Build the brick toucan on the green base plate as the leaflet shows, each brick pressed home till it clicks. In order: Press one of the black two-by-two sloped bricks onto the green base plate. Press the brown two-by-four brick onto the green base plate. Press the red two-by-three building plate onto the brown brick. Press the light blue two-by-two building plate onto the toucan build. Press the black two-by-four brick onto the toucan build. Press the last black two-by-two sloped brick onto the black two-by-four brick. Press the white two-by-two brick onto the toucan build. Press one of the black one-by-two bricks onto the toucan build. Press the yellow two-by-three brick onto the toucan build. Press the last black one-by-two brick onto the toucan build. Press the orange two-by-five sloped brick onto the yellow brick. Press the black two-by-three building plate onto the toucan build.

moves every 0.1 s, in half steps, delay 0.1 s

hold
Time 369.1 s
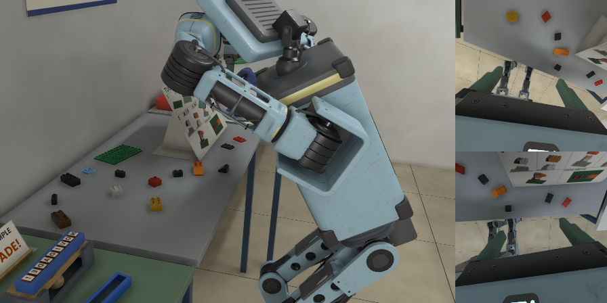C522 R503600660501600501507499600110e569559698 L485598583500600500508500600110e476556507

Le496510504
Le487528507
Le486534511
hold
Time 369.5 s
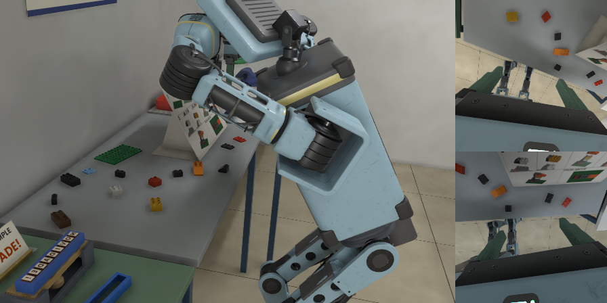C522 R503600660501600501507499600110e569559698 L485598583501600500508500600110e475559508

Le496512504
hold
hold
hold
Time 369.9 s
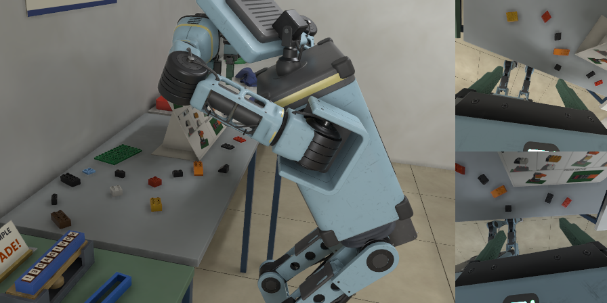C522 R503600660501600501507499600110e569559698 L485598583500600500508500600110e474562509

B500499496
B500497488
B500494478
B501491467
B501489457
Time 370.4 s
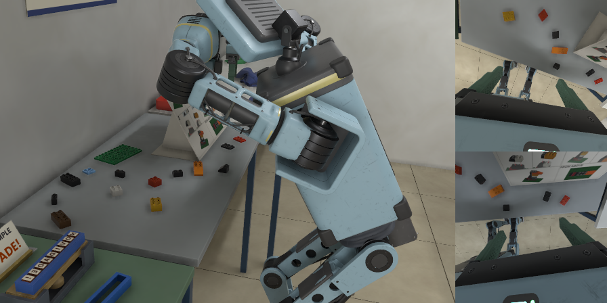C522 R507600663501600501511499599110e574559699 L486598587501600500511500599110e472562513

B501486448
B500484440
B500483433
B500482428
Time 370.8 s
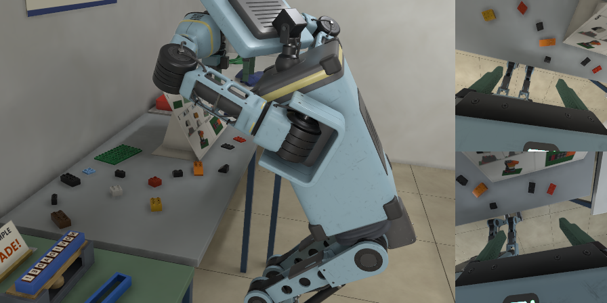C522 R524600678501600500526499597110e595559703 L491598606501600500526500597110e467562535

B501480425
B501479423
B500479421
B500480422
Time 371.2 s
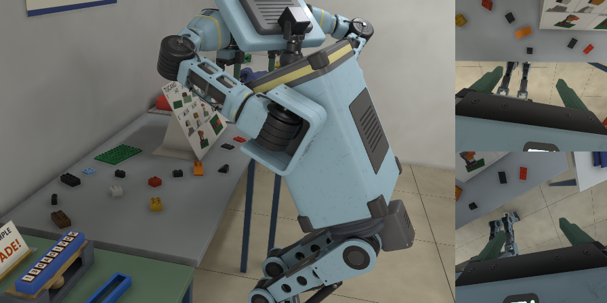C522 R553600694501600500547499588110e628559703 L505598632501600500547500588110e465562568

B500481424
B500481428
B500482433
B501484439
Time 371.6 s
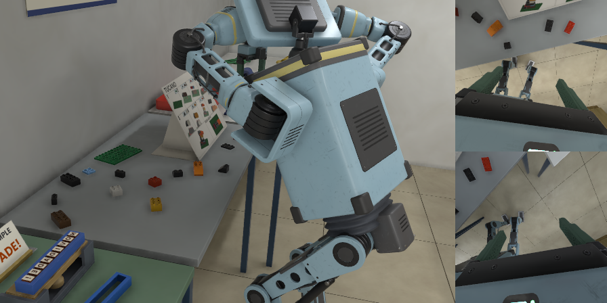C522 R586600704501600500566500575110e661559694 L525598654500600500566500575110e471562601

B501486447
B500489456
B500491465
B501494475
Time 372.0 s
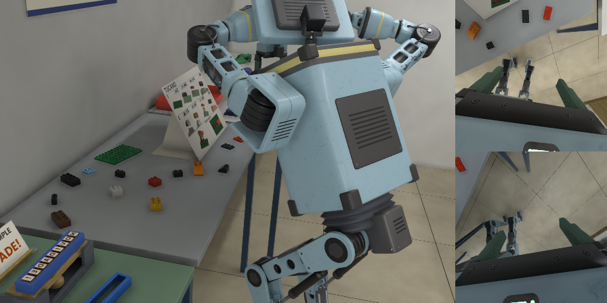C522 R610600706501600500578500563110e683559684 L542598667500600500578500563110e480562624

B501496486
hold
hold
hold
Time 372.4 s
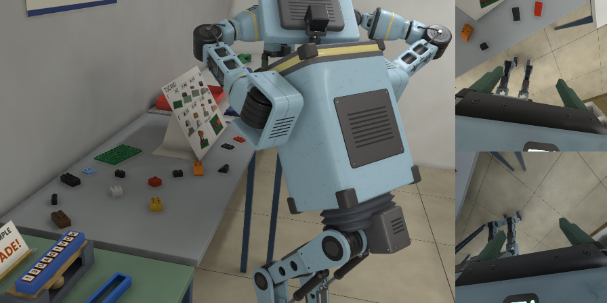C522 R618600706501600500581500559110e689559680 L547598670500600500581500559110e484562630

hold
hold
L496502496500498500460
L487506487500494500460e480488481
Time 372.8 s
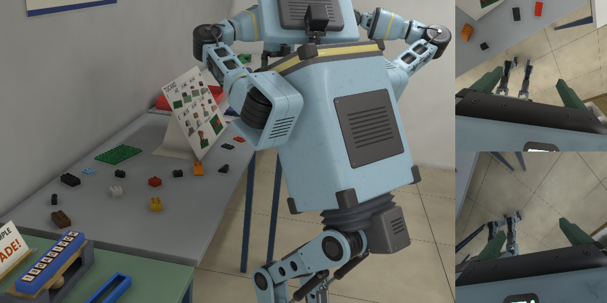C522 R618600706501600500581499559110e689559681 L547598670500600500581500559110e483562630

L467516468500486500460e461480462
L446528446500478500460e438496451
L432544430500472500470e421514440
L422556423500470500500e414526430
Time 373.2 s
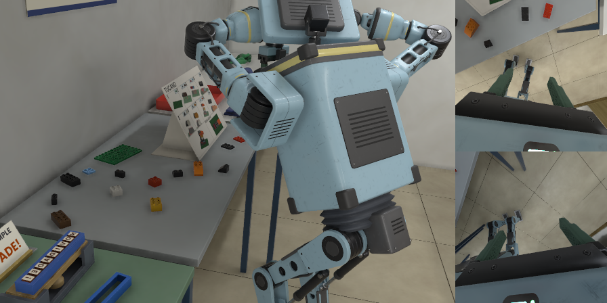C522 R618600706501600500581499559110e689559681 L540601663500600500575500567064e475560623

L421564420498468499500e416532422
L421566420498468499500
L421568420499468502500
L421568420499468502500
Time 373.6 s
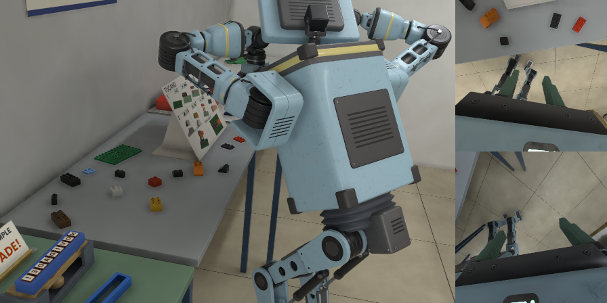C522 R618600706501600500581500559110e689559681 L523615646501600500557499582049e457567606

L424568424498468499500
L432568430498472499500
L452568449499480502500
L471568470499488502500
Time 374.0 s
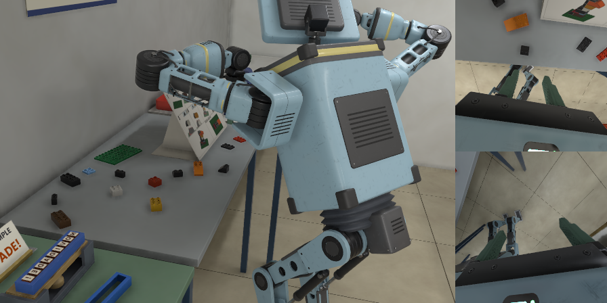C522 R618600706501600500581500559110e689559681 L507630629501600500536500593049e444578584

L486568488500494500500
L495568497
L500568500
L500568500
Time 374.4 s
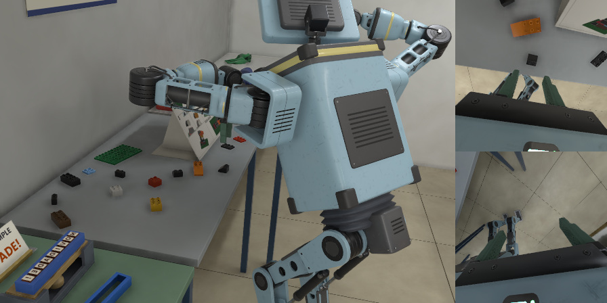C522 R618600706501600500581499559110e689559681 L503645625501600500530500595049e442588578

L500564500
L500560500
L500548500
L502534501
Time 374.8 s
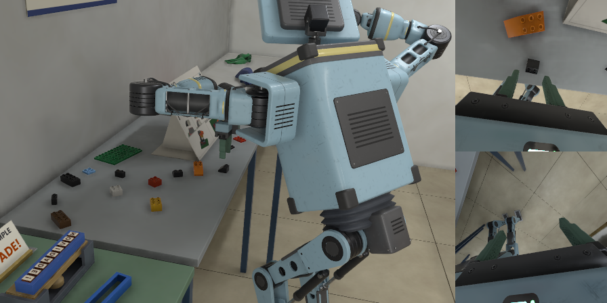C522 R618600706501600500581499559110e689559681 L503659625501600500530500595049e442597578

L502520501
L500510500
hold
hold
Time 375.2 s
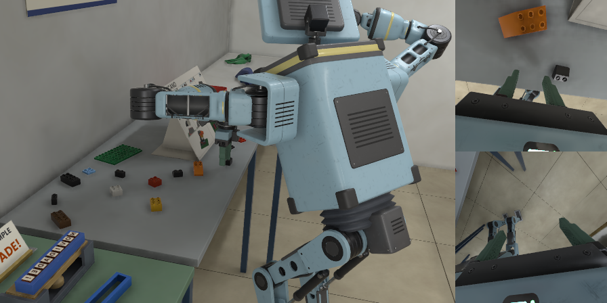C522 R618600706501600500581499559110e689559681 L503665625501600500530500595049e442600579

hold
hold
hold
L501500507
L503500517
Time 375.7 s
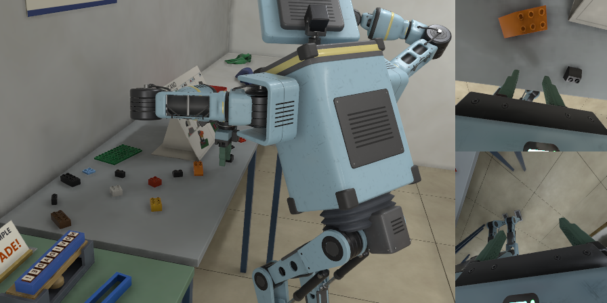C522 R618600706501600500581499559110e689559681 L503665625501600500530500595049e442600578

L507500539
L512500564e517494564
L516500580499498502500
L515500581
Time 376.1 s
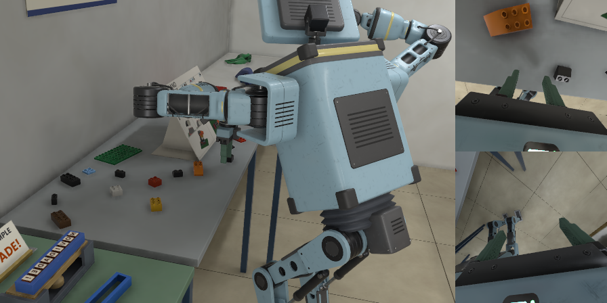C522 R618600705501600500581499559110e689559681 L504665634501600500530500595049e444600587

L512500564
L506502541
L502502519
L502502505
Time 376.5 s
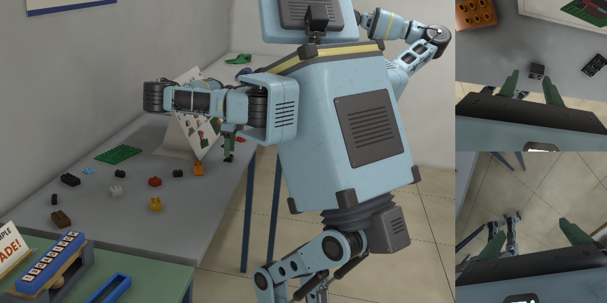C522 R618600706501600500581499559110e689559681 L507665648500600499529501596049e448600599

hold
L500502500
hold
hold
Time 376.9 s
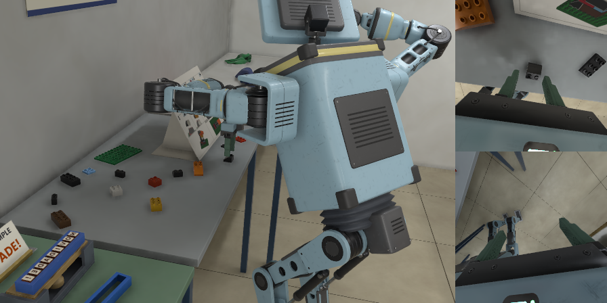C522 R618600706501600500581499559110e689559681 L507665648500600500529500596049e448600600

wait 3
L501504503
L502510505
L501522507
L499528506
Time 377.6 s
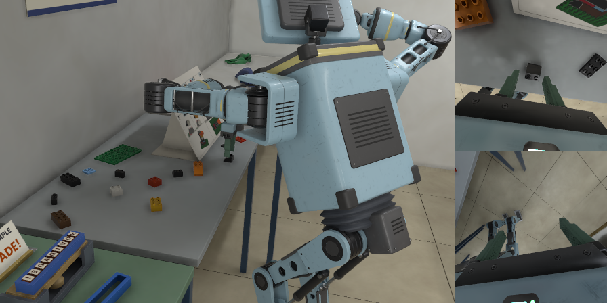C522 R618600706501600500581499559110e689559681 L507666649500600500529500596049e449601600

L500524504
L502514501502500501460
L500506500502500501460
L500502500500500500460
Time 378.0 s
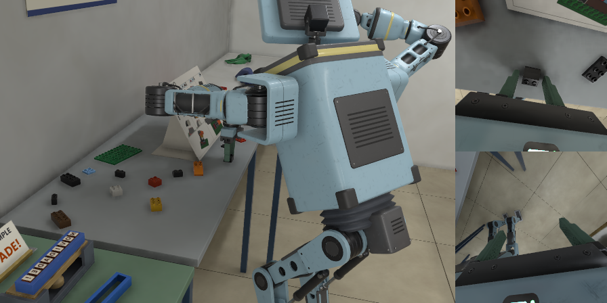C522 R618600706501600500581499559110e689559681 L507671650500600500529500596041e449604601

hold
L500500500
L500492500
L499482497
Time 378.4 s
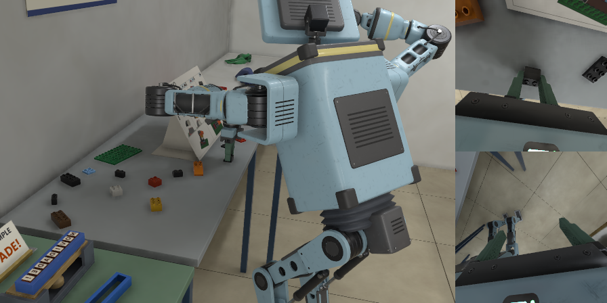C522 R618600706501600500581499559110e689559681 L507671650500600500529500596030e449604601

L490468488500494500500e488476483
L478464478500488500500e484472470
L454474457500480500500e471480434
L433490437500472500500e466492402
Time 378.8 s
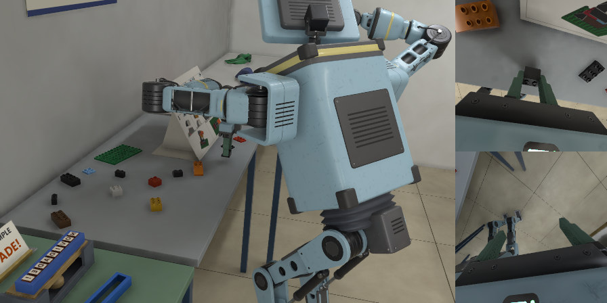C522 R618600706501600500581499559110e689559681 L504665646500600500523500597030e447600597

L417498429500466500500e468494381
L408500429498462499500e478494375
L403500435498462499500e486492372
L399500443500464500500e498492383
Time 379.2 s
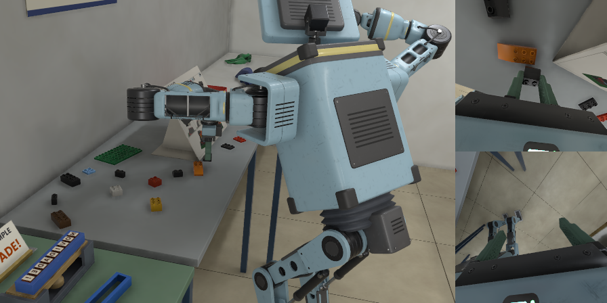C522 R618600706501600500581499559110e689559681 L485664631500600500497500600030e441598573

L395500451499462502500
L390500460499462502500
L386500472500462500500
L385500485500464500500
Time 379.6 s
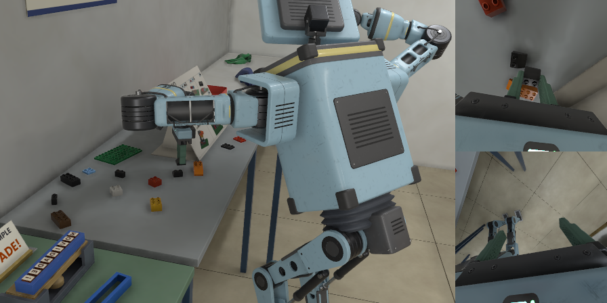C522 R618600706501600500581499559110e689559681 L462664621500600500469500595030e442597550

L385500498499464502500
L385500510499462502500e498496508
L386500521500462500500e495496524
L387500533501464503500e491498545
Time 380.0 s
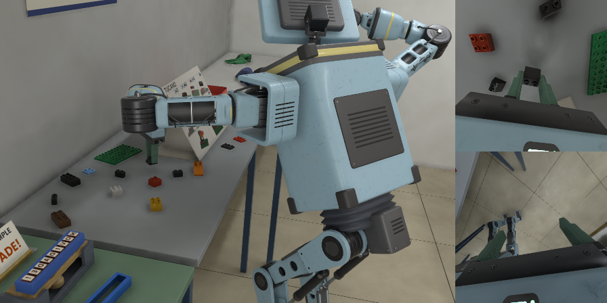C522 R618599706501600500581499559110e689559681 L436664622501600500443501582030e443597545

L390500541501464503500e489500562
L395498548501462503500e491502572
L401498553499464502500e495504585
L410500558499468502500e501506592
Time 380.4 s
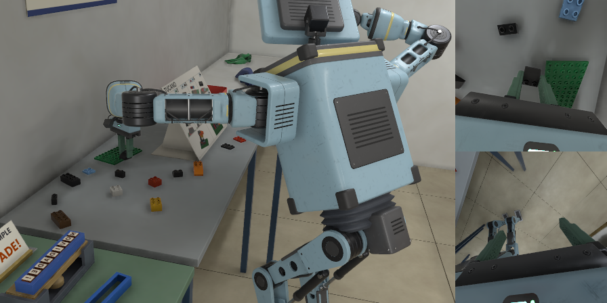C522 R618600706501600500581499559110e689559681 L413664631500600500422501563030e441597557

L430500550501474503500e503506582
L450500537501480503500e506506568
L473502522502488501500
L493508510
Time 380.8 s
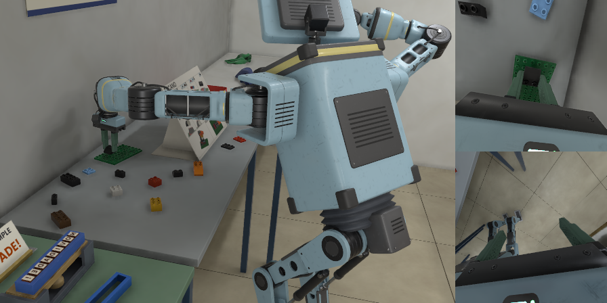C522 R618599706501600500581499559110e689559681 L399664640500600500412500548030e441598575

L500512504
L501512503
L500510500
L500506500
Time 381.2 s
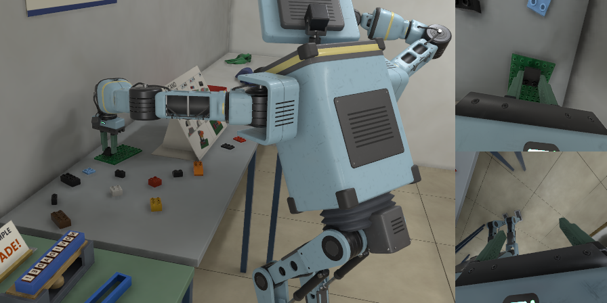C522 R618600706501600500581499559110e689559681 L398666641500600500412500547030e442599578

hold
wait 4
L501500503
L502502505497500501500
L502506505
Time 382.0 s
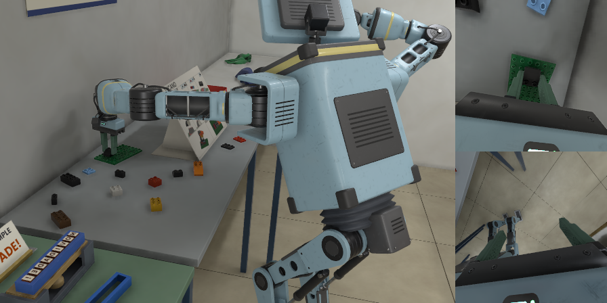C522 R618600706501600500581499559110e689559681 L398667641500600500412500547030e442600578

L501508503
L500506500
L500504500
L500504500
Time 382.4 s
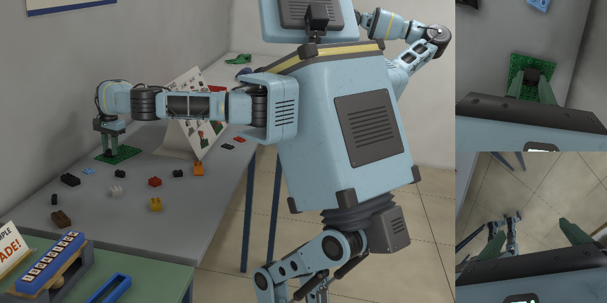C522 R618600706501600500581499559110e689559681 L399668641500600499412500547030e442600579

L500504500
L500504500
L500506500
L500510500
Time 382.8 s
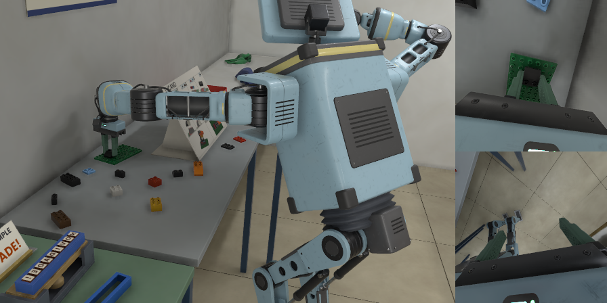C522 R618600706501600500581499559110e689559681 L399669641500600499412500547030e442600579

L500516500500502500500
L500520500
L500522500
L500524500
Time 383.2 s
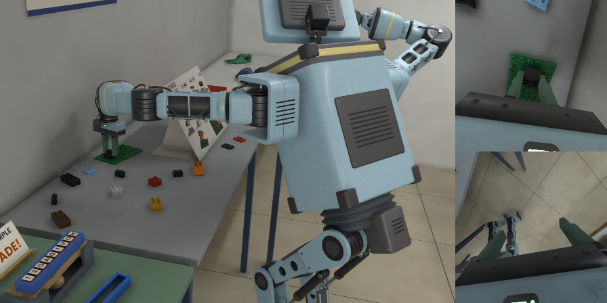C522 R618600705501600500581499559110e689558681 L399669642499600499412500548030e442601580

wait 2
L500526500
L500528500
L500534500
L500534500
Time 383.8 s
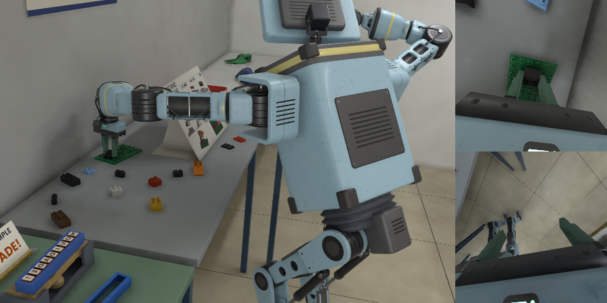C522 R618600705501600500581499559110e689559681 L399670642499600499412500548031e442601580

L500534500
L500536500
hold
hold
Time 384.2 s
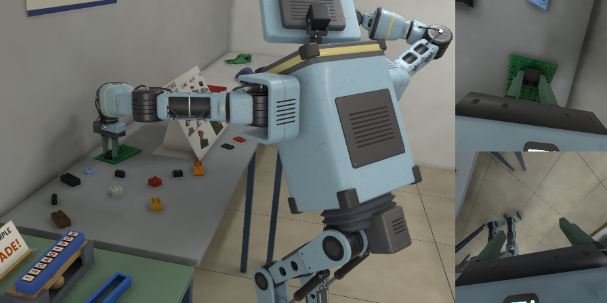C522 R618600705501600500581500559110e689559681 L399671642499600500412499548031e442602580

hold
L501520498
L501508498498500499519
L500506500
L500502500
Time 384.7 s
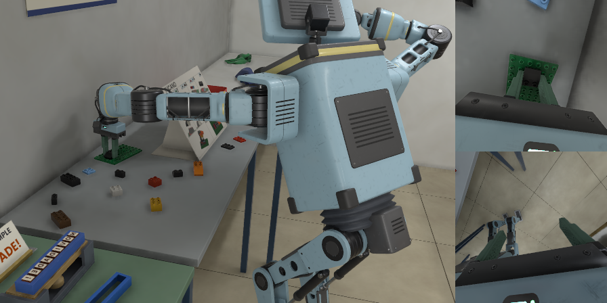C522 R618600706501600500581499559110e689559681 L399671642500600499412500548037e442602580

hold
L500500500
L498492499
L499482497
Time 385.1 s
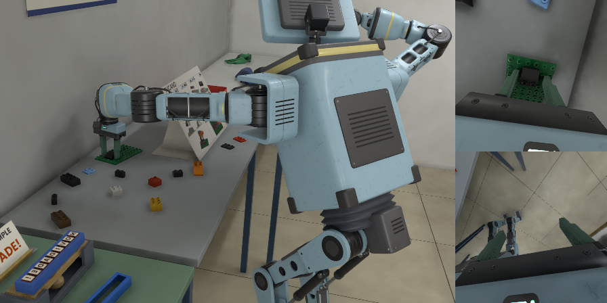C522 R618600706501600500581499559110e689559681 L399671642500600499412500548049e442602580

L499466484500508500500
L497458465500518500500
L495470435500532500500e490476430
L493488407500546500500
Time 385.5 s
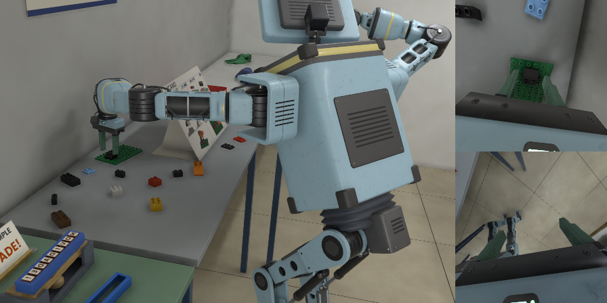C522 R618600706501600500581499559110e689559681 L398665638499600499416500554049e441599575

L491498388499554497500
L491498384499558497500
L490500381499560497500
L490500381500560500500
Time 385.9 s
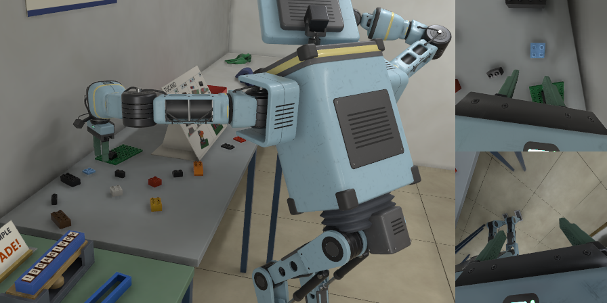C522 R618599706501600500581499559110e689559680 L396663615500600499442500582049e441597553

L492502382500558500500
L492502382499558497500
L490500381499560497500
L490500381500560500500
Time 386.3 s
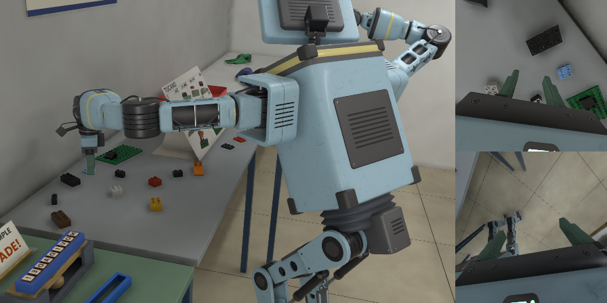C522 R618600706501600500581499559110e689559680 L394663589500600500483500599049e446596533

L492500382500560500500
L491500384498560499500
L490502383498560499500
L490502381500560500500
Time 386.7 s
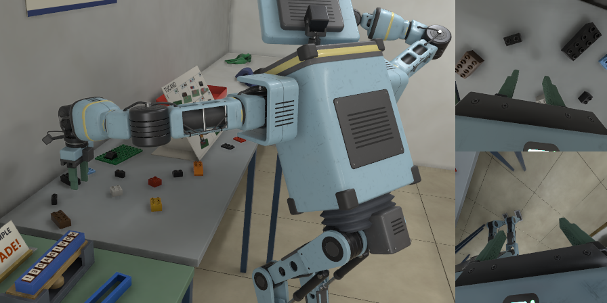C522 R618600706501600500581499559110e689559680 L392663563500600500528500596049e454595518

L491500384501558498500
Re502500501 L491500388498556499500e527502469
L493502411500546500500
L495506439500532500500
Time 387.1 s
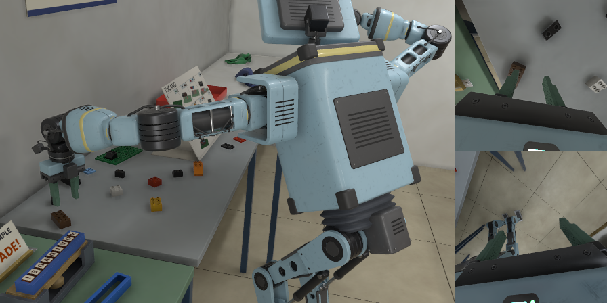C522 R618600706501600500581499559110e689559681 L390663538500600500566500575049e461594509

L498510468498518499500
L499510488
L499508497
L500506500
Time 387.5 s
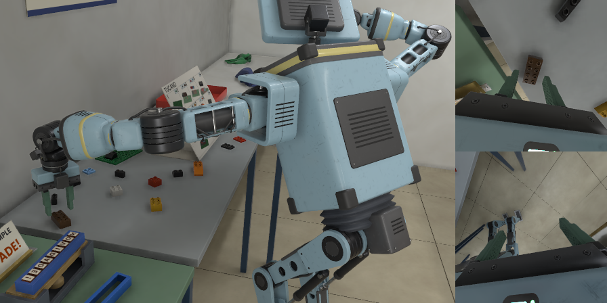C522 R618600706501600500581499559110e689559681 L390664529500600500577500564049e462595508

hold
hold
hold
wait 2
L499504502500502500500
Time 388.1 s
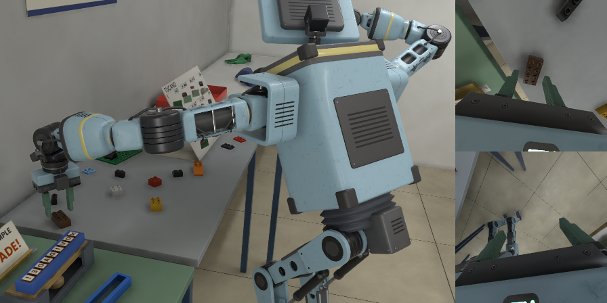C522 R618600706501600500581499559110e689559681 L390665529500600500577500564049e462595508

L500510504
L499522506
L499528506
L499524502
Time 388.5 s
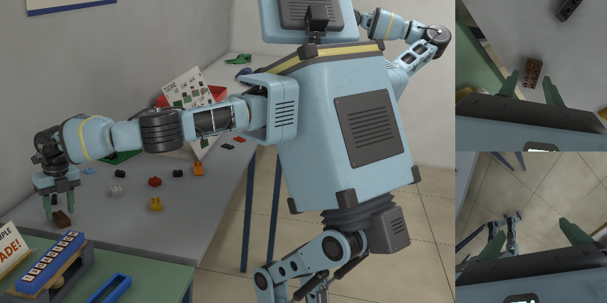C522 R618600706501600500581499559110e689559681 L389668530500600500577500563049e462595509

L500514500502500501460
L500506500502500501460
L500502500500500500460
hold
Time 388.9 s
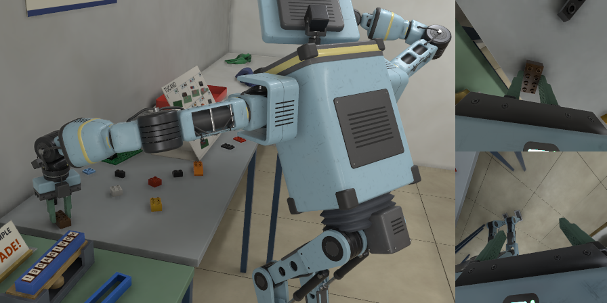C522 R618600706501600500581499559110e689559681 L389671530500600501577500563031e461595509

L500500500
L500492500
L501482503
L502462514500504500500
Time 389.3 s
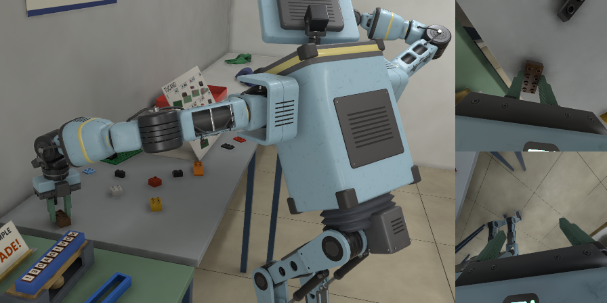C522 R618600706501600500581499559110e689559681 L389670530500600500577500563030e461595509

L504448531500510500500
L507456562500518500500
L511472590500524500500
L512486609500528500500
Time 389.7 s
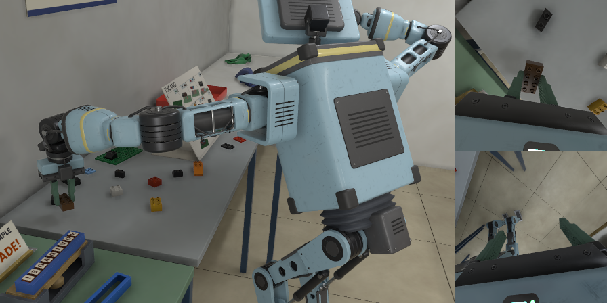C522 R618600706501600500581499559110e689559681 L391661540500600500583500555030e461594509

L511496615500532500500
L513500616500534500500
L513500616500532500500
L514500615500532500500
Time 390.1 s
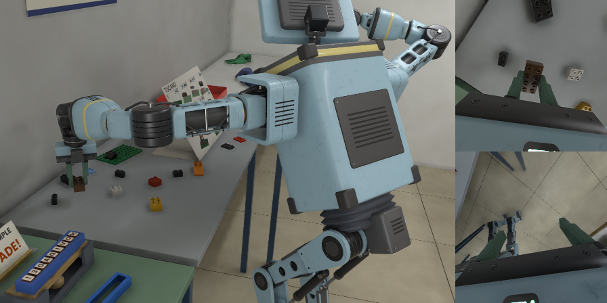C522 R618600706501600500581499559110e689559681 L394660565500600500594500534030e455595517

L513500616500532500500
L513500616500532500500e463500569
L513500616500532500500
L511498615502532501500
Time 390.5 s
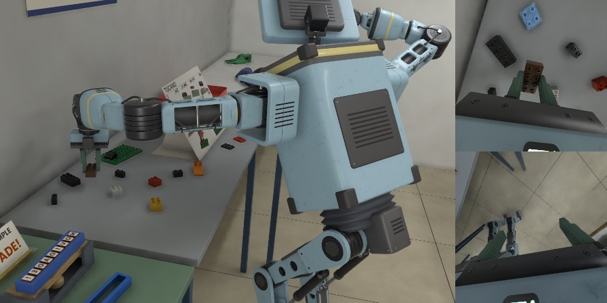C522 R618600706501600500581499559110e689559681 L397660591500600500600500510030e448596530

L514502615500532500500
L513500616500532500500
L513500616500532500500
L514500615500532500500e490498596
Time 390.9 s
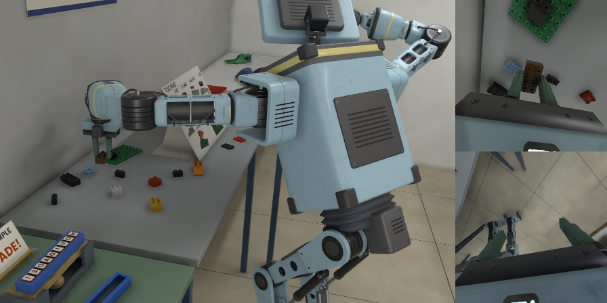C522 R618600706501600500581499559110e689559681 L400660616500600500599500485030e442596549

L514500615502532501500e494496600
L512498614502532501500
L513498607500530500500
L511500586500524500500
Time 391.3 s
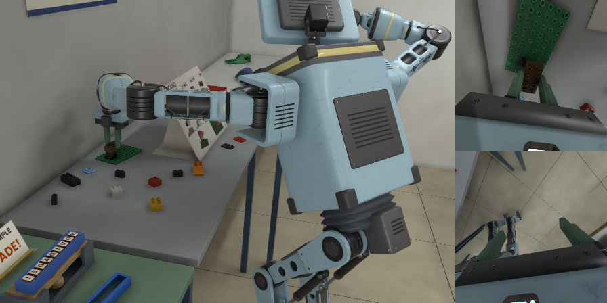C522 R618600706501600500581499559110e689559681 L403660641500600500592500462030e441596571

L507500557502516501500
L502502528502508501500
L500506509
L499512502
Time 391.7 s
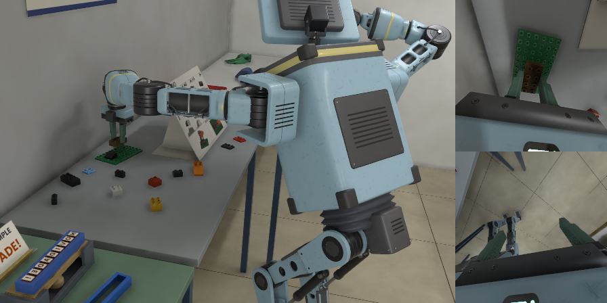C522 R618600706501600500581499559110e689559681 L404660652500600500588500452030e443597585

L500512500
L500510500
L500506500
hold
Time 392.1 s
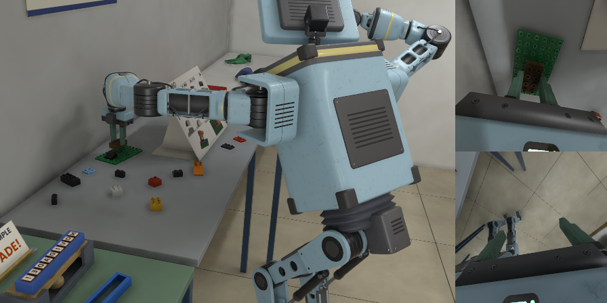C522 R618600706501600500581499559110e689559681 L404663652500600500588500452030e443599586

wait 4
L503500499
L504502500500498500500
L504508500
L504516500500498500500
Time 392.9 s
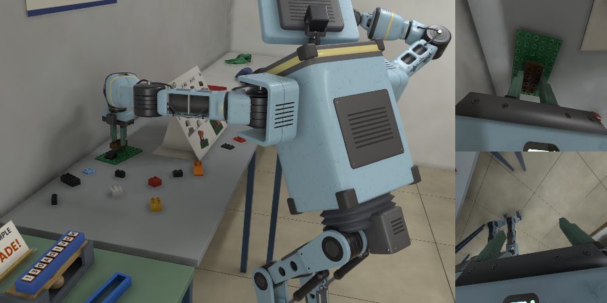C522 R618600706501600500581499559110e689559681 L405663652500600501588500453030e443599585

L503522499
L499522497
L499518497
L498512499
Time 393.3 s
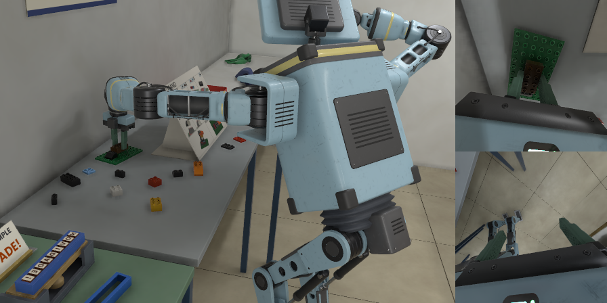C522 R618600706501600500581499559110e689559681 L405667652500600500589500454030e443601585

hold
L500504500
L500504500
L500508500
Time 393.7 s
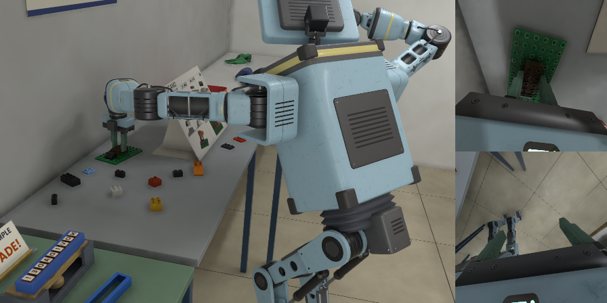C522 R618600706501600500581499559110e689559681 L405669652500600501589500454030e443602585

L500518500
L500532500
L500542500e504512504
L499548497
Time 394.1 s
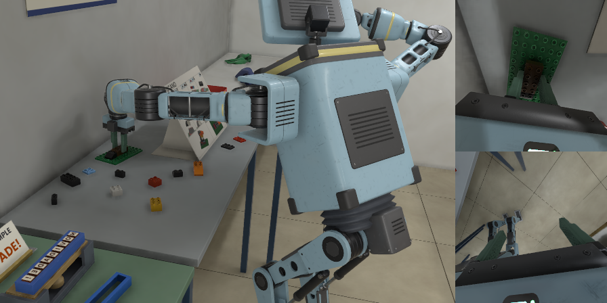C522 R618600705501600500581499559110e689559681 L405669652500600501589501454030e443602586

L501544498
hold
hold
L499522497
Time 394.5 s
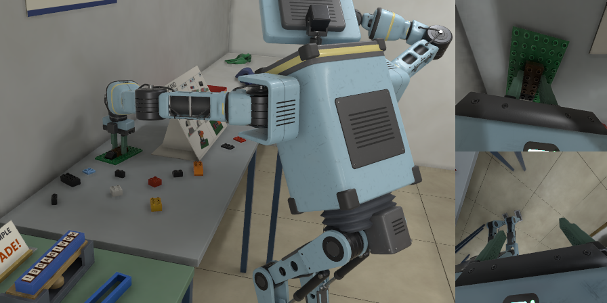C522 R618600705501600500581500559110e689559681 L405671652500600501589501454031e444602586

L499510497498500499519
L501506498
hold
L502504501
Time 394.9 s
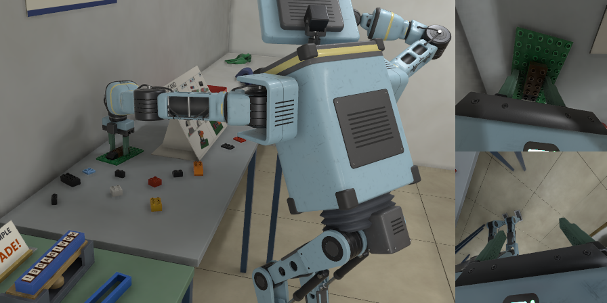C522 R618600706501600500581499559110e689559681 L405671651500600501589500454049e443602586

L500502500
L500496500
L502484501
L506466496
L517456488500496500500
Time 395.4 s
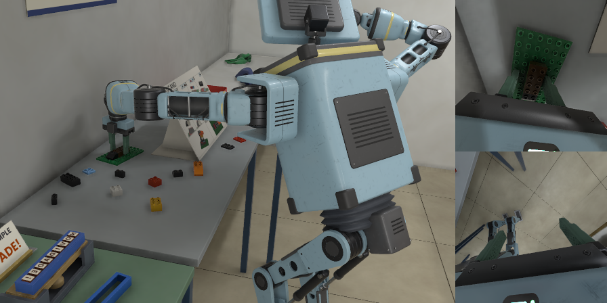C522 R618600706501600500581499559110e689559681 L405670652500600500589500454050e443602585

L540468473500490500500
L565486459500484500500e488482422
L584496448500480500500e490486412
L597498446501476498500e495492417
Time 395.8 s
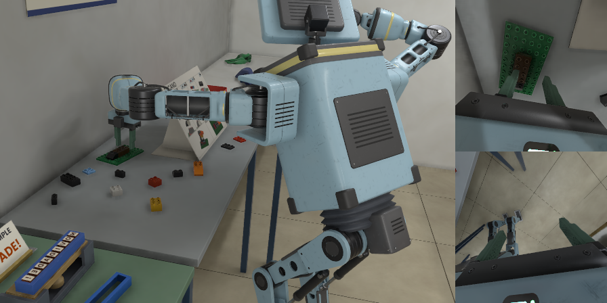C522 R618600706501600500581499559110e689559681 L413663646500600501592501460050e441598574

L604502445499476497500e500496424
L607500448499476497500e503496437
L608502454498476499500
L609502461500476500500
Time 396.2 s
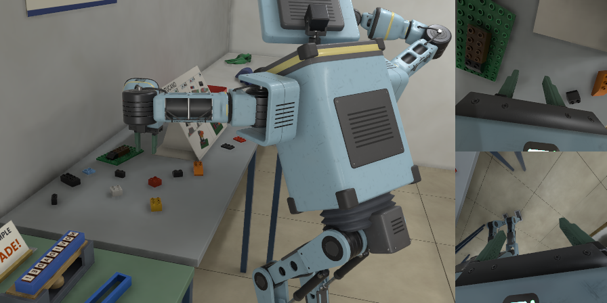C522 R618599706501600500581499559110e689559681 L435663634500600501597500477050e441596558

L614502470501476498500
L616502478499476497500
L617502490499476497500
L617500503499476497500e495500546
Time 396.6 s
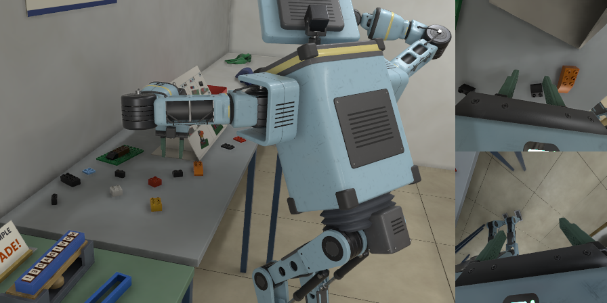C522 R618600706501600500581499559110e689559681 L459663627499600501600501495050e441597552

L614502519498476499500
L609500537500476500500
L602500556501474498500
L593500569501474498500e519508626
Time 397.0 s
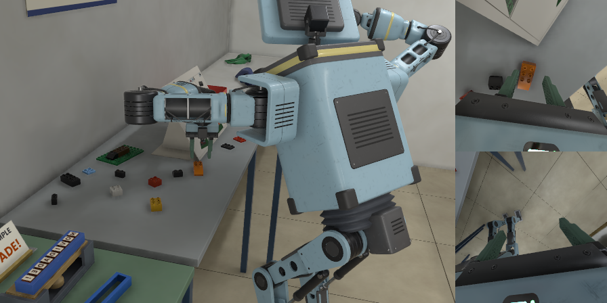C522 R618600706501600500581499559110e689559681 L484663631499600500599501513050e440599568

L581502583500476500500e529504629
L570502591500476500500
L561500598501476498500
L551498604501476498500
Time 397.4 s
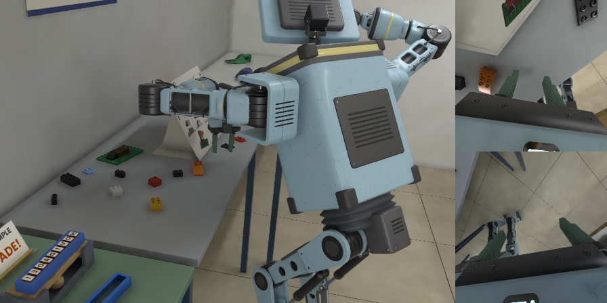C522 R618600706501600500581499559110e689559681 L503663648499600500595501531050e447600596

L542500608500476500500
L536500612500476500500e560500586
L529500611503476499500e561498575
L524500613503476499500e567500572
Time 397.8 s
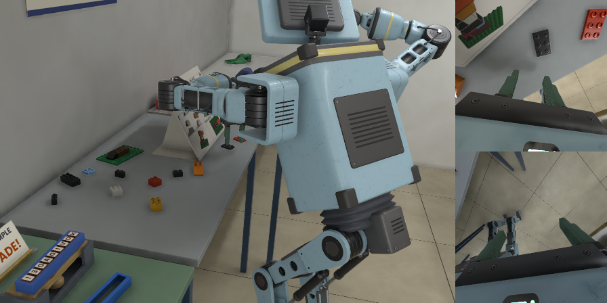C522 R618600706501600500581499559110e689559681 L513663671500600499588501548050e459602617

L519500613502476501500
L515500608502478501500
L509502585502484501500
L504506558502488501500
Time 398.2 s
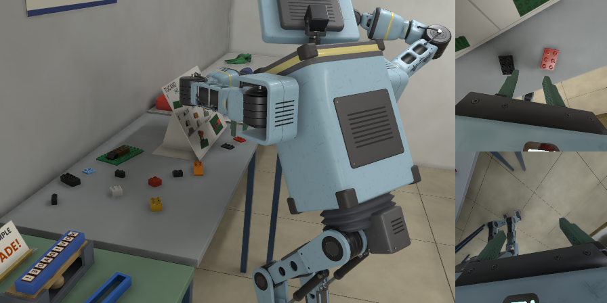C522 R618600706501600500581499559110e689559681 L518663695500600499578501563050e475602632

L498508530
L496510512
L496508503
L499506502
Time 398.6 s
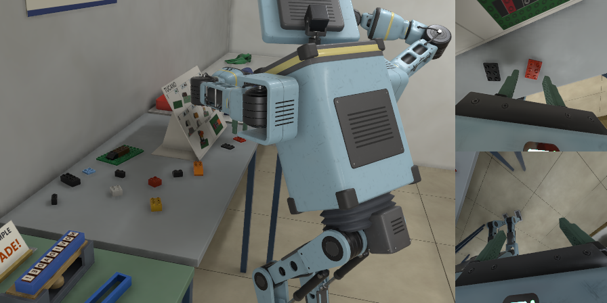C522 R618600706501600500581499559110e689559681 L519665704500600499574501567050e482603636

hold
hold
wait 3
L500502500
L501506503
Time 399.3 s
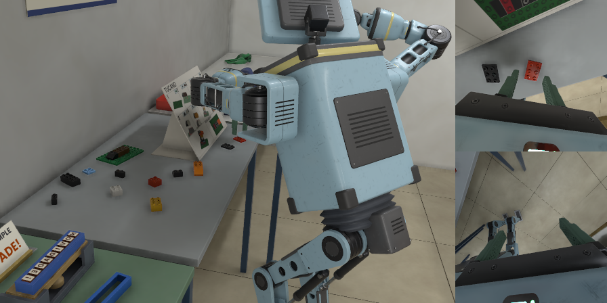C522 R618600706501600500581499559110e689559681 L519665704500600500574500567050e482604636

L503516504
L503524504
L501528503
L502528501
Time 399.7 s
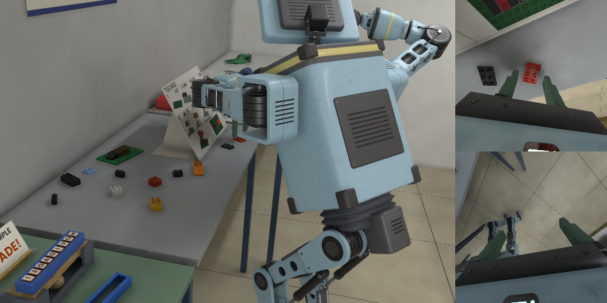C522 R618600706501600500581499559110e689559681 L519668704500600500574500567050e483606636

L503520499
L500510500500500500460
L498504499500500500460
L500502500500500500460
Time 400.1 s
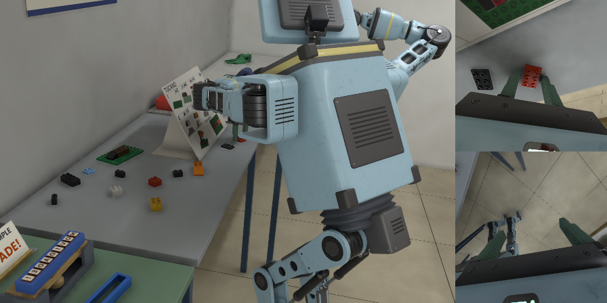C522 R618600706501600500581499559110e689559681 L519673705500600500574500567037e484608636

L500500500500500500469
L500498500
L498492499
L498482495e490484497
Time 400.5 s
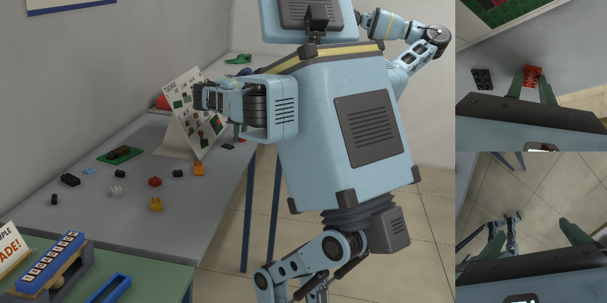C522 R618600706501600500581499559110e689559681 L519673704500600500574500567031e484608636

L498464477500504500500e474476489
L496448455500510500500e453470474
L490456426501516498500e432474457
L487472402498520499500
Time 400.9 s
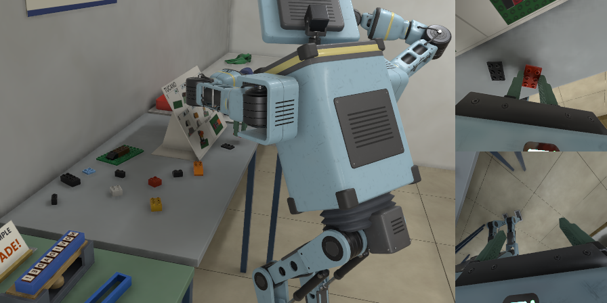C522 R618600706501600500581499559110e689559681 L518664698500600501578500563031e478604634

L481486390498522499500
L476496387498522499500
L473502385498524499500
L467502387497524501500e438496419
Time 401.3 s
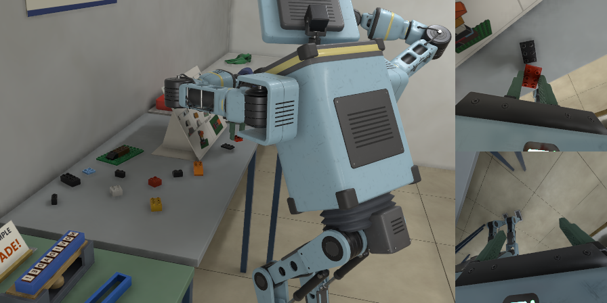C522 R618600706501600500581500559110e689559681 L514662674500600501587500549031e462602620

L462500389497522501500e442490415
L456500393498524499500e447492406
L447502397498524499500e450494394
L438502401498524499500e458492387
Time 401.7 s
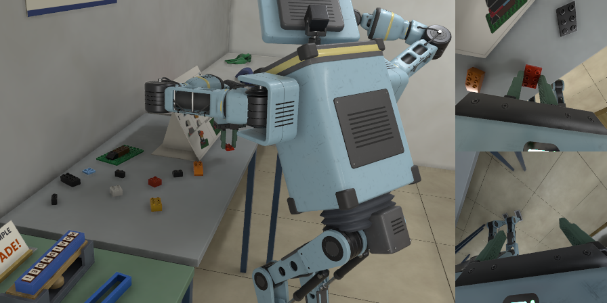C522 R618600706501600500581500559110e689559681 L505661650500600501594500533031e449600601

L427502409498522499500
L418500418497522501500
L409500432499524502500
L400500445500524500500
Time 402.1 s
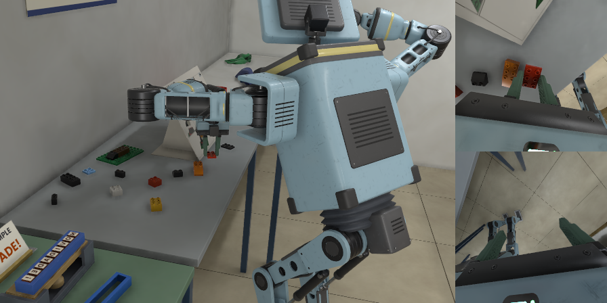C522 R618600706501600500581500559110e689559681 L488662631500600500599500516031e441599574

L394500462500522500500
L388500477499522502500e507490428
L386502492499524502500e506486456
L386500505499524502500
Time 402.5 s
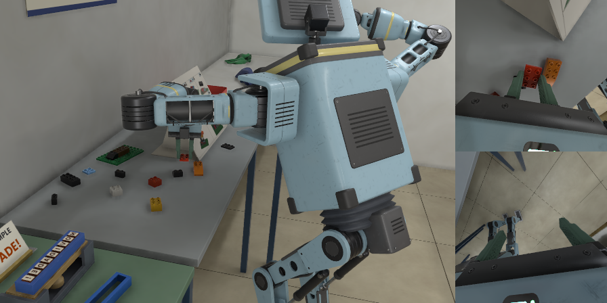C522 R618599706501600500581499559110e689559681 L464662624500600500600500499031e441597552

L385500516500524500500
L386498526500524500500
L389500534499524502500
L393500540499524502500
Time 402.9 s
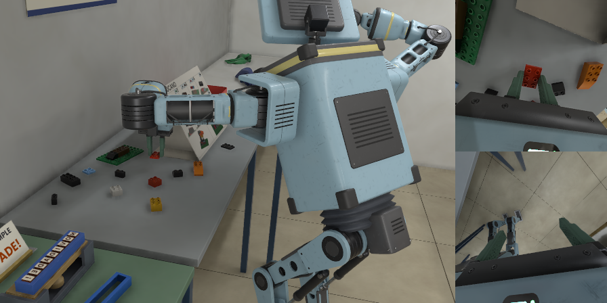C522 R618600706501600500581499559110e689559681 L439662628501600500598499481031e442596550

L394500545501524503500
L395500548501524503500e495498572
L400500553501524503500
L408498554501522503500
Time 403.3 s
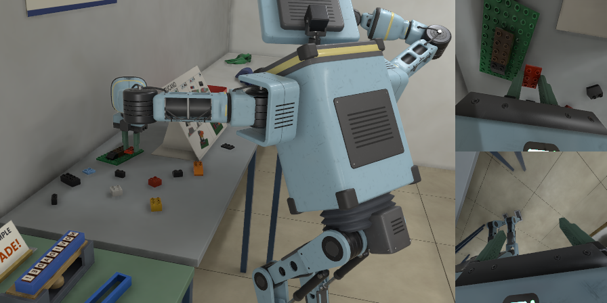C522 R618600706501600500581499559110e689559681 L416662637501600500593499464031e440597563

L429500543499516502500
L453500530499512502500
L478504518
L494506508
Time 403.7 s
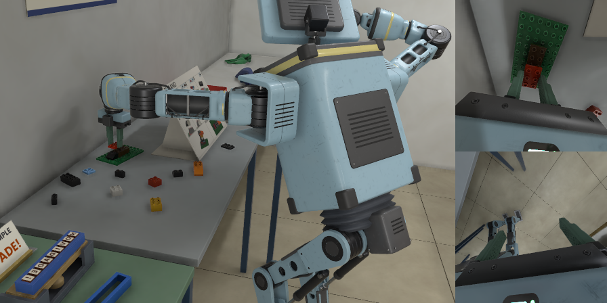C522 R618600706501600500581499559110e689559681 L402662645500600500589500454031e442598579

L499510502
L499512502
L499510502
L502506501
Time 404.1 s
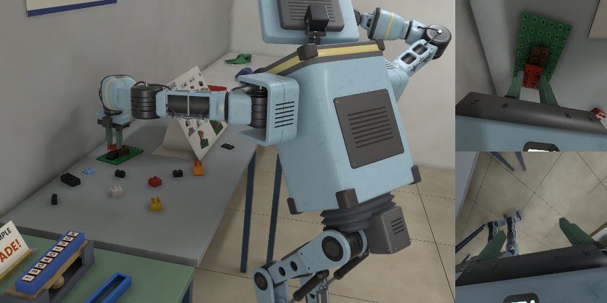C522 R618600706501600500581499559110e689559681 L402664646500600500589500454031e442599581

hold
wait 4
L501500498
L504500497
L506500496
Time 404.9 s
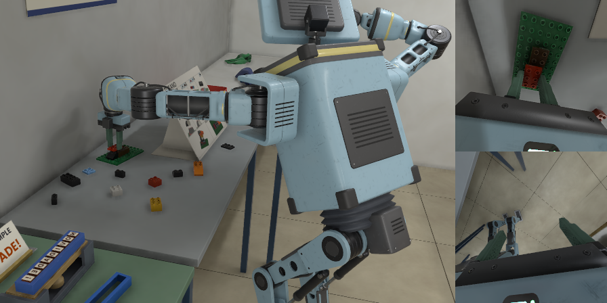C522 R618600706501600500581499559110e689559681 L402664646500600500589500454031e442599580

L506502496503500499500
L504502497
L503500499
hold
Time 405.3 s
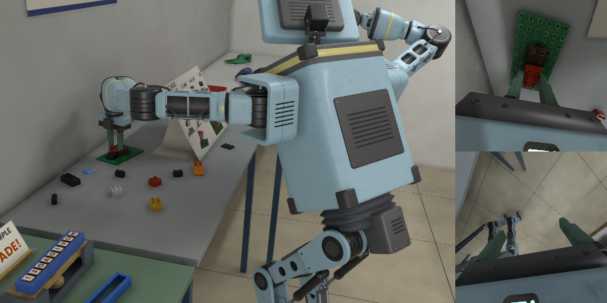C522 R618600706501600500581499559110e689559681 L403665645500600501589500454031e442599578

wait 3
L500502500
L500504500
L500504500
L500504500
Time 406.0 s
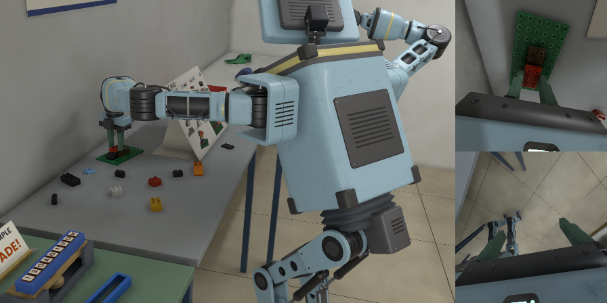C522 R618600706501600500581499559110e689559681 L403665645500600501589500454031e442600578

L500504500
L500504500
L500506500
L500516500
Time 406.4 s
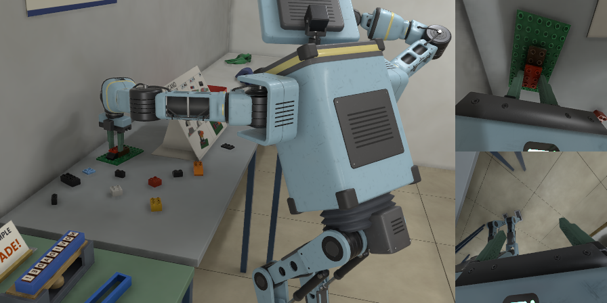C522 R618600706501600500581499559110e689559681 L403666645500600501589500454031e442600578

L500530500
L500538500498502499500
L500540500
L500538500
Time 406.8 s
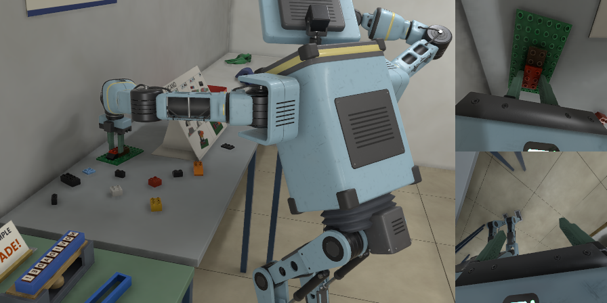C522 R618600705501600500581499559110e689559681 L403667645500600501589501454031e442601579

hold
hold
L500522500e500498500
L500510500498500499518
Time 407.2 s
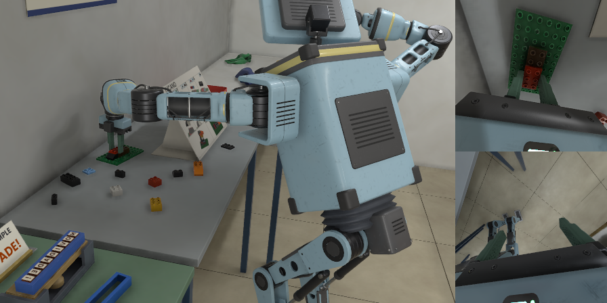C522 R618600705501600500581500559110e689559681 L403667645500600501589500454031e442601579

L500506500
L500504500500500500500
hold
hold
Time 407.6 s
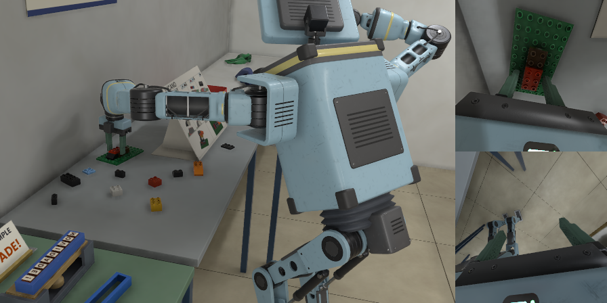C522 R618600706501600500581499559110e689559681 L403668645500600500589500454049e442600579

L500490500
L499480497
L493470483500504500500
L484466465500506500500
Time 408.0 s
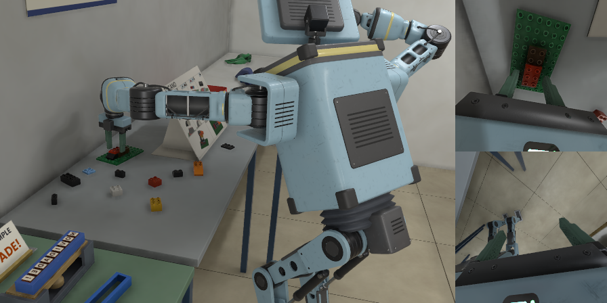C522 R618600706501600500581499559110e689559681 L403665645500600500588500453049e442599579

L468476435500510500500
L456492409500514500500
L448502393500516500500
L449502396498516499500
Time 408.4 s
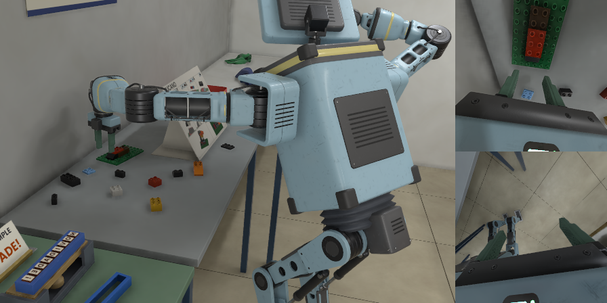C522 R618600706501600500581499559110e689559681 L395661629500600501584500446049e440597568

L458504414498514499500e502494456
L470508436500510500500
L482514464500506500500
L494520486
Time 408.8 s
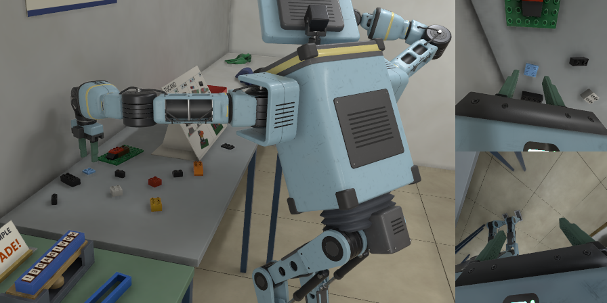C522 R618600706501600500581499559110e689559681 L387662612500600500579500438049e441597557

L498516499
L500508500
L500504500
L500502500
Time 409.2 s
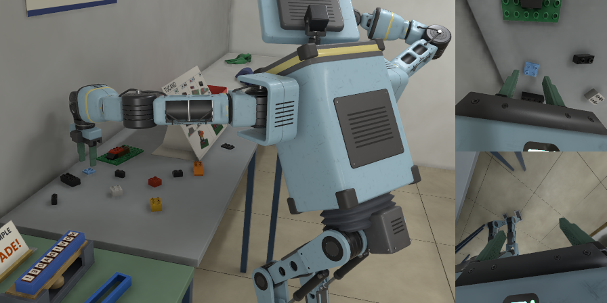C522 R618600706501600500581499559110e689559681 L387665611500600500578500438049e441598557

hold
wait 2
L501502503
L500508504
L500518504
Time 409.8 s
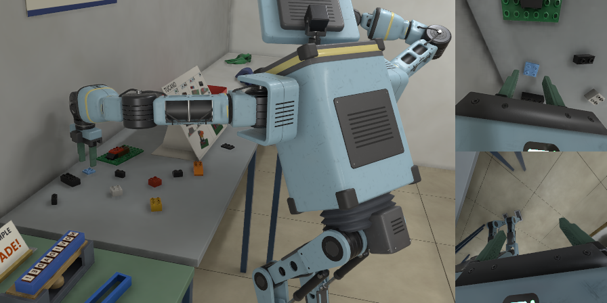C522 R618600706501600500581499559110e689559681 L387665611500600500578500438049e441598557

L500526504
L501528503
L500528500
L498520499
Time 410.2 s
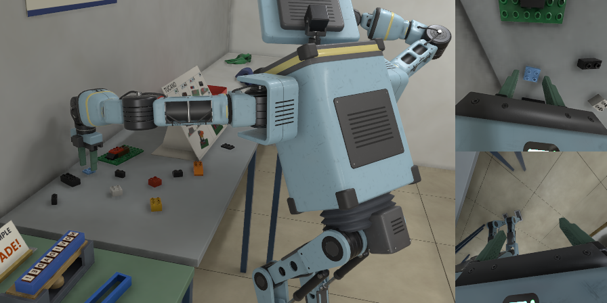C522 R618600706501600500581499559110e689559681 L387670612500600500578500438049e441600559

L500510500500502500460
L500504500500502500460
L500500500500500500460
L500500500500500500467
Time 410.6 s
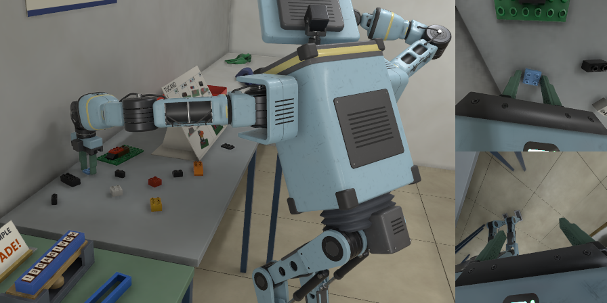C522 R618600706501600500581499559110e689559681 L387673612500600500578500437033e441602559

L500498500
L500492500
L502482505500498500500
L510464521500496500500
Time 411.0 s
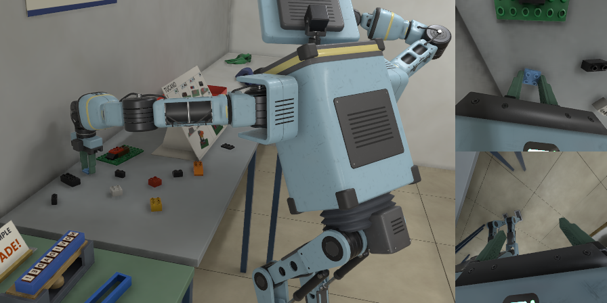C522 R618600706501600500581499559110e689559681 L387673612500600500578500437031e441601559

L522448540500494500500
L536448567500492500500
L545460590500490500500e499480547
L548476600500488500500
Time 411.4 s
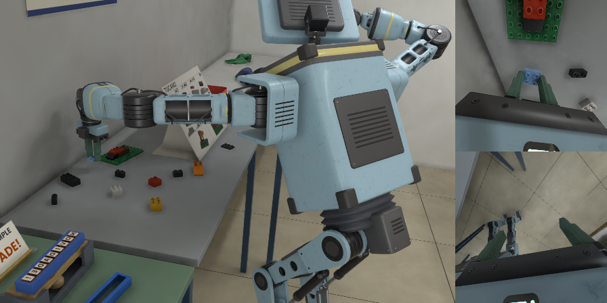C522 R618600706501600500581499559110e689559681 L391663621500600500581500441031e440598562

L549490603500486500500
L551500599500486500500
L547502593500488500500
L536502572500490500500
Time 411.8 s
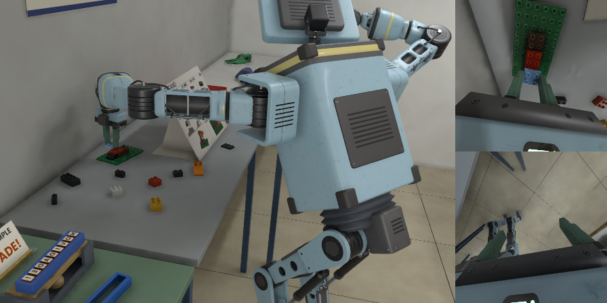C522 R618600706501600500581499559110e689559681 L402660643500600500586500449031e441597576

L524500550502494501500e508496538
L512502524
L504506506500498500500
L500510500
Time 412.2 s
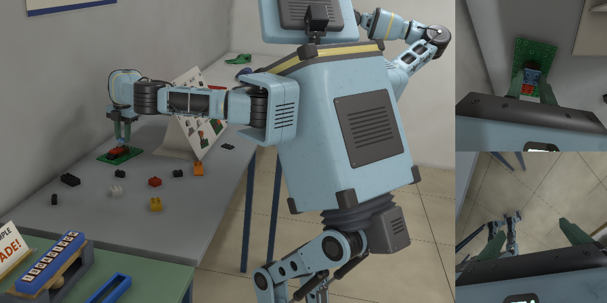C522 R618600706501600500581499559110e689559681 L408660654500600500588500453031e443597585

L500512500
L500510500
L500506500
hold
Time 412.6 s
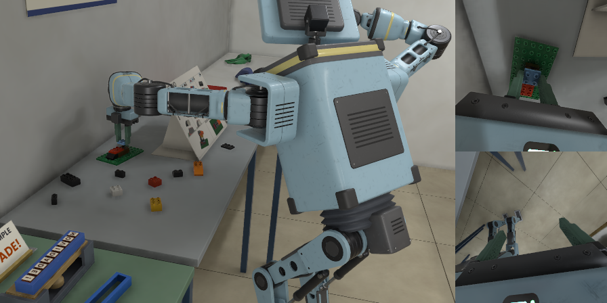C522 R618600706501600500581499559110e689559681 L408662654500600500589500454031e443598586

hold
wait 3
L499502502
L499506502
L500510500
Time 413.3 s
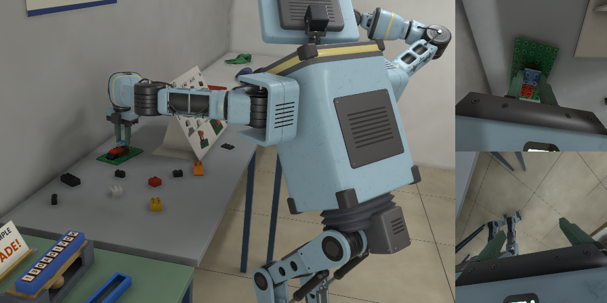C522 R618600706501600500581499559110e689559681 L408663654500600500589500454031e443598586

L499512497
L499512497
L498508499
L498506499
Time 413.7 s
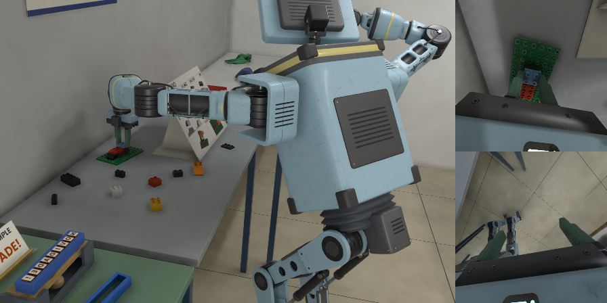C522 R618600706501600500581499559110e689559681 L408665654500600500589500454031e443599586

L500504500
L500504500
L500508500
L500516500
L500528500
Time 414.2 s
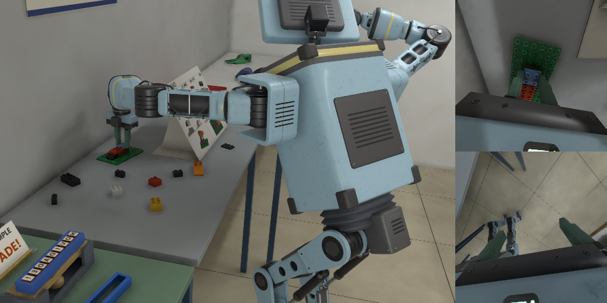C522 R618600706501600500581499559110e689559681 L408666654500600500589500454031e444600587

L500534500
L501538498
L501536498
hold
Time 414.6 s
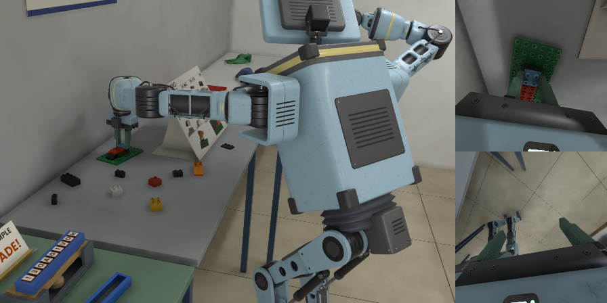C522 R618600705501600500581499559110e689559681 L408667654499600501589501454032e444601587

hold
L501514498
L501500498
L501498498
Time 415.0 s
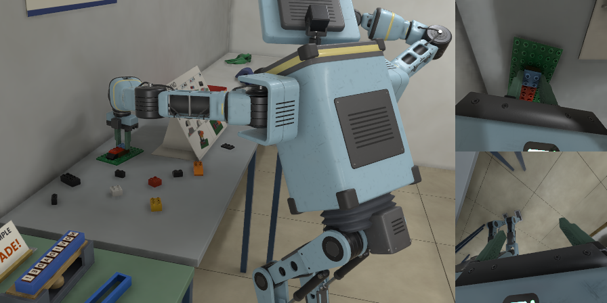C522 R618600706501600500581499559110e689559681 L408667654500600500589500454031e444601587

L501498498
L501500498500502500500
L500504500
L500508500
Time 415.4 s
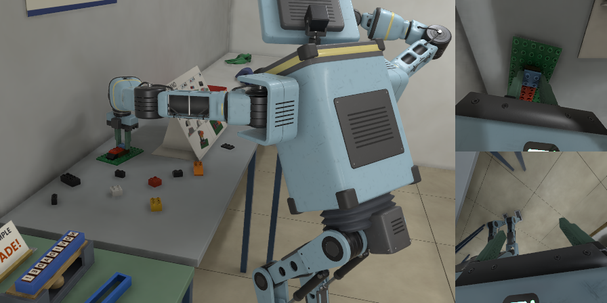C522 R618600706501600500581499559110e689559681 L408667654500600500588500453031e443601586

L500512500
L500520500
L500530500
L500536500
L501538498
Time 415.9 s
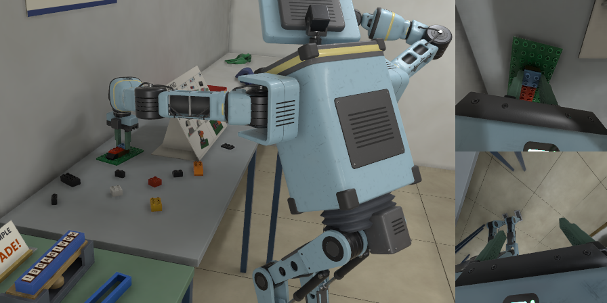C522 R618600705501600500581499559110e689559681 L408667654500600501589501453031e444601586

hold
L501538498
hold
hold
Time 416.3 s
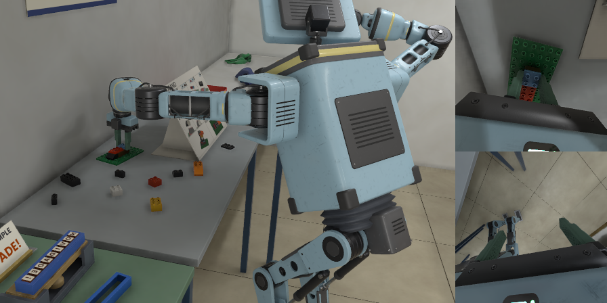C522 R618600705501600500581500559110e689559681 L408668654500600501589501454031e444602586

L501520498
L501508498498500499518e499494502
L501504498
hold
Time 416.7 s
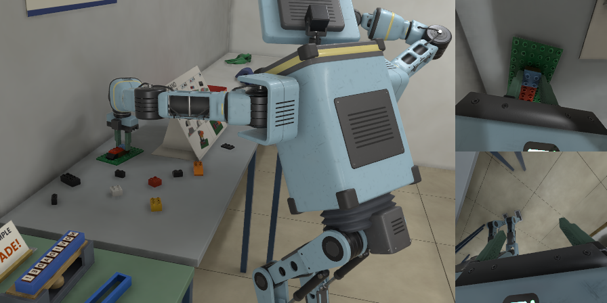C522 R618600706501600500581499559110e689559681 L408669654500600500589500454039e444601586

hold
L500498500
L499496502
L499490502
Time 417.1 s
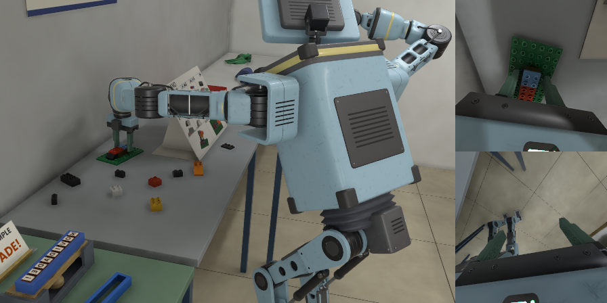C522 R618600706501600500581499559110e689559681 L408669654500600500589500454049e444601586

L500478500
L500470500
L500474500
L500486500
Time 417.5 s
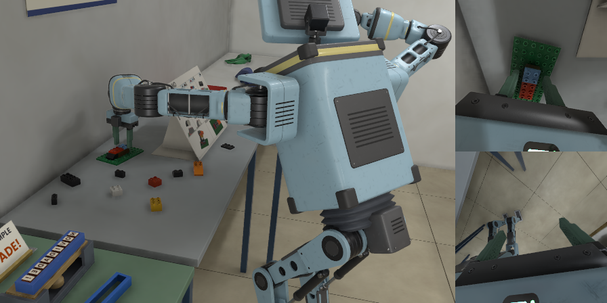C522 R618600706501600500581499559110e689559681 L408664654500600500589500454049e443599586

L498494499
hold
L500500500
L500500500500500500460
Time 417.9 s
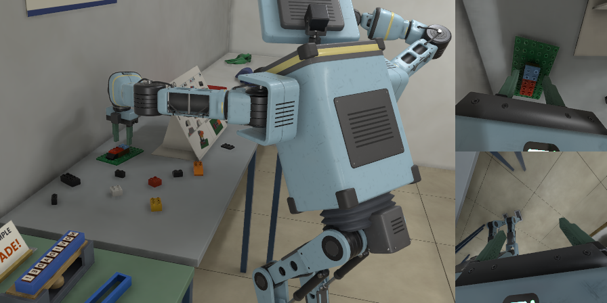C522 R618600706501600500581499559110e689559681 L408662654500600500589500454049e443598586

hold
hold
hold
hold
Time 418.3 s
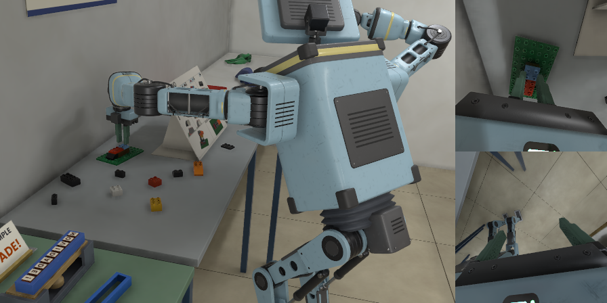C522 R618600706501600500581499559110e689559681 L408662654500600500589500454015e443598586

hold
hold
L500504500
L500506500
L502510501
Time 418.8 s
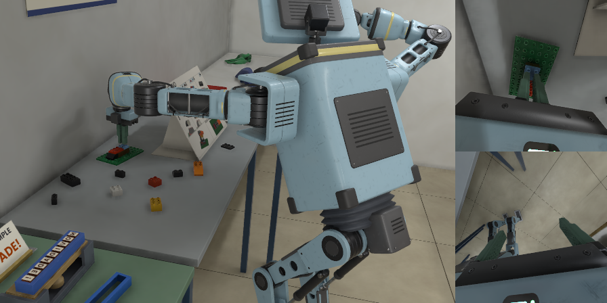C522 R618600706501600500581499559110e689559681 L408663654500600500589500454008e443598586

L500512500
L500516500
L500520500
L500530500
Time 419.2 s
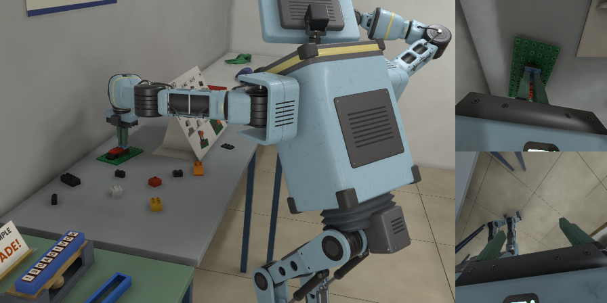C522 R618600706501600500581499559110e689559681 L408664654500600500589500454008e443599586

L500542500
L500544500
L500548500
hold
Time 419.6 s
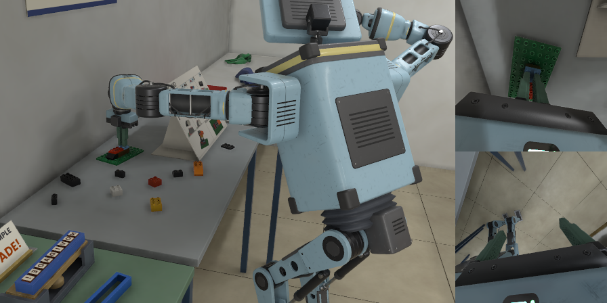C522 R618600705501600500581500559110e689559681 L408665654499600501589501454008e444600587

hold
L500534500
L500520500
L502504501
L500492500500500500540
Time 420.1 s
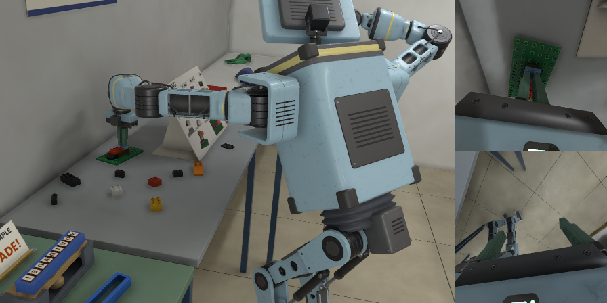C522 R618600705501600500581499559110e689559681 L408665654500600500589500454008e444600587

L496486494500496500540
L492486480500488500536e495486484
L480490452500472500500e489486459
L464492426500454500500e488492440
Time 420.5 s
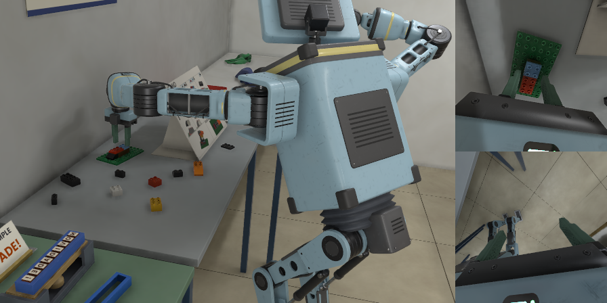C522 R618600706501600500581499559110e689559681 L406662651500600500592500460049e443598585

L456496406502442501500e488496422
L452500395500436500500e492496422
L449500392501434498500
L448500393501432498500
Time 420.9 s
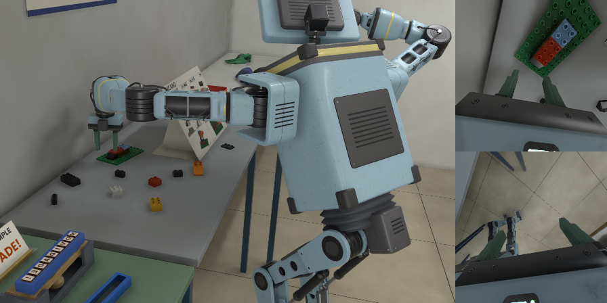C522 R618599706501600500581499559110e689559681 L396661630500600500600500503049e441597569

L449502392500432500500
L451500393500434500500
L451502393500436500500
L452502400500438500500
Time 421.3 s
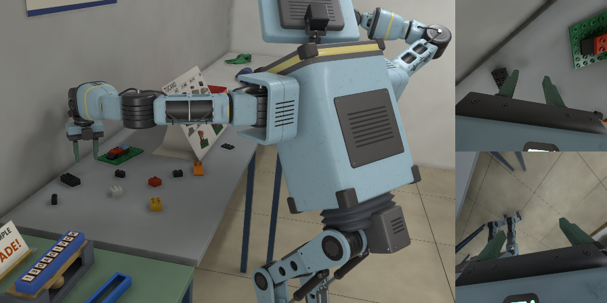C522 R618600706501600500581499559110e689559681 L385661606500600501585499552049e441597555

L462504420499450502500
L475508443497464501500
L487514469498480499500
L495516488e498500504
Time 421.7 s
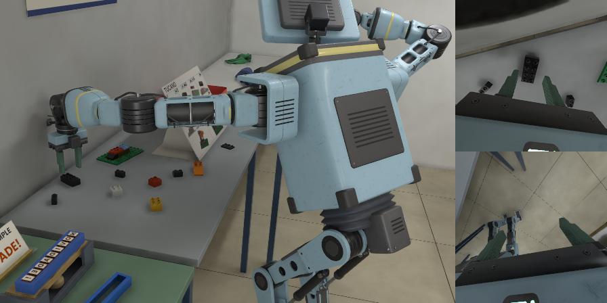C522 R618600706501600500581499559110e689559681 L378663591500600500563500578049e442598549

L498514499e502496501
L499508502
hold
L500502500
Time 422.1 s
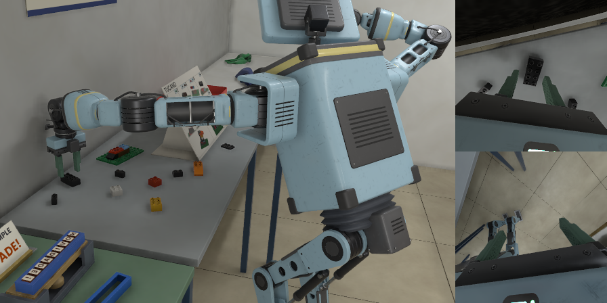C522 R618600706501600500581499559110e689559681 L377665590500600500562500578049e442598549

hold
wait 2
L501504503
L501510503
L500522504
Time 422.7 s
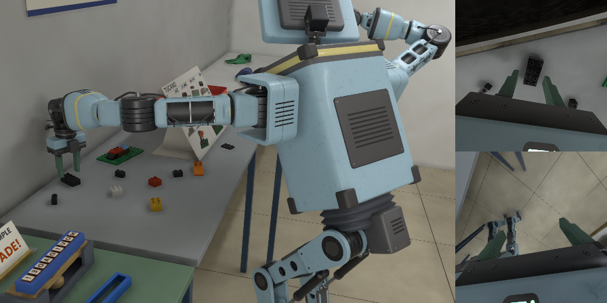C522 R618600706501600500581499559110e689559681 L377666590500600500562500578049e442598549

L500530504
L501526503
L500516500502500501460
L500506500502500501460
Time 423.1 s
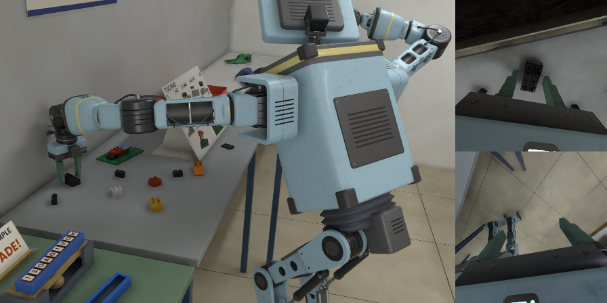C522 R618600706501600500581499559110e689559681 L378671591500600500562500578049e442600551

L501502498500500500460
L500500500
hold
L500492500
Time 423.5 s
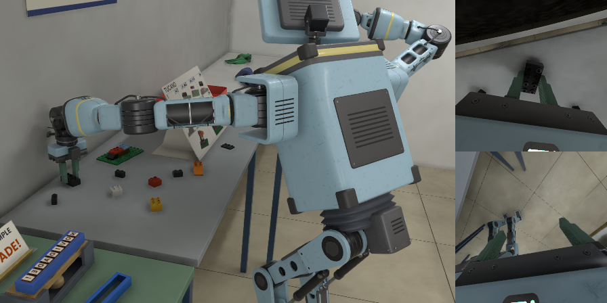C522 R618600706501600500581499559110e689559681 L378672591500600500562500578030e442600551

L502482501500502500500
L504464511500508500500
L512450526500516500500
L525448553500532500500
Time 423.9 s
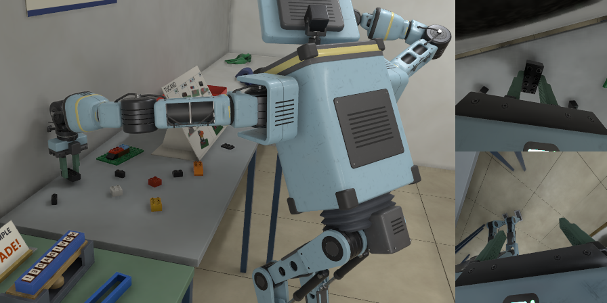C522 R618600706501600500581499559110e689559681 L378666593500600500566500575030e442599550

L536460576500550500500
L544478591498562499500
L546492599498566499500e495494546
L547498602500566500500e497492550
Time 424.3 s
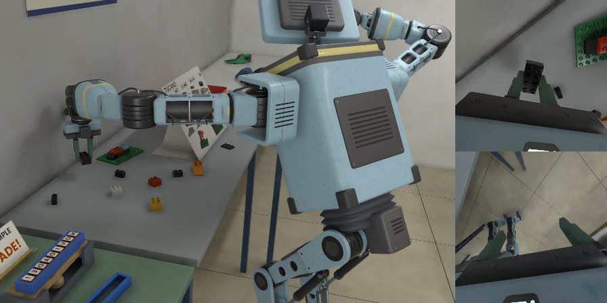C522 R618600706501600500581499559110e689559681 L386659609500600500589500545030e441597554

L547500602500566500500e498496557
L549500603500566500500
L548502600500566500500
L545498597501564498500
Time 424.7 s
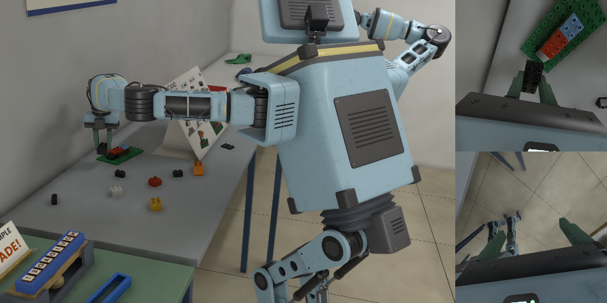C522 R618600706501600500581499559110e689559681 L397659632500600500600500496030e440596567

L543500589501560498500
L533502568502544501500
L520502544502528501500
L508504520500514500500
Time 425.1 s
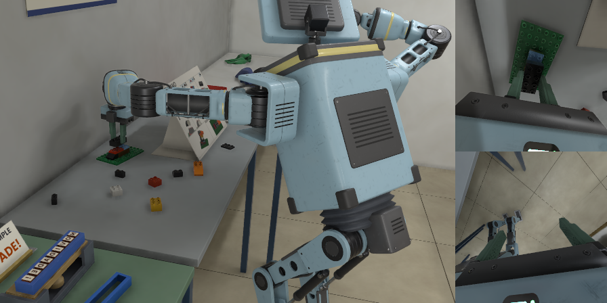C522 R618600706501600500581499559110e689559681 L405659649500600500591500458030e442597580

L502506505
L500510500
L500512500500500500500e500498504
L500510500
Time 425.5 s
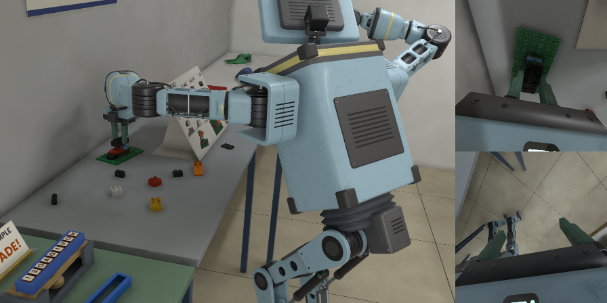C522 R618600706501600500581499559110e689559681 L406661650500600500589500454030e442598583

hold
hold
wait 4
L500502500
L499504502
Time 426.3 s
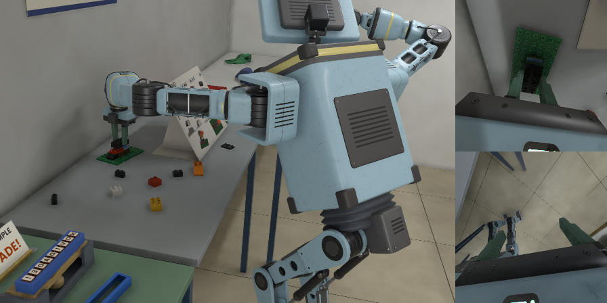C522 R618600706501600500581499559110e689559681 L406661650500600500589500454030e443597583

L501506503
L501506503
hold
L500504500
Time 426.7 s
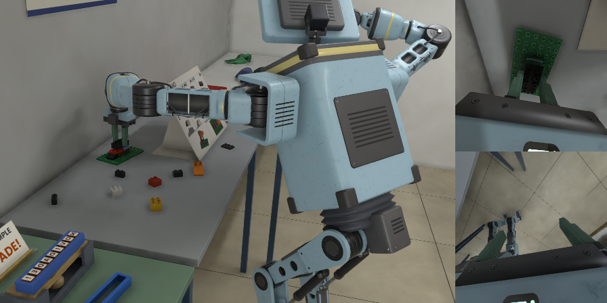C522 R618600706501600500581499559110e689559681 L406663651500600500589500454030e443598583

L500504500
L500508500
L500520500
L500532500
L500540500
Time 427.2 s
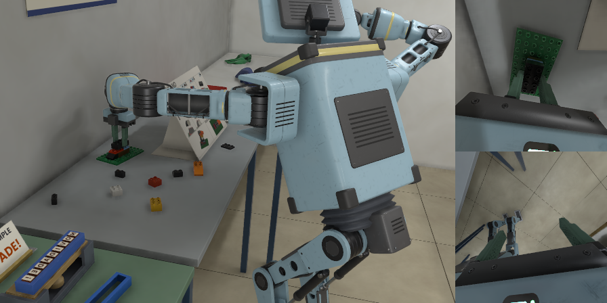C522 R618600705501600500581499559110e689559681 L406663651500600500589500454030e443598584

L501548498
L501548498
hold
hold
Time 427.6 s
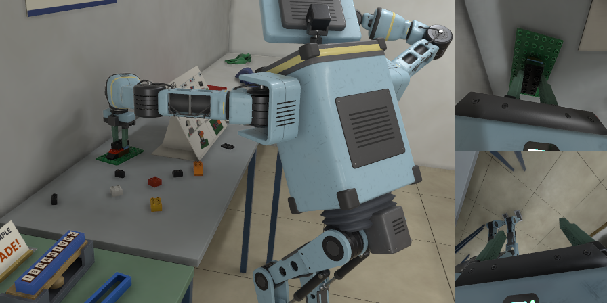C522 R618600705501600500581500559110e689559681 L406663651500600501589500454031e443599584

L501522498500502500500
L501502498
L501498498
hold
L504500497
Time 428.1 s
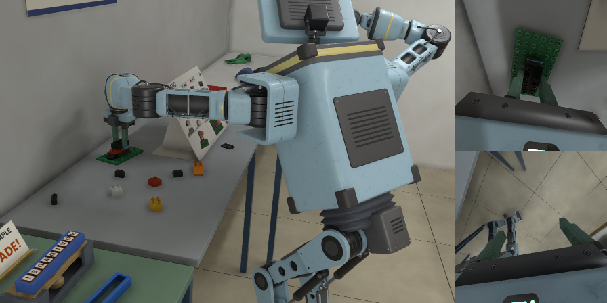C522 R617600706501600500581499559110e689559681 L406663651500600501588500453031e443599583

L503506499
L500510500
L498514499
L498526499498502499500
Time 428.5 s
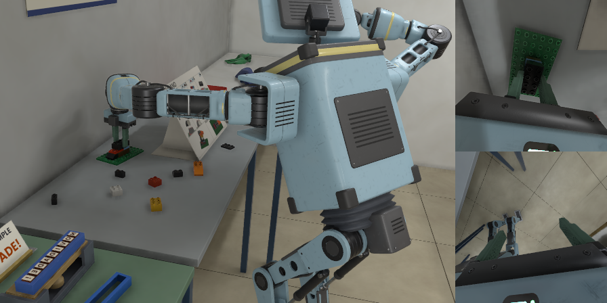C522 R618599706501600500581499559110e689559681 L406663651500600501589501454031e443599582

L498538499
L498544499
L498548499498500499500
L498550499
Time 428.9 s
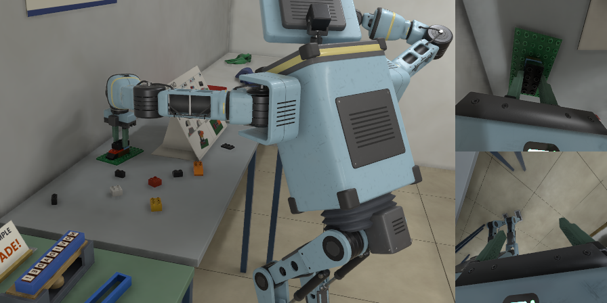C522 R619600705501600500581500559110e689559681 L406663651499600501588501453030e443599583

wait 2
L498524499
L498504499e498492495
L497498501
hold
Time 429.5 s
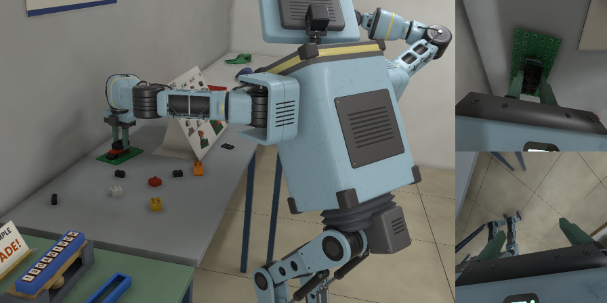C522 R618600706501600500581499559110e689559681 L406663651500600501588501453030e442599583

L500502500
L498506499
L498508499
L498514499
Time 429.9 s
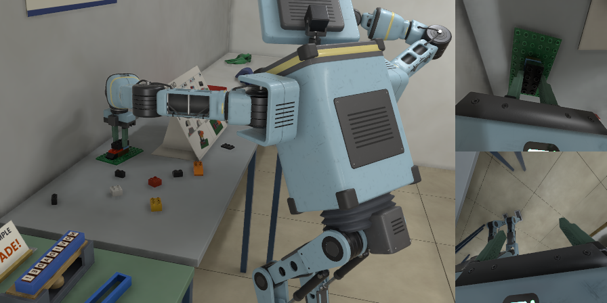C522 R618599706501600500581499559110e689559681 L406663651500600501588501453030e443599583

L498526499
L498538499
L498544499
L498546499
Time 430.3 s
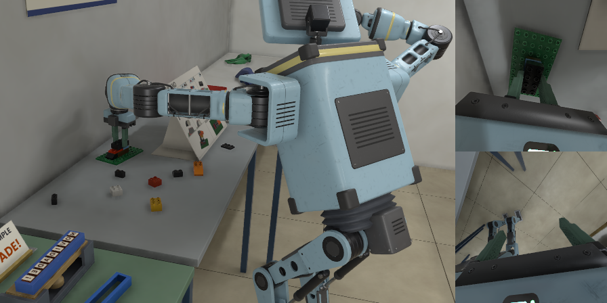C522 R618599705501600500581500559110e689559681 L406663651499600501588501453030e443599584

L499548497
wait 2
L498524499498498499500
L498504499
L497498501
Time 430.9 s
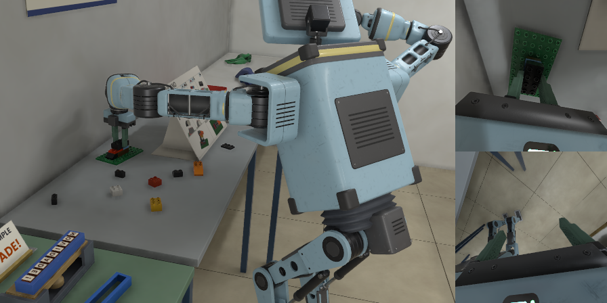C522 R618600705501600500581500559110e689559681 L406663651500600501589501454030e443599583

hold
L500500500
L500504500
L498506499
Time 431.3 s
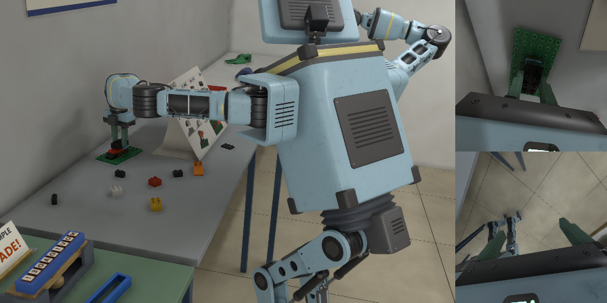C522 R618599706501600500581499559110e689559681 L406663651500600500589500454030e443599584

L500506500
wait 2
L501506498
L504506497498500499519
L504506497498502499500
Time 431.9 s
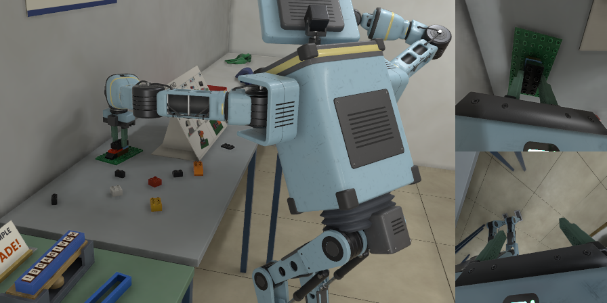C522 R618600706501600500581499559110e689559681 L406663651500600501589501454030e443599583

hold
hold
hold
L499494502
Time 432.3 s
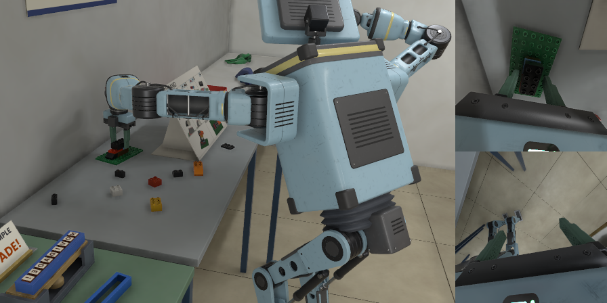C522 R618600706501600500581499559110e689559681 L406664651500600500588500453049e443599583

L497488501
L496478503
L496470503
L496472503
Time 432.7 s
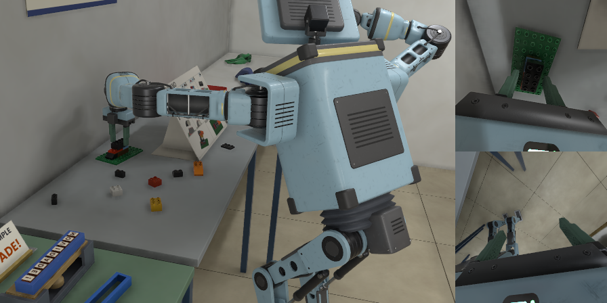C522 R618600706501600500581499559110e689559681 L405661651500600500588500453049e443598583

L499482502e500486504
hold
hold
hold
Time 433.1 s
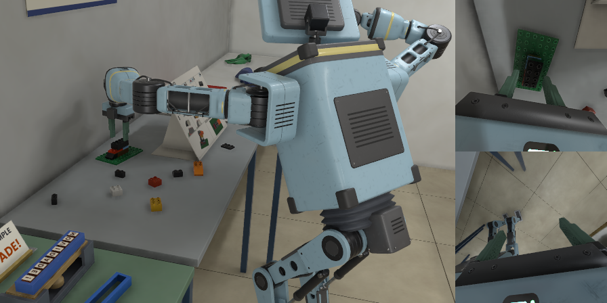C522 R618600706501600500581499559110e689559681 L405657651500600500588500453049e443596584

L498500499500500500460
L500500500500500500460
L500500500500500500460
L500500500500500500473
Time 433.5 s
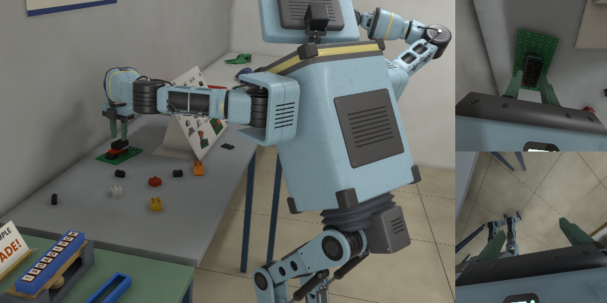C522 R618600706501600500581499559110e689559681 L405657651500600500588500453028e443596584

hold
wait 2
L500502500
L500506500
L500510500
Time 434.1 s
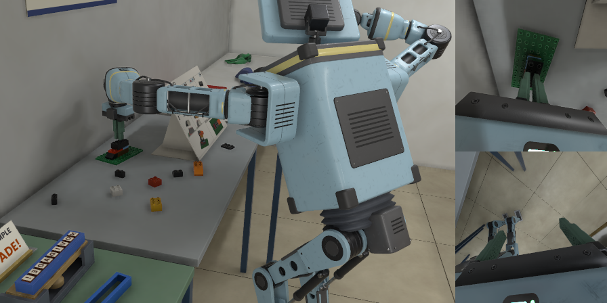C522 R618600706501600500581499559110e689559681 L405657651500600500588500453007e443596584

L499512502
L499516502
L500522500
L501534498
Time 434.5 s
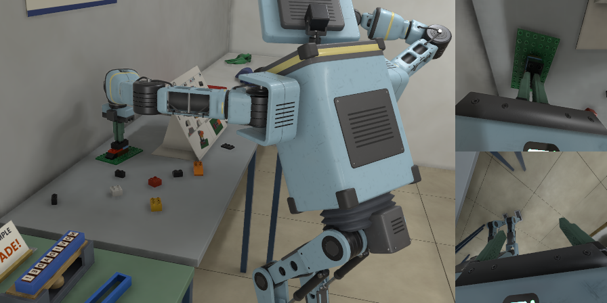C522 R618600706501600500581499559110e689559681 L405659651500600501588500453007e443597584

L501544498
L501550498
L501552498
hold
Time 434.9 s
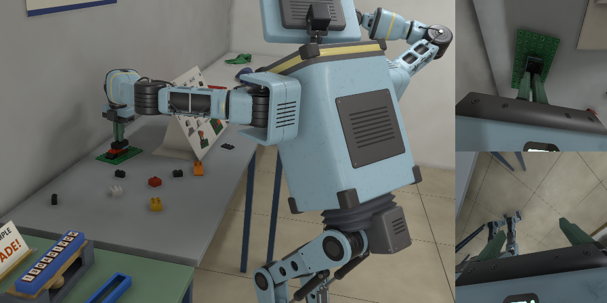C522 R618600705501600500581500559110e689559681 L405659652499600501589501453007e443597585

hold
L501540498
L501526498
L501514498
L501500498
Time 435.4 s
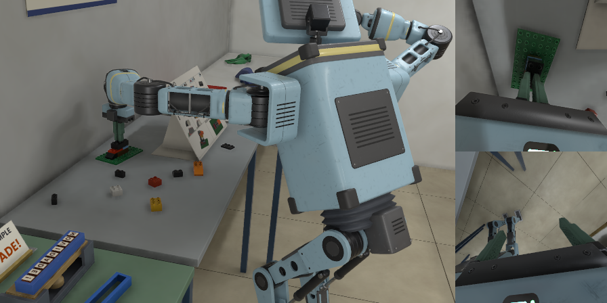C522 R618600705501600500581499559110e689559681 L405659652500600500588501453007e443597585

L500494500
L500492500500500500540
L500494500500500500540
L500498500500500500535
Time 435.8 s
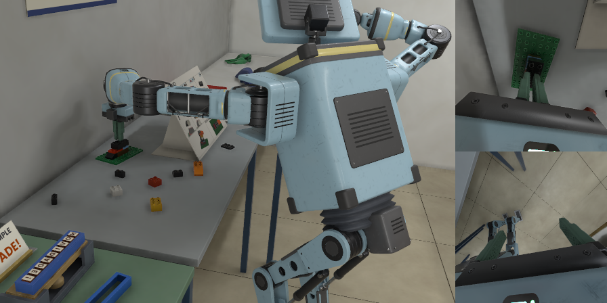C522 R618600706501600500581499559110e689559681 L405658651500600500588500453014e443597584

hold
hold
hold
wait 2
L500504500
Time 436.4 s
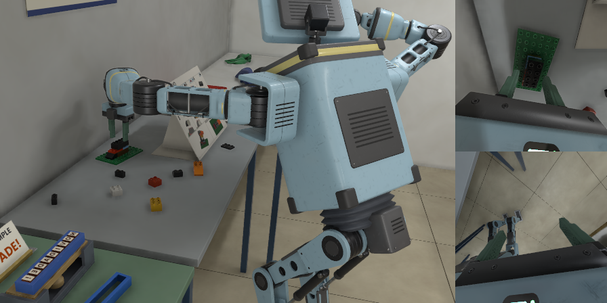C522 R618600706501600500581499559110e689559681 L405658651500600500588500453049e443597584

L500510500
L500518500500498500500
L500524500
L500520500500498500500
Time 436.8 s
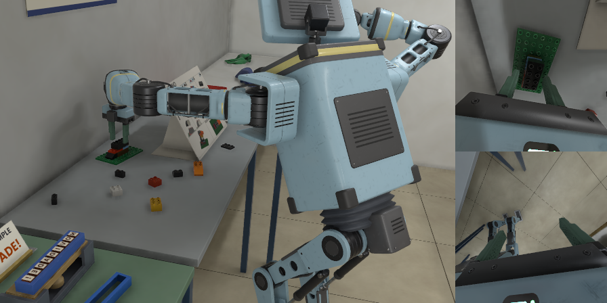C522 R618600706501600500581499559110e689559681 L405660651500600500589500454049e443598584

L500512500
hold
hold
L500502500500500500460
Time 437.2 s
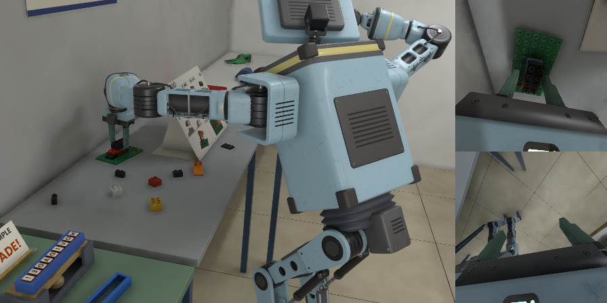C522 R618600706501600500581499559110e689559681 L405663651500600500589500455049e443599585

L500502500500500500460
L501500498500500500461
hold
hold
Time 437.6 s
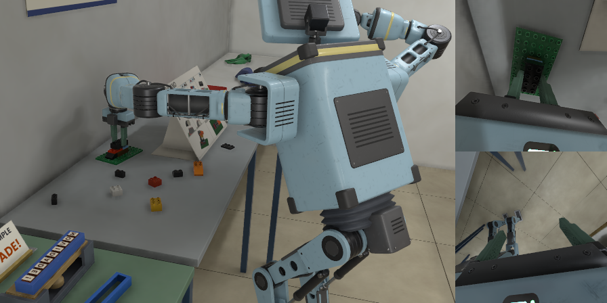C522 R618600706501600500581499559110e689559681 L405663651500600500589500455031e443599585

L500498500
L499496502
hold
hold
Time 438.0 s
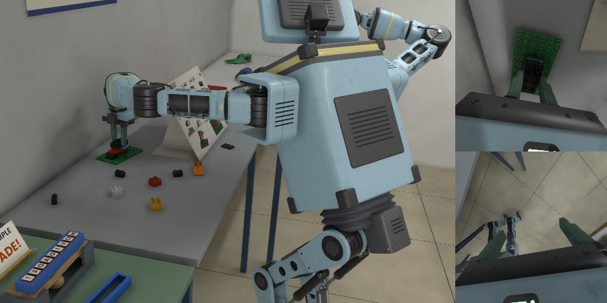C522 R618600706501600500581499559110e689559681 L405662651500600500589500455030e443599584

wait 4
L501502498
L501504498e499494497
hold
L500502500
L499504502
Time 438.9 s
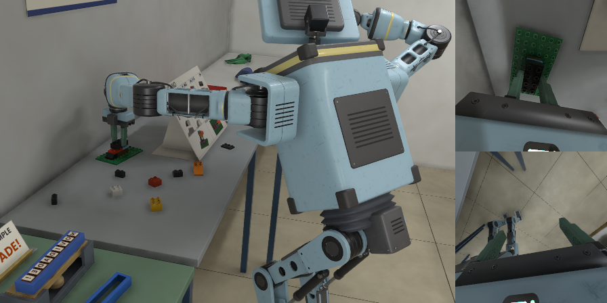C522 R618600706501600500581499559110e689559681 L405663651500600500589500455030e443598584

hold
L500504500
hold
hold
L500510500
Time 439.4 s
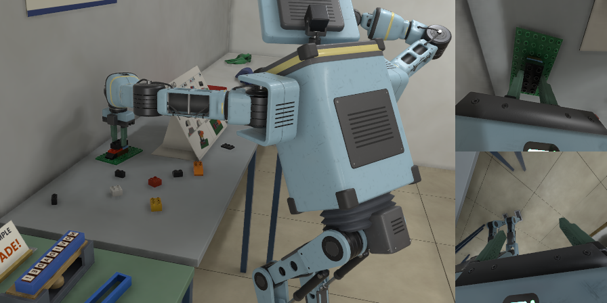C522 R618600706501600500581499559110e689559681 L405663651500600500589500455030e443598585

L500516500
L500526500
L500538500500500500500
L500544500
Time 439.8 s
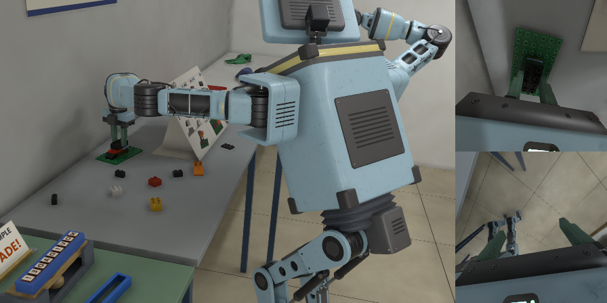C522 R618600705501600500581499559110e689559681 L405663651499600501589501455030e443599585

L500544500
L498542499
hold
hold
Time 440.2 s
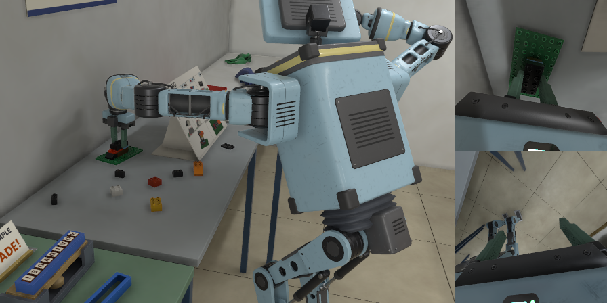C522 R618600705501600500581500559110e689559681 L405664651500600501589501455031e443599585

hold
L498522499
L498510499498500499519
L500506500
L501506498
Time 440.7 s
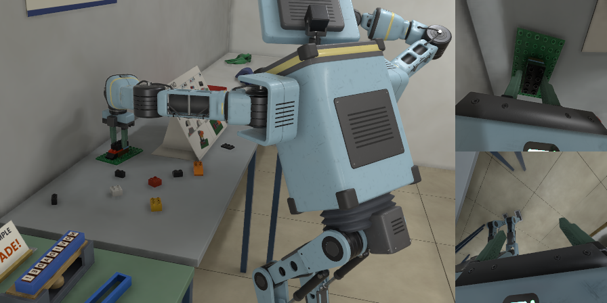C522 R618600706501600500581499559110e689559681 L405665652500600500589500455044e443599585

hold
hold
L500492500
L503482499
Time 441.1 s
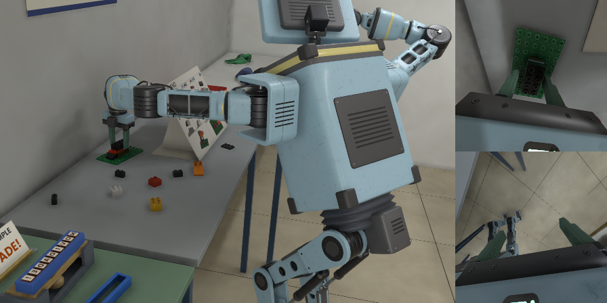C522 R618600706501600500581499559110e689559681 L405665651500600500589500455049e443600585

L511466492500496500500
L524458483500490500500
L550468467500482500500e489478438
L573486452500472500500e489484414
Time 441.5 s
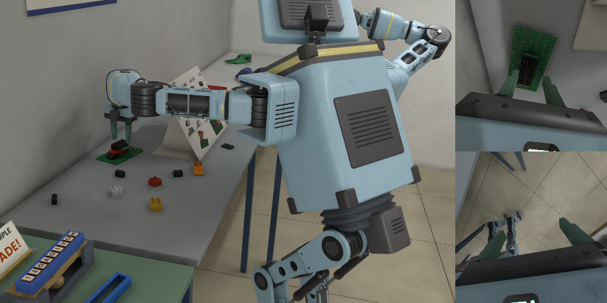C522 R618600706501600500581499559110e689559681 L409658649500600500592500460049e442597580

L586498440500466500500e493492411
L595502436501464498500e498498410
L597500437501464498500e503498419
L598502435499462497500e506500425
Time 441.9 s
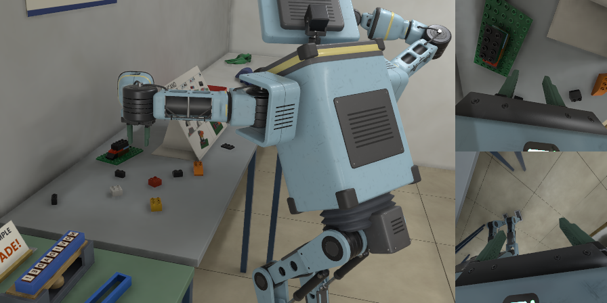C522 R618600706501600500581499559110e689559681 L428657636499600501599501484049e440594561

L597500437499462497500e509500433
L595504436499464497500e511500438
L594504438501464498500
L588506441501466498500
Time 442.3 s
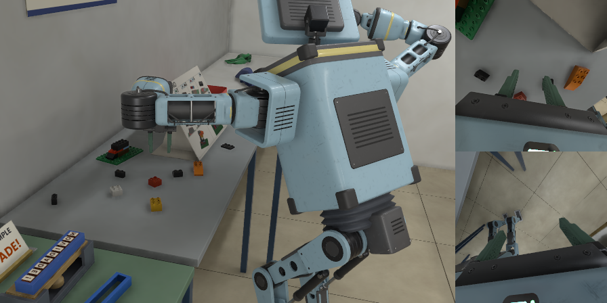C522 R618600706501600500581499559110e689559681 L449657622499600500599501511049e442594546

L570516455499474497500
L547528468498482499500
L524536483498490499500
L507536495
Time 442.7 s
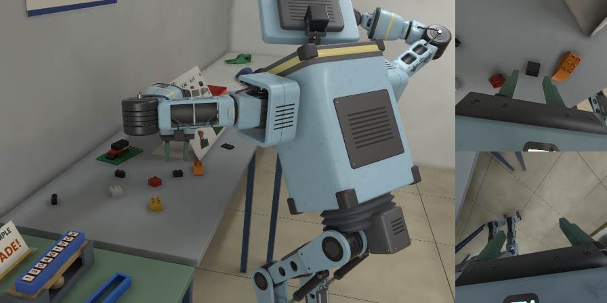C522 R618600706501600500581499559110e689559681 L462661613499600500596501529049e445596538

L502526501
L500514500
hold
hold
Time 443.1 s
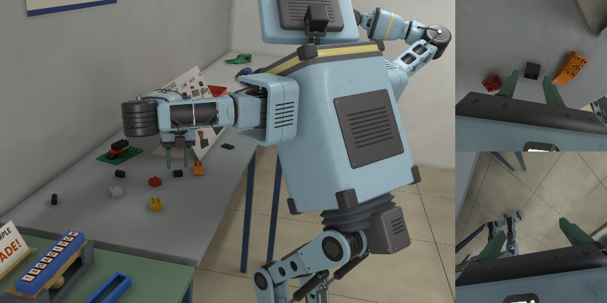C522 R618600706501600500581499559110e689559681 L462666612500600500596500529049e444597538

L500500500
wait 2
L500506500
L501512503
L501524503
L501532503500502500500
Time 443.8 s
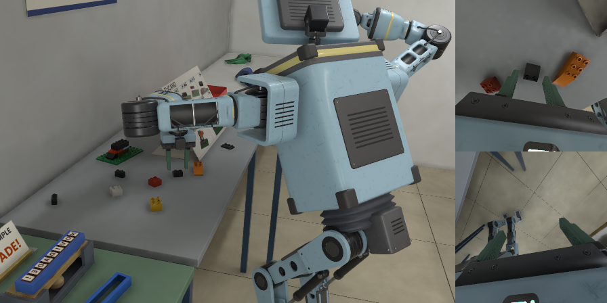C522 R618600706501600500581499559110e689559681 L462667613500600500596500529049e444598539

L501526503
L502516501500500500460
L500508500500500500460
L500502500500500500460
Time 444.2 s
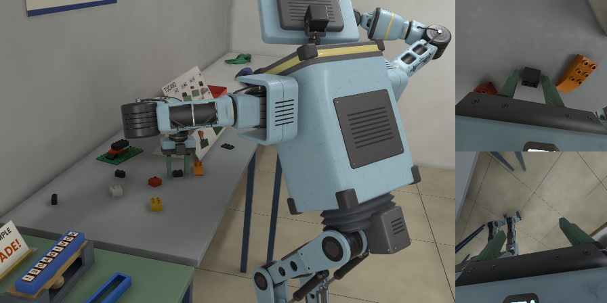C522 R618600706501600500581499559110e689559681 L463673613500600500596500529040e444599540

L500500500500500500467
L500498500
L500494500
L497486501500498500500
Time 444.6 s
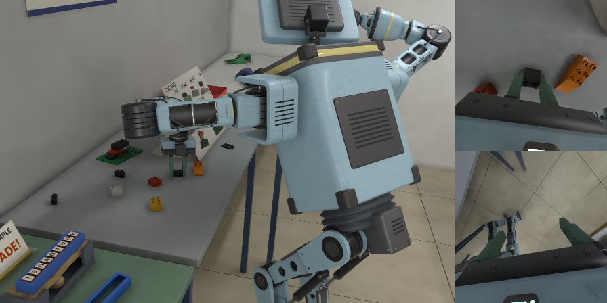C522 R618600706501600500581499559110e689559681 L463672613500600500596500529031e444599540

L490468502500490500500
L479452503500480500500
L461446507500462500500
L443446511500444500500e500478496
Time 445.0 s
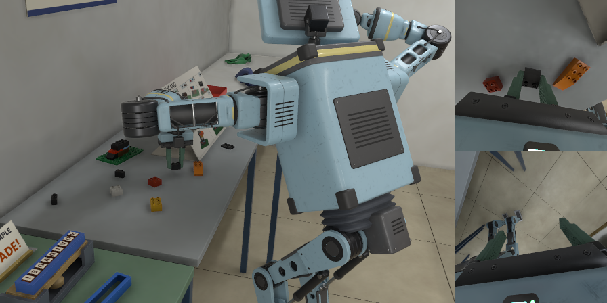C522 R618600706501600500581499559110e689559681 L459664614500600500592500539031e444598539

L432454515500432500500
L428464520500428500500
L428480522500428500500
L428492527500428500500
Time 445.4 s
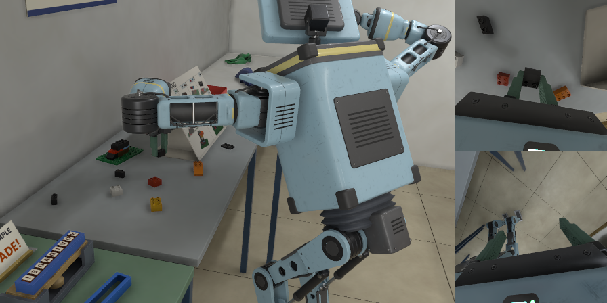C522 R618600706501600500581499559110e689559681 L444655617500600500561500579031e444594540

L431498530500428500500
L434500534501428503500
L435502537501428503500e491496545
L437500540502428501500e491494549
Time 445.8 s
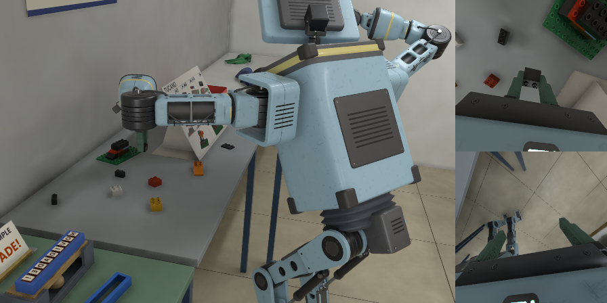C522 R618600706501600500581499559110e689559681 L429655624500600500510500599031e442595547

L438498543500428500500e492496556
L442500545499428502500
L444500550501428503500
L447502552501428503500
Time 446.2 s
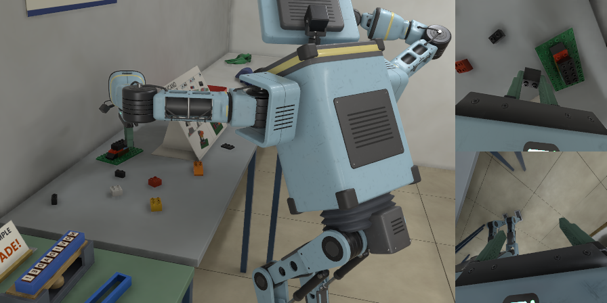C522 R618600706501600500581499559110e689559681 L416655634500600500456500590031e440594559

L449500553500428500500
L453498553500432500500
L465500543501446503500e508496560
L478500531501464503500
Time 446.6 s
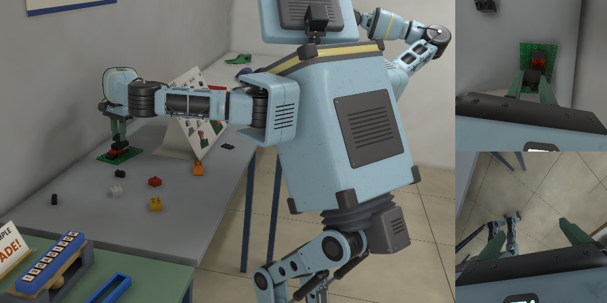C522 R618600706501600500581499559110e689559681 L406655645501600500417501556031e441595575

L487502516502480501500
L496506504500492500500
L499510502
L502512501
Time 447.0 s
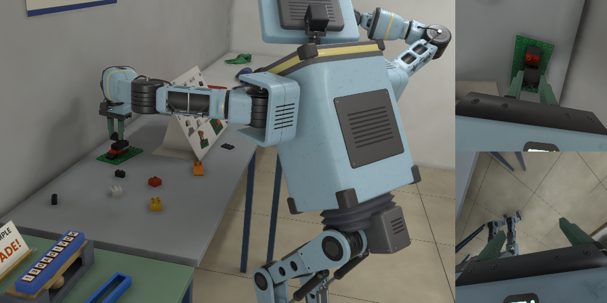C522 R618600706501600500581499559110e689559681 L403656648500600500410500544031e442595581

L500510500
L498506499
L500502500
hold
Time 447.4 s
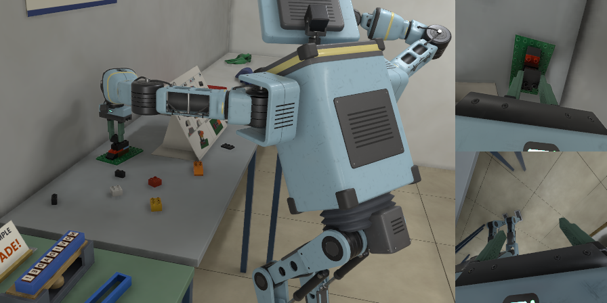C522 R618600706501600500581499559110e689559681 L403658648500600500411500545031e442596582

hold
L500500500
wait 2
L501502498
L504502497
L504504497
L503506499
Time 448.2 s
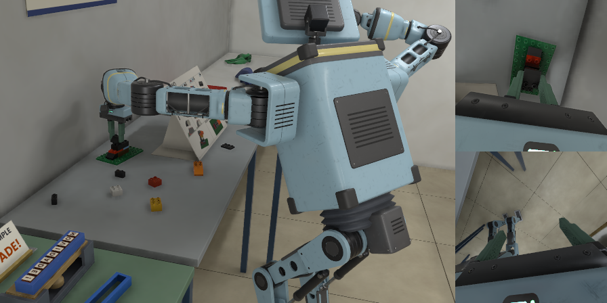C522 R618600706501600500581499559110e689559681 L404658648500600500411500545031e442596581

hold
L500504500
L500504500
L500504500
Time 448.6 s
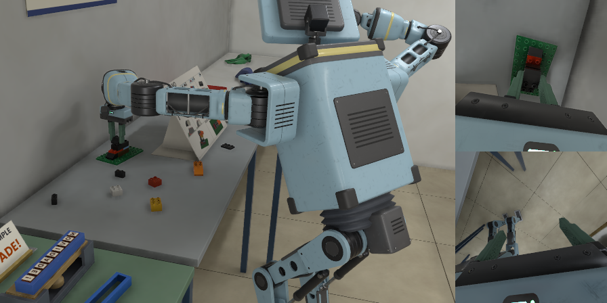C522 R618600706501600500581499559110e689559681 L404659648500600500411500545031e442597581

L500504500
hold
L500504500
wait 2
L500508500
L500512500
L500522500
L500532500
L500532500
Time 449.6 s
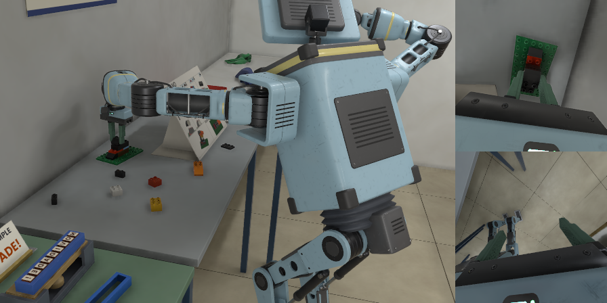C522 R618600705501600500581499559110e689559681 L404660648500600500411500545031e442597581

L500534500
hold
hold
L500520500
L500510500499502497518
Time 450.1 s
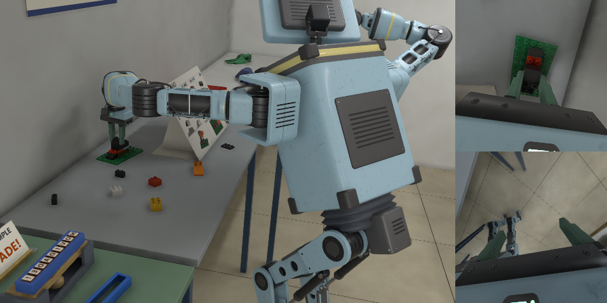C522 R618600705501600500581499559110e689559681 L404660648500600501410499545031e442598581

L500506500
hold
hold
hold
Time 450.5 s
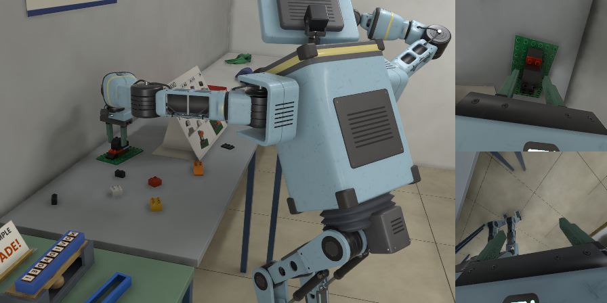C522 R617600706501600500581499559110e689559681 L404661648501600500411501545049e442598581

L500492500
L501482498
L501466494
L504458484500504500500
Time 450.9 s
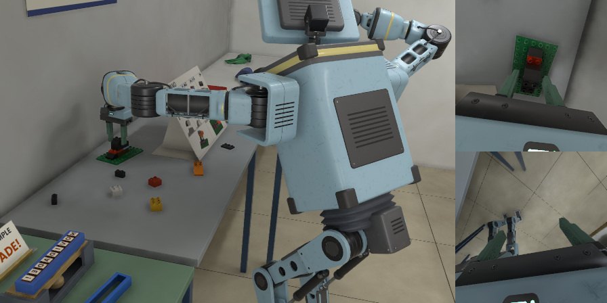C522 R618600706501600500581499559110e689559681 L404659648501600500411501545049e442597581

L507466459500510500500e492480449
L512482432500516500500e491484419
L516494410500522500500e495496399
L520498398500526500500e503498387
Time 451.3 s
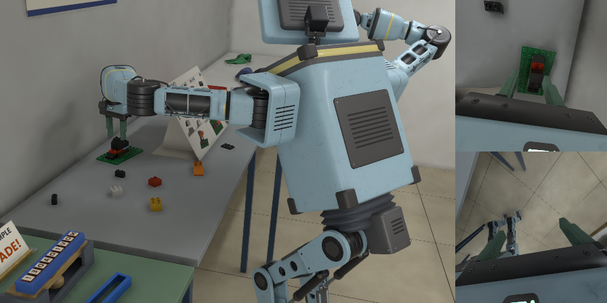C522 R618600706501600500581500559110e689559681 L406652639500600500414500552049e440593570

L522500390498526499500
L522500390498526499500
L522502390500528500500
L522504390500528500500
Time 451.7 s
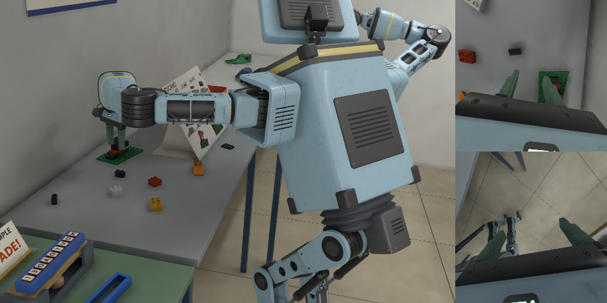C522 R618600706501600500581499559110e689559681 L410652616500600500426500567049e442594546

L522510390498526499500
L521516392499526497500
L519526395499526497500
L517534403498524499500
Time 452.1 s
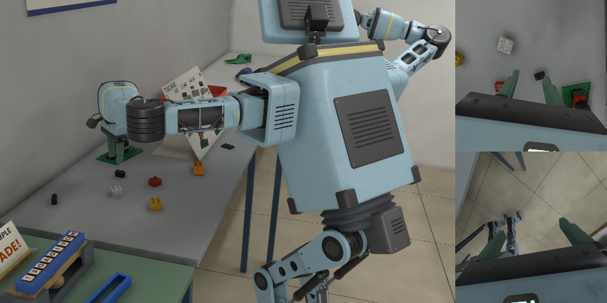C522 R618600706501600500581499559110e689559681 L415654592500600500442500581049e451595523

L514538427500518500500
L511538452500512500500
L504534475
L500526491
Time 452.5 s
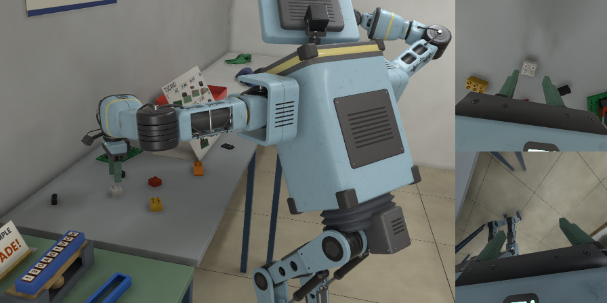C522 R618600706501600500581499559110e689559681 L418661575500600500454500589049e460594511

L500514500
L500508500
L500504500
hold
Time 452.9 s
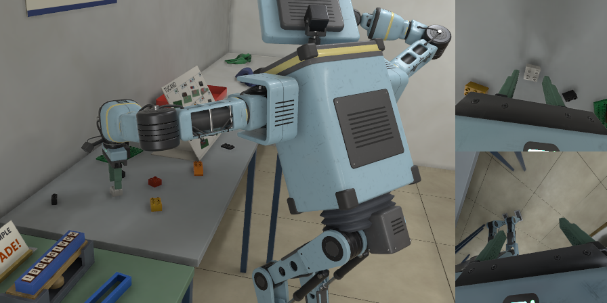C522 R618600706501600500581499559110e689559681 L418665574500600500454500589049e460594511

hold
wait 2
L501504503
L500510504
L500520504
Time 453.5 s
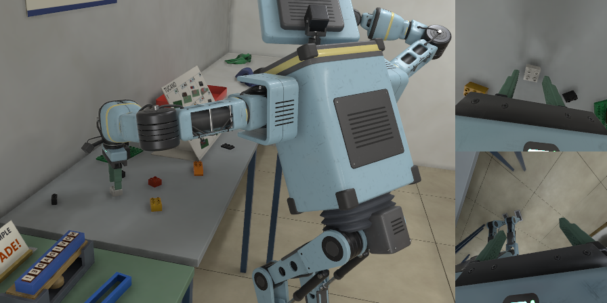C522 R618600706501600500581499559110e689559681 L418666574500600500454500589049e459594511

L500528504
L501524503
L500516500500500500460
L500506500500500500460
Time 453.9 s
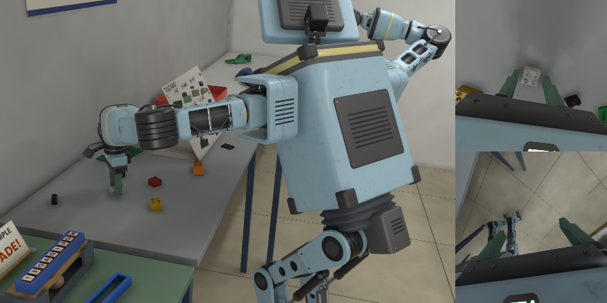C522 R618600706501600500581499559110e689559681 L418671575500600500454500589049e458595513

L500502500500502500460
L500500500500500500469
L500498500500500500500
L499492502
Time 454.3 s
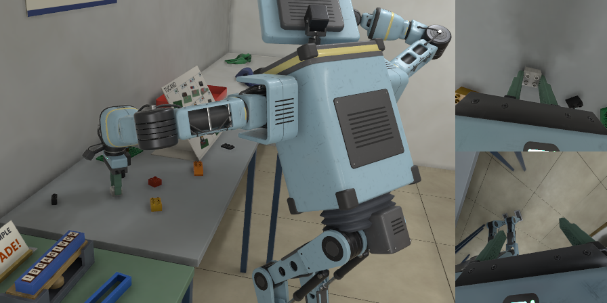C522 R618600706501600500581499559110e689559681 L418672575500600500454500589030e458595513

L499482506500498500500
L495466527500494500500
L493450555500488500500
L489442584500480500500
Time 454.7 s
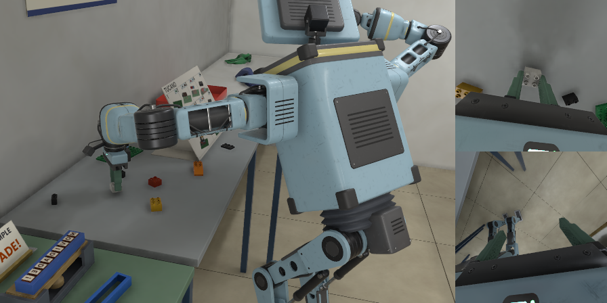C522 R618600706501600500581499559110e689559681 L418667578500600500453500588030e457595514

L485438606500476500500
L483440619500474500500e447492596
L485448620500472500500e452482604
L484462622499472502500
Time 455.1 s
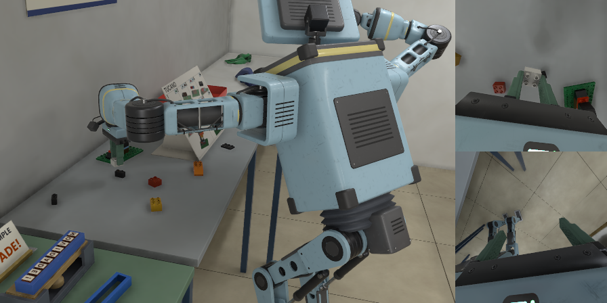C522 R618600706501600500581499559110e689559681 L415655599501600500439500579030e448595530

L485482620499474502500
L484494622502474501500
L483500619502472501500
L485500620502472501500
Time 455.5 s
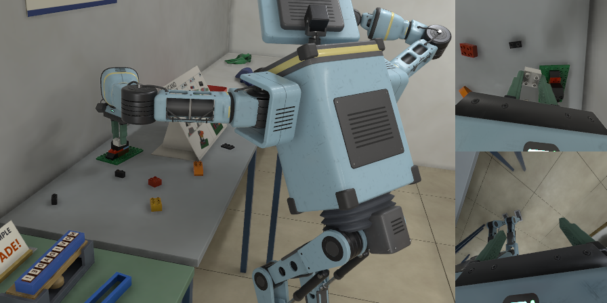C522 R618600706501600500581499559110e689559681 L411649626500600499423501564030e441592555

L485502615499474502500
L486502594499480502500e515498604
L490500569502484501500e516496575
L493502537
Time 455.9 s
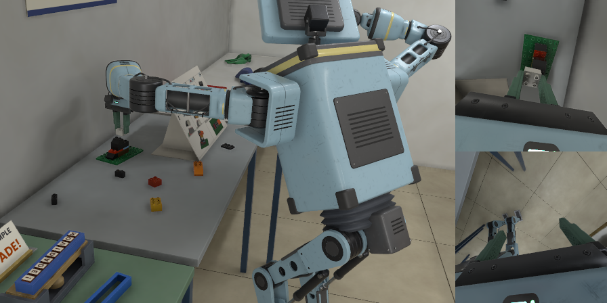C522 R618600706501600500581499559110e689559681 L408649650501600499413501549030e442592581

L497508514
L498512504
L500512500
L498510499500498500500
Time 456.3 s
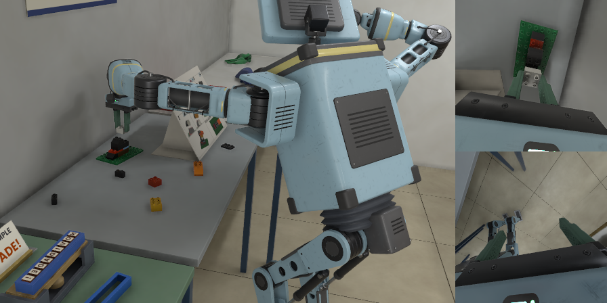C522 R618600706501600500581499559110e689559681 L407650655500600500411500545030e443593587

L498506499
L500504500
hold
hold
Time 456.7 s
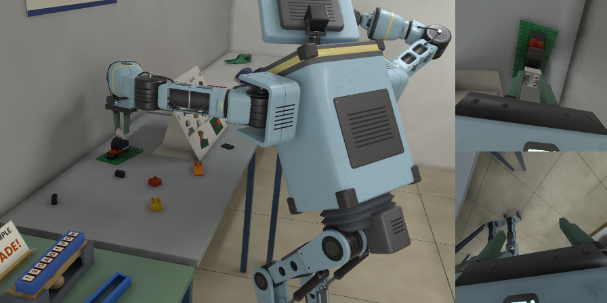C522 R618600706501600500581499559110e689559681 L407652655500600500410500544030e443594587

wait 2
L503502499
L502506501
L500516500
L500524500
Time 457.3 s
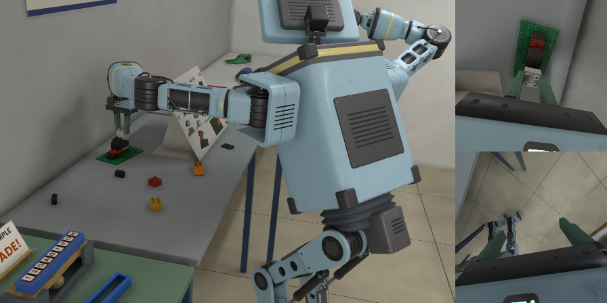C522 R618600706501600500581499559110e689559681 L408653655500600500410500544030e443594587

L500522500
L500514500
L500506500
hold
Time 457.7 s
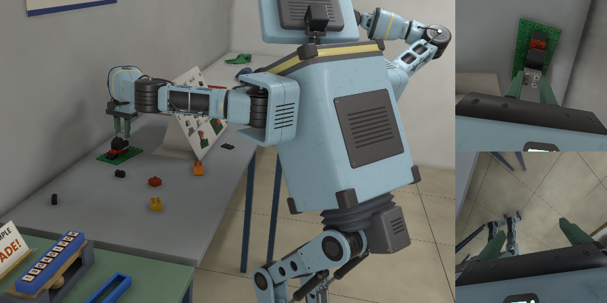C522 R618600706501600500581499559110e689559681 L408657655500600500410500544030e443596587

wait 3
L501502498
hold
L498504499
L498504499
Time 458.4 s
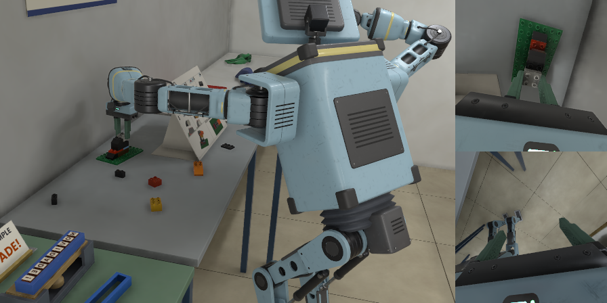C522 R618600706501600500581499559110e689559681 L408657655500600500410500544030e443596587

L500504500
L500504500
L500504500
L500506500
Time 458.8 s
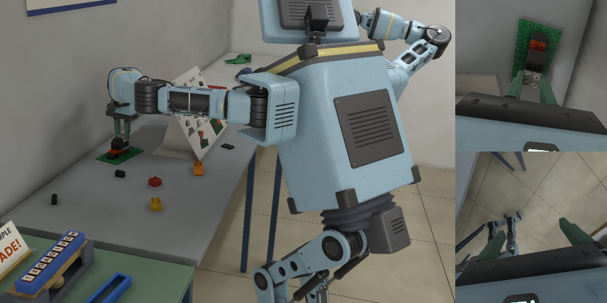C522 R618600706501600500581499559110e689559681 L408658655500600500410500545030e443597587

L500516500
L500526500
L500530500
L500532500
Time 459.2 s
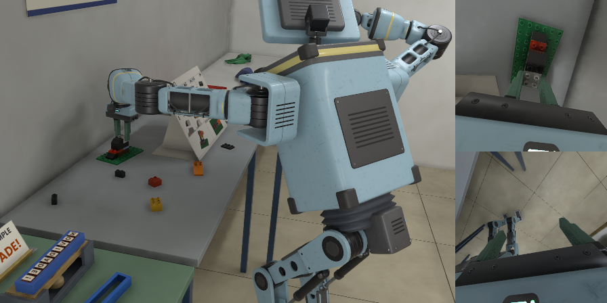C522 R618600705501600500581499559110e689559681 L408659655500600500410500544031e444597587

hold
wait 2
L499520497
L499510497498500499519
L500506500
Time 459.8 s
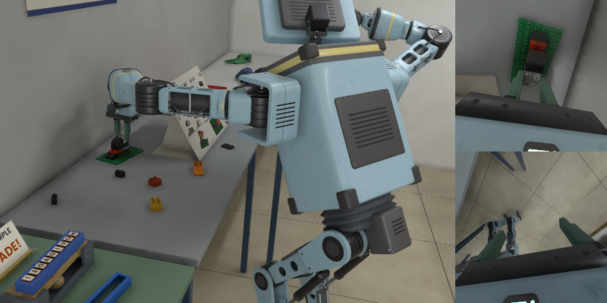C522 R618600705501600500581499559110e689559681 L408659655500600501410500545030e444597587

L500506500
hold
hold
L500490500
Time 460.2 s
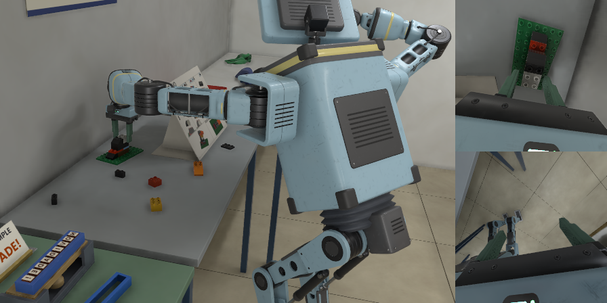C522 R618600706501600500581499559110e689559681 L407660655500600500410500545049e444598587

L499480497
L502466483e494476477
L505460462500498500500
L511470429500496500500
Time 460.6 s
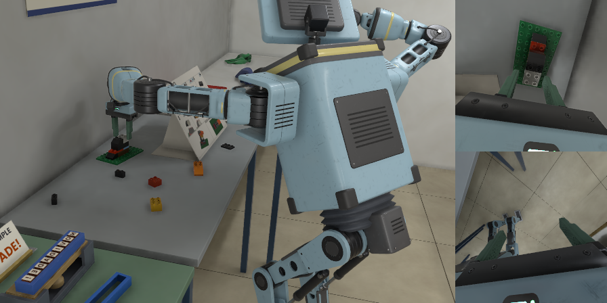C522 R618600706501600500581499559110e689559681 L408656654500600500410500545049e443595585

L515488403500496500500
L515498386500494500500
L517502381501494498500
L518512379501494498500
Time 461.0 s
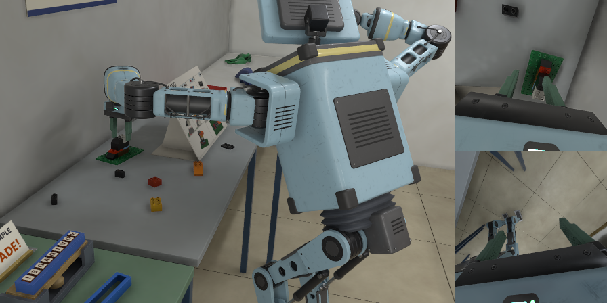C522 R618600706501600500581499559110e689559681 L410652634499600500409499541049e440593563

L517522386498494499500
L514534406498496499500
L509544433
L505548462498498499500
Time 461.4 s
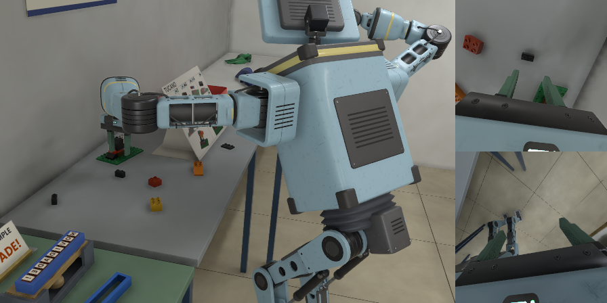C522 R618600706501600500581499559110e689559681 L414655612499600500407499538049e444595539

L503542486
L501528498e499498502
L500514500
hold
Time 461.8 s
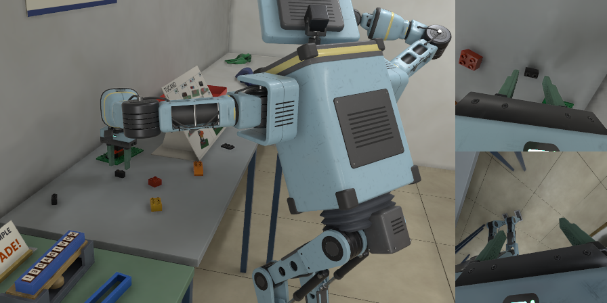C522 R618600706501600500581499559110e689559681 L415665605500600499407500537049e445596536

hold
hold
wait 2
L499506502
L500514504
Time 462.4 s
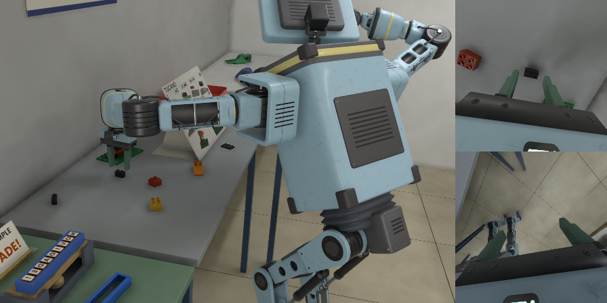C522 R618600706501600500581499559110e689559681 L415665605500600500407500537049e445596536

L500524504
L500532504502502501500
L499528502
L500516500500500500460
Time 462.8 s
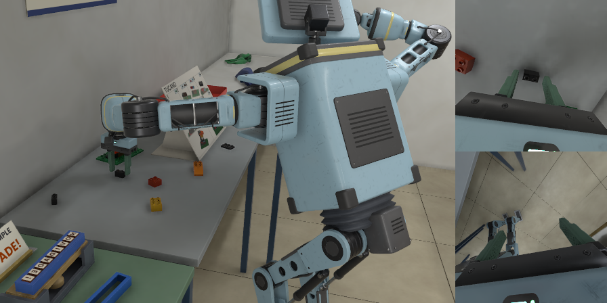C522 R618600706501600500581499559110e689559681 L415671606500600500407500538049e445597537

L500506500500500500460
L500502500500500500460
L500502500500500500469
L500500500
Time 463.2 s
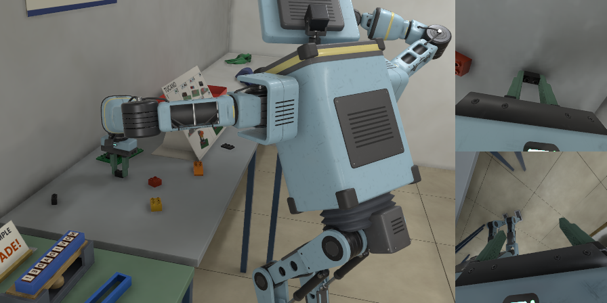C522 R618600706501600500581499559110e689559681 L415672606500600500407500538030e445598538

L500494500
L500482504
L496460521
L490442542500502500500
L483432570500504500500
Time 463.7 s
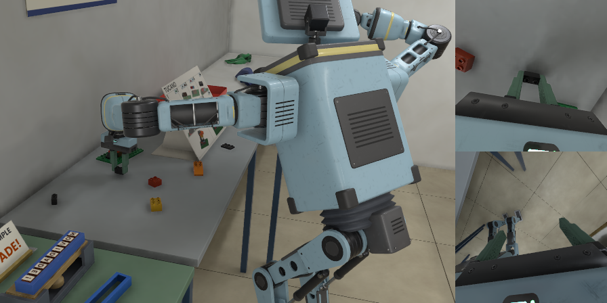C522 R618600706501600500581499559110e689559681 L414668608500600500407500538030e444597538

L478430592500506500500e480480584
L476438605500506500500e482476607
L475450608500506500500
L476472606500506500500
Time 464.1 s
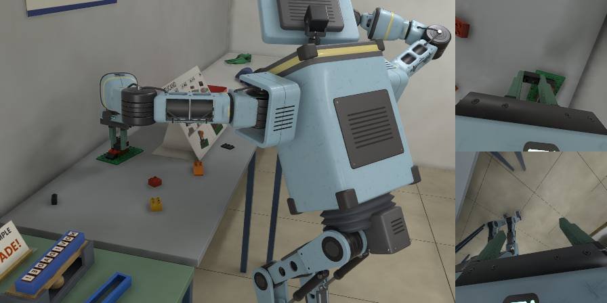C522 R618600706501600500581499559110e689559681 L410653626500600500409500541030e441593556

L479494595
L484500572499504502500
L488502546
L494504521
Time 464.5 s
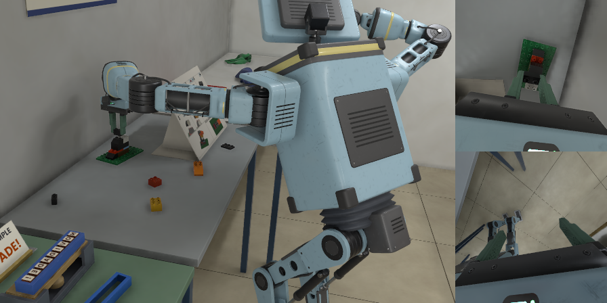C522 R618600706501600500581499559110e689558681 L406649647501600499410501545030e442593579

L497508505502500501500
L498512499
L498512499
L500508500
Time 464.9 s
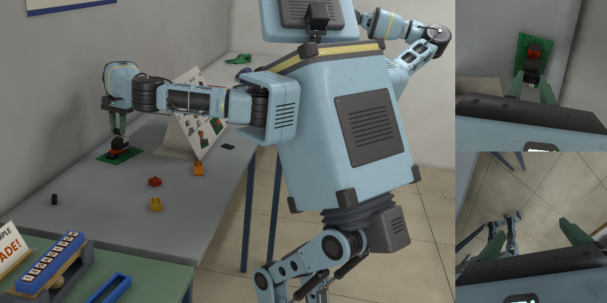C522 R618600706501600500581499559110e689558681 L405651650500600500411500545030e442593582

L500506500
hold
hold
hold
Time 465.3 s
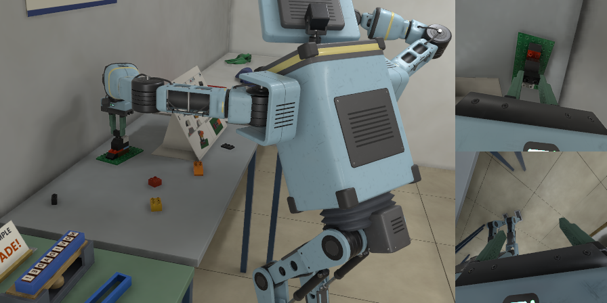C522 R618600706501600500581499559110e689558681 L405652650500600500411500545030e442594582

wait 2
L501500498
L503502499
L503504499
L500506500
L500506500
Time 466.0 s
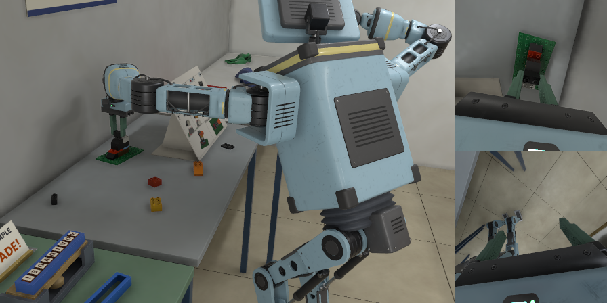C522 R618600706501600500581499559110e689558681 L405653649500600500411500545030e442594582

L500504500
L500504500
L500504500
L500504500
L500506500
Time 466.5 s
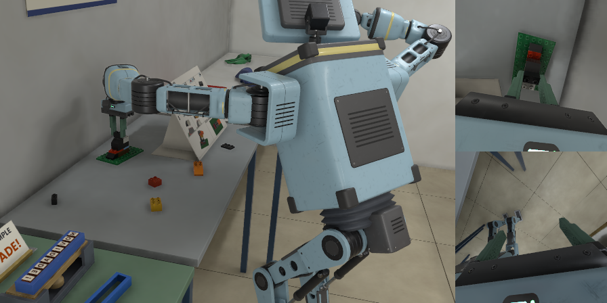C522 R618600706501600500581499559110e689558681 L405654649500600500411500545030e442595582

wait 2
L500510500
L500514500
L500518500
L500518500
hold
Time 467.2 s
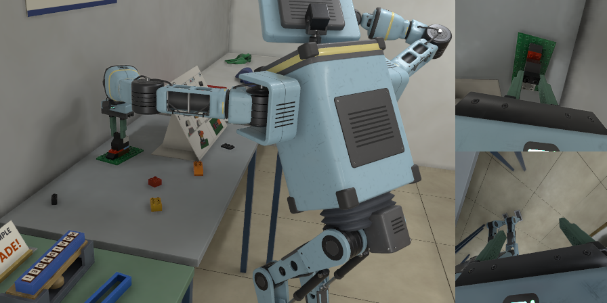C522 R618600706501600500581499559110e689558681 L405655649500600500411500545030e442595582

hold
L500512500
L500508500501500498519e498494499
L500506500
hold
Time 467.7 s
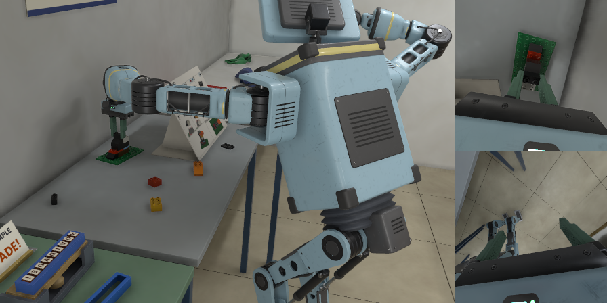C522 R618600706501600500581499559110e689559681 L405655649500600501411500545031e442595582

L500498500500502500500
hold
L500490500
L501480498
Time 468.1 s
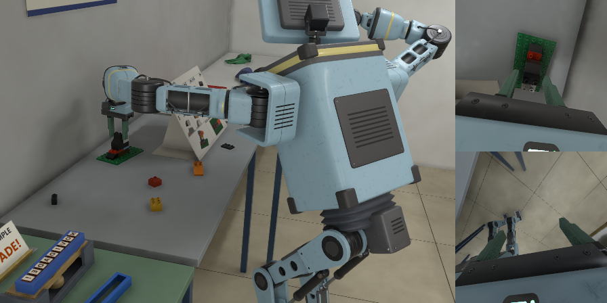C522 R618600706501600500581499559110e689559681 L405655649500600500411500546049e442594582

L506466487500508500500
L514460471500522500500
L529470443500542500500
L540488420500558500500
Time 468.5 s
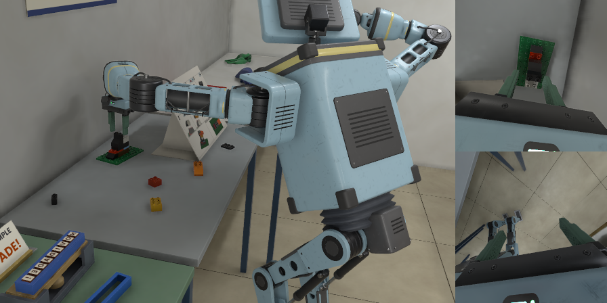C522 R618600706501600500581499559110e689559681 L406649646500600500415500552049e441592577

L546498404498568499500
L549500399498572499500
L551502398498574499500
L551502398499576497500
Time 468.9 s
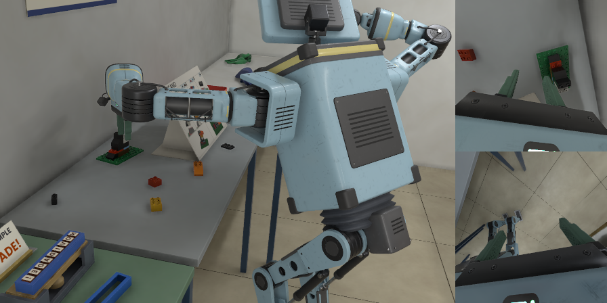C522 R618600706501600500581499559110e689559681 L416647627499600500449499586049e441592554

L551502398499574497500
L551502398499574497500
L551506398498576499500
L549508397498574499500
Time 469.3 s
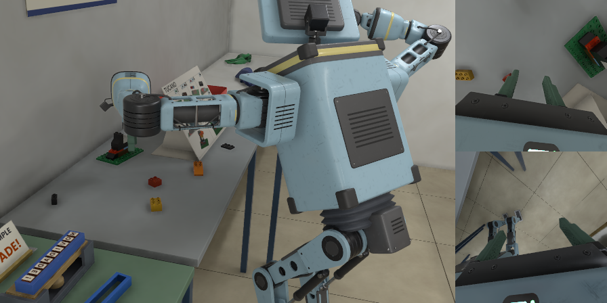C522 R618600706501600500581499559110e689559681 L427647605500600501503499600049e448593530

Re501500498 L549516399498574499500e564510404
L550524400499574497500e571514408
L550532400499574497500e581512411
L549536397498574499500e590506415
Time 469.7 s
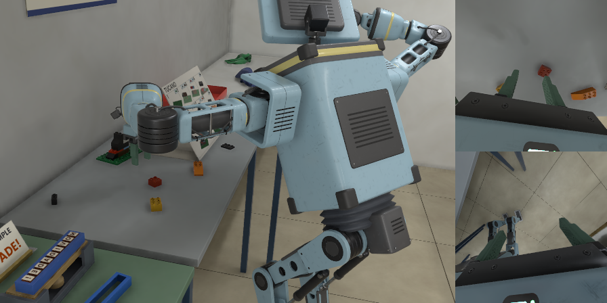C522 R618600706501600500581499559110e689559681 L438650583500600500556500583049e461595509

L550538400498574499500e598506422
L547538407500570500500
L539538423500556500500
L527534446500540500500
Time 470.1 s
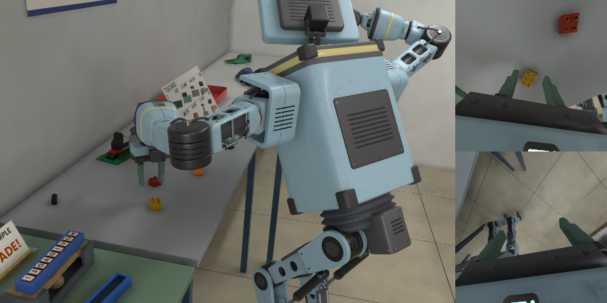C522 R618600706501600500581499559110e689559681 L448658561500600500591500542049e482596492

L514528471498524499500e526498488
L504522488e505504498
L499514497
L500506500
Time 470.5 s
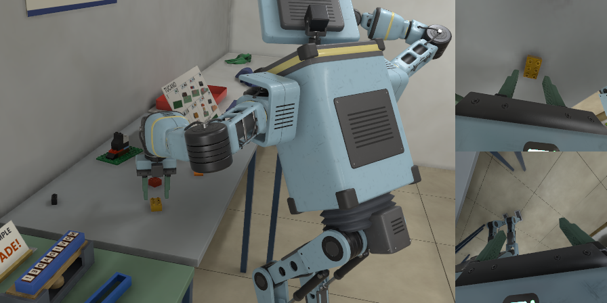C522 R618599706501600500581499559110e689559680 L452665554500600500597500523049e490595488

hold
hold
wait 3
L499506502
L498512504
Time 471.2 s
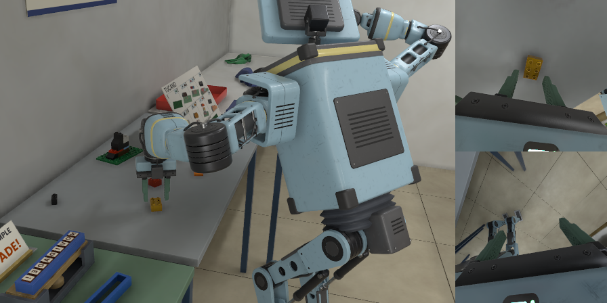C522 R618600706501600500581499559110e689559681 L452665553500600500597500523049e490595488

L498522504
L499528502500502500500
L499524502
L500514500500500500460
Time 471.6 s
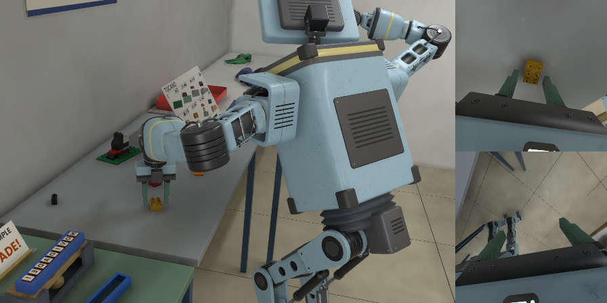C522 R618600706501600500581499559110e689559681 L452670554500600500597500523049e488595489

L500506500500500500460
L500502500500500500460
hold
hold
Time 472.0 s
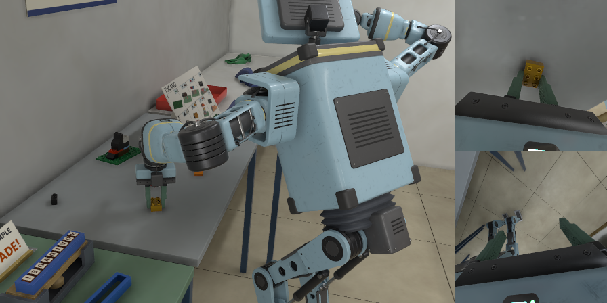C522 R618600706501600500581499559110e689559681 L452672554500600500597500522031e487595489

L500494500
L498486504e504506497
L495472513500502500500e494506504
L487458529500506500500e476502512
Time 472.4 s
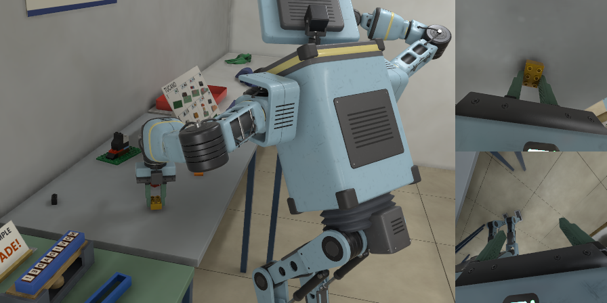C522 R618600706501600500581499559110e689559681 L451669555500600500597500522030e488596489

L475452559500512500500e445504528
L462450584500516500500
L454448600500520500500
L453448606500520500500
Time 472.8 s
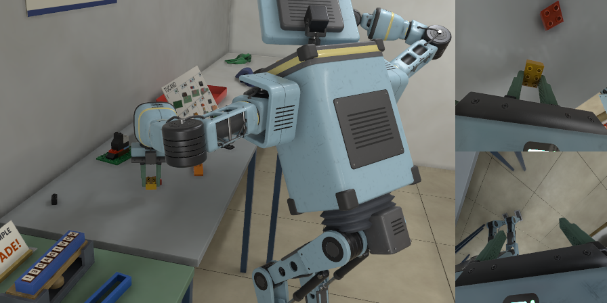C522 R618600706501600500581499559110e689559680 L445659569500600500599500513030e476596496

L453450606500520500500
L453450606500522500500
L453458606500522500500
L453468606502522501500e438486601
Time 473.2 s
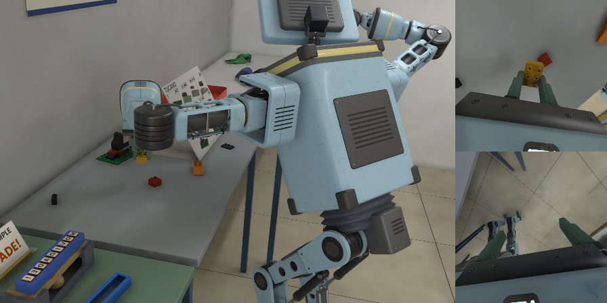C522 R618600706501600500581499559110e688559680 L435648593500600500600500496030e456595515

L452482608502520501500e446482603
L452492608501520503500e457484608
L453500606501522503500e466490608
L451502605502522501500
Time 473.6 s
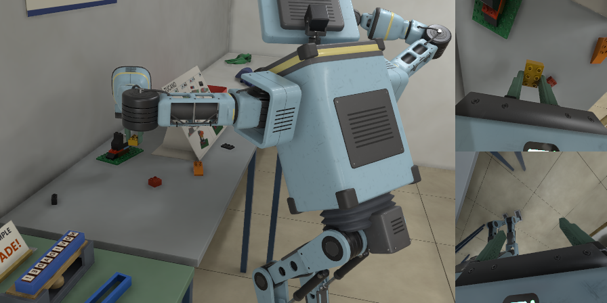C522 R618600706501600500581499559110e689559681 L425644616500600500598500480030e444592538

L451502605500520500500
L451500605499520502500
L452502604501522503500
L456502596501520503500e509492616
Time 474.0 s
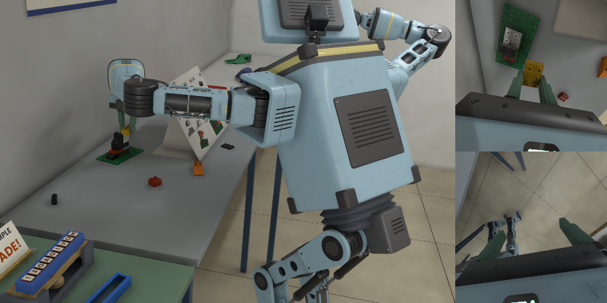C522 R618600706501600500581499559110e689559681 L415644640501600499594499465030e440591564

L464502576501516503500
L474498552501510503500
L483504525
L492508507502502501500
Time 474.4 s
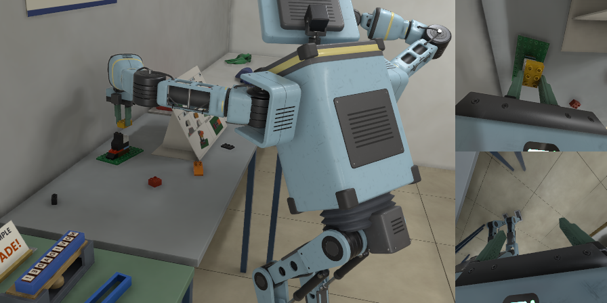C522 R618600706501600500581499559110e689559681 L408644655500600500590500455030e443590585

L497512501
L498512499
L500510500
hold
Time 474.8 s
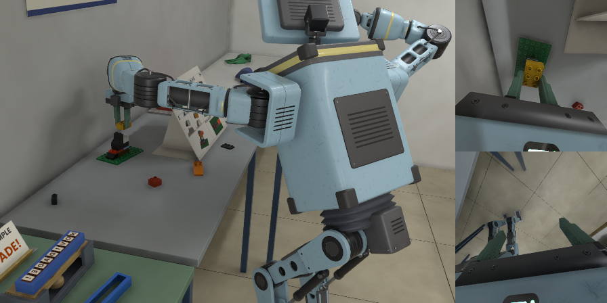C522 R618600706501600500581499559110e689559681 L408647655500600501589500455030e443591586

hold
L499502497
hold
L500500500
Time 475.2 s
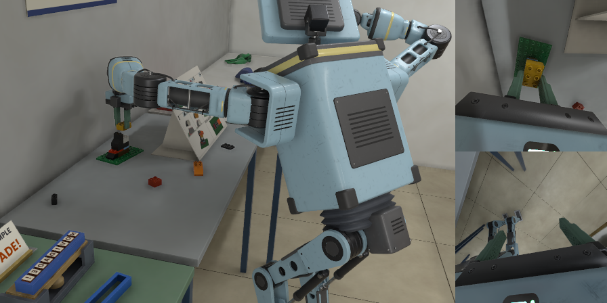C522 R618600706501600500581499559110e689559681 L408647655500600500589500455030e443591586

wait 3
L500502500
L500506500
L500516500
L500524500
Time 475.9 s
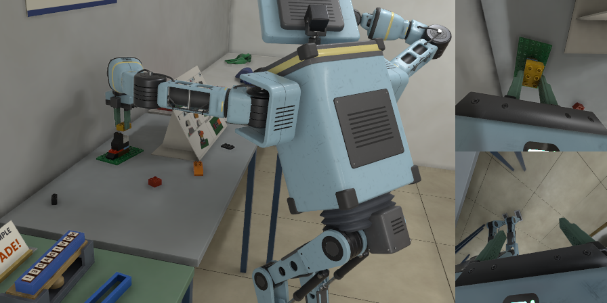C522 R618600706501600500581499559110e689559681 L408648655500600500589500455030e443592586

L500522500
L501514498
L501506498
hold
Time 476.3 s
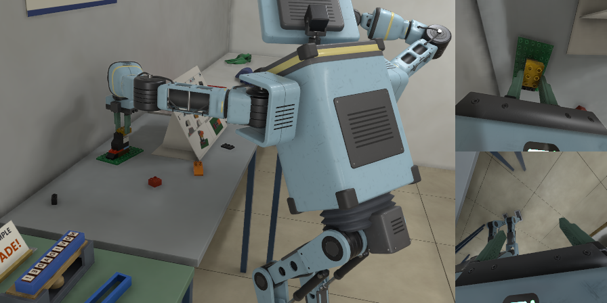C522 R618600706501600500581499559110e689559681 L408652655500600500589500455030e443594586

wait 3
L500502500
L498504499
L498504499
L500504500
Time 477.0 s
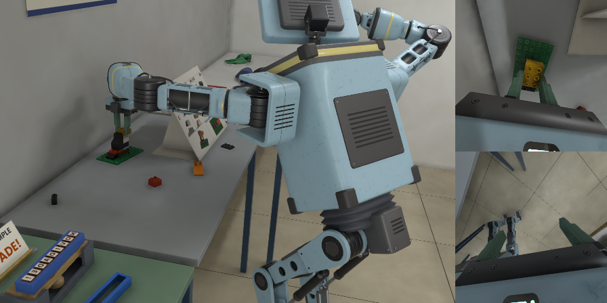C522 R618600706501600500581499559110e689559681 L408653655500600500589500455030e443594586

L500504500
L500504500
L500504500
L500506500
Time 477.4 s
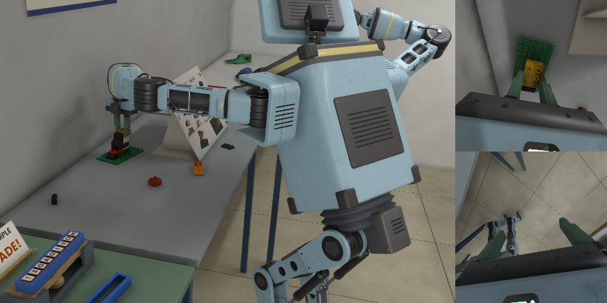C522 R618600706501600500581499559110e689559681 L408653655500600500589500455030e443594586

L500516500
L500526500
L500532500
L499534497
hold
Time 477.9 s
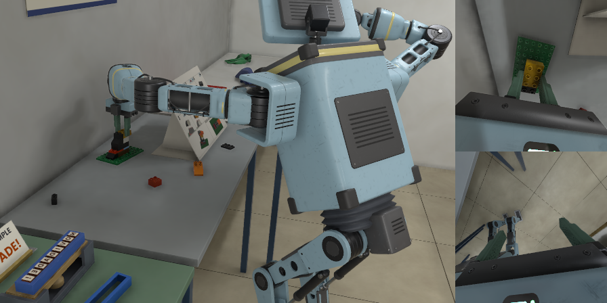C522 R618600705501600500581499559110e689559681 L408654655500600501589501455030e443595586

hold
hold
L501522498
L501510498498500499519
L500506500
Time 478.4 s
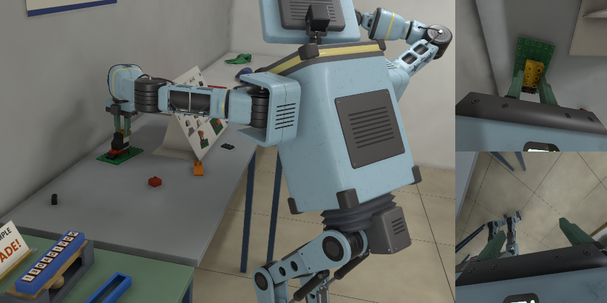C522 R618600705501600500581499559110e689559681 L408654655499600501589501455030e443595586

hold
hold
L501496498
L498492499
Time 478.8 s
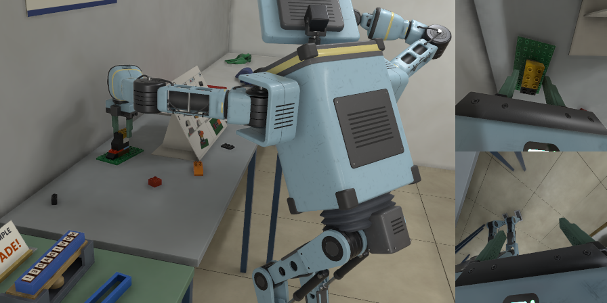C522 R618600706501600500581499559110e689559681 L408655655500600501589500455049e443596586

L499482497500498500500
L497468487500492500500
L492460471500482500500e493478474
L480468445500462500500e490476453
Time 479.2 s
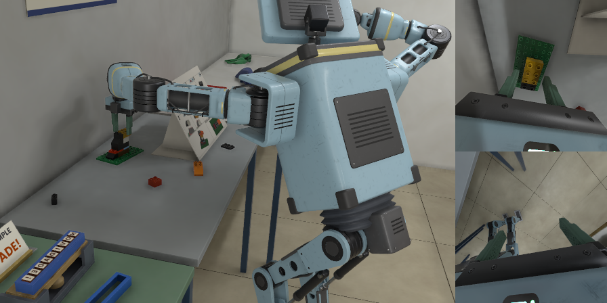C522 R618600706501600500581499559110e689559681 L407651654500600501590500457049e443594584

L473486419500446500500
L469498402501436498500
L467500396501432498500
L467500396498430499500
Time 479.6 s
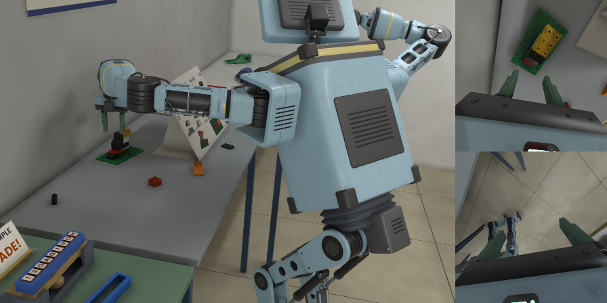C522 R618600706501600500581499559110e689559681 L402647638500600501600500493049e441591570

L467502396498428499500
L467502396500428500500
L466502393500430500500
L466504393500430500500
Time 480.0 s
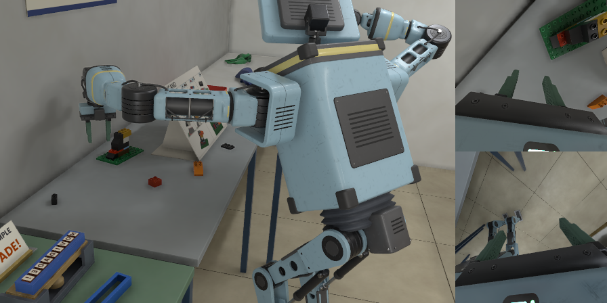C522 R618600706501600500581499559110e689559681 L395647615500600500589500546049e441592553

L467510396500428500500
L467518396500428500500
L465524395500430500500
L465530395500430500500
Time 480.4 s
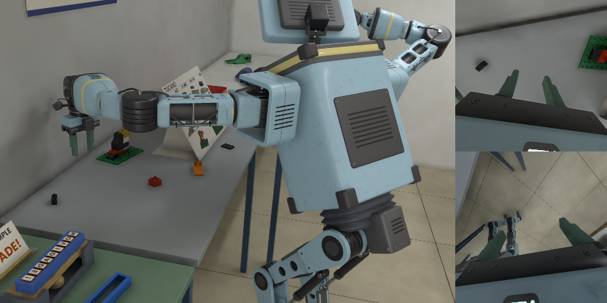C522 R618600706501600500581499559110e689559681 L387649592500600500553500585049e444594539

L467536396500430500500
L468538399500432500500
L470536404500436500500
L476534423500450500500
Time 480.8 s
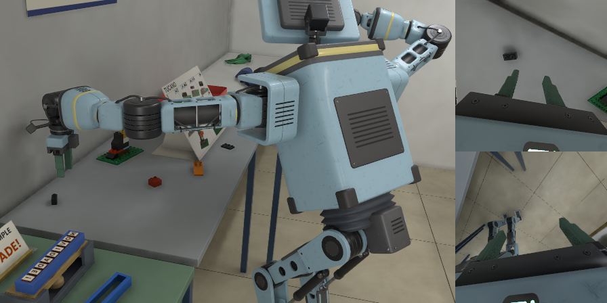C522 R618600706501600500581499559110e689559681 L380656569500600500502500600049e447595531

L483532449500466500500
L492528476500482500500
L497520492
L500512500
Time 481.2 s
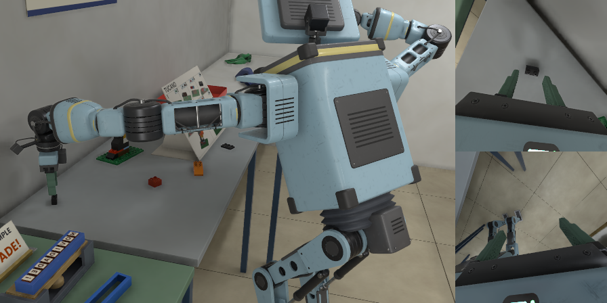C522 R618600706501600500581499559110e689559681 L376663557500600501474499597049e448597530

hold
hold
L500500500
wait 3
L499506502
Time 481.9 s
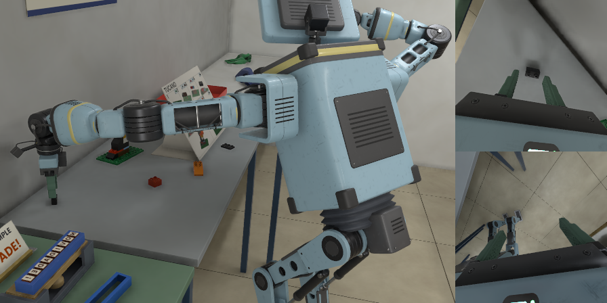C522 R618600706501600500581499559110e689559681 L376665557500600501474500597049e448597530

L500512504
L499524506
L500532504
L499528502
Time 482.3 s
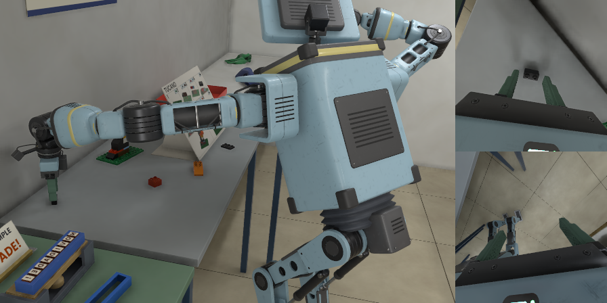C522 R618600706501600500581499559110e689559681 L376669557500600501474500597049e447598531

L500516500499500502460
L500508500500500500460
L500502500500500500460
L500500500500500500467
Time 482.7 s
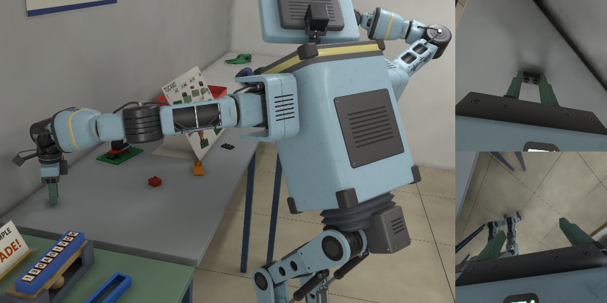C522 R618600706501600500581499559110e689559681 L376672558500600500474500597031e447599532

hold
L500494500
L501484503
L504466513500498500500
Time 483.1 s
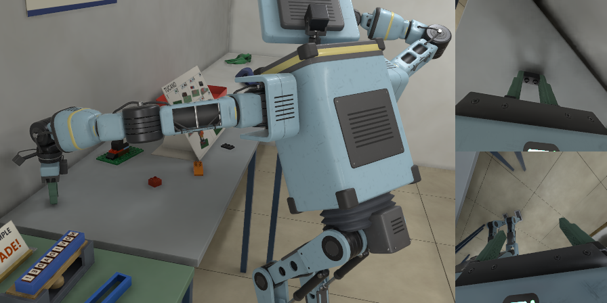C522 R618600706501600500581499559110e689559681 L376671558500600500474500597030e447599532

L509452531500492500500
L519444561500484500500
L527440585500478500500
L532440601498474499500
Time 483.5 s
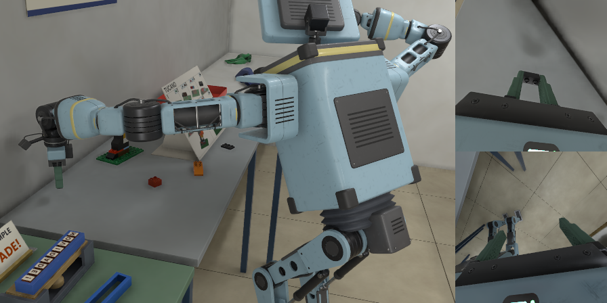C522 R618600706501600500581499559110e689559681 L379660567500600500466499594030e447597531

L535442609500470500500
L535446614500470500500
L534450611501470498500e482486554
L534466611501470498500e484486559
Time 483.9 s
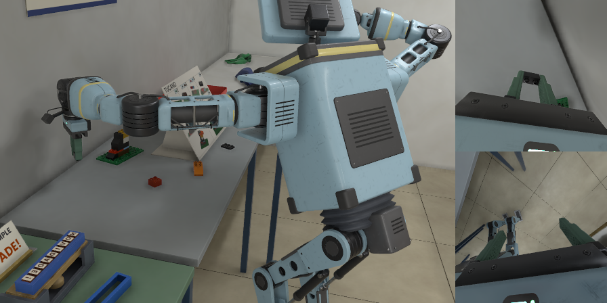C522 R618600706501600500581499559110e689558681 L386648591500600500446500584030e445595538

L534484611500470500500
L536498612500472500500
L536500612502472501500
L534500611502470501500
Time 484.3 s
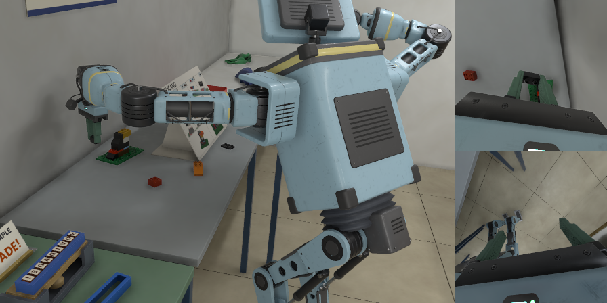C522 R618600706501600500581499559110e689558681 L394645615500600500429500571030e441594552

L535500609500470500500e497498586
L533500608500472500500e503496587
L531500603502474501500e506494581
L525502580502478501500
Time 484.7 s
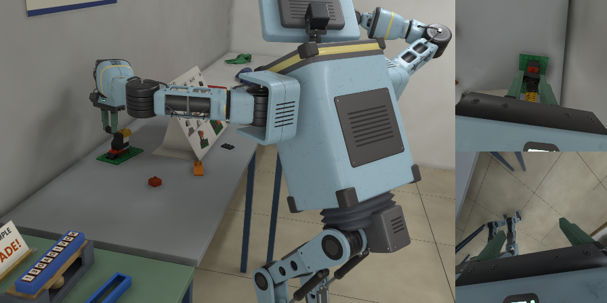C522 R618600706501600500581499559110e689558681 L402645639500600500415500553030e441593571

L516498553500486500500
L509500527500492500500
L504506509
L500510500
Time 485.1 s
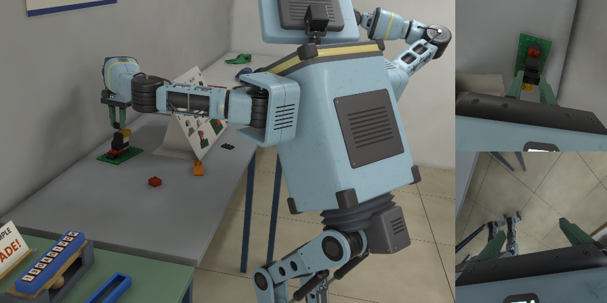C522 R618600706501600500581499559110e689559680 L405645649500600500410500545030e442593582

L498512499
L500510500
L500506500
hold
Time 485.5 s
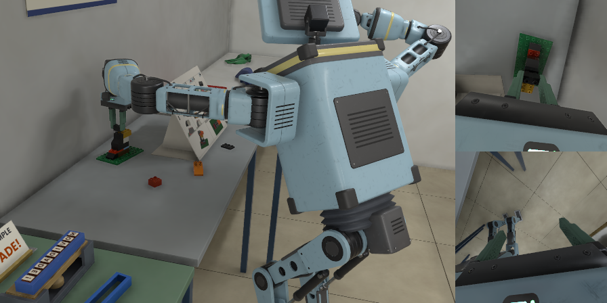C522 R618600706501600500581499559110e689559681 L405647649500600500411500545030e442594582

hold
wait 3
L500504500
L500506500
L500506500
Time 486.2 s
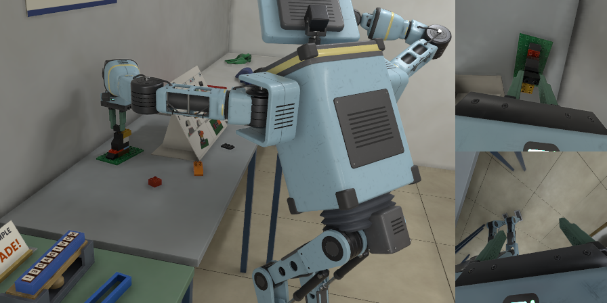C522 R618600706501600500581499559110e689559681 L405648649500600500411500545030e442594582

L500506500
L500506500
L500504500
L500504500
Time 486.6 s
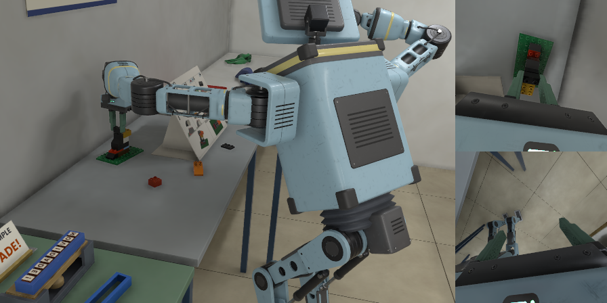C522 R618600706501600500581499559110e689559681 L405649649500600500411500545030e442595582

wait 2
L500506500
L500510500
L500516500
L500522500
L500522500
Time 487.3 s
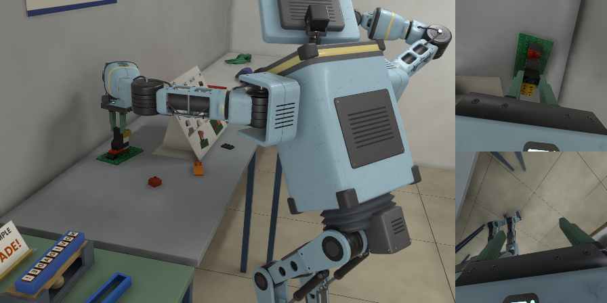C522 R618600705501600500581499559110e689559681 L405650649500600500411500545031e442595582

L500522500
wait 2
L500514500
L500508500500502500519
L500506500
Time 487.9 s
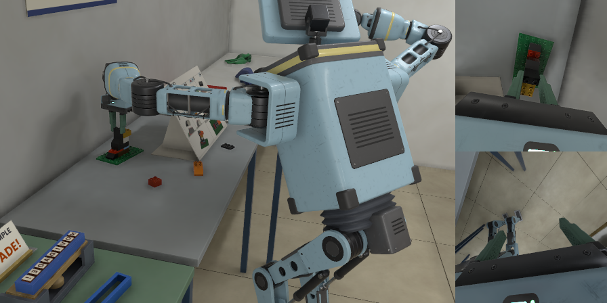C522 R618600705501600500581499559110e689559681 L405650649499600500411499545030e442596582

L500506500501500498500
hold
L502498501
L500490500
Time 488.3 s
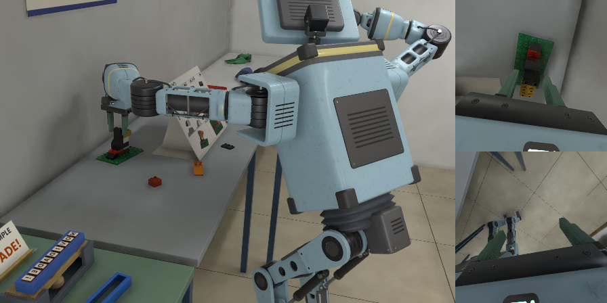C522 R618600706501600500581499559110e689559681 L405651649500600500411500545049e442596581

L501480498500502500500
L501468489500508500500
L502460479500518500500
L508468457500536500500
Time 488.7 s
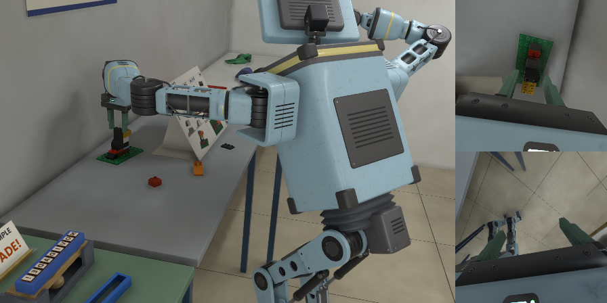C522 R618600706501600500581499559110e689559681 L405647648500600500412500548049e442595580

L519484440500554500500e491490428
L533496434500564500500e493494420
L550500440498570499500e498500423
L565502452498572499500e503502428
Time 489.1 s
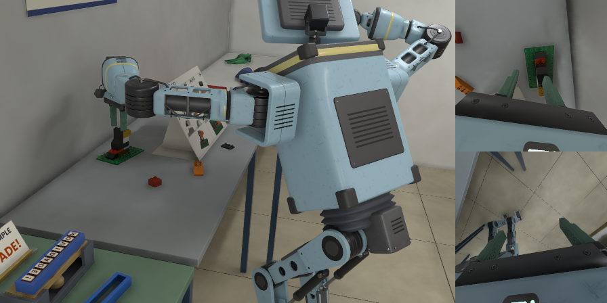C522 R618599706501600500581499559110e689558681 L409642637500600501435499576049e440592566

L573500463498570499500
L577502472498570499500
L581504478499572497500
L581508485499570497500
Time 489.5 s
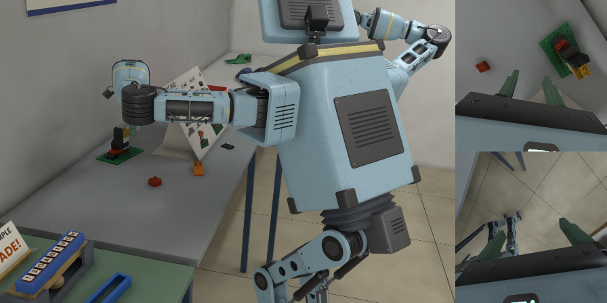C522 R618600706501600500581499559110e689559681 L424642628499600500484500599049e441593553

L583512490500570500500
L583520495500570500500
L582528497498570499500e500502496
L583534499498570499500
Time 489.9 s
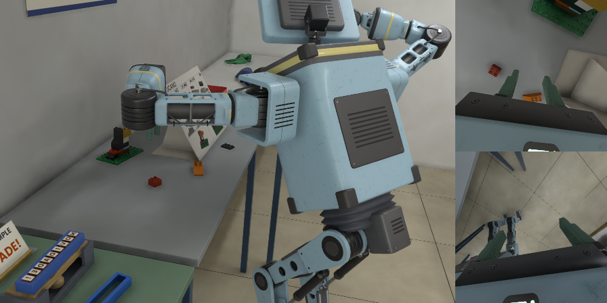C522 R618600706501600500581499559110e689559681 L442645625499600500537500593049e442595548

L583536504499572497500
L583538504499572497500
L582538506500570500500
L580538506500568500500
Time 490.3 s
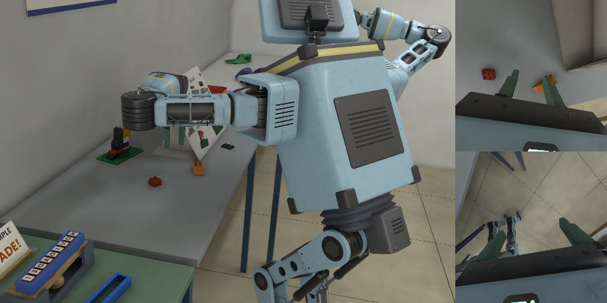C522 R618600706501600500581499559110e689559681 L461653625500600500580500560049e441597551

L575538506498564499500e495510540
L560536506500550500500
L540532505500534500500
L521526502501518498500
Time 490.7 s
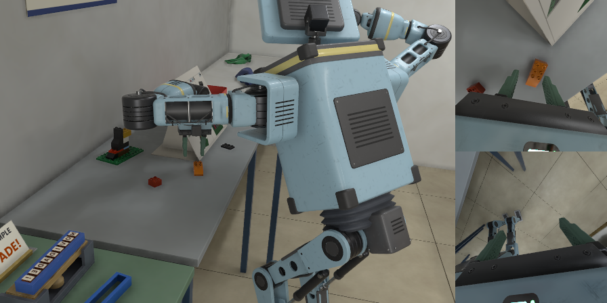C522 R618600706501600500581499559110e689559680 L476661627499600500598501518049e441599559

L506518501
L500512500500500500500
hold
L499502502
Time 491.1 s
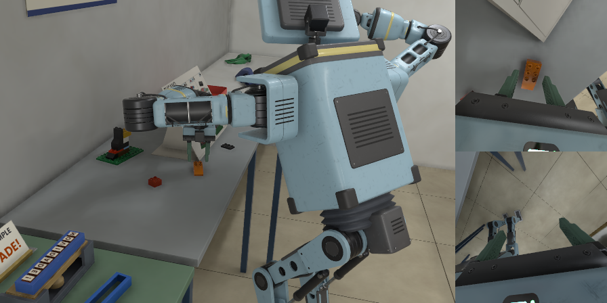C522 R618600706501600500581499559110e689559681 L479665627500600500600500509049e441602560

hold
hold
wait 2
L500504500
L502510501
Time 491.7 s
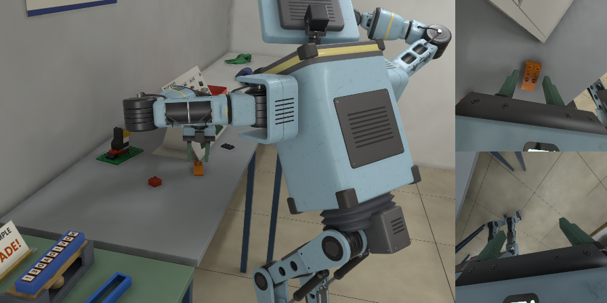C522 R618600706501600500581499559110e689559681 L479666627500600500600500510049e441602561

L501522503
L501530503
L500524500
L499514502500500500460
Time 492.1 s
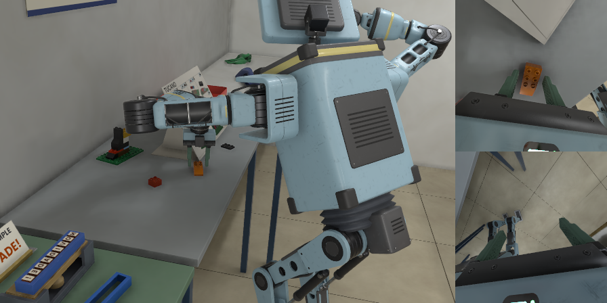C522 R618600706501600500581499559110e689559681 L479670628500600500600500510049e441604561

L500506500500500500460
L500502500500500500460
hold
hold
L500494500
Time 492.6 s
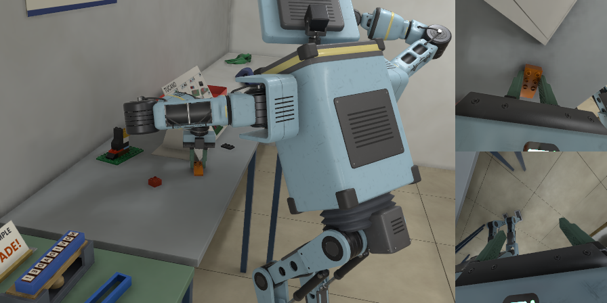C522 R618600706501600500581499559110e689559681 L479672628500600500600500510030e441605562

L498486499
L490470497500492500500
L476456495500480500500
L452448489500462500500
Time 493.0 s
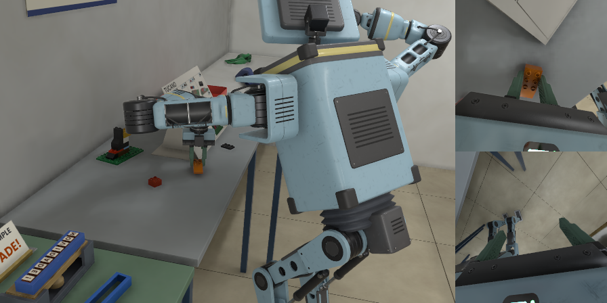C522 R618600706501600500581499559110e689559681 L478668627500600500599500512030e441603560

L429446485500446500500
L415446482500436500500
L410446484500430500500e506470456
L408446487500430500500
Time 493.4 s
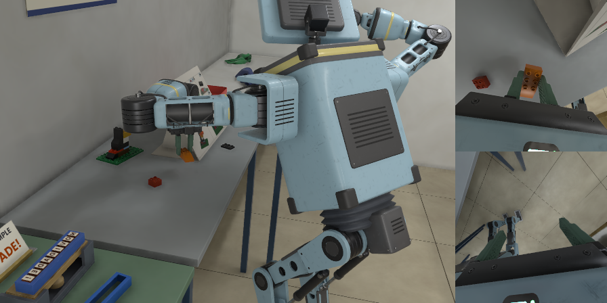C522 R618600706501600500581499559110e689559681 L464657624500600500588500548030e442598551

L407446489500430500500
L408448492500428500500
L408452496500428500500
L407466502499430502500
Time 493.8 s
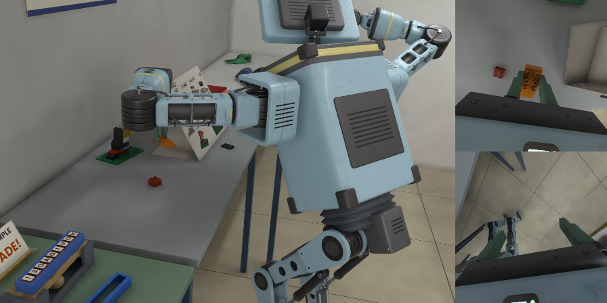C522 R618600706501600500581499559110e689559681 L444645622501600500550499586030e443594545

L406480509499430502500
L410492519499430502500
L414498528499430502500e492494547
L419502545499430502500e493492563
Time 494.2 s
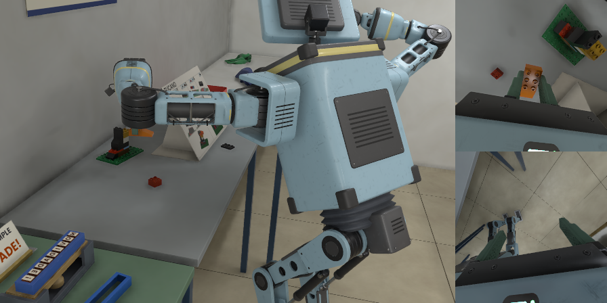C522 R618600706501600500581499559110e689559681 L424639624501600500499500600030e442593550

L429500561501430503500e494492580
L451502576501430503500
L470502586501430503500
L487500592501432503500
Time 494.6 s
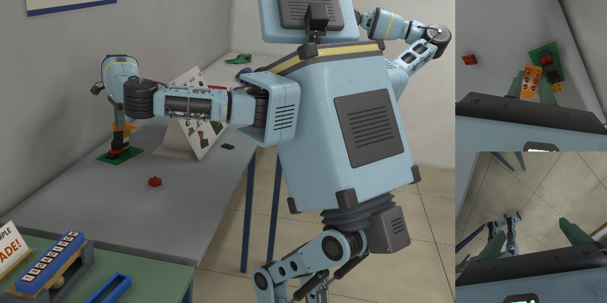C522 R618600706501600500581499559110e689559681 L409640636501600500447501585030e440592566

L499500587499436502500
L508500569499450502500
L508502547501466503500
L504504522502482501500
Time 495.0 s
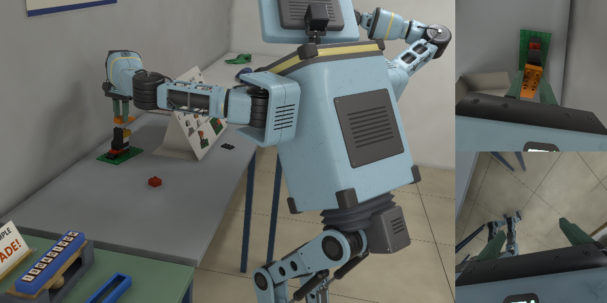C522 R618600706501600500581499559110e689559681 L408639654501600499415501552030e443591586

L503508508
L501512503
L499512502
L500508500
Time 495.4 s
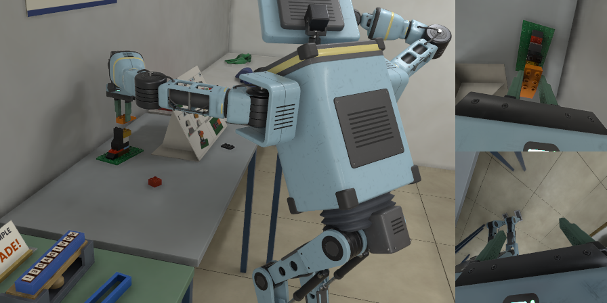C522 R618600706501600500581499559110e689559681 L408641657500600500411500545030e444592588

L500506500
hold
hold
hold
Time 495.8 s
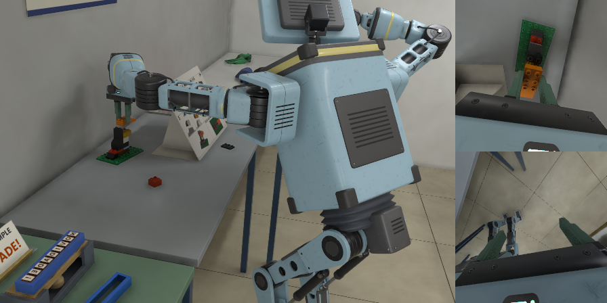C522 R618600706501600500581499559110e689559681 L408642657500600500411500545030e444593588

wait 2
L503502499
L503506499
L501516498
L498526499
L498524499
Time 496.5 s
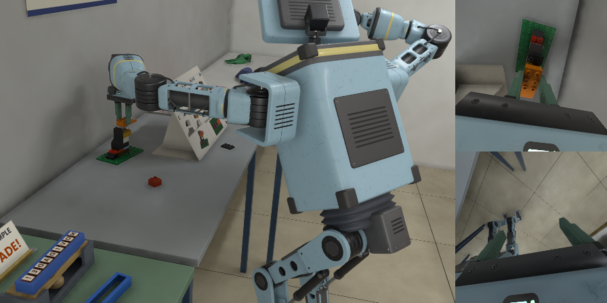C522 R618600706501600500581499559110e689559681 L409644657500600500411500545030e444594588

L500516500
hold
hold
hold
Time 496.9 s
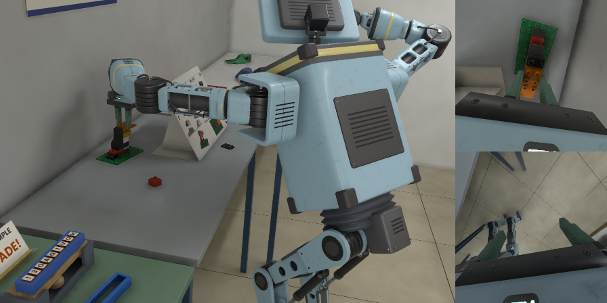C522 R618600706501600500581499559110e689559681 L409648657500600500411500545030e444596588

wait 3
L498502499
Le500492500
hold
L500502500
hold
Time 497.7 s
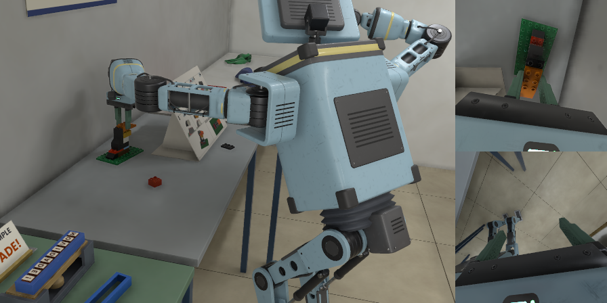C522 R618600706501600500581499559110e689558681 L408648656500600500411500545030e444594588

L500504500
L500506500
L500518500
L500530500
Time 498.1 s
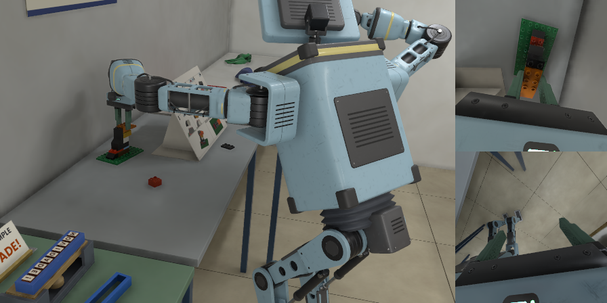C522 R618600706501600500581499559110e689558681 L408649656500600500411500545030e444595588

L500540500
L500542500
L500542500
hold
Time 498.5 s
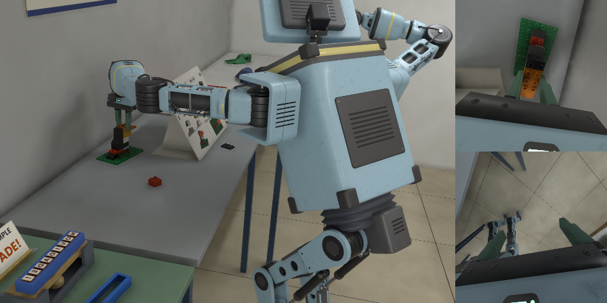C522 R618600705501600500581499559110e689558681 L408650656500600501411499545031e444596588

hold
L500524500
L500510500498500499519
L500506500
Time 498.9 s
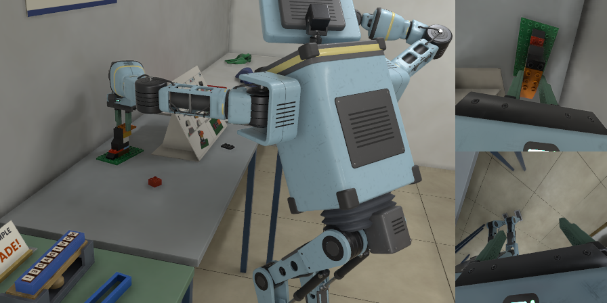C522 R618600705501600500581499559110e689559681 L408650656500600501411499545030e444596588

hold
L501500498
L501496498
L500490500
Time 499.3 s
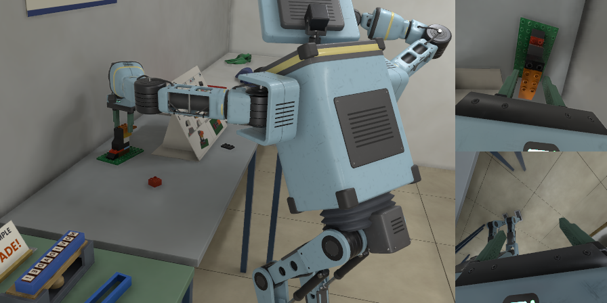C522 R618600706501600500581499559110e689558681 L408651656500600500411500545049e444596588

L500482500
L504466493500502500500
L507458481500506500500
L516468454500514500500
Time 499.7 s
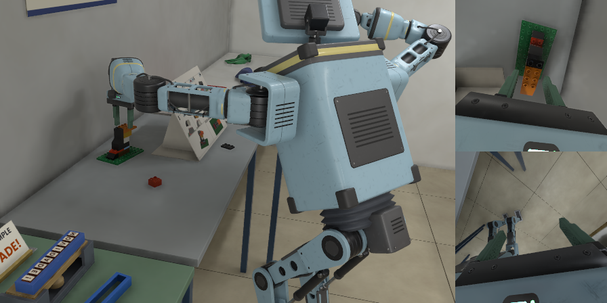C522 R618600706501600500581499559110e689558681 L409645655500600500411500546049e443595587

L526486426500522500500e482492411
L535496403498526499500e487496388
L544500395498530499500e495500381
L549500393501532498500
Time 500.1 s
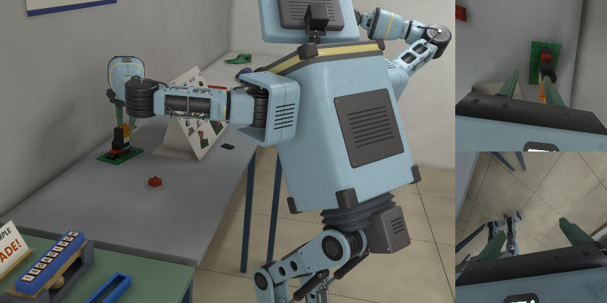C522 R618600706501600500581499559110e689559681 L415642638499600500420500560049e440593569

L551502394501532498500
L557502396498532499500
L562502399498532499500
L570500405499532497500
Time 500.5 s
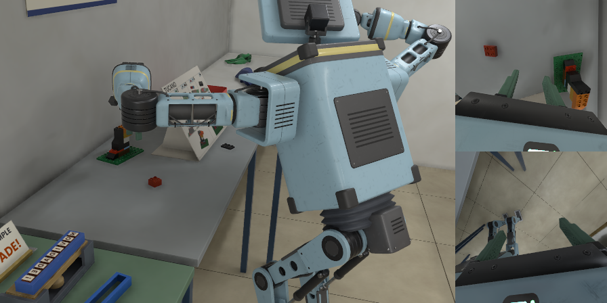C522 R618600706501600500581499559110e689559681 L427642616499600500437499578049e443593543

L578500412499532497500
L591502427498532499500
L601502450498532499500
L610502486499532497500
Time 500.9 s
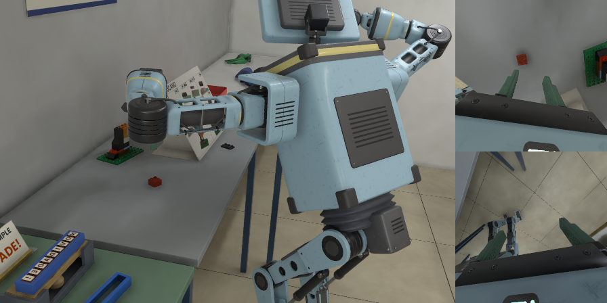C522 R618600705501600500581499559110e689559681 L444642598499600500457499590049e451593523

L611500520499532497500
L602500551498532499500
Re501500498 L591502573498532499500e451498603
L579504587501532498500
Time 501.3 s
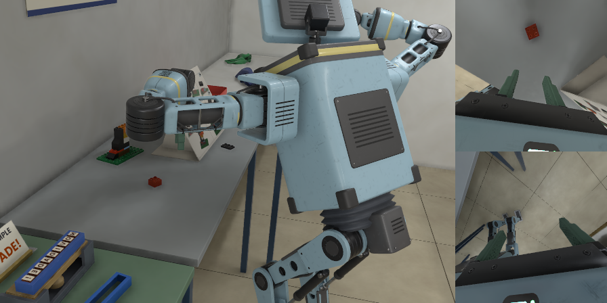C522 R618600706501600500581499559110e689558681 L467642604499600500480500598049e449593527

L570506593501532498500
L564516599499532497500
L559522601500532500500
L555528604500532500500e501508637
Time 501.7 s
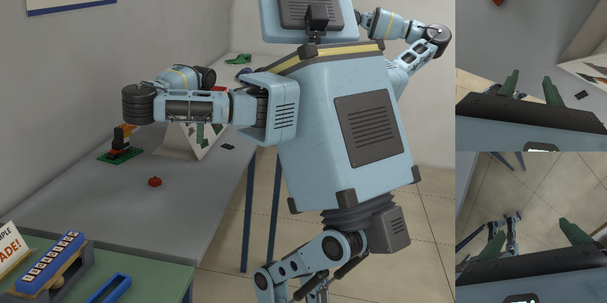C522 R618600706501600500581499559110e689558680 L482644625500600499505501600049e441594556

L552530607501530498500
L546532608503530499500
L544534607502532501500
L544534609502532501500
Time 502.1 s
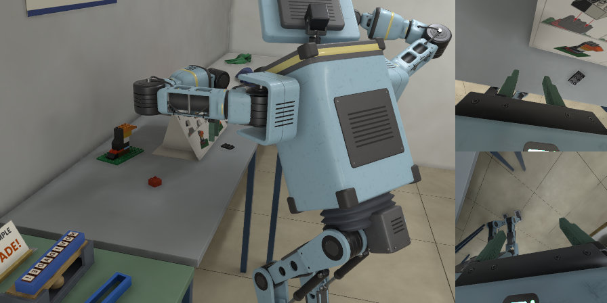C522 R618600706501600500581499559110e689558680 L493651648500600499528501596049e443597585

L541532610502532501500e545514601
L537534608500532500500e550512592
L533532604502530501500e553510582
L526532582503522499500
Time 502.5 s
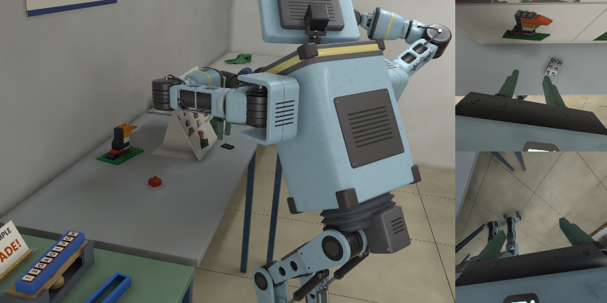C522 R618600706501600500581499559110e689558680 L503658672500600499550501587049e453600609

L516530557503516499500
L505524530
L501518512500504500500
L499510502
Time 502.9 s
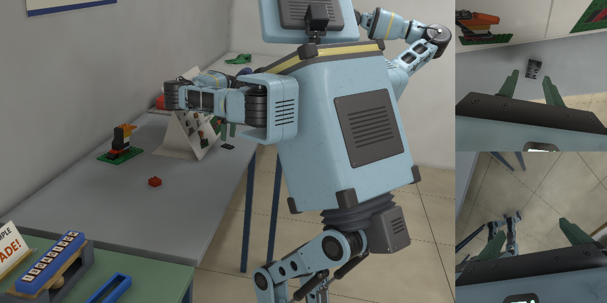C522 R618600706501600500581499559110e689558680 L506664682500600500558500581049e461603619

L498506499
L498502499
hold
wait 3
L501502503
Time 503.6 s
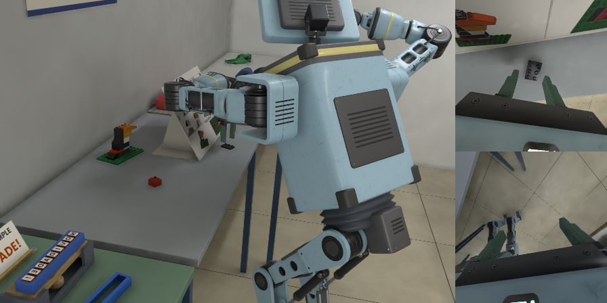C522 R618600706501600500581499559110e689558680 L506665682500600500559500581049e462604619

L502506505
L502516505
L503526504
L502530501
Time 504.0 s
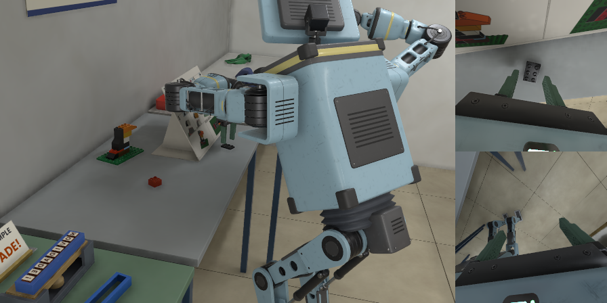C522 R618600706501600500581499559110e689558680 L506667683500600500559500581049e462605620

L500528500
L500518500
L500510500502500501460
L500504500502500501460
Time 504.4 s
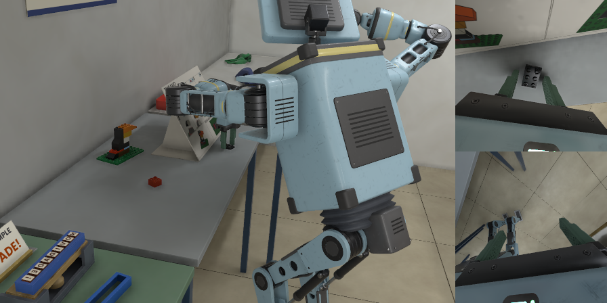C522 R618600706501600500581499559110e689558680 L506673683500600500559500581049e463608620

L500502500500500500460
L500500500498500499469
hold
L500496500
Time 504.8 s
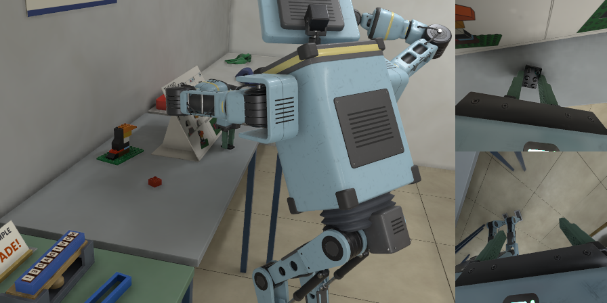C522 R618600706501600500581499559110e689558680 L506673683500600500559500581031e463608620

L500488500
L496472494502502501500
L494458481502506501500
L483452453500514500500e466468465
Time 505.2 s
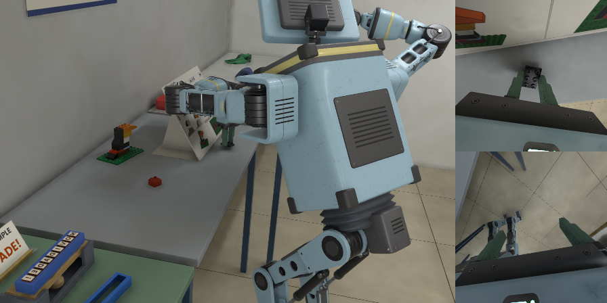C522 R618600706501600500581499559110e689558680 L506669682500600501560500580031e462607619

L472450426498524499500e451466442
L460450406498530499500e443468422
L454450396498534499500e442470406
L446450394498536499500e447472395
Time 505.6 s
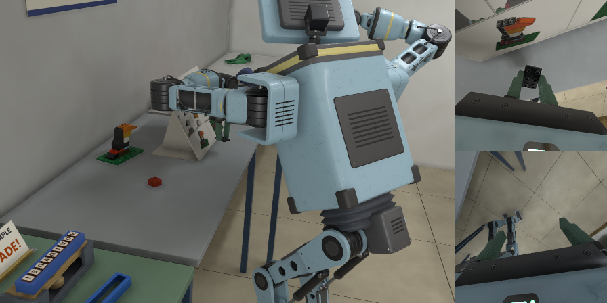C522 R618600706501600500581499559110e689558680 L499658665500600501574500568031e453600607

L439450398498536499500e456472388
L430450404497536501500
L421452413497536501500
L411458424498536499500
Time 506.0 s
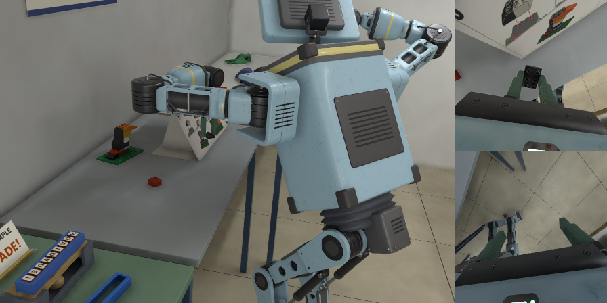C522 R618600706501600500581499559110e689558680 L485647644500600501589500545031e442594583

L403466435498536499500
L394480453499536502500
L386494472499536502500e503496432
L384500491499536502500e503498463
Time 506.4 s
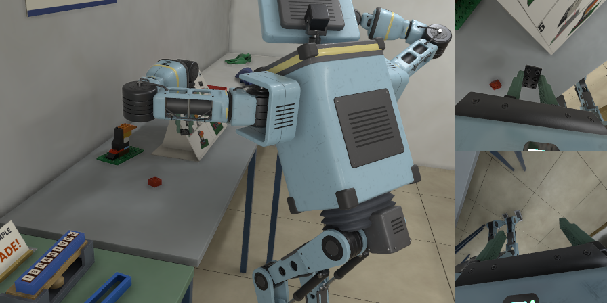C522 R618600705501600500581499559110e689558680 L463641632500600500598500519031e441592560

L384500509500536500500e501498489
L385500523499536502500
L387500537499536502500
L393502547499536502500
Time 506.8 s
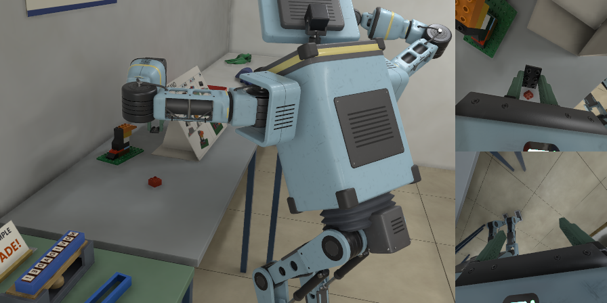C522 R618599706501600500581499559110e689558680 L438641634501600500600499493031e441592556

L396500555501536503500
L402500561501536503500
L411500561502534501500e508492587
L431500553501526503500
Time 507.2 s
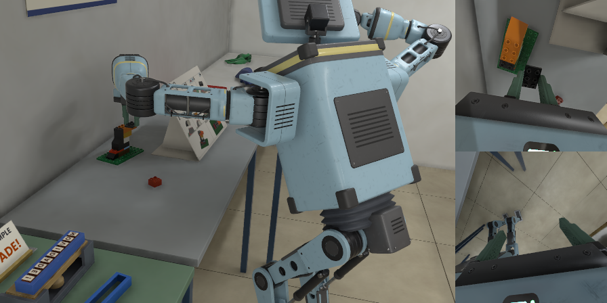C522 R618600706501600500581499559110e689558680 L416641646501600500594499466031e441593571

L450498542501518503500
L474502525501512503500
L490506511
L498510504
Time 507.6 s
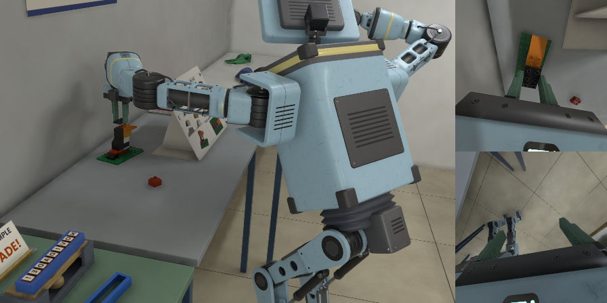C522 R618600706501600500581499559110e689558680 L407641653500600500589500455031e443591584

L501514503
L501512503
L502506501
hold
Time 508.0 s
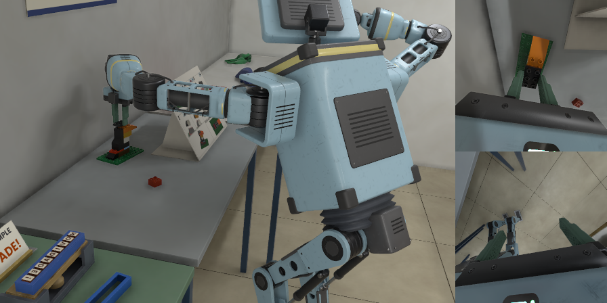C522 R618600706501600500581499559110e689558680 L406643653500600500589500455031e443592585

L500500500
hold
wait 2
L502502501
L503502499
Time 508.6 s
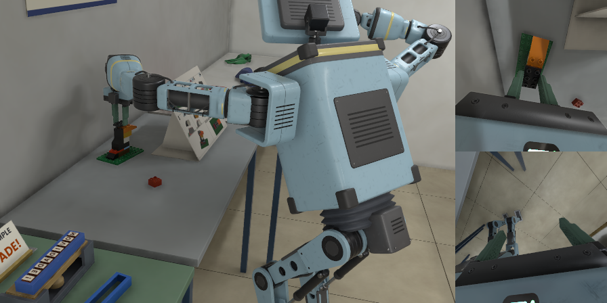C522 R618600706501600500581499559110e689558680 L406643653500600500589500455031e443593585

L503504499
L500506500
L500506500
L500504500
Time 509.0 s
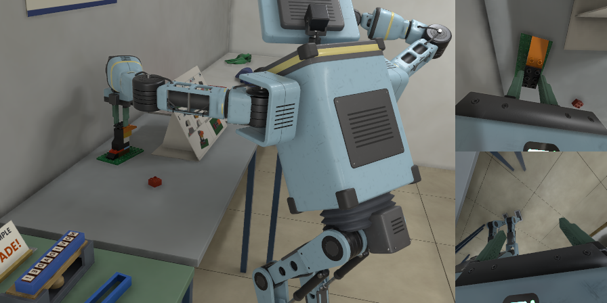C522 R618600706501600500581499559110e689558680 L407645653500600500589500455031e443593584

L500504500
L500504500
hold
L500506500
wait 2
L500502500
L500498500
L500496500
L502496501499502502500
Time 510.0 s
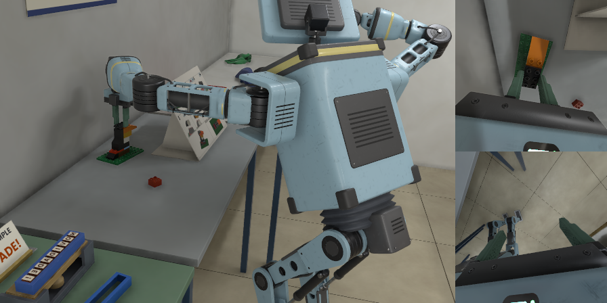C522 R618600706501600500581499559110e689558680 L407645653500600500589500455031e443593584

hold
hold
L500504500
L500506500
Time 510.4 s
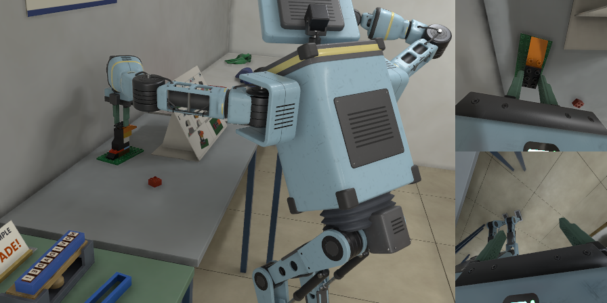C522 R618600706501600500581499559110e689558680 L407644653499600500589501454031e443593584

L501508498
L500512500
L500526500
L500538500498500499500
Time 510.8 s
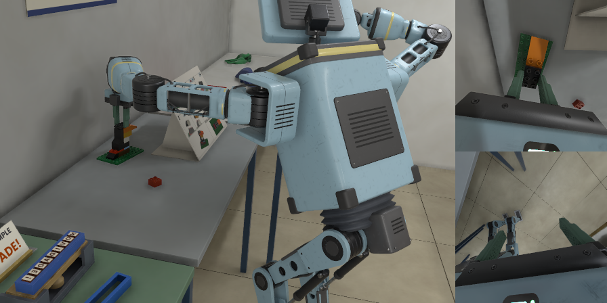C522 R618600706501600500581499559110e689558680 L407645653499600500589501455031e443594584

L498542499
L498540499
hold
hold
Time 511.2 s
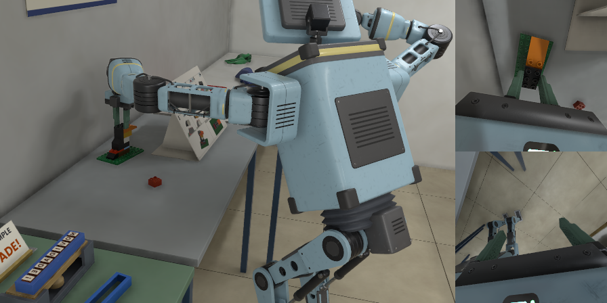C522 R618600705501600500581500559110e689558680 L407647653499600501589501455031e443595585

hold
L499524497
L499510497499500497518
L500506500
hold
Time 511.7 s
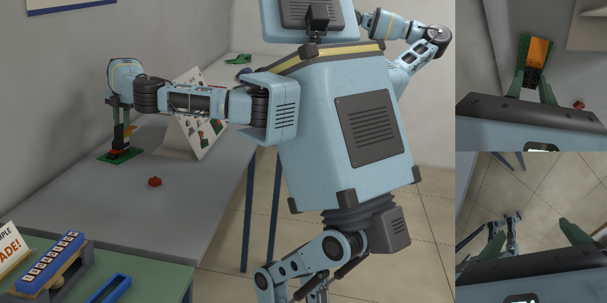C522 R618600706501600500581499559110e689558680 L407647653499600500589501455031e443595584

hold
L500496500
L500492500
L501484498e499486497
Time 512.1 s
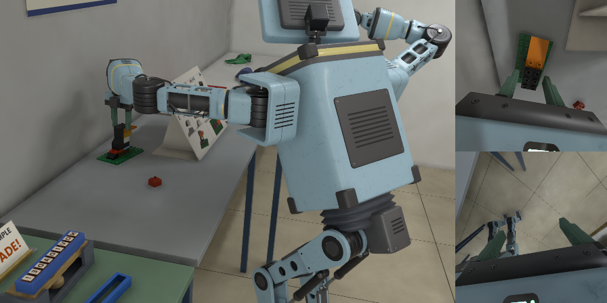C522 R618600706501600500581499559110e689558680 L407647653500600500589500455049e443595584

L505466489e496478485
L512448477
L525438454
L537438431
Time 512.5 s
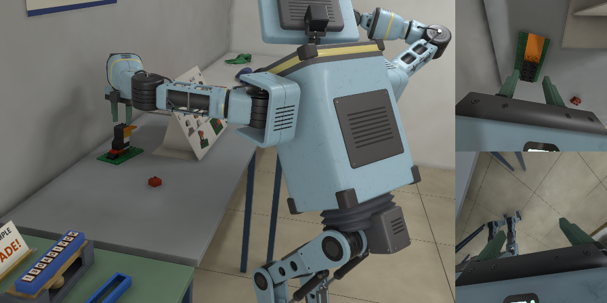C522 R618600706501600500581499559110e689559680 L408640651500600500589500455049e442591581

L544456412
L549476406
L546490413e504500408
L539498428e507498423
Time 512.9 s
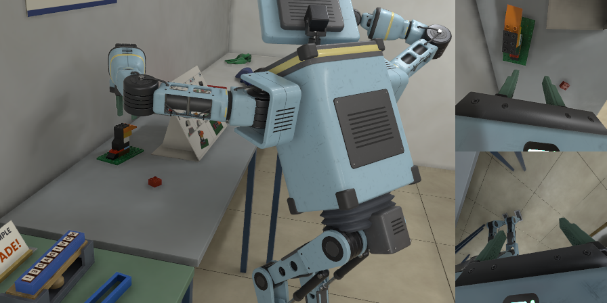C522 R618600706501600500581499559110e689559680 L418630633499600501589501455049e441589560

L525502454499500497500
L514504476
hold
hold
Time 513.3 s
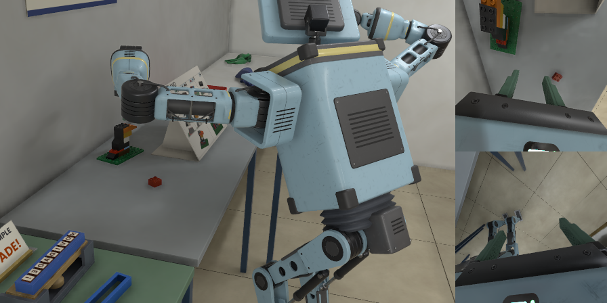C522 R618600706501600500581499559110e689558680 L423630623500600500589501455049e442589549

L500500500
hold
hold
hold
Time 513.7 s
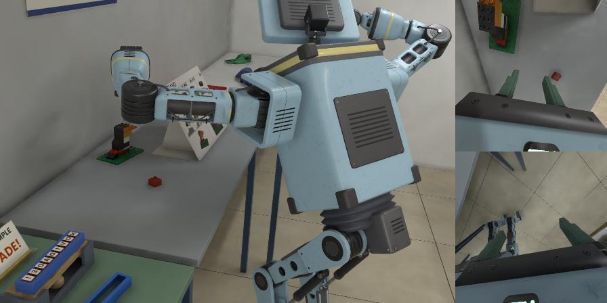C522 R618600706501600500581499559110e689558680 L424630622500600500589500455049e442589548

hold
hold
hold
hold
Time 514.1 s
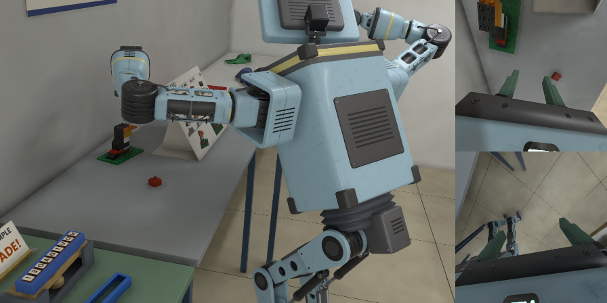C522 R618600706501600500581499559110e689558680 L424630622500600500589500455049e442589548

done
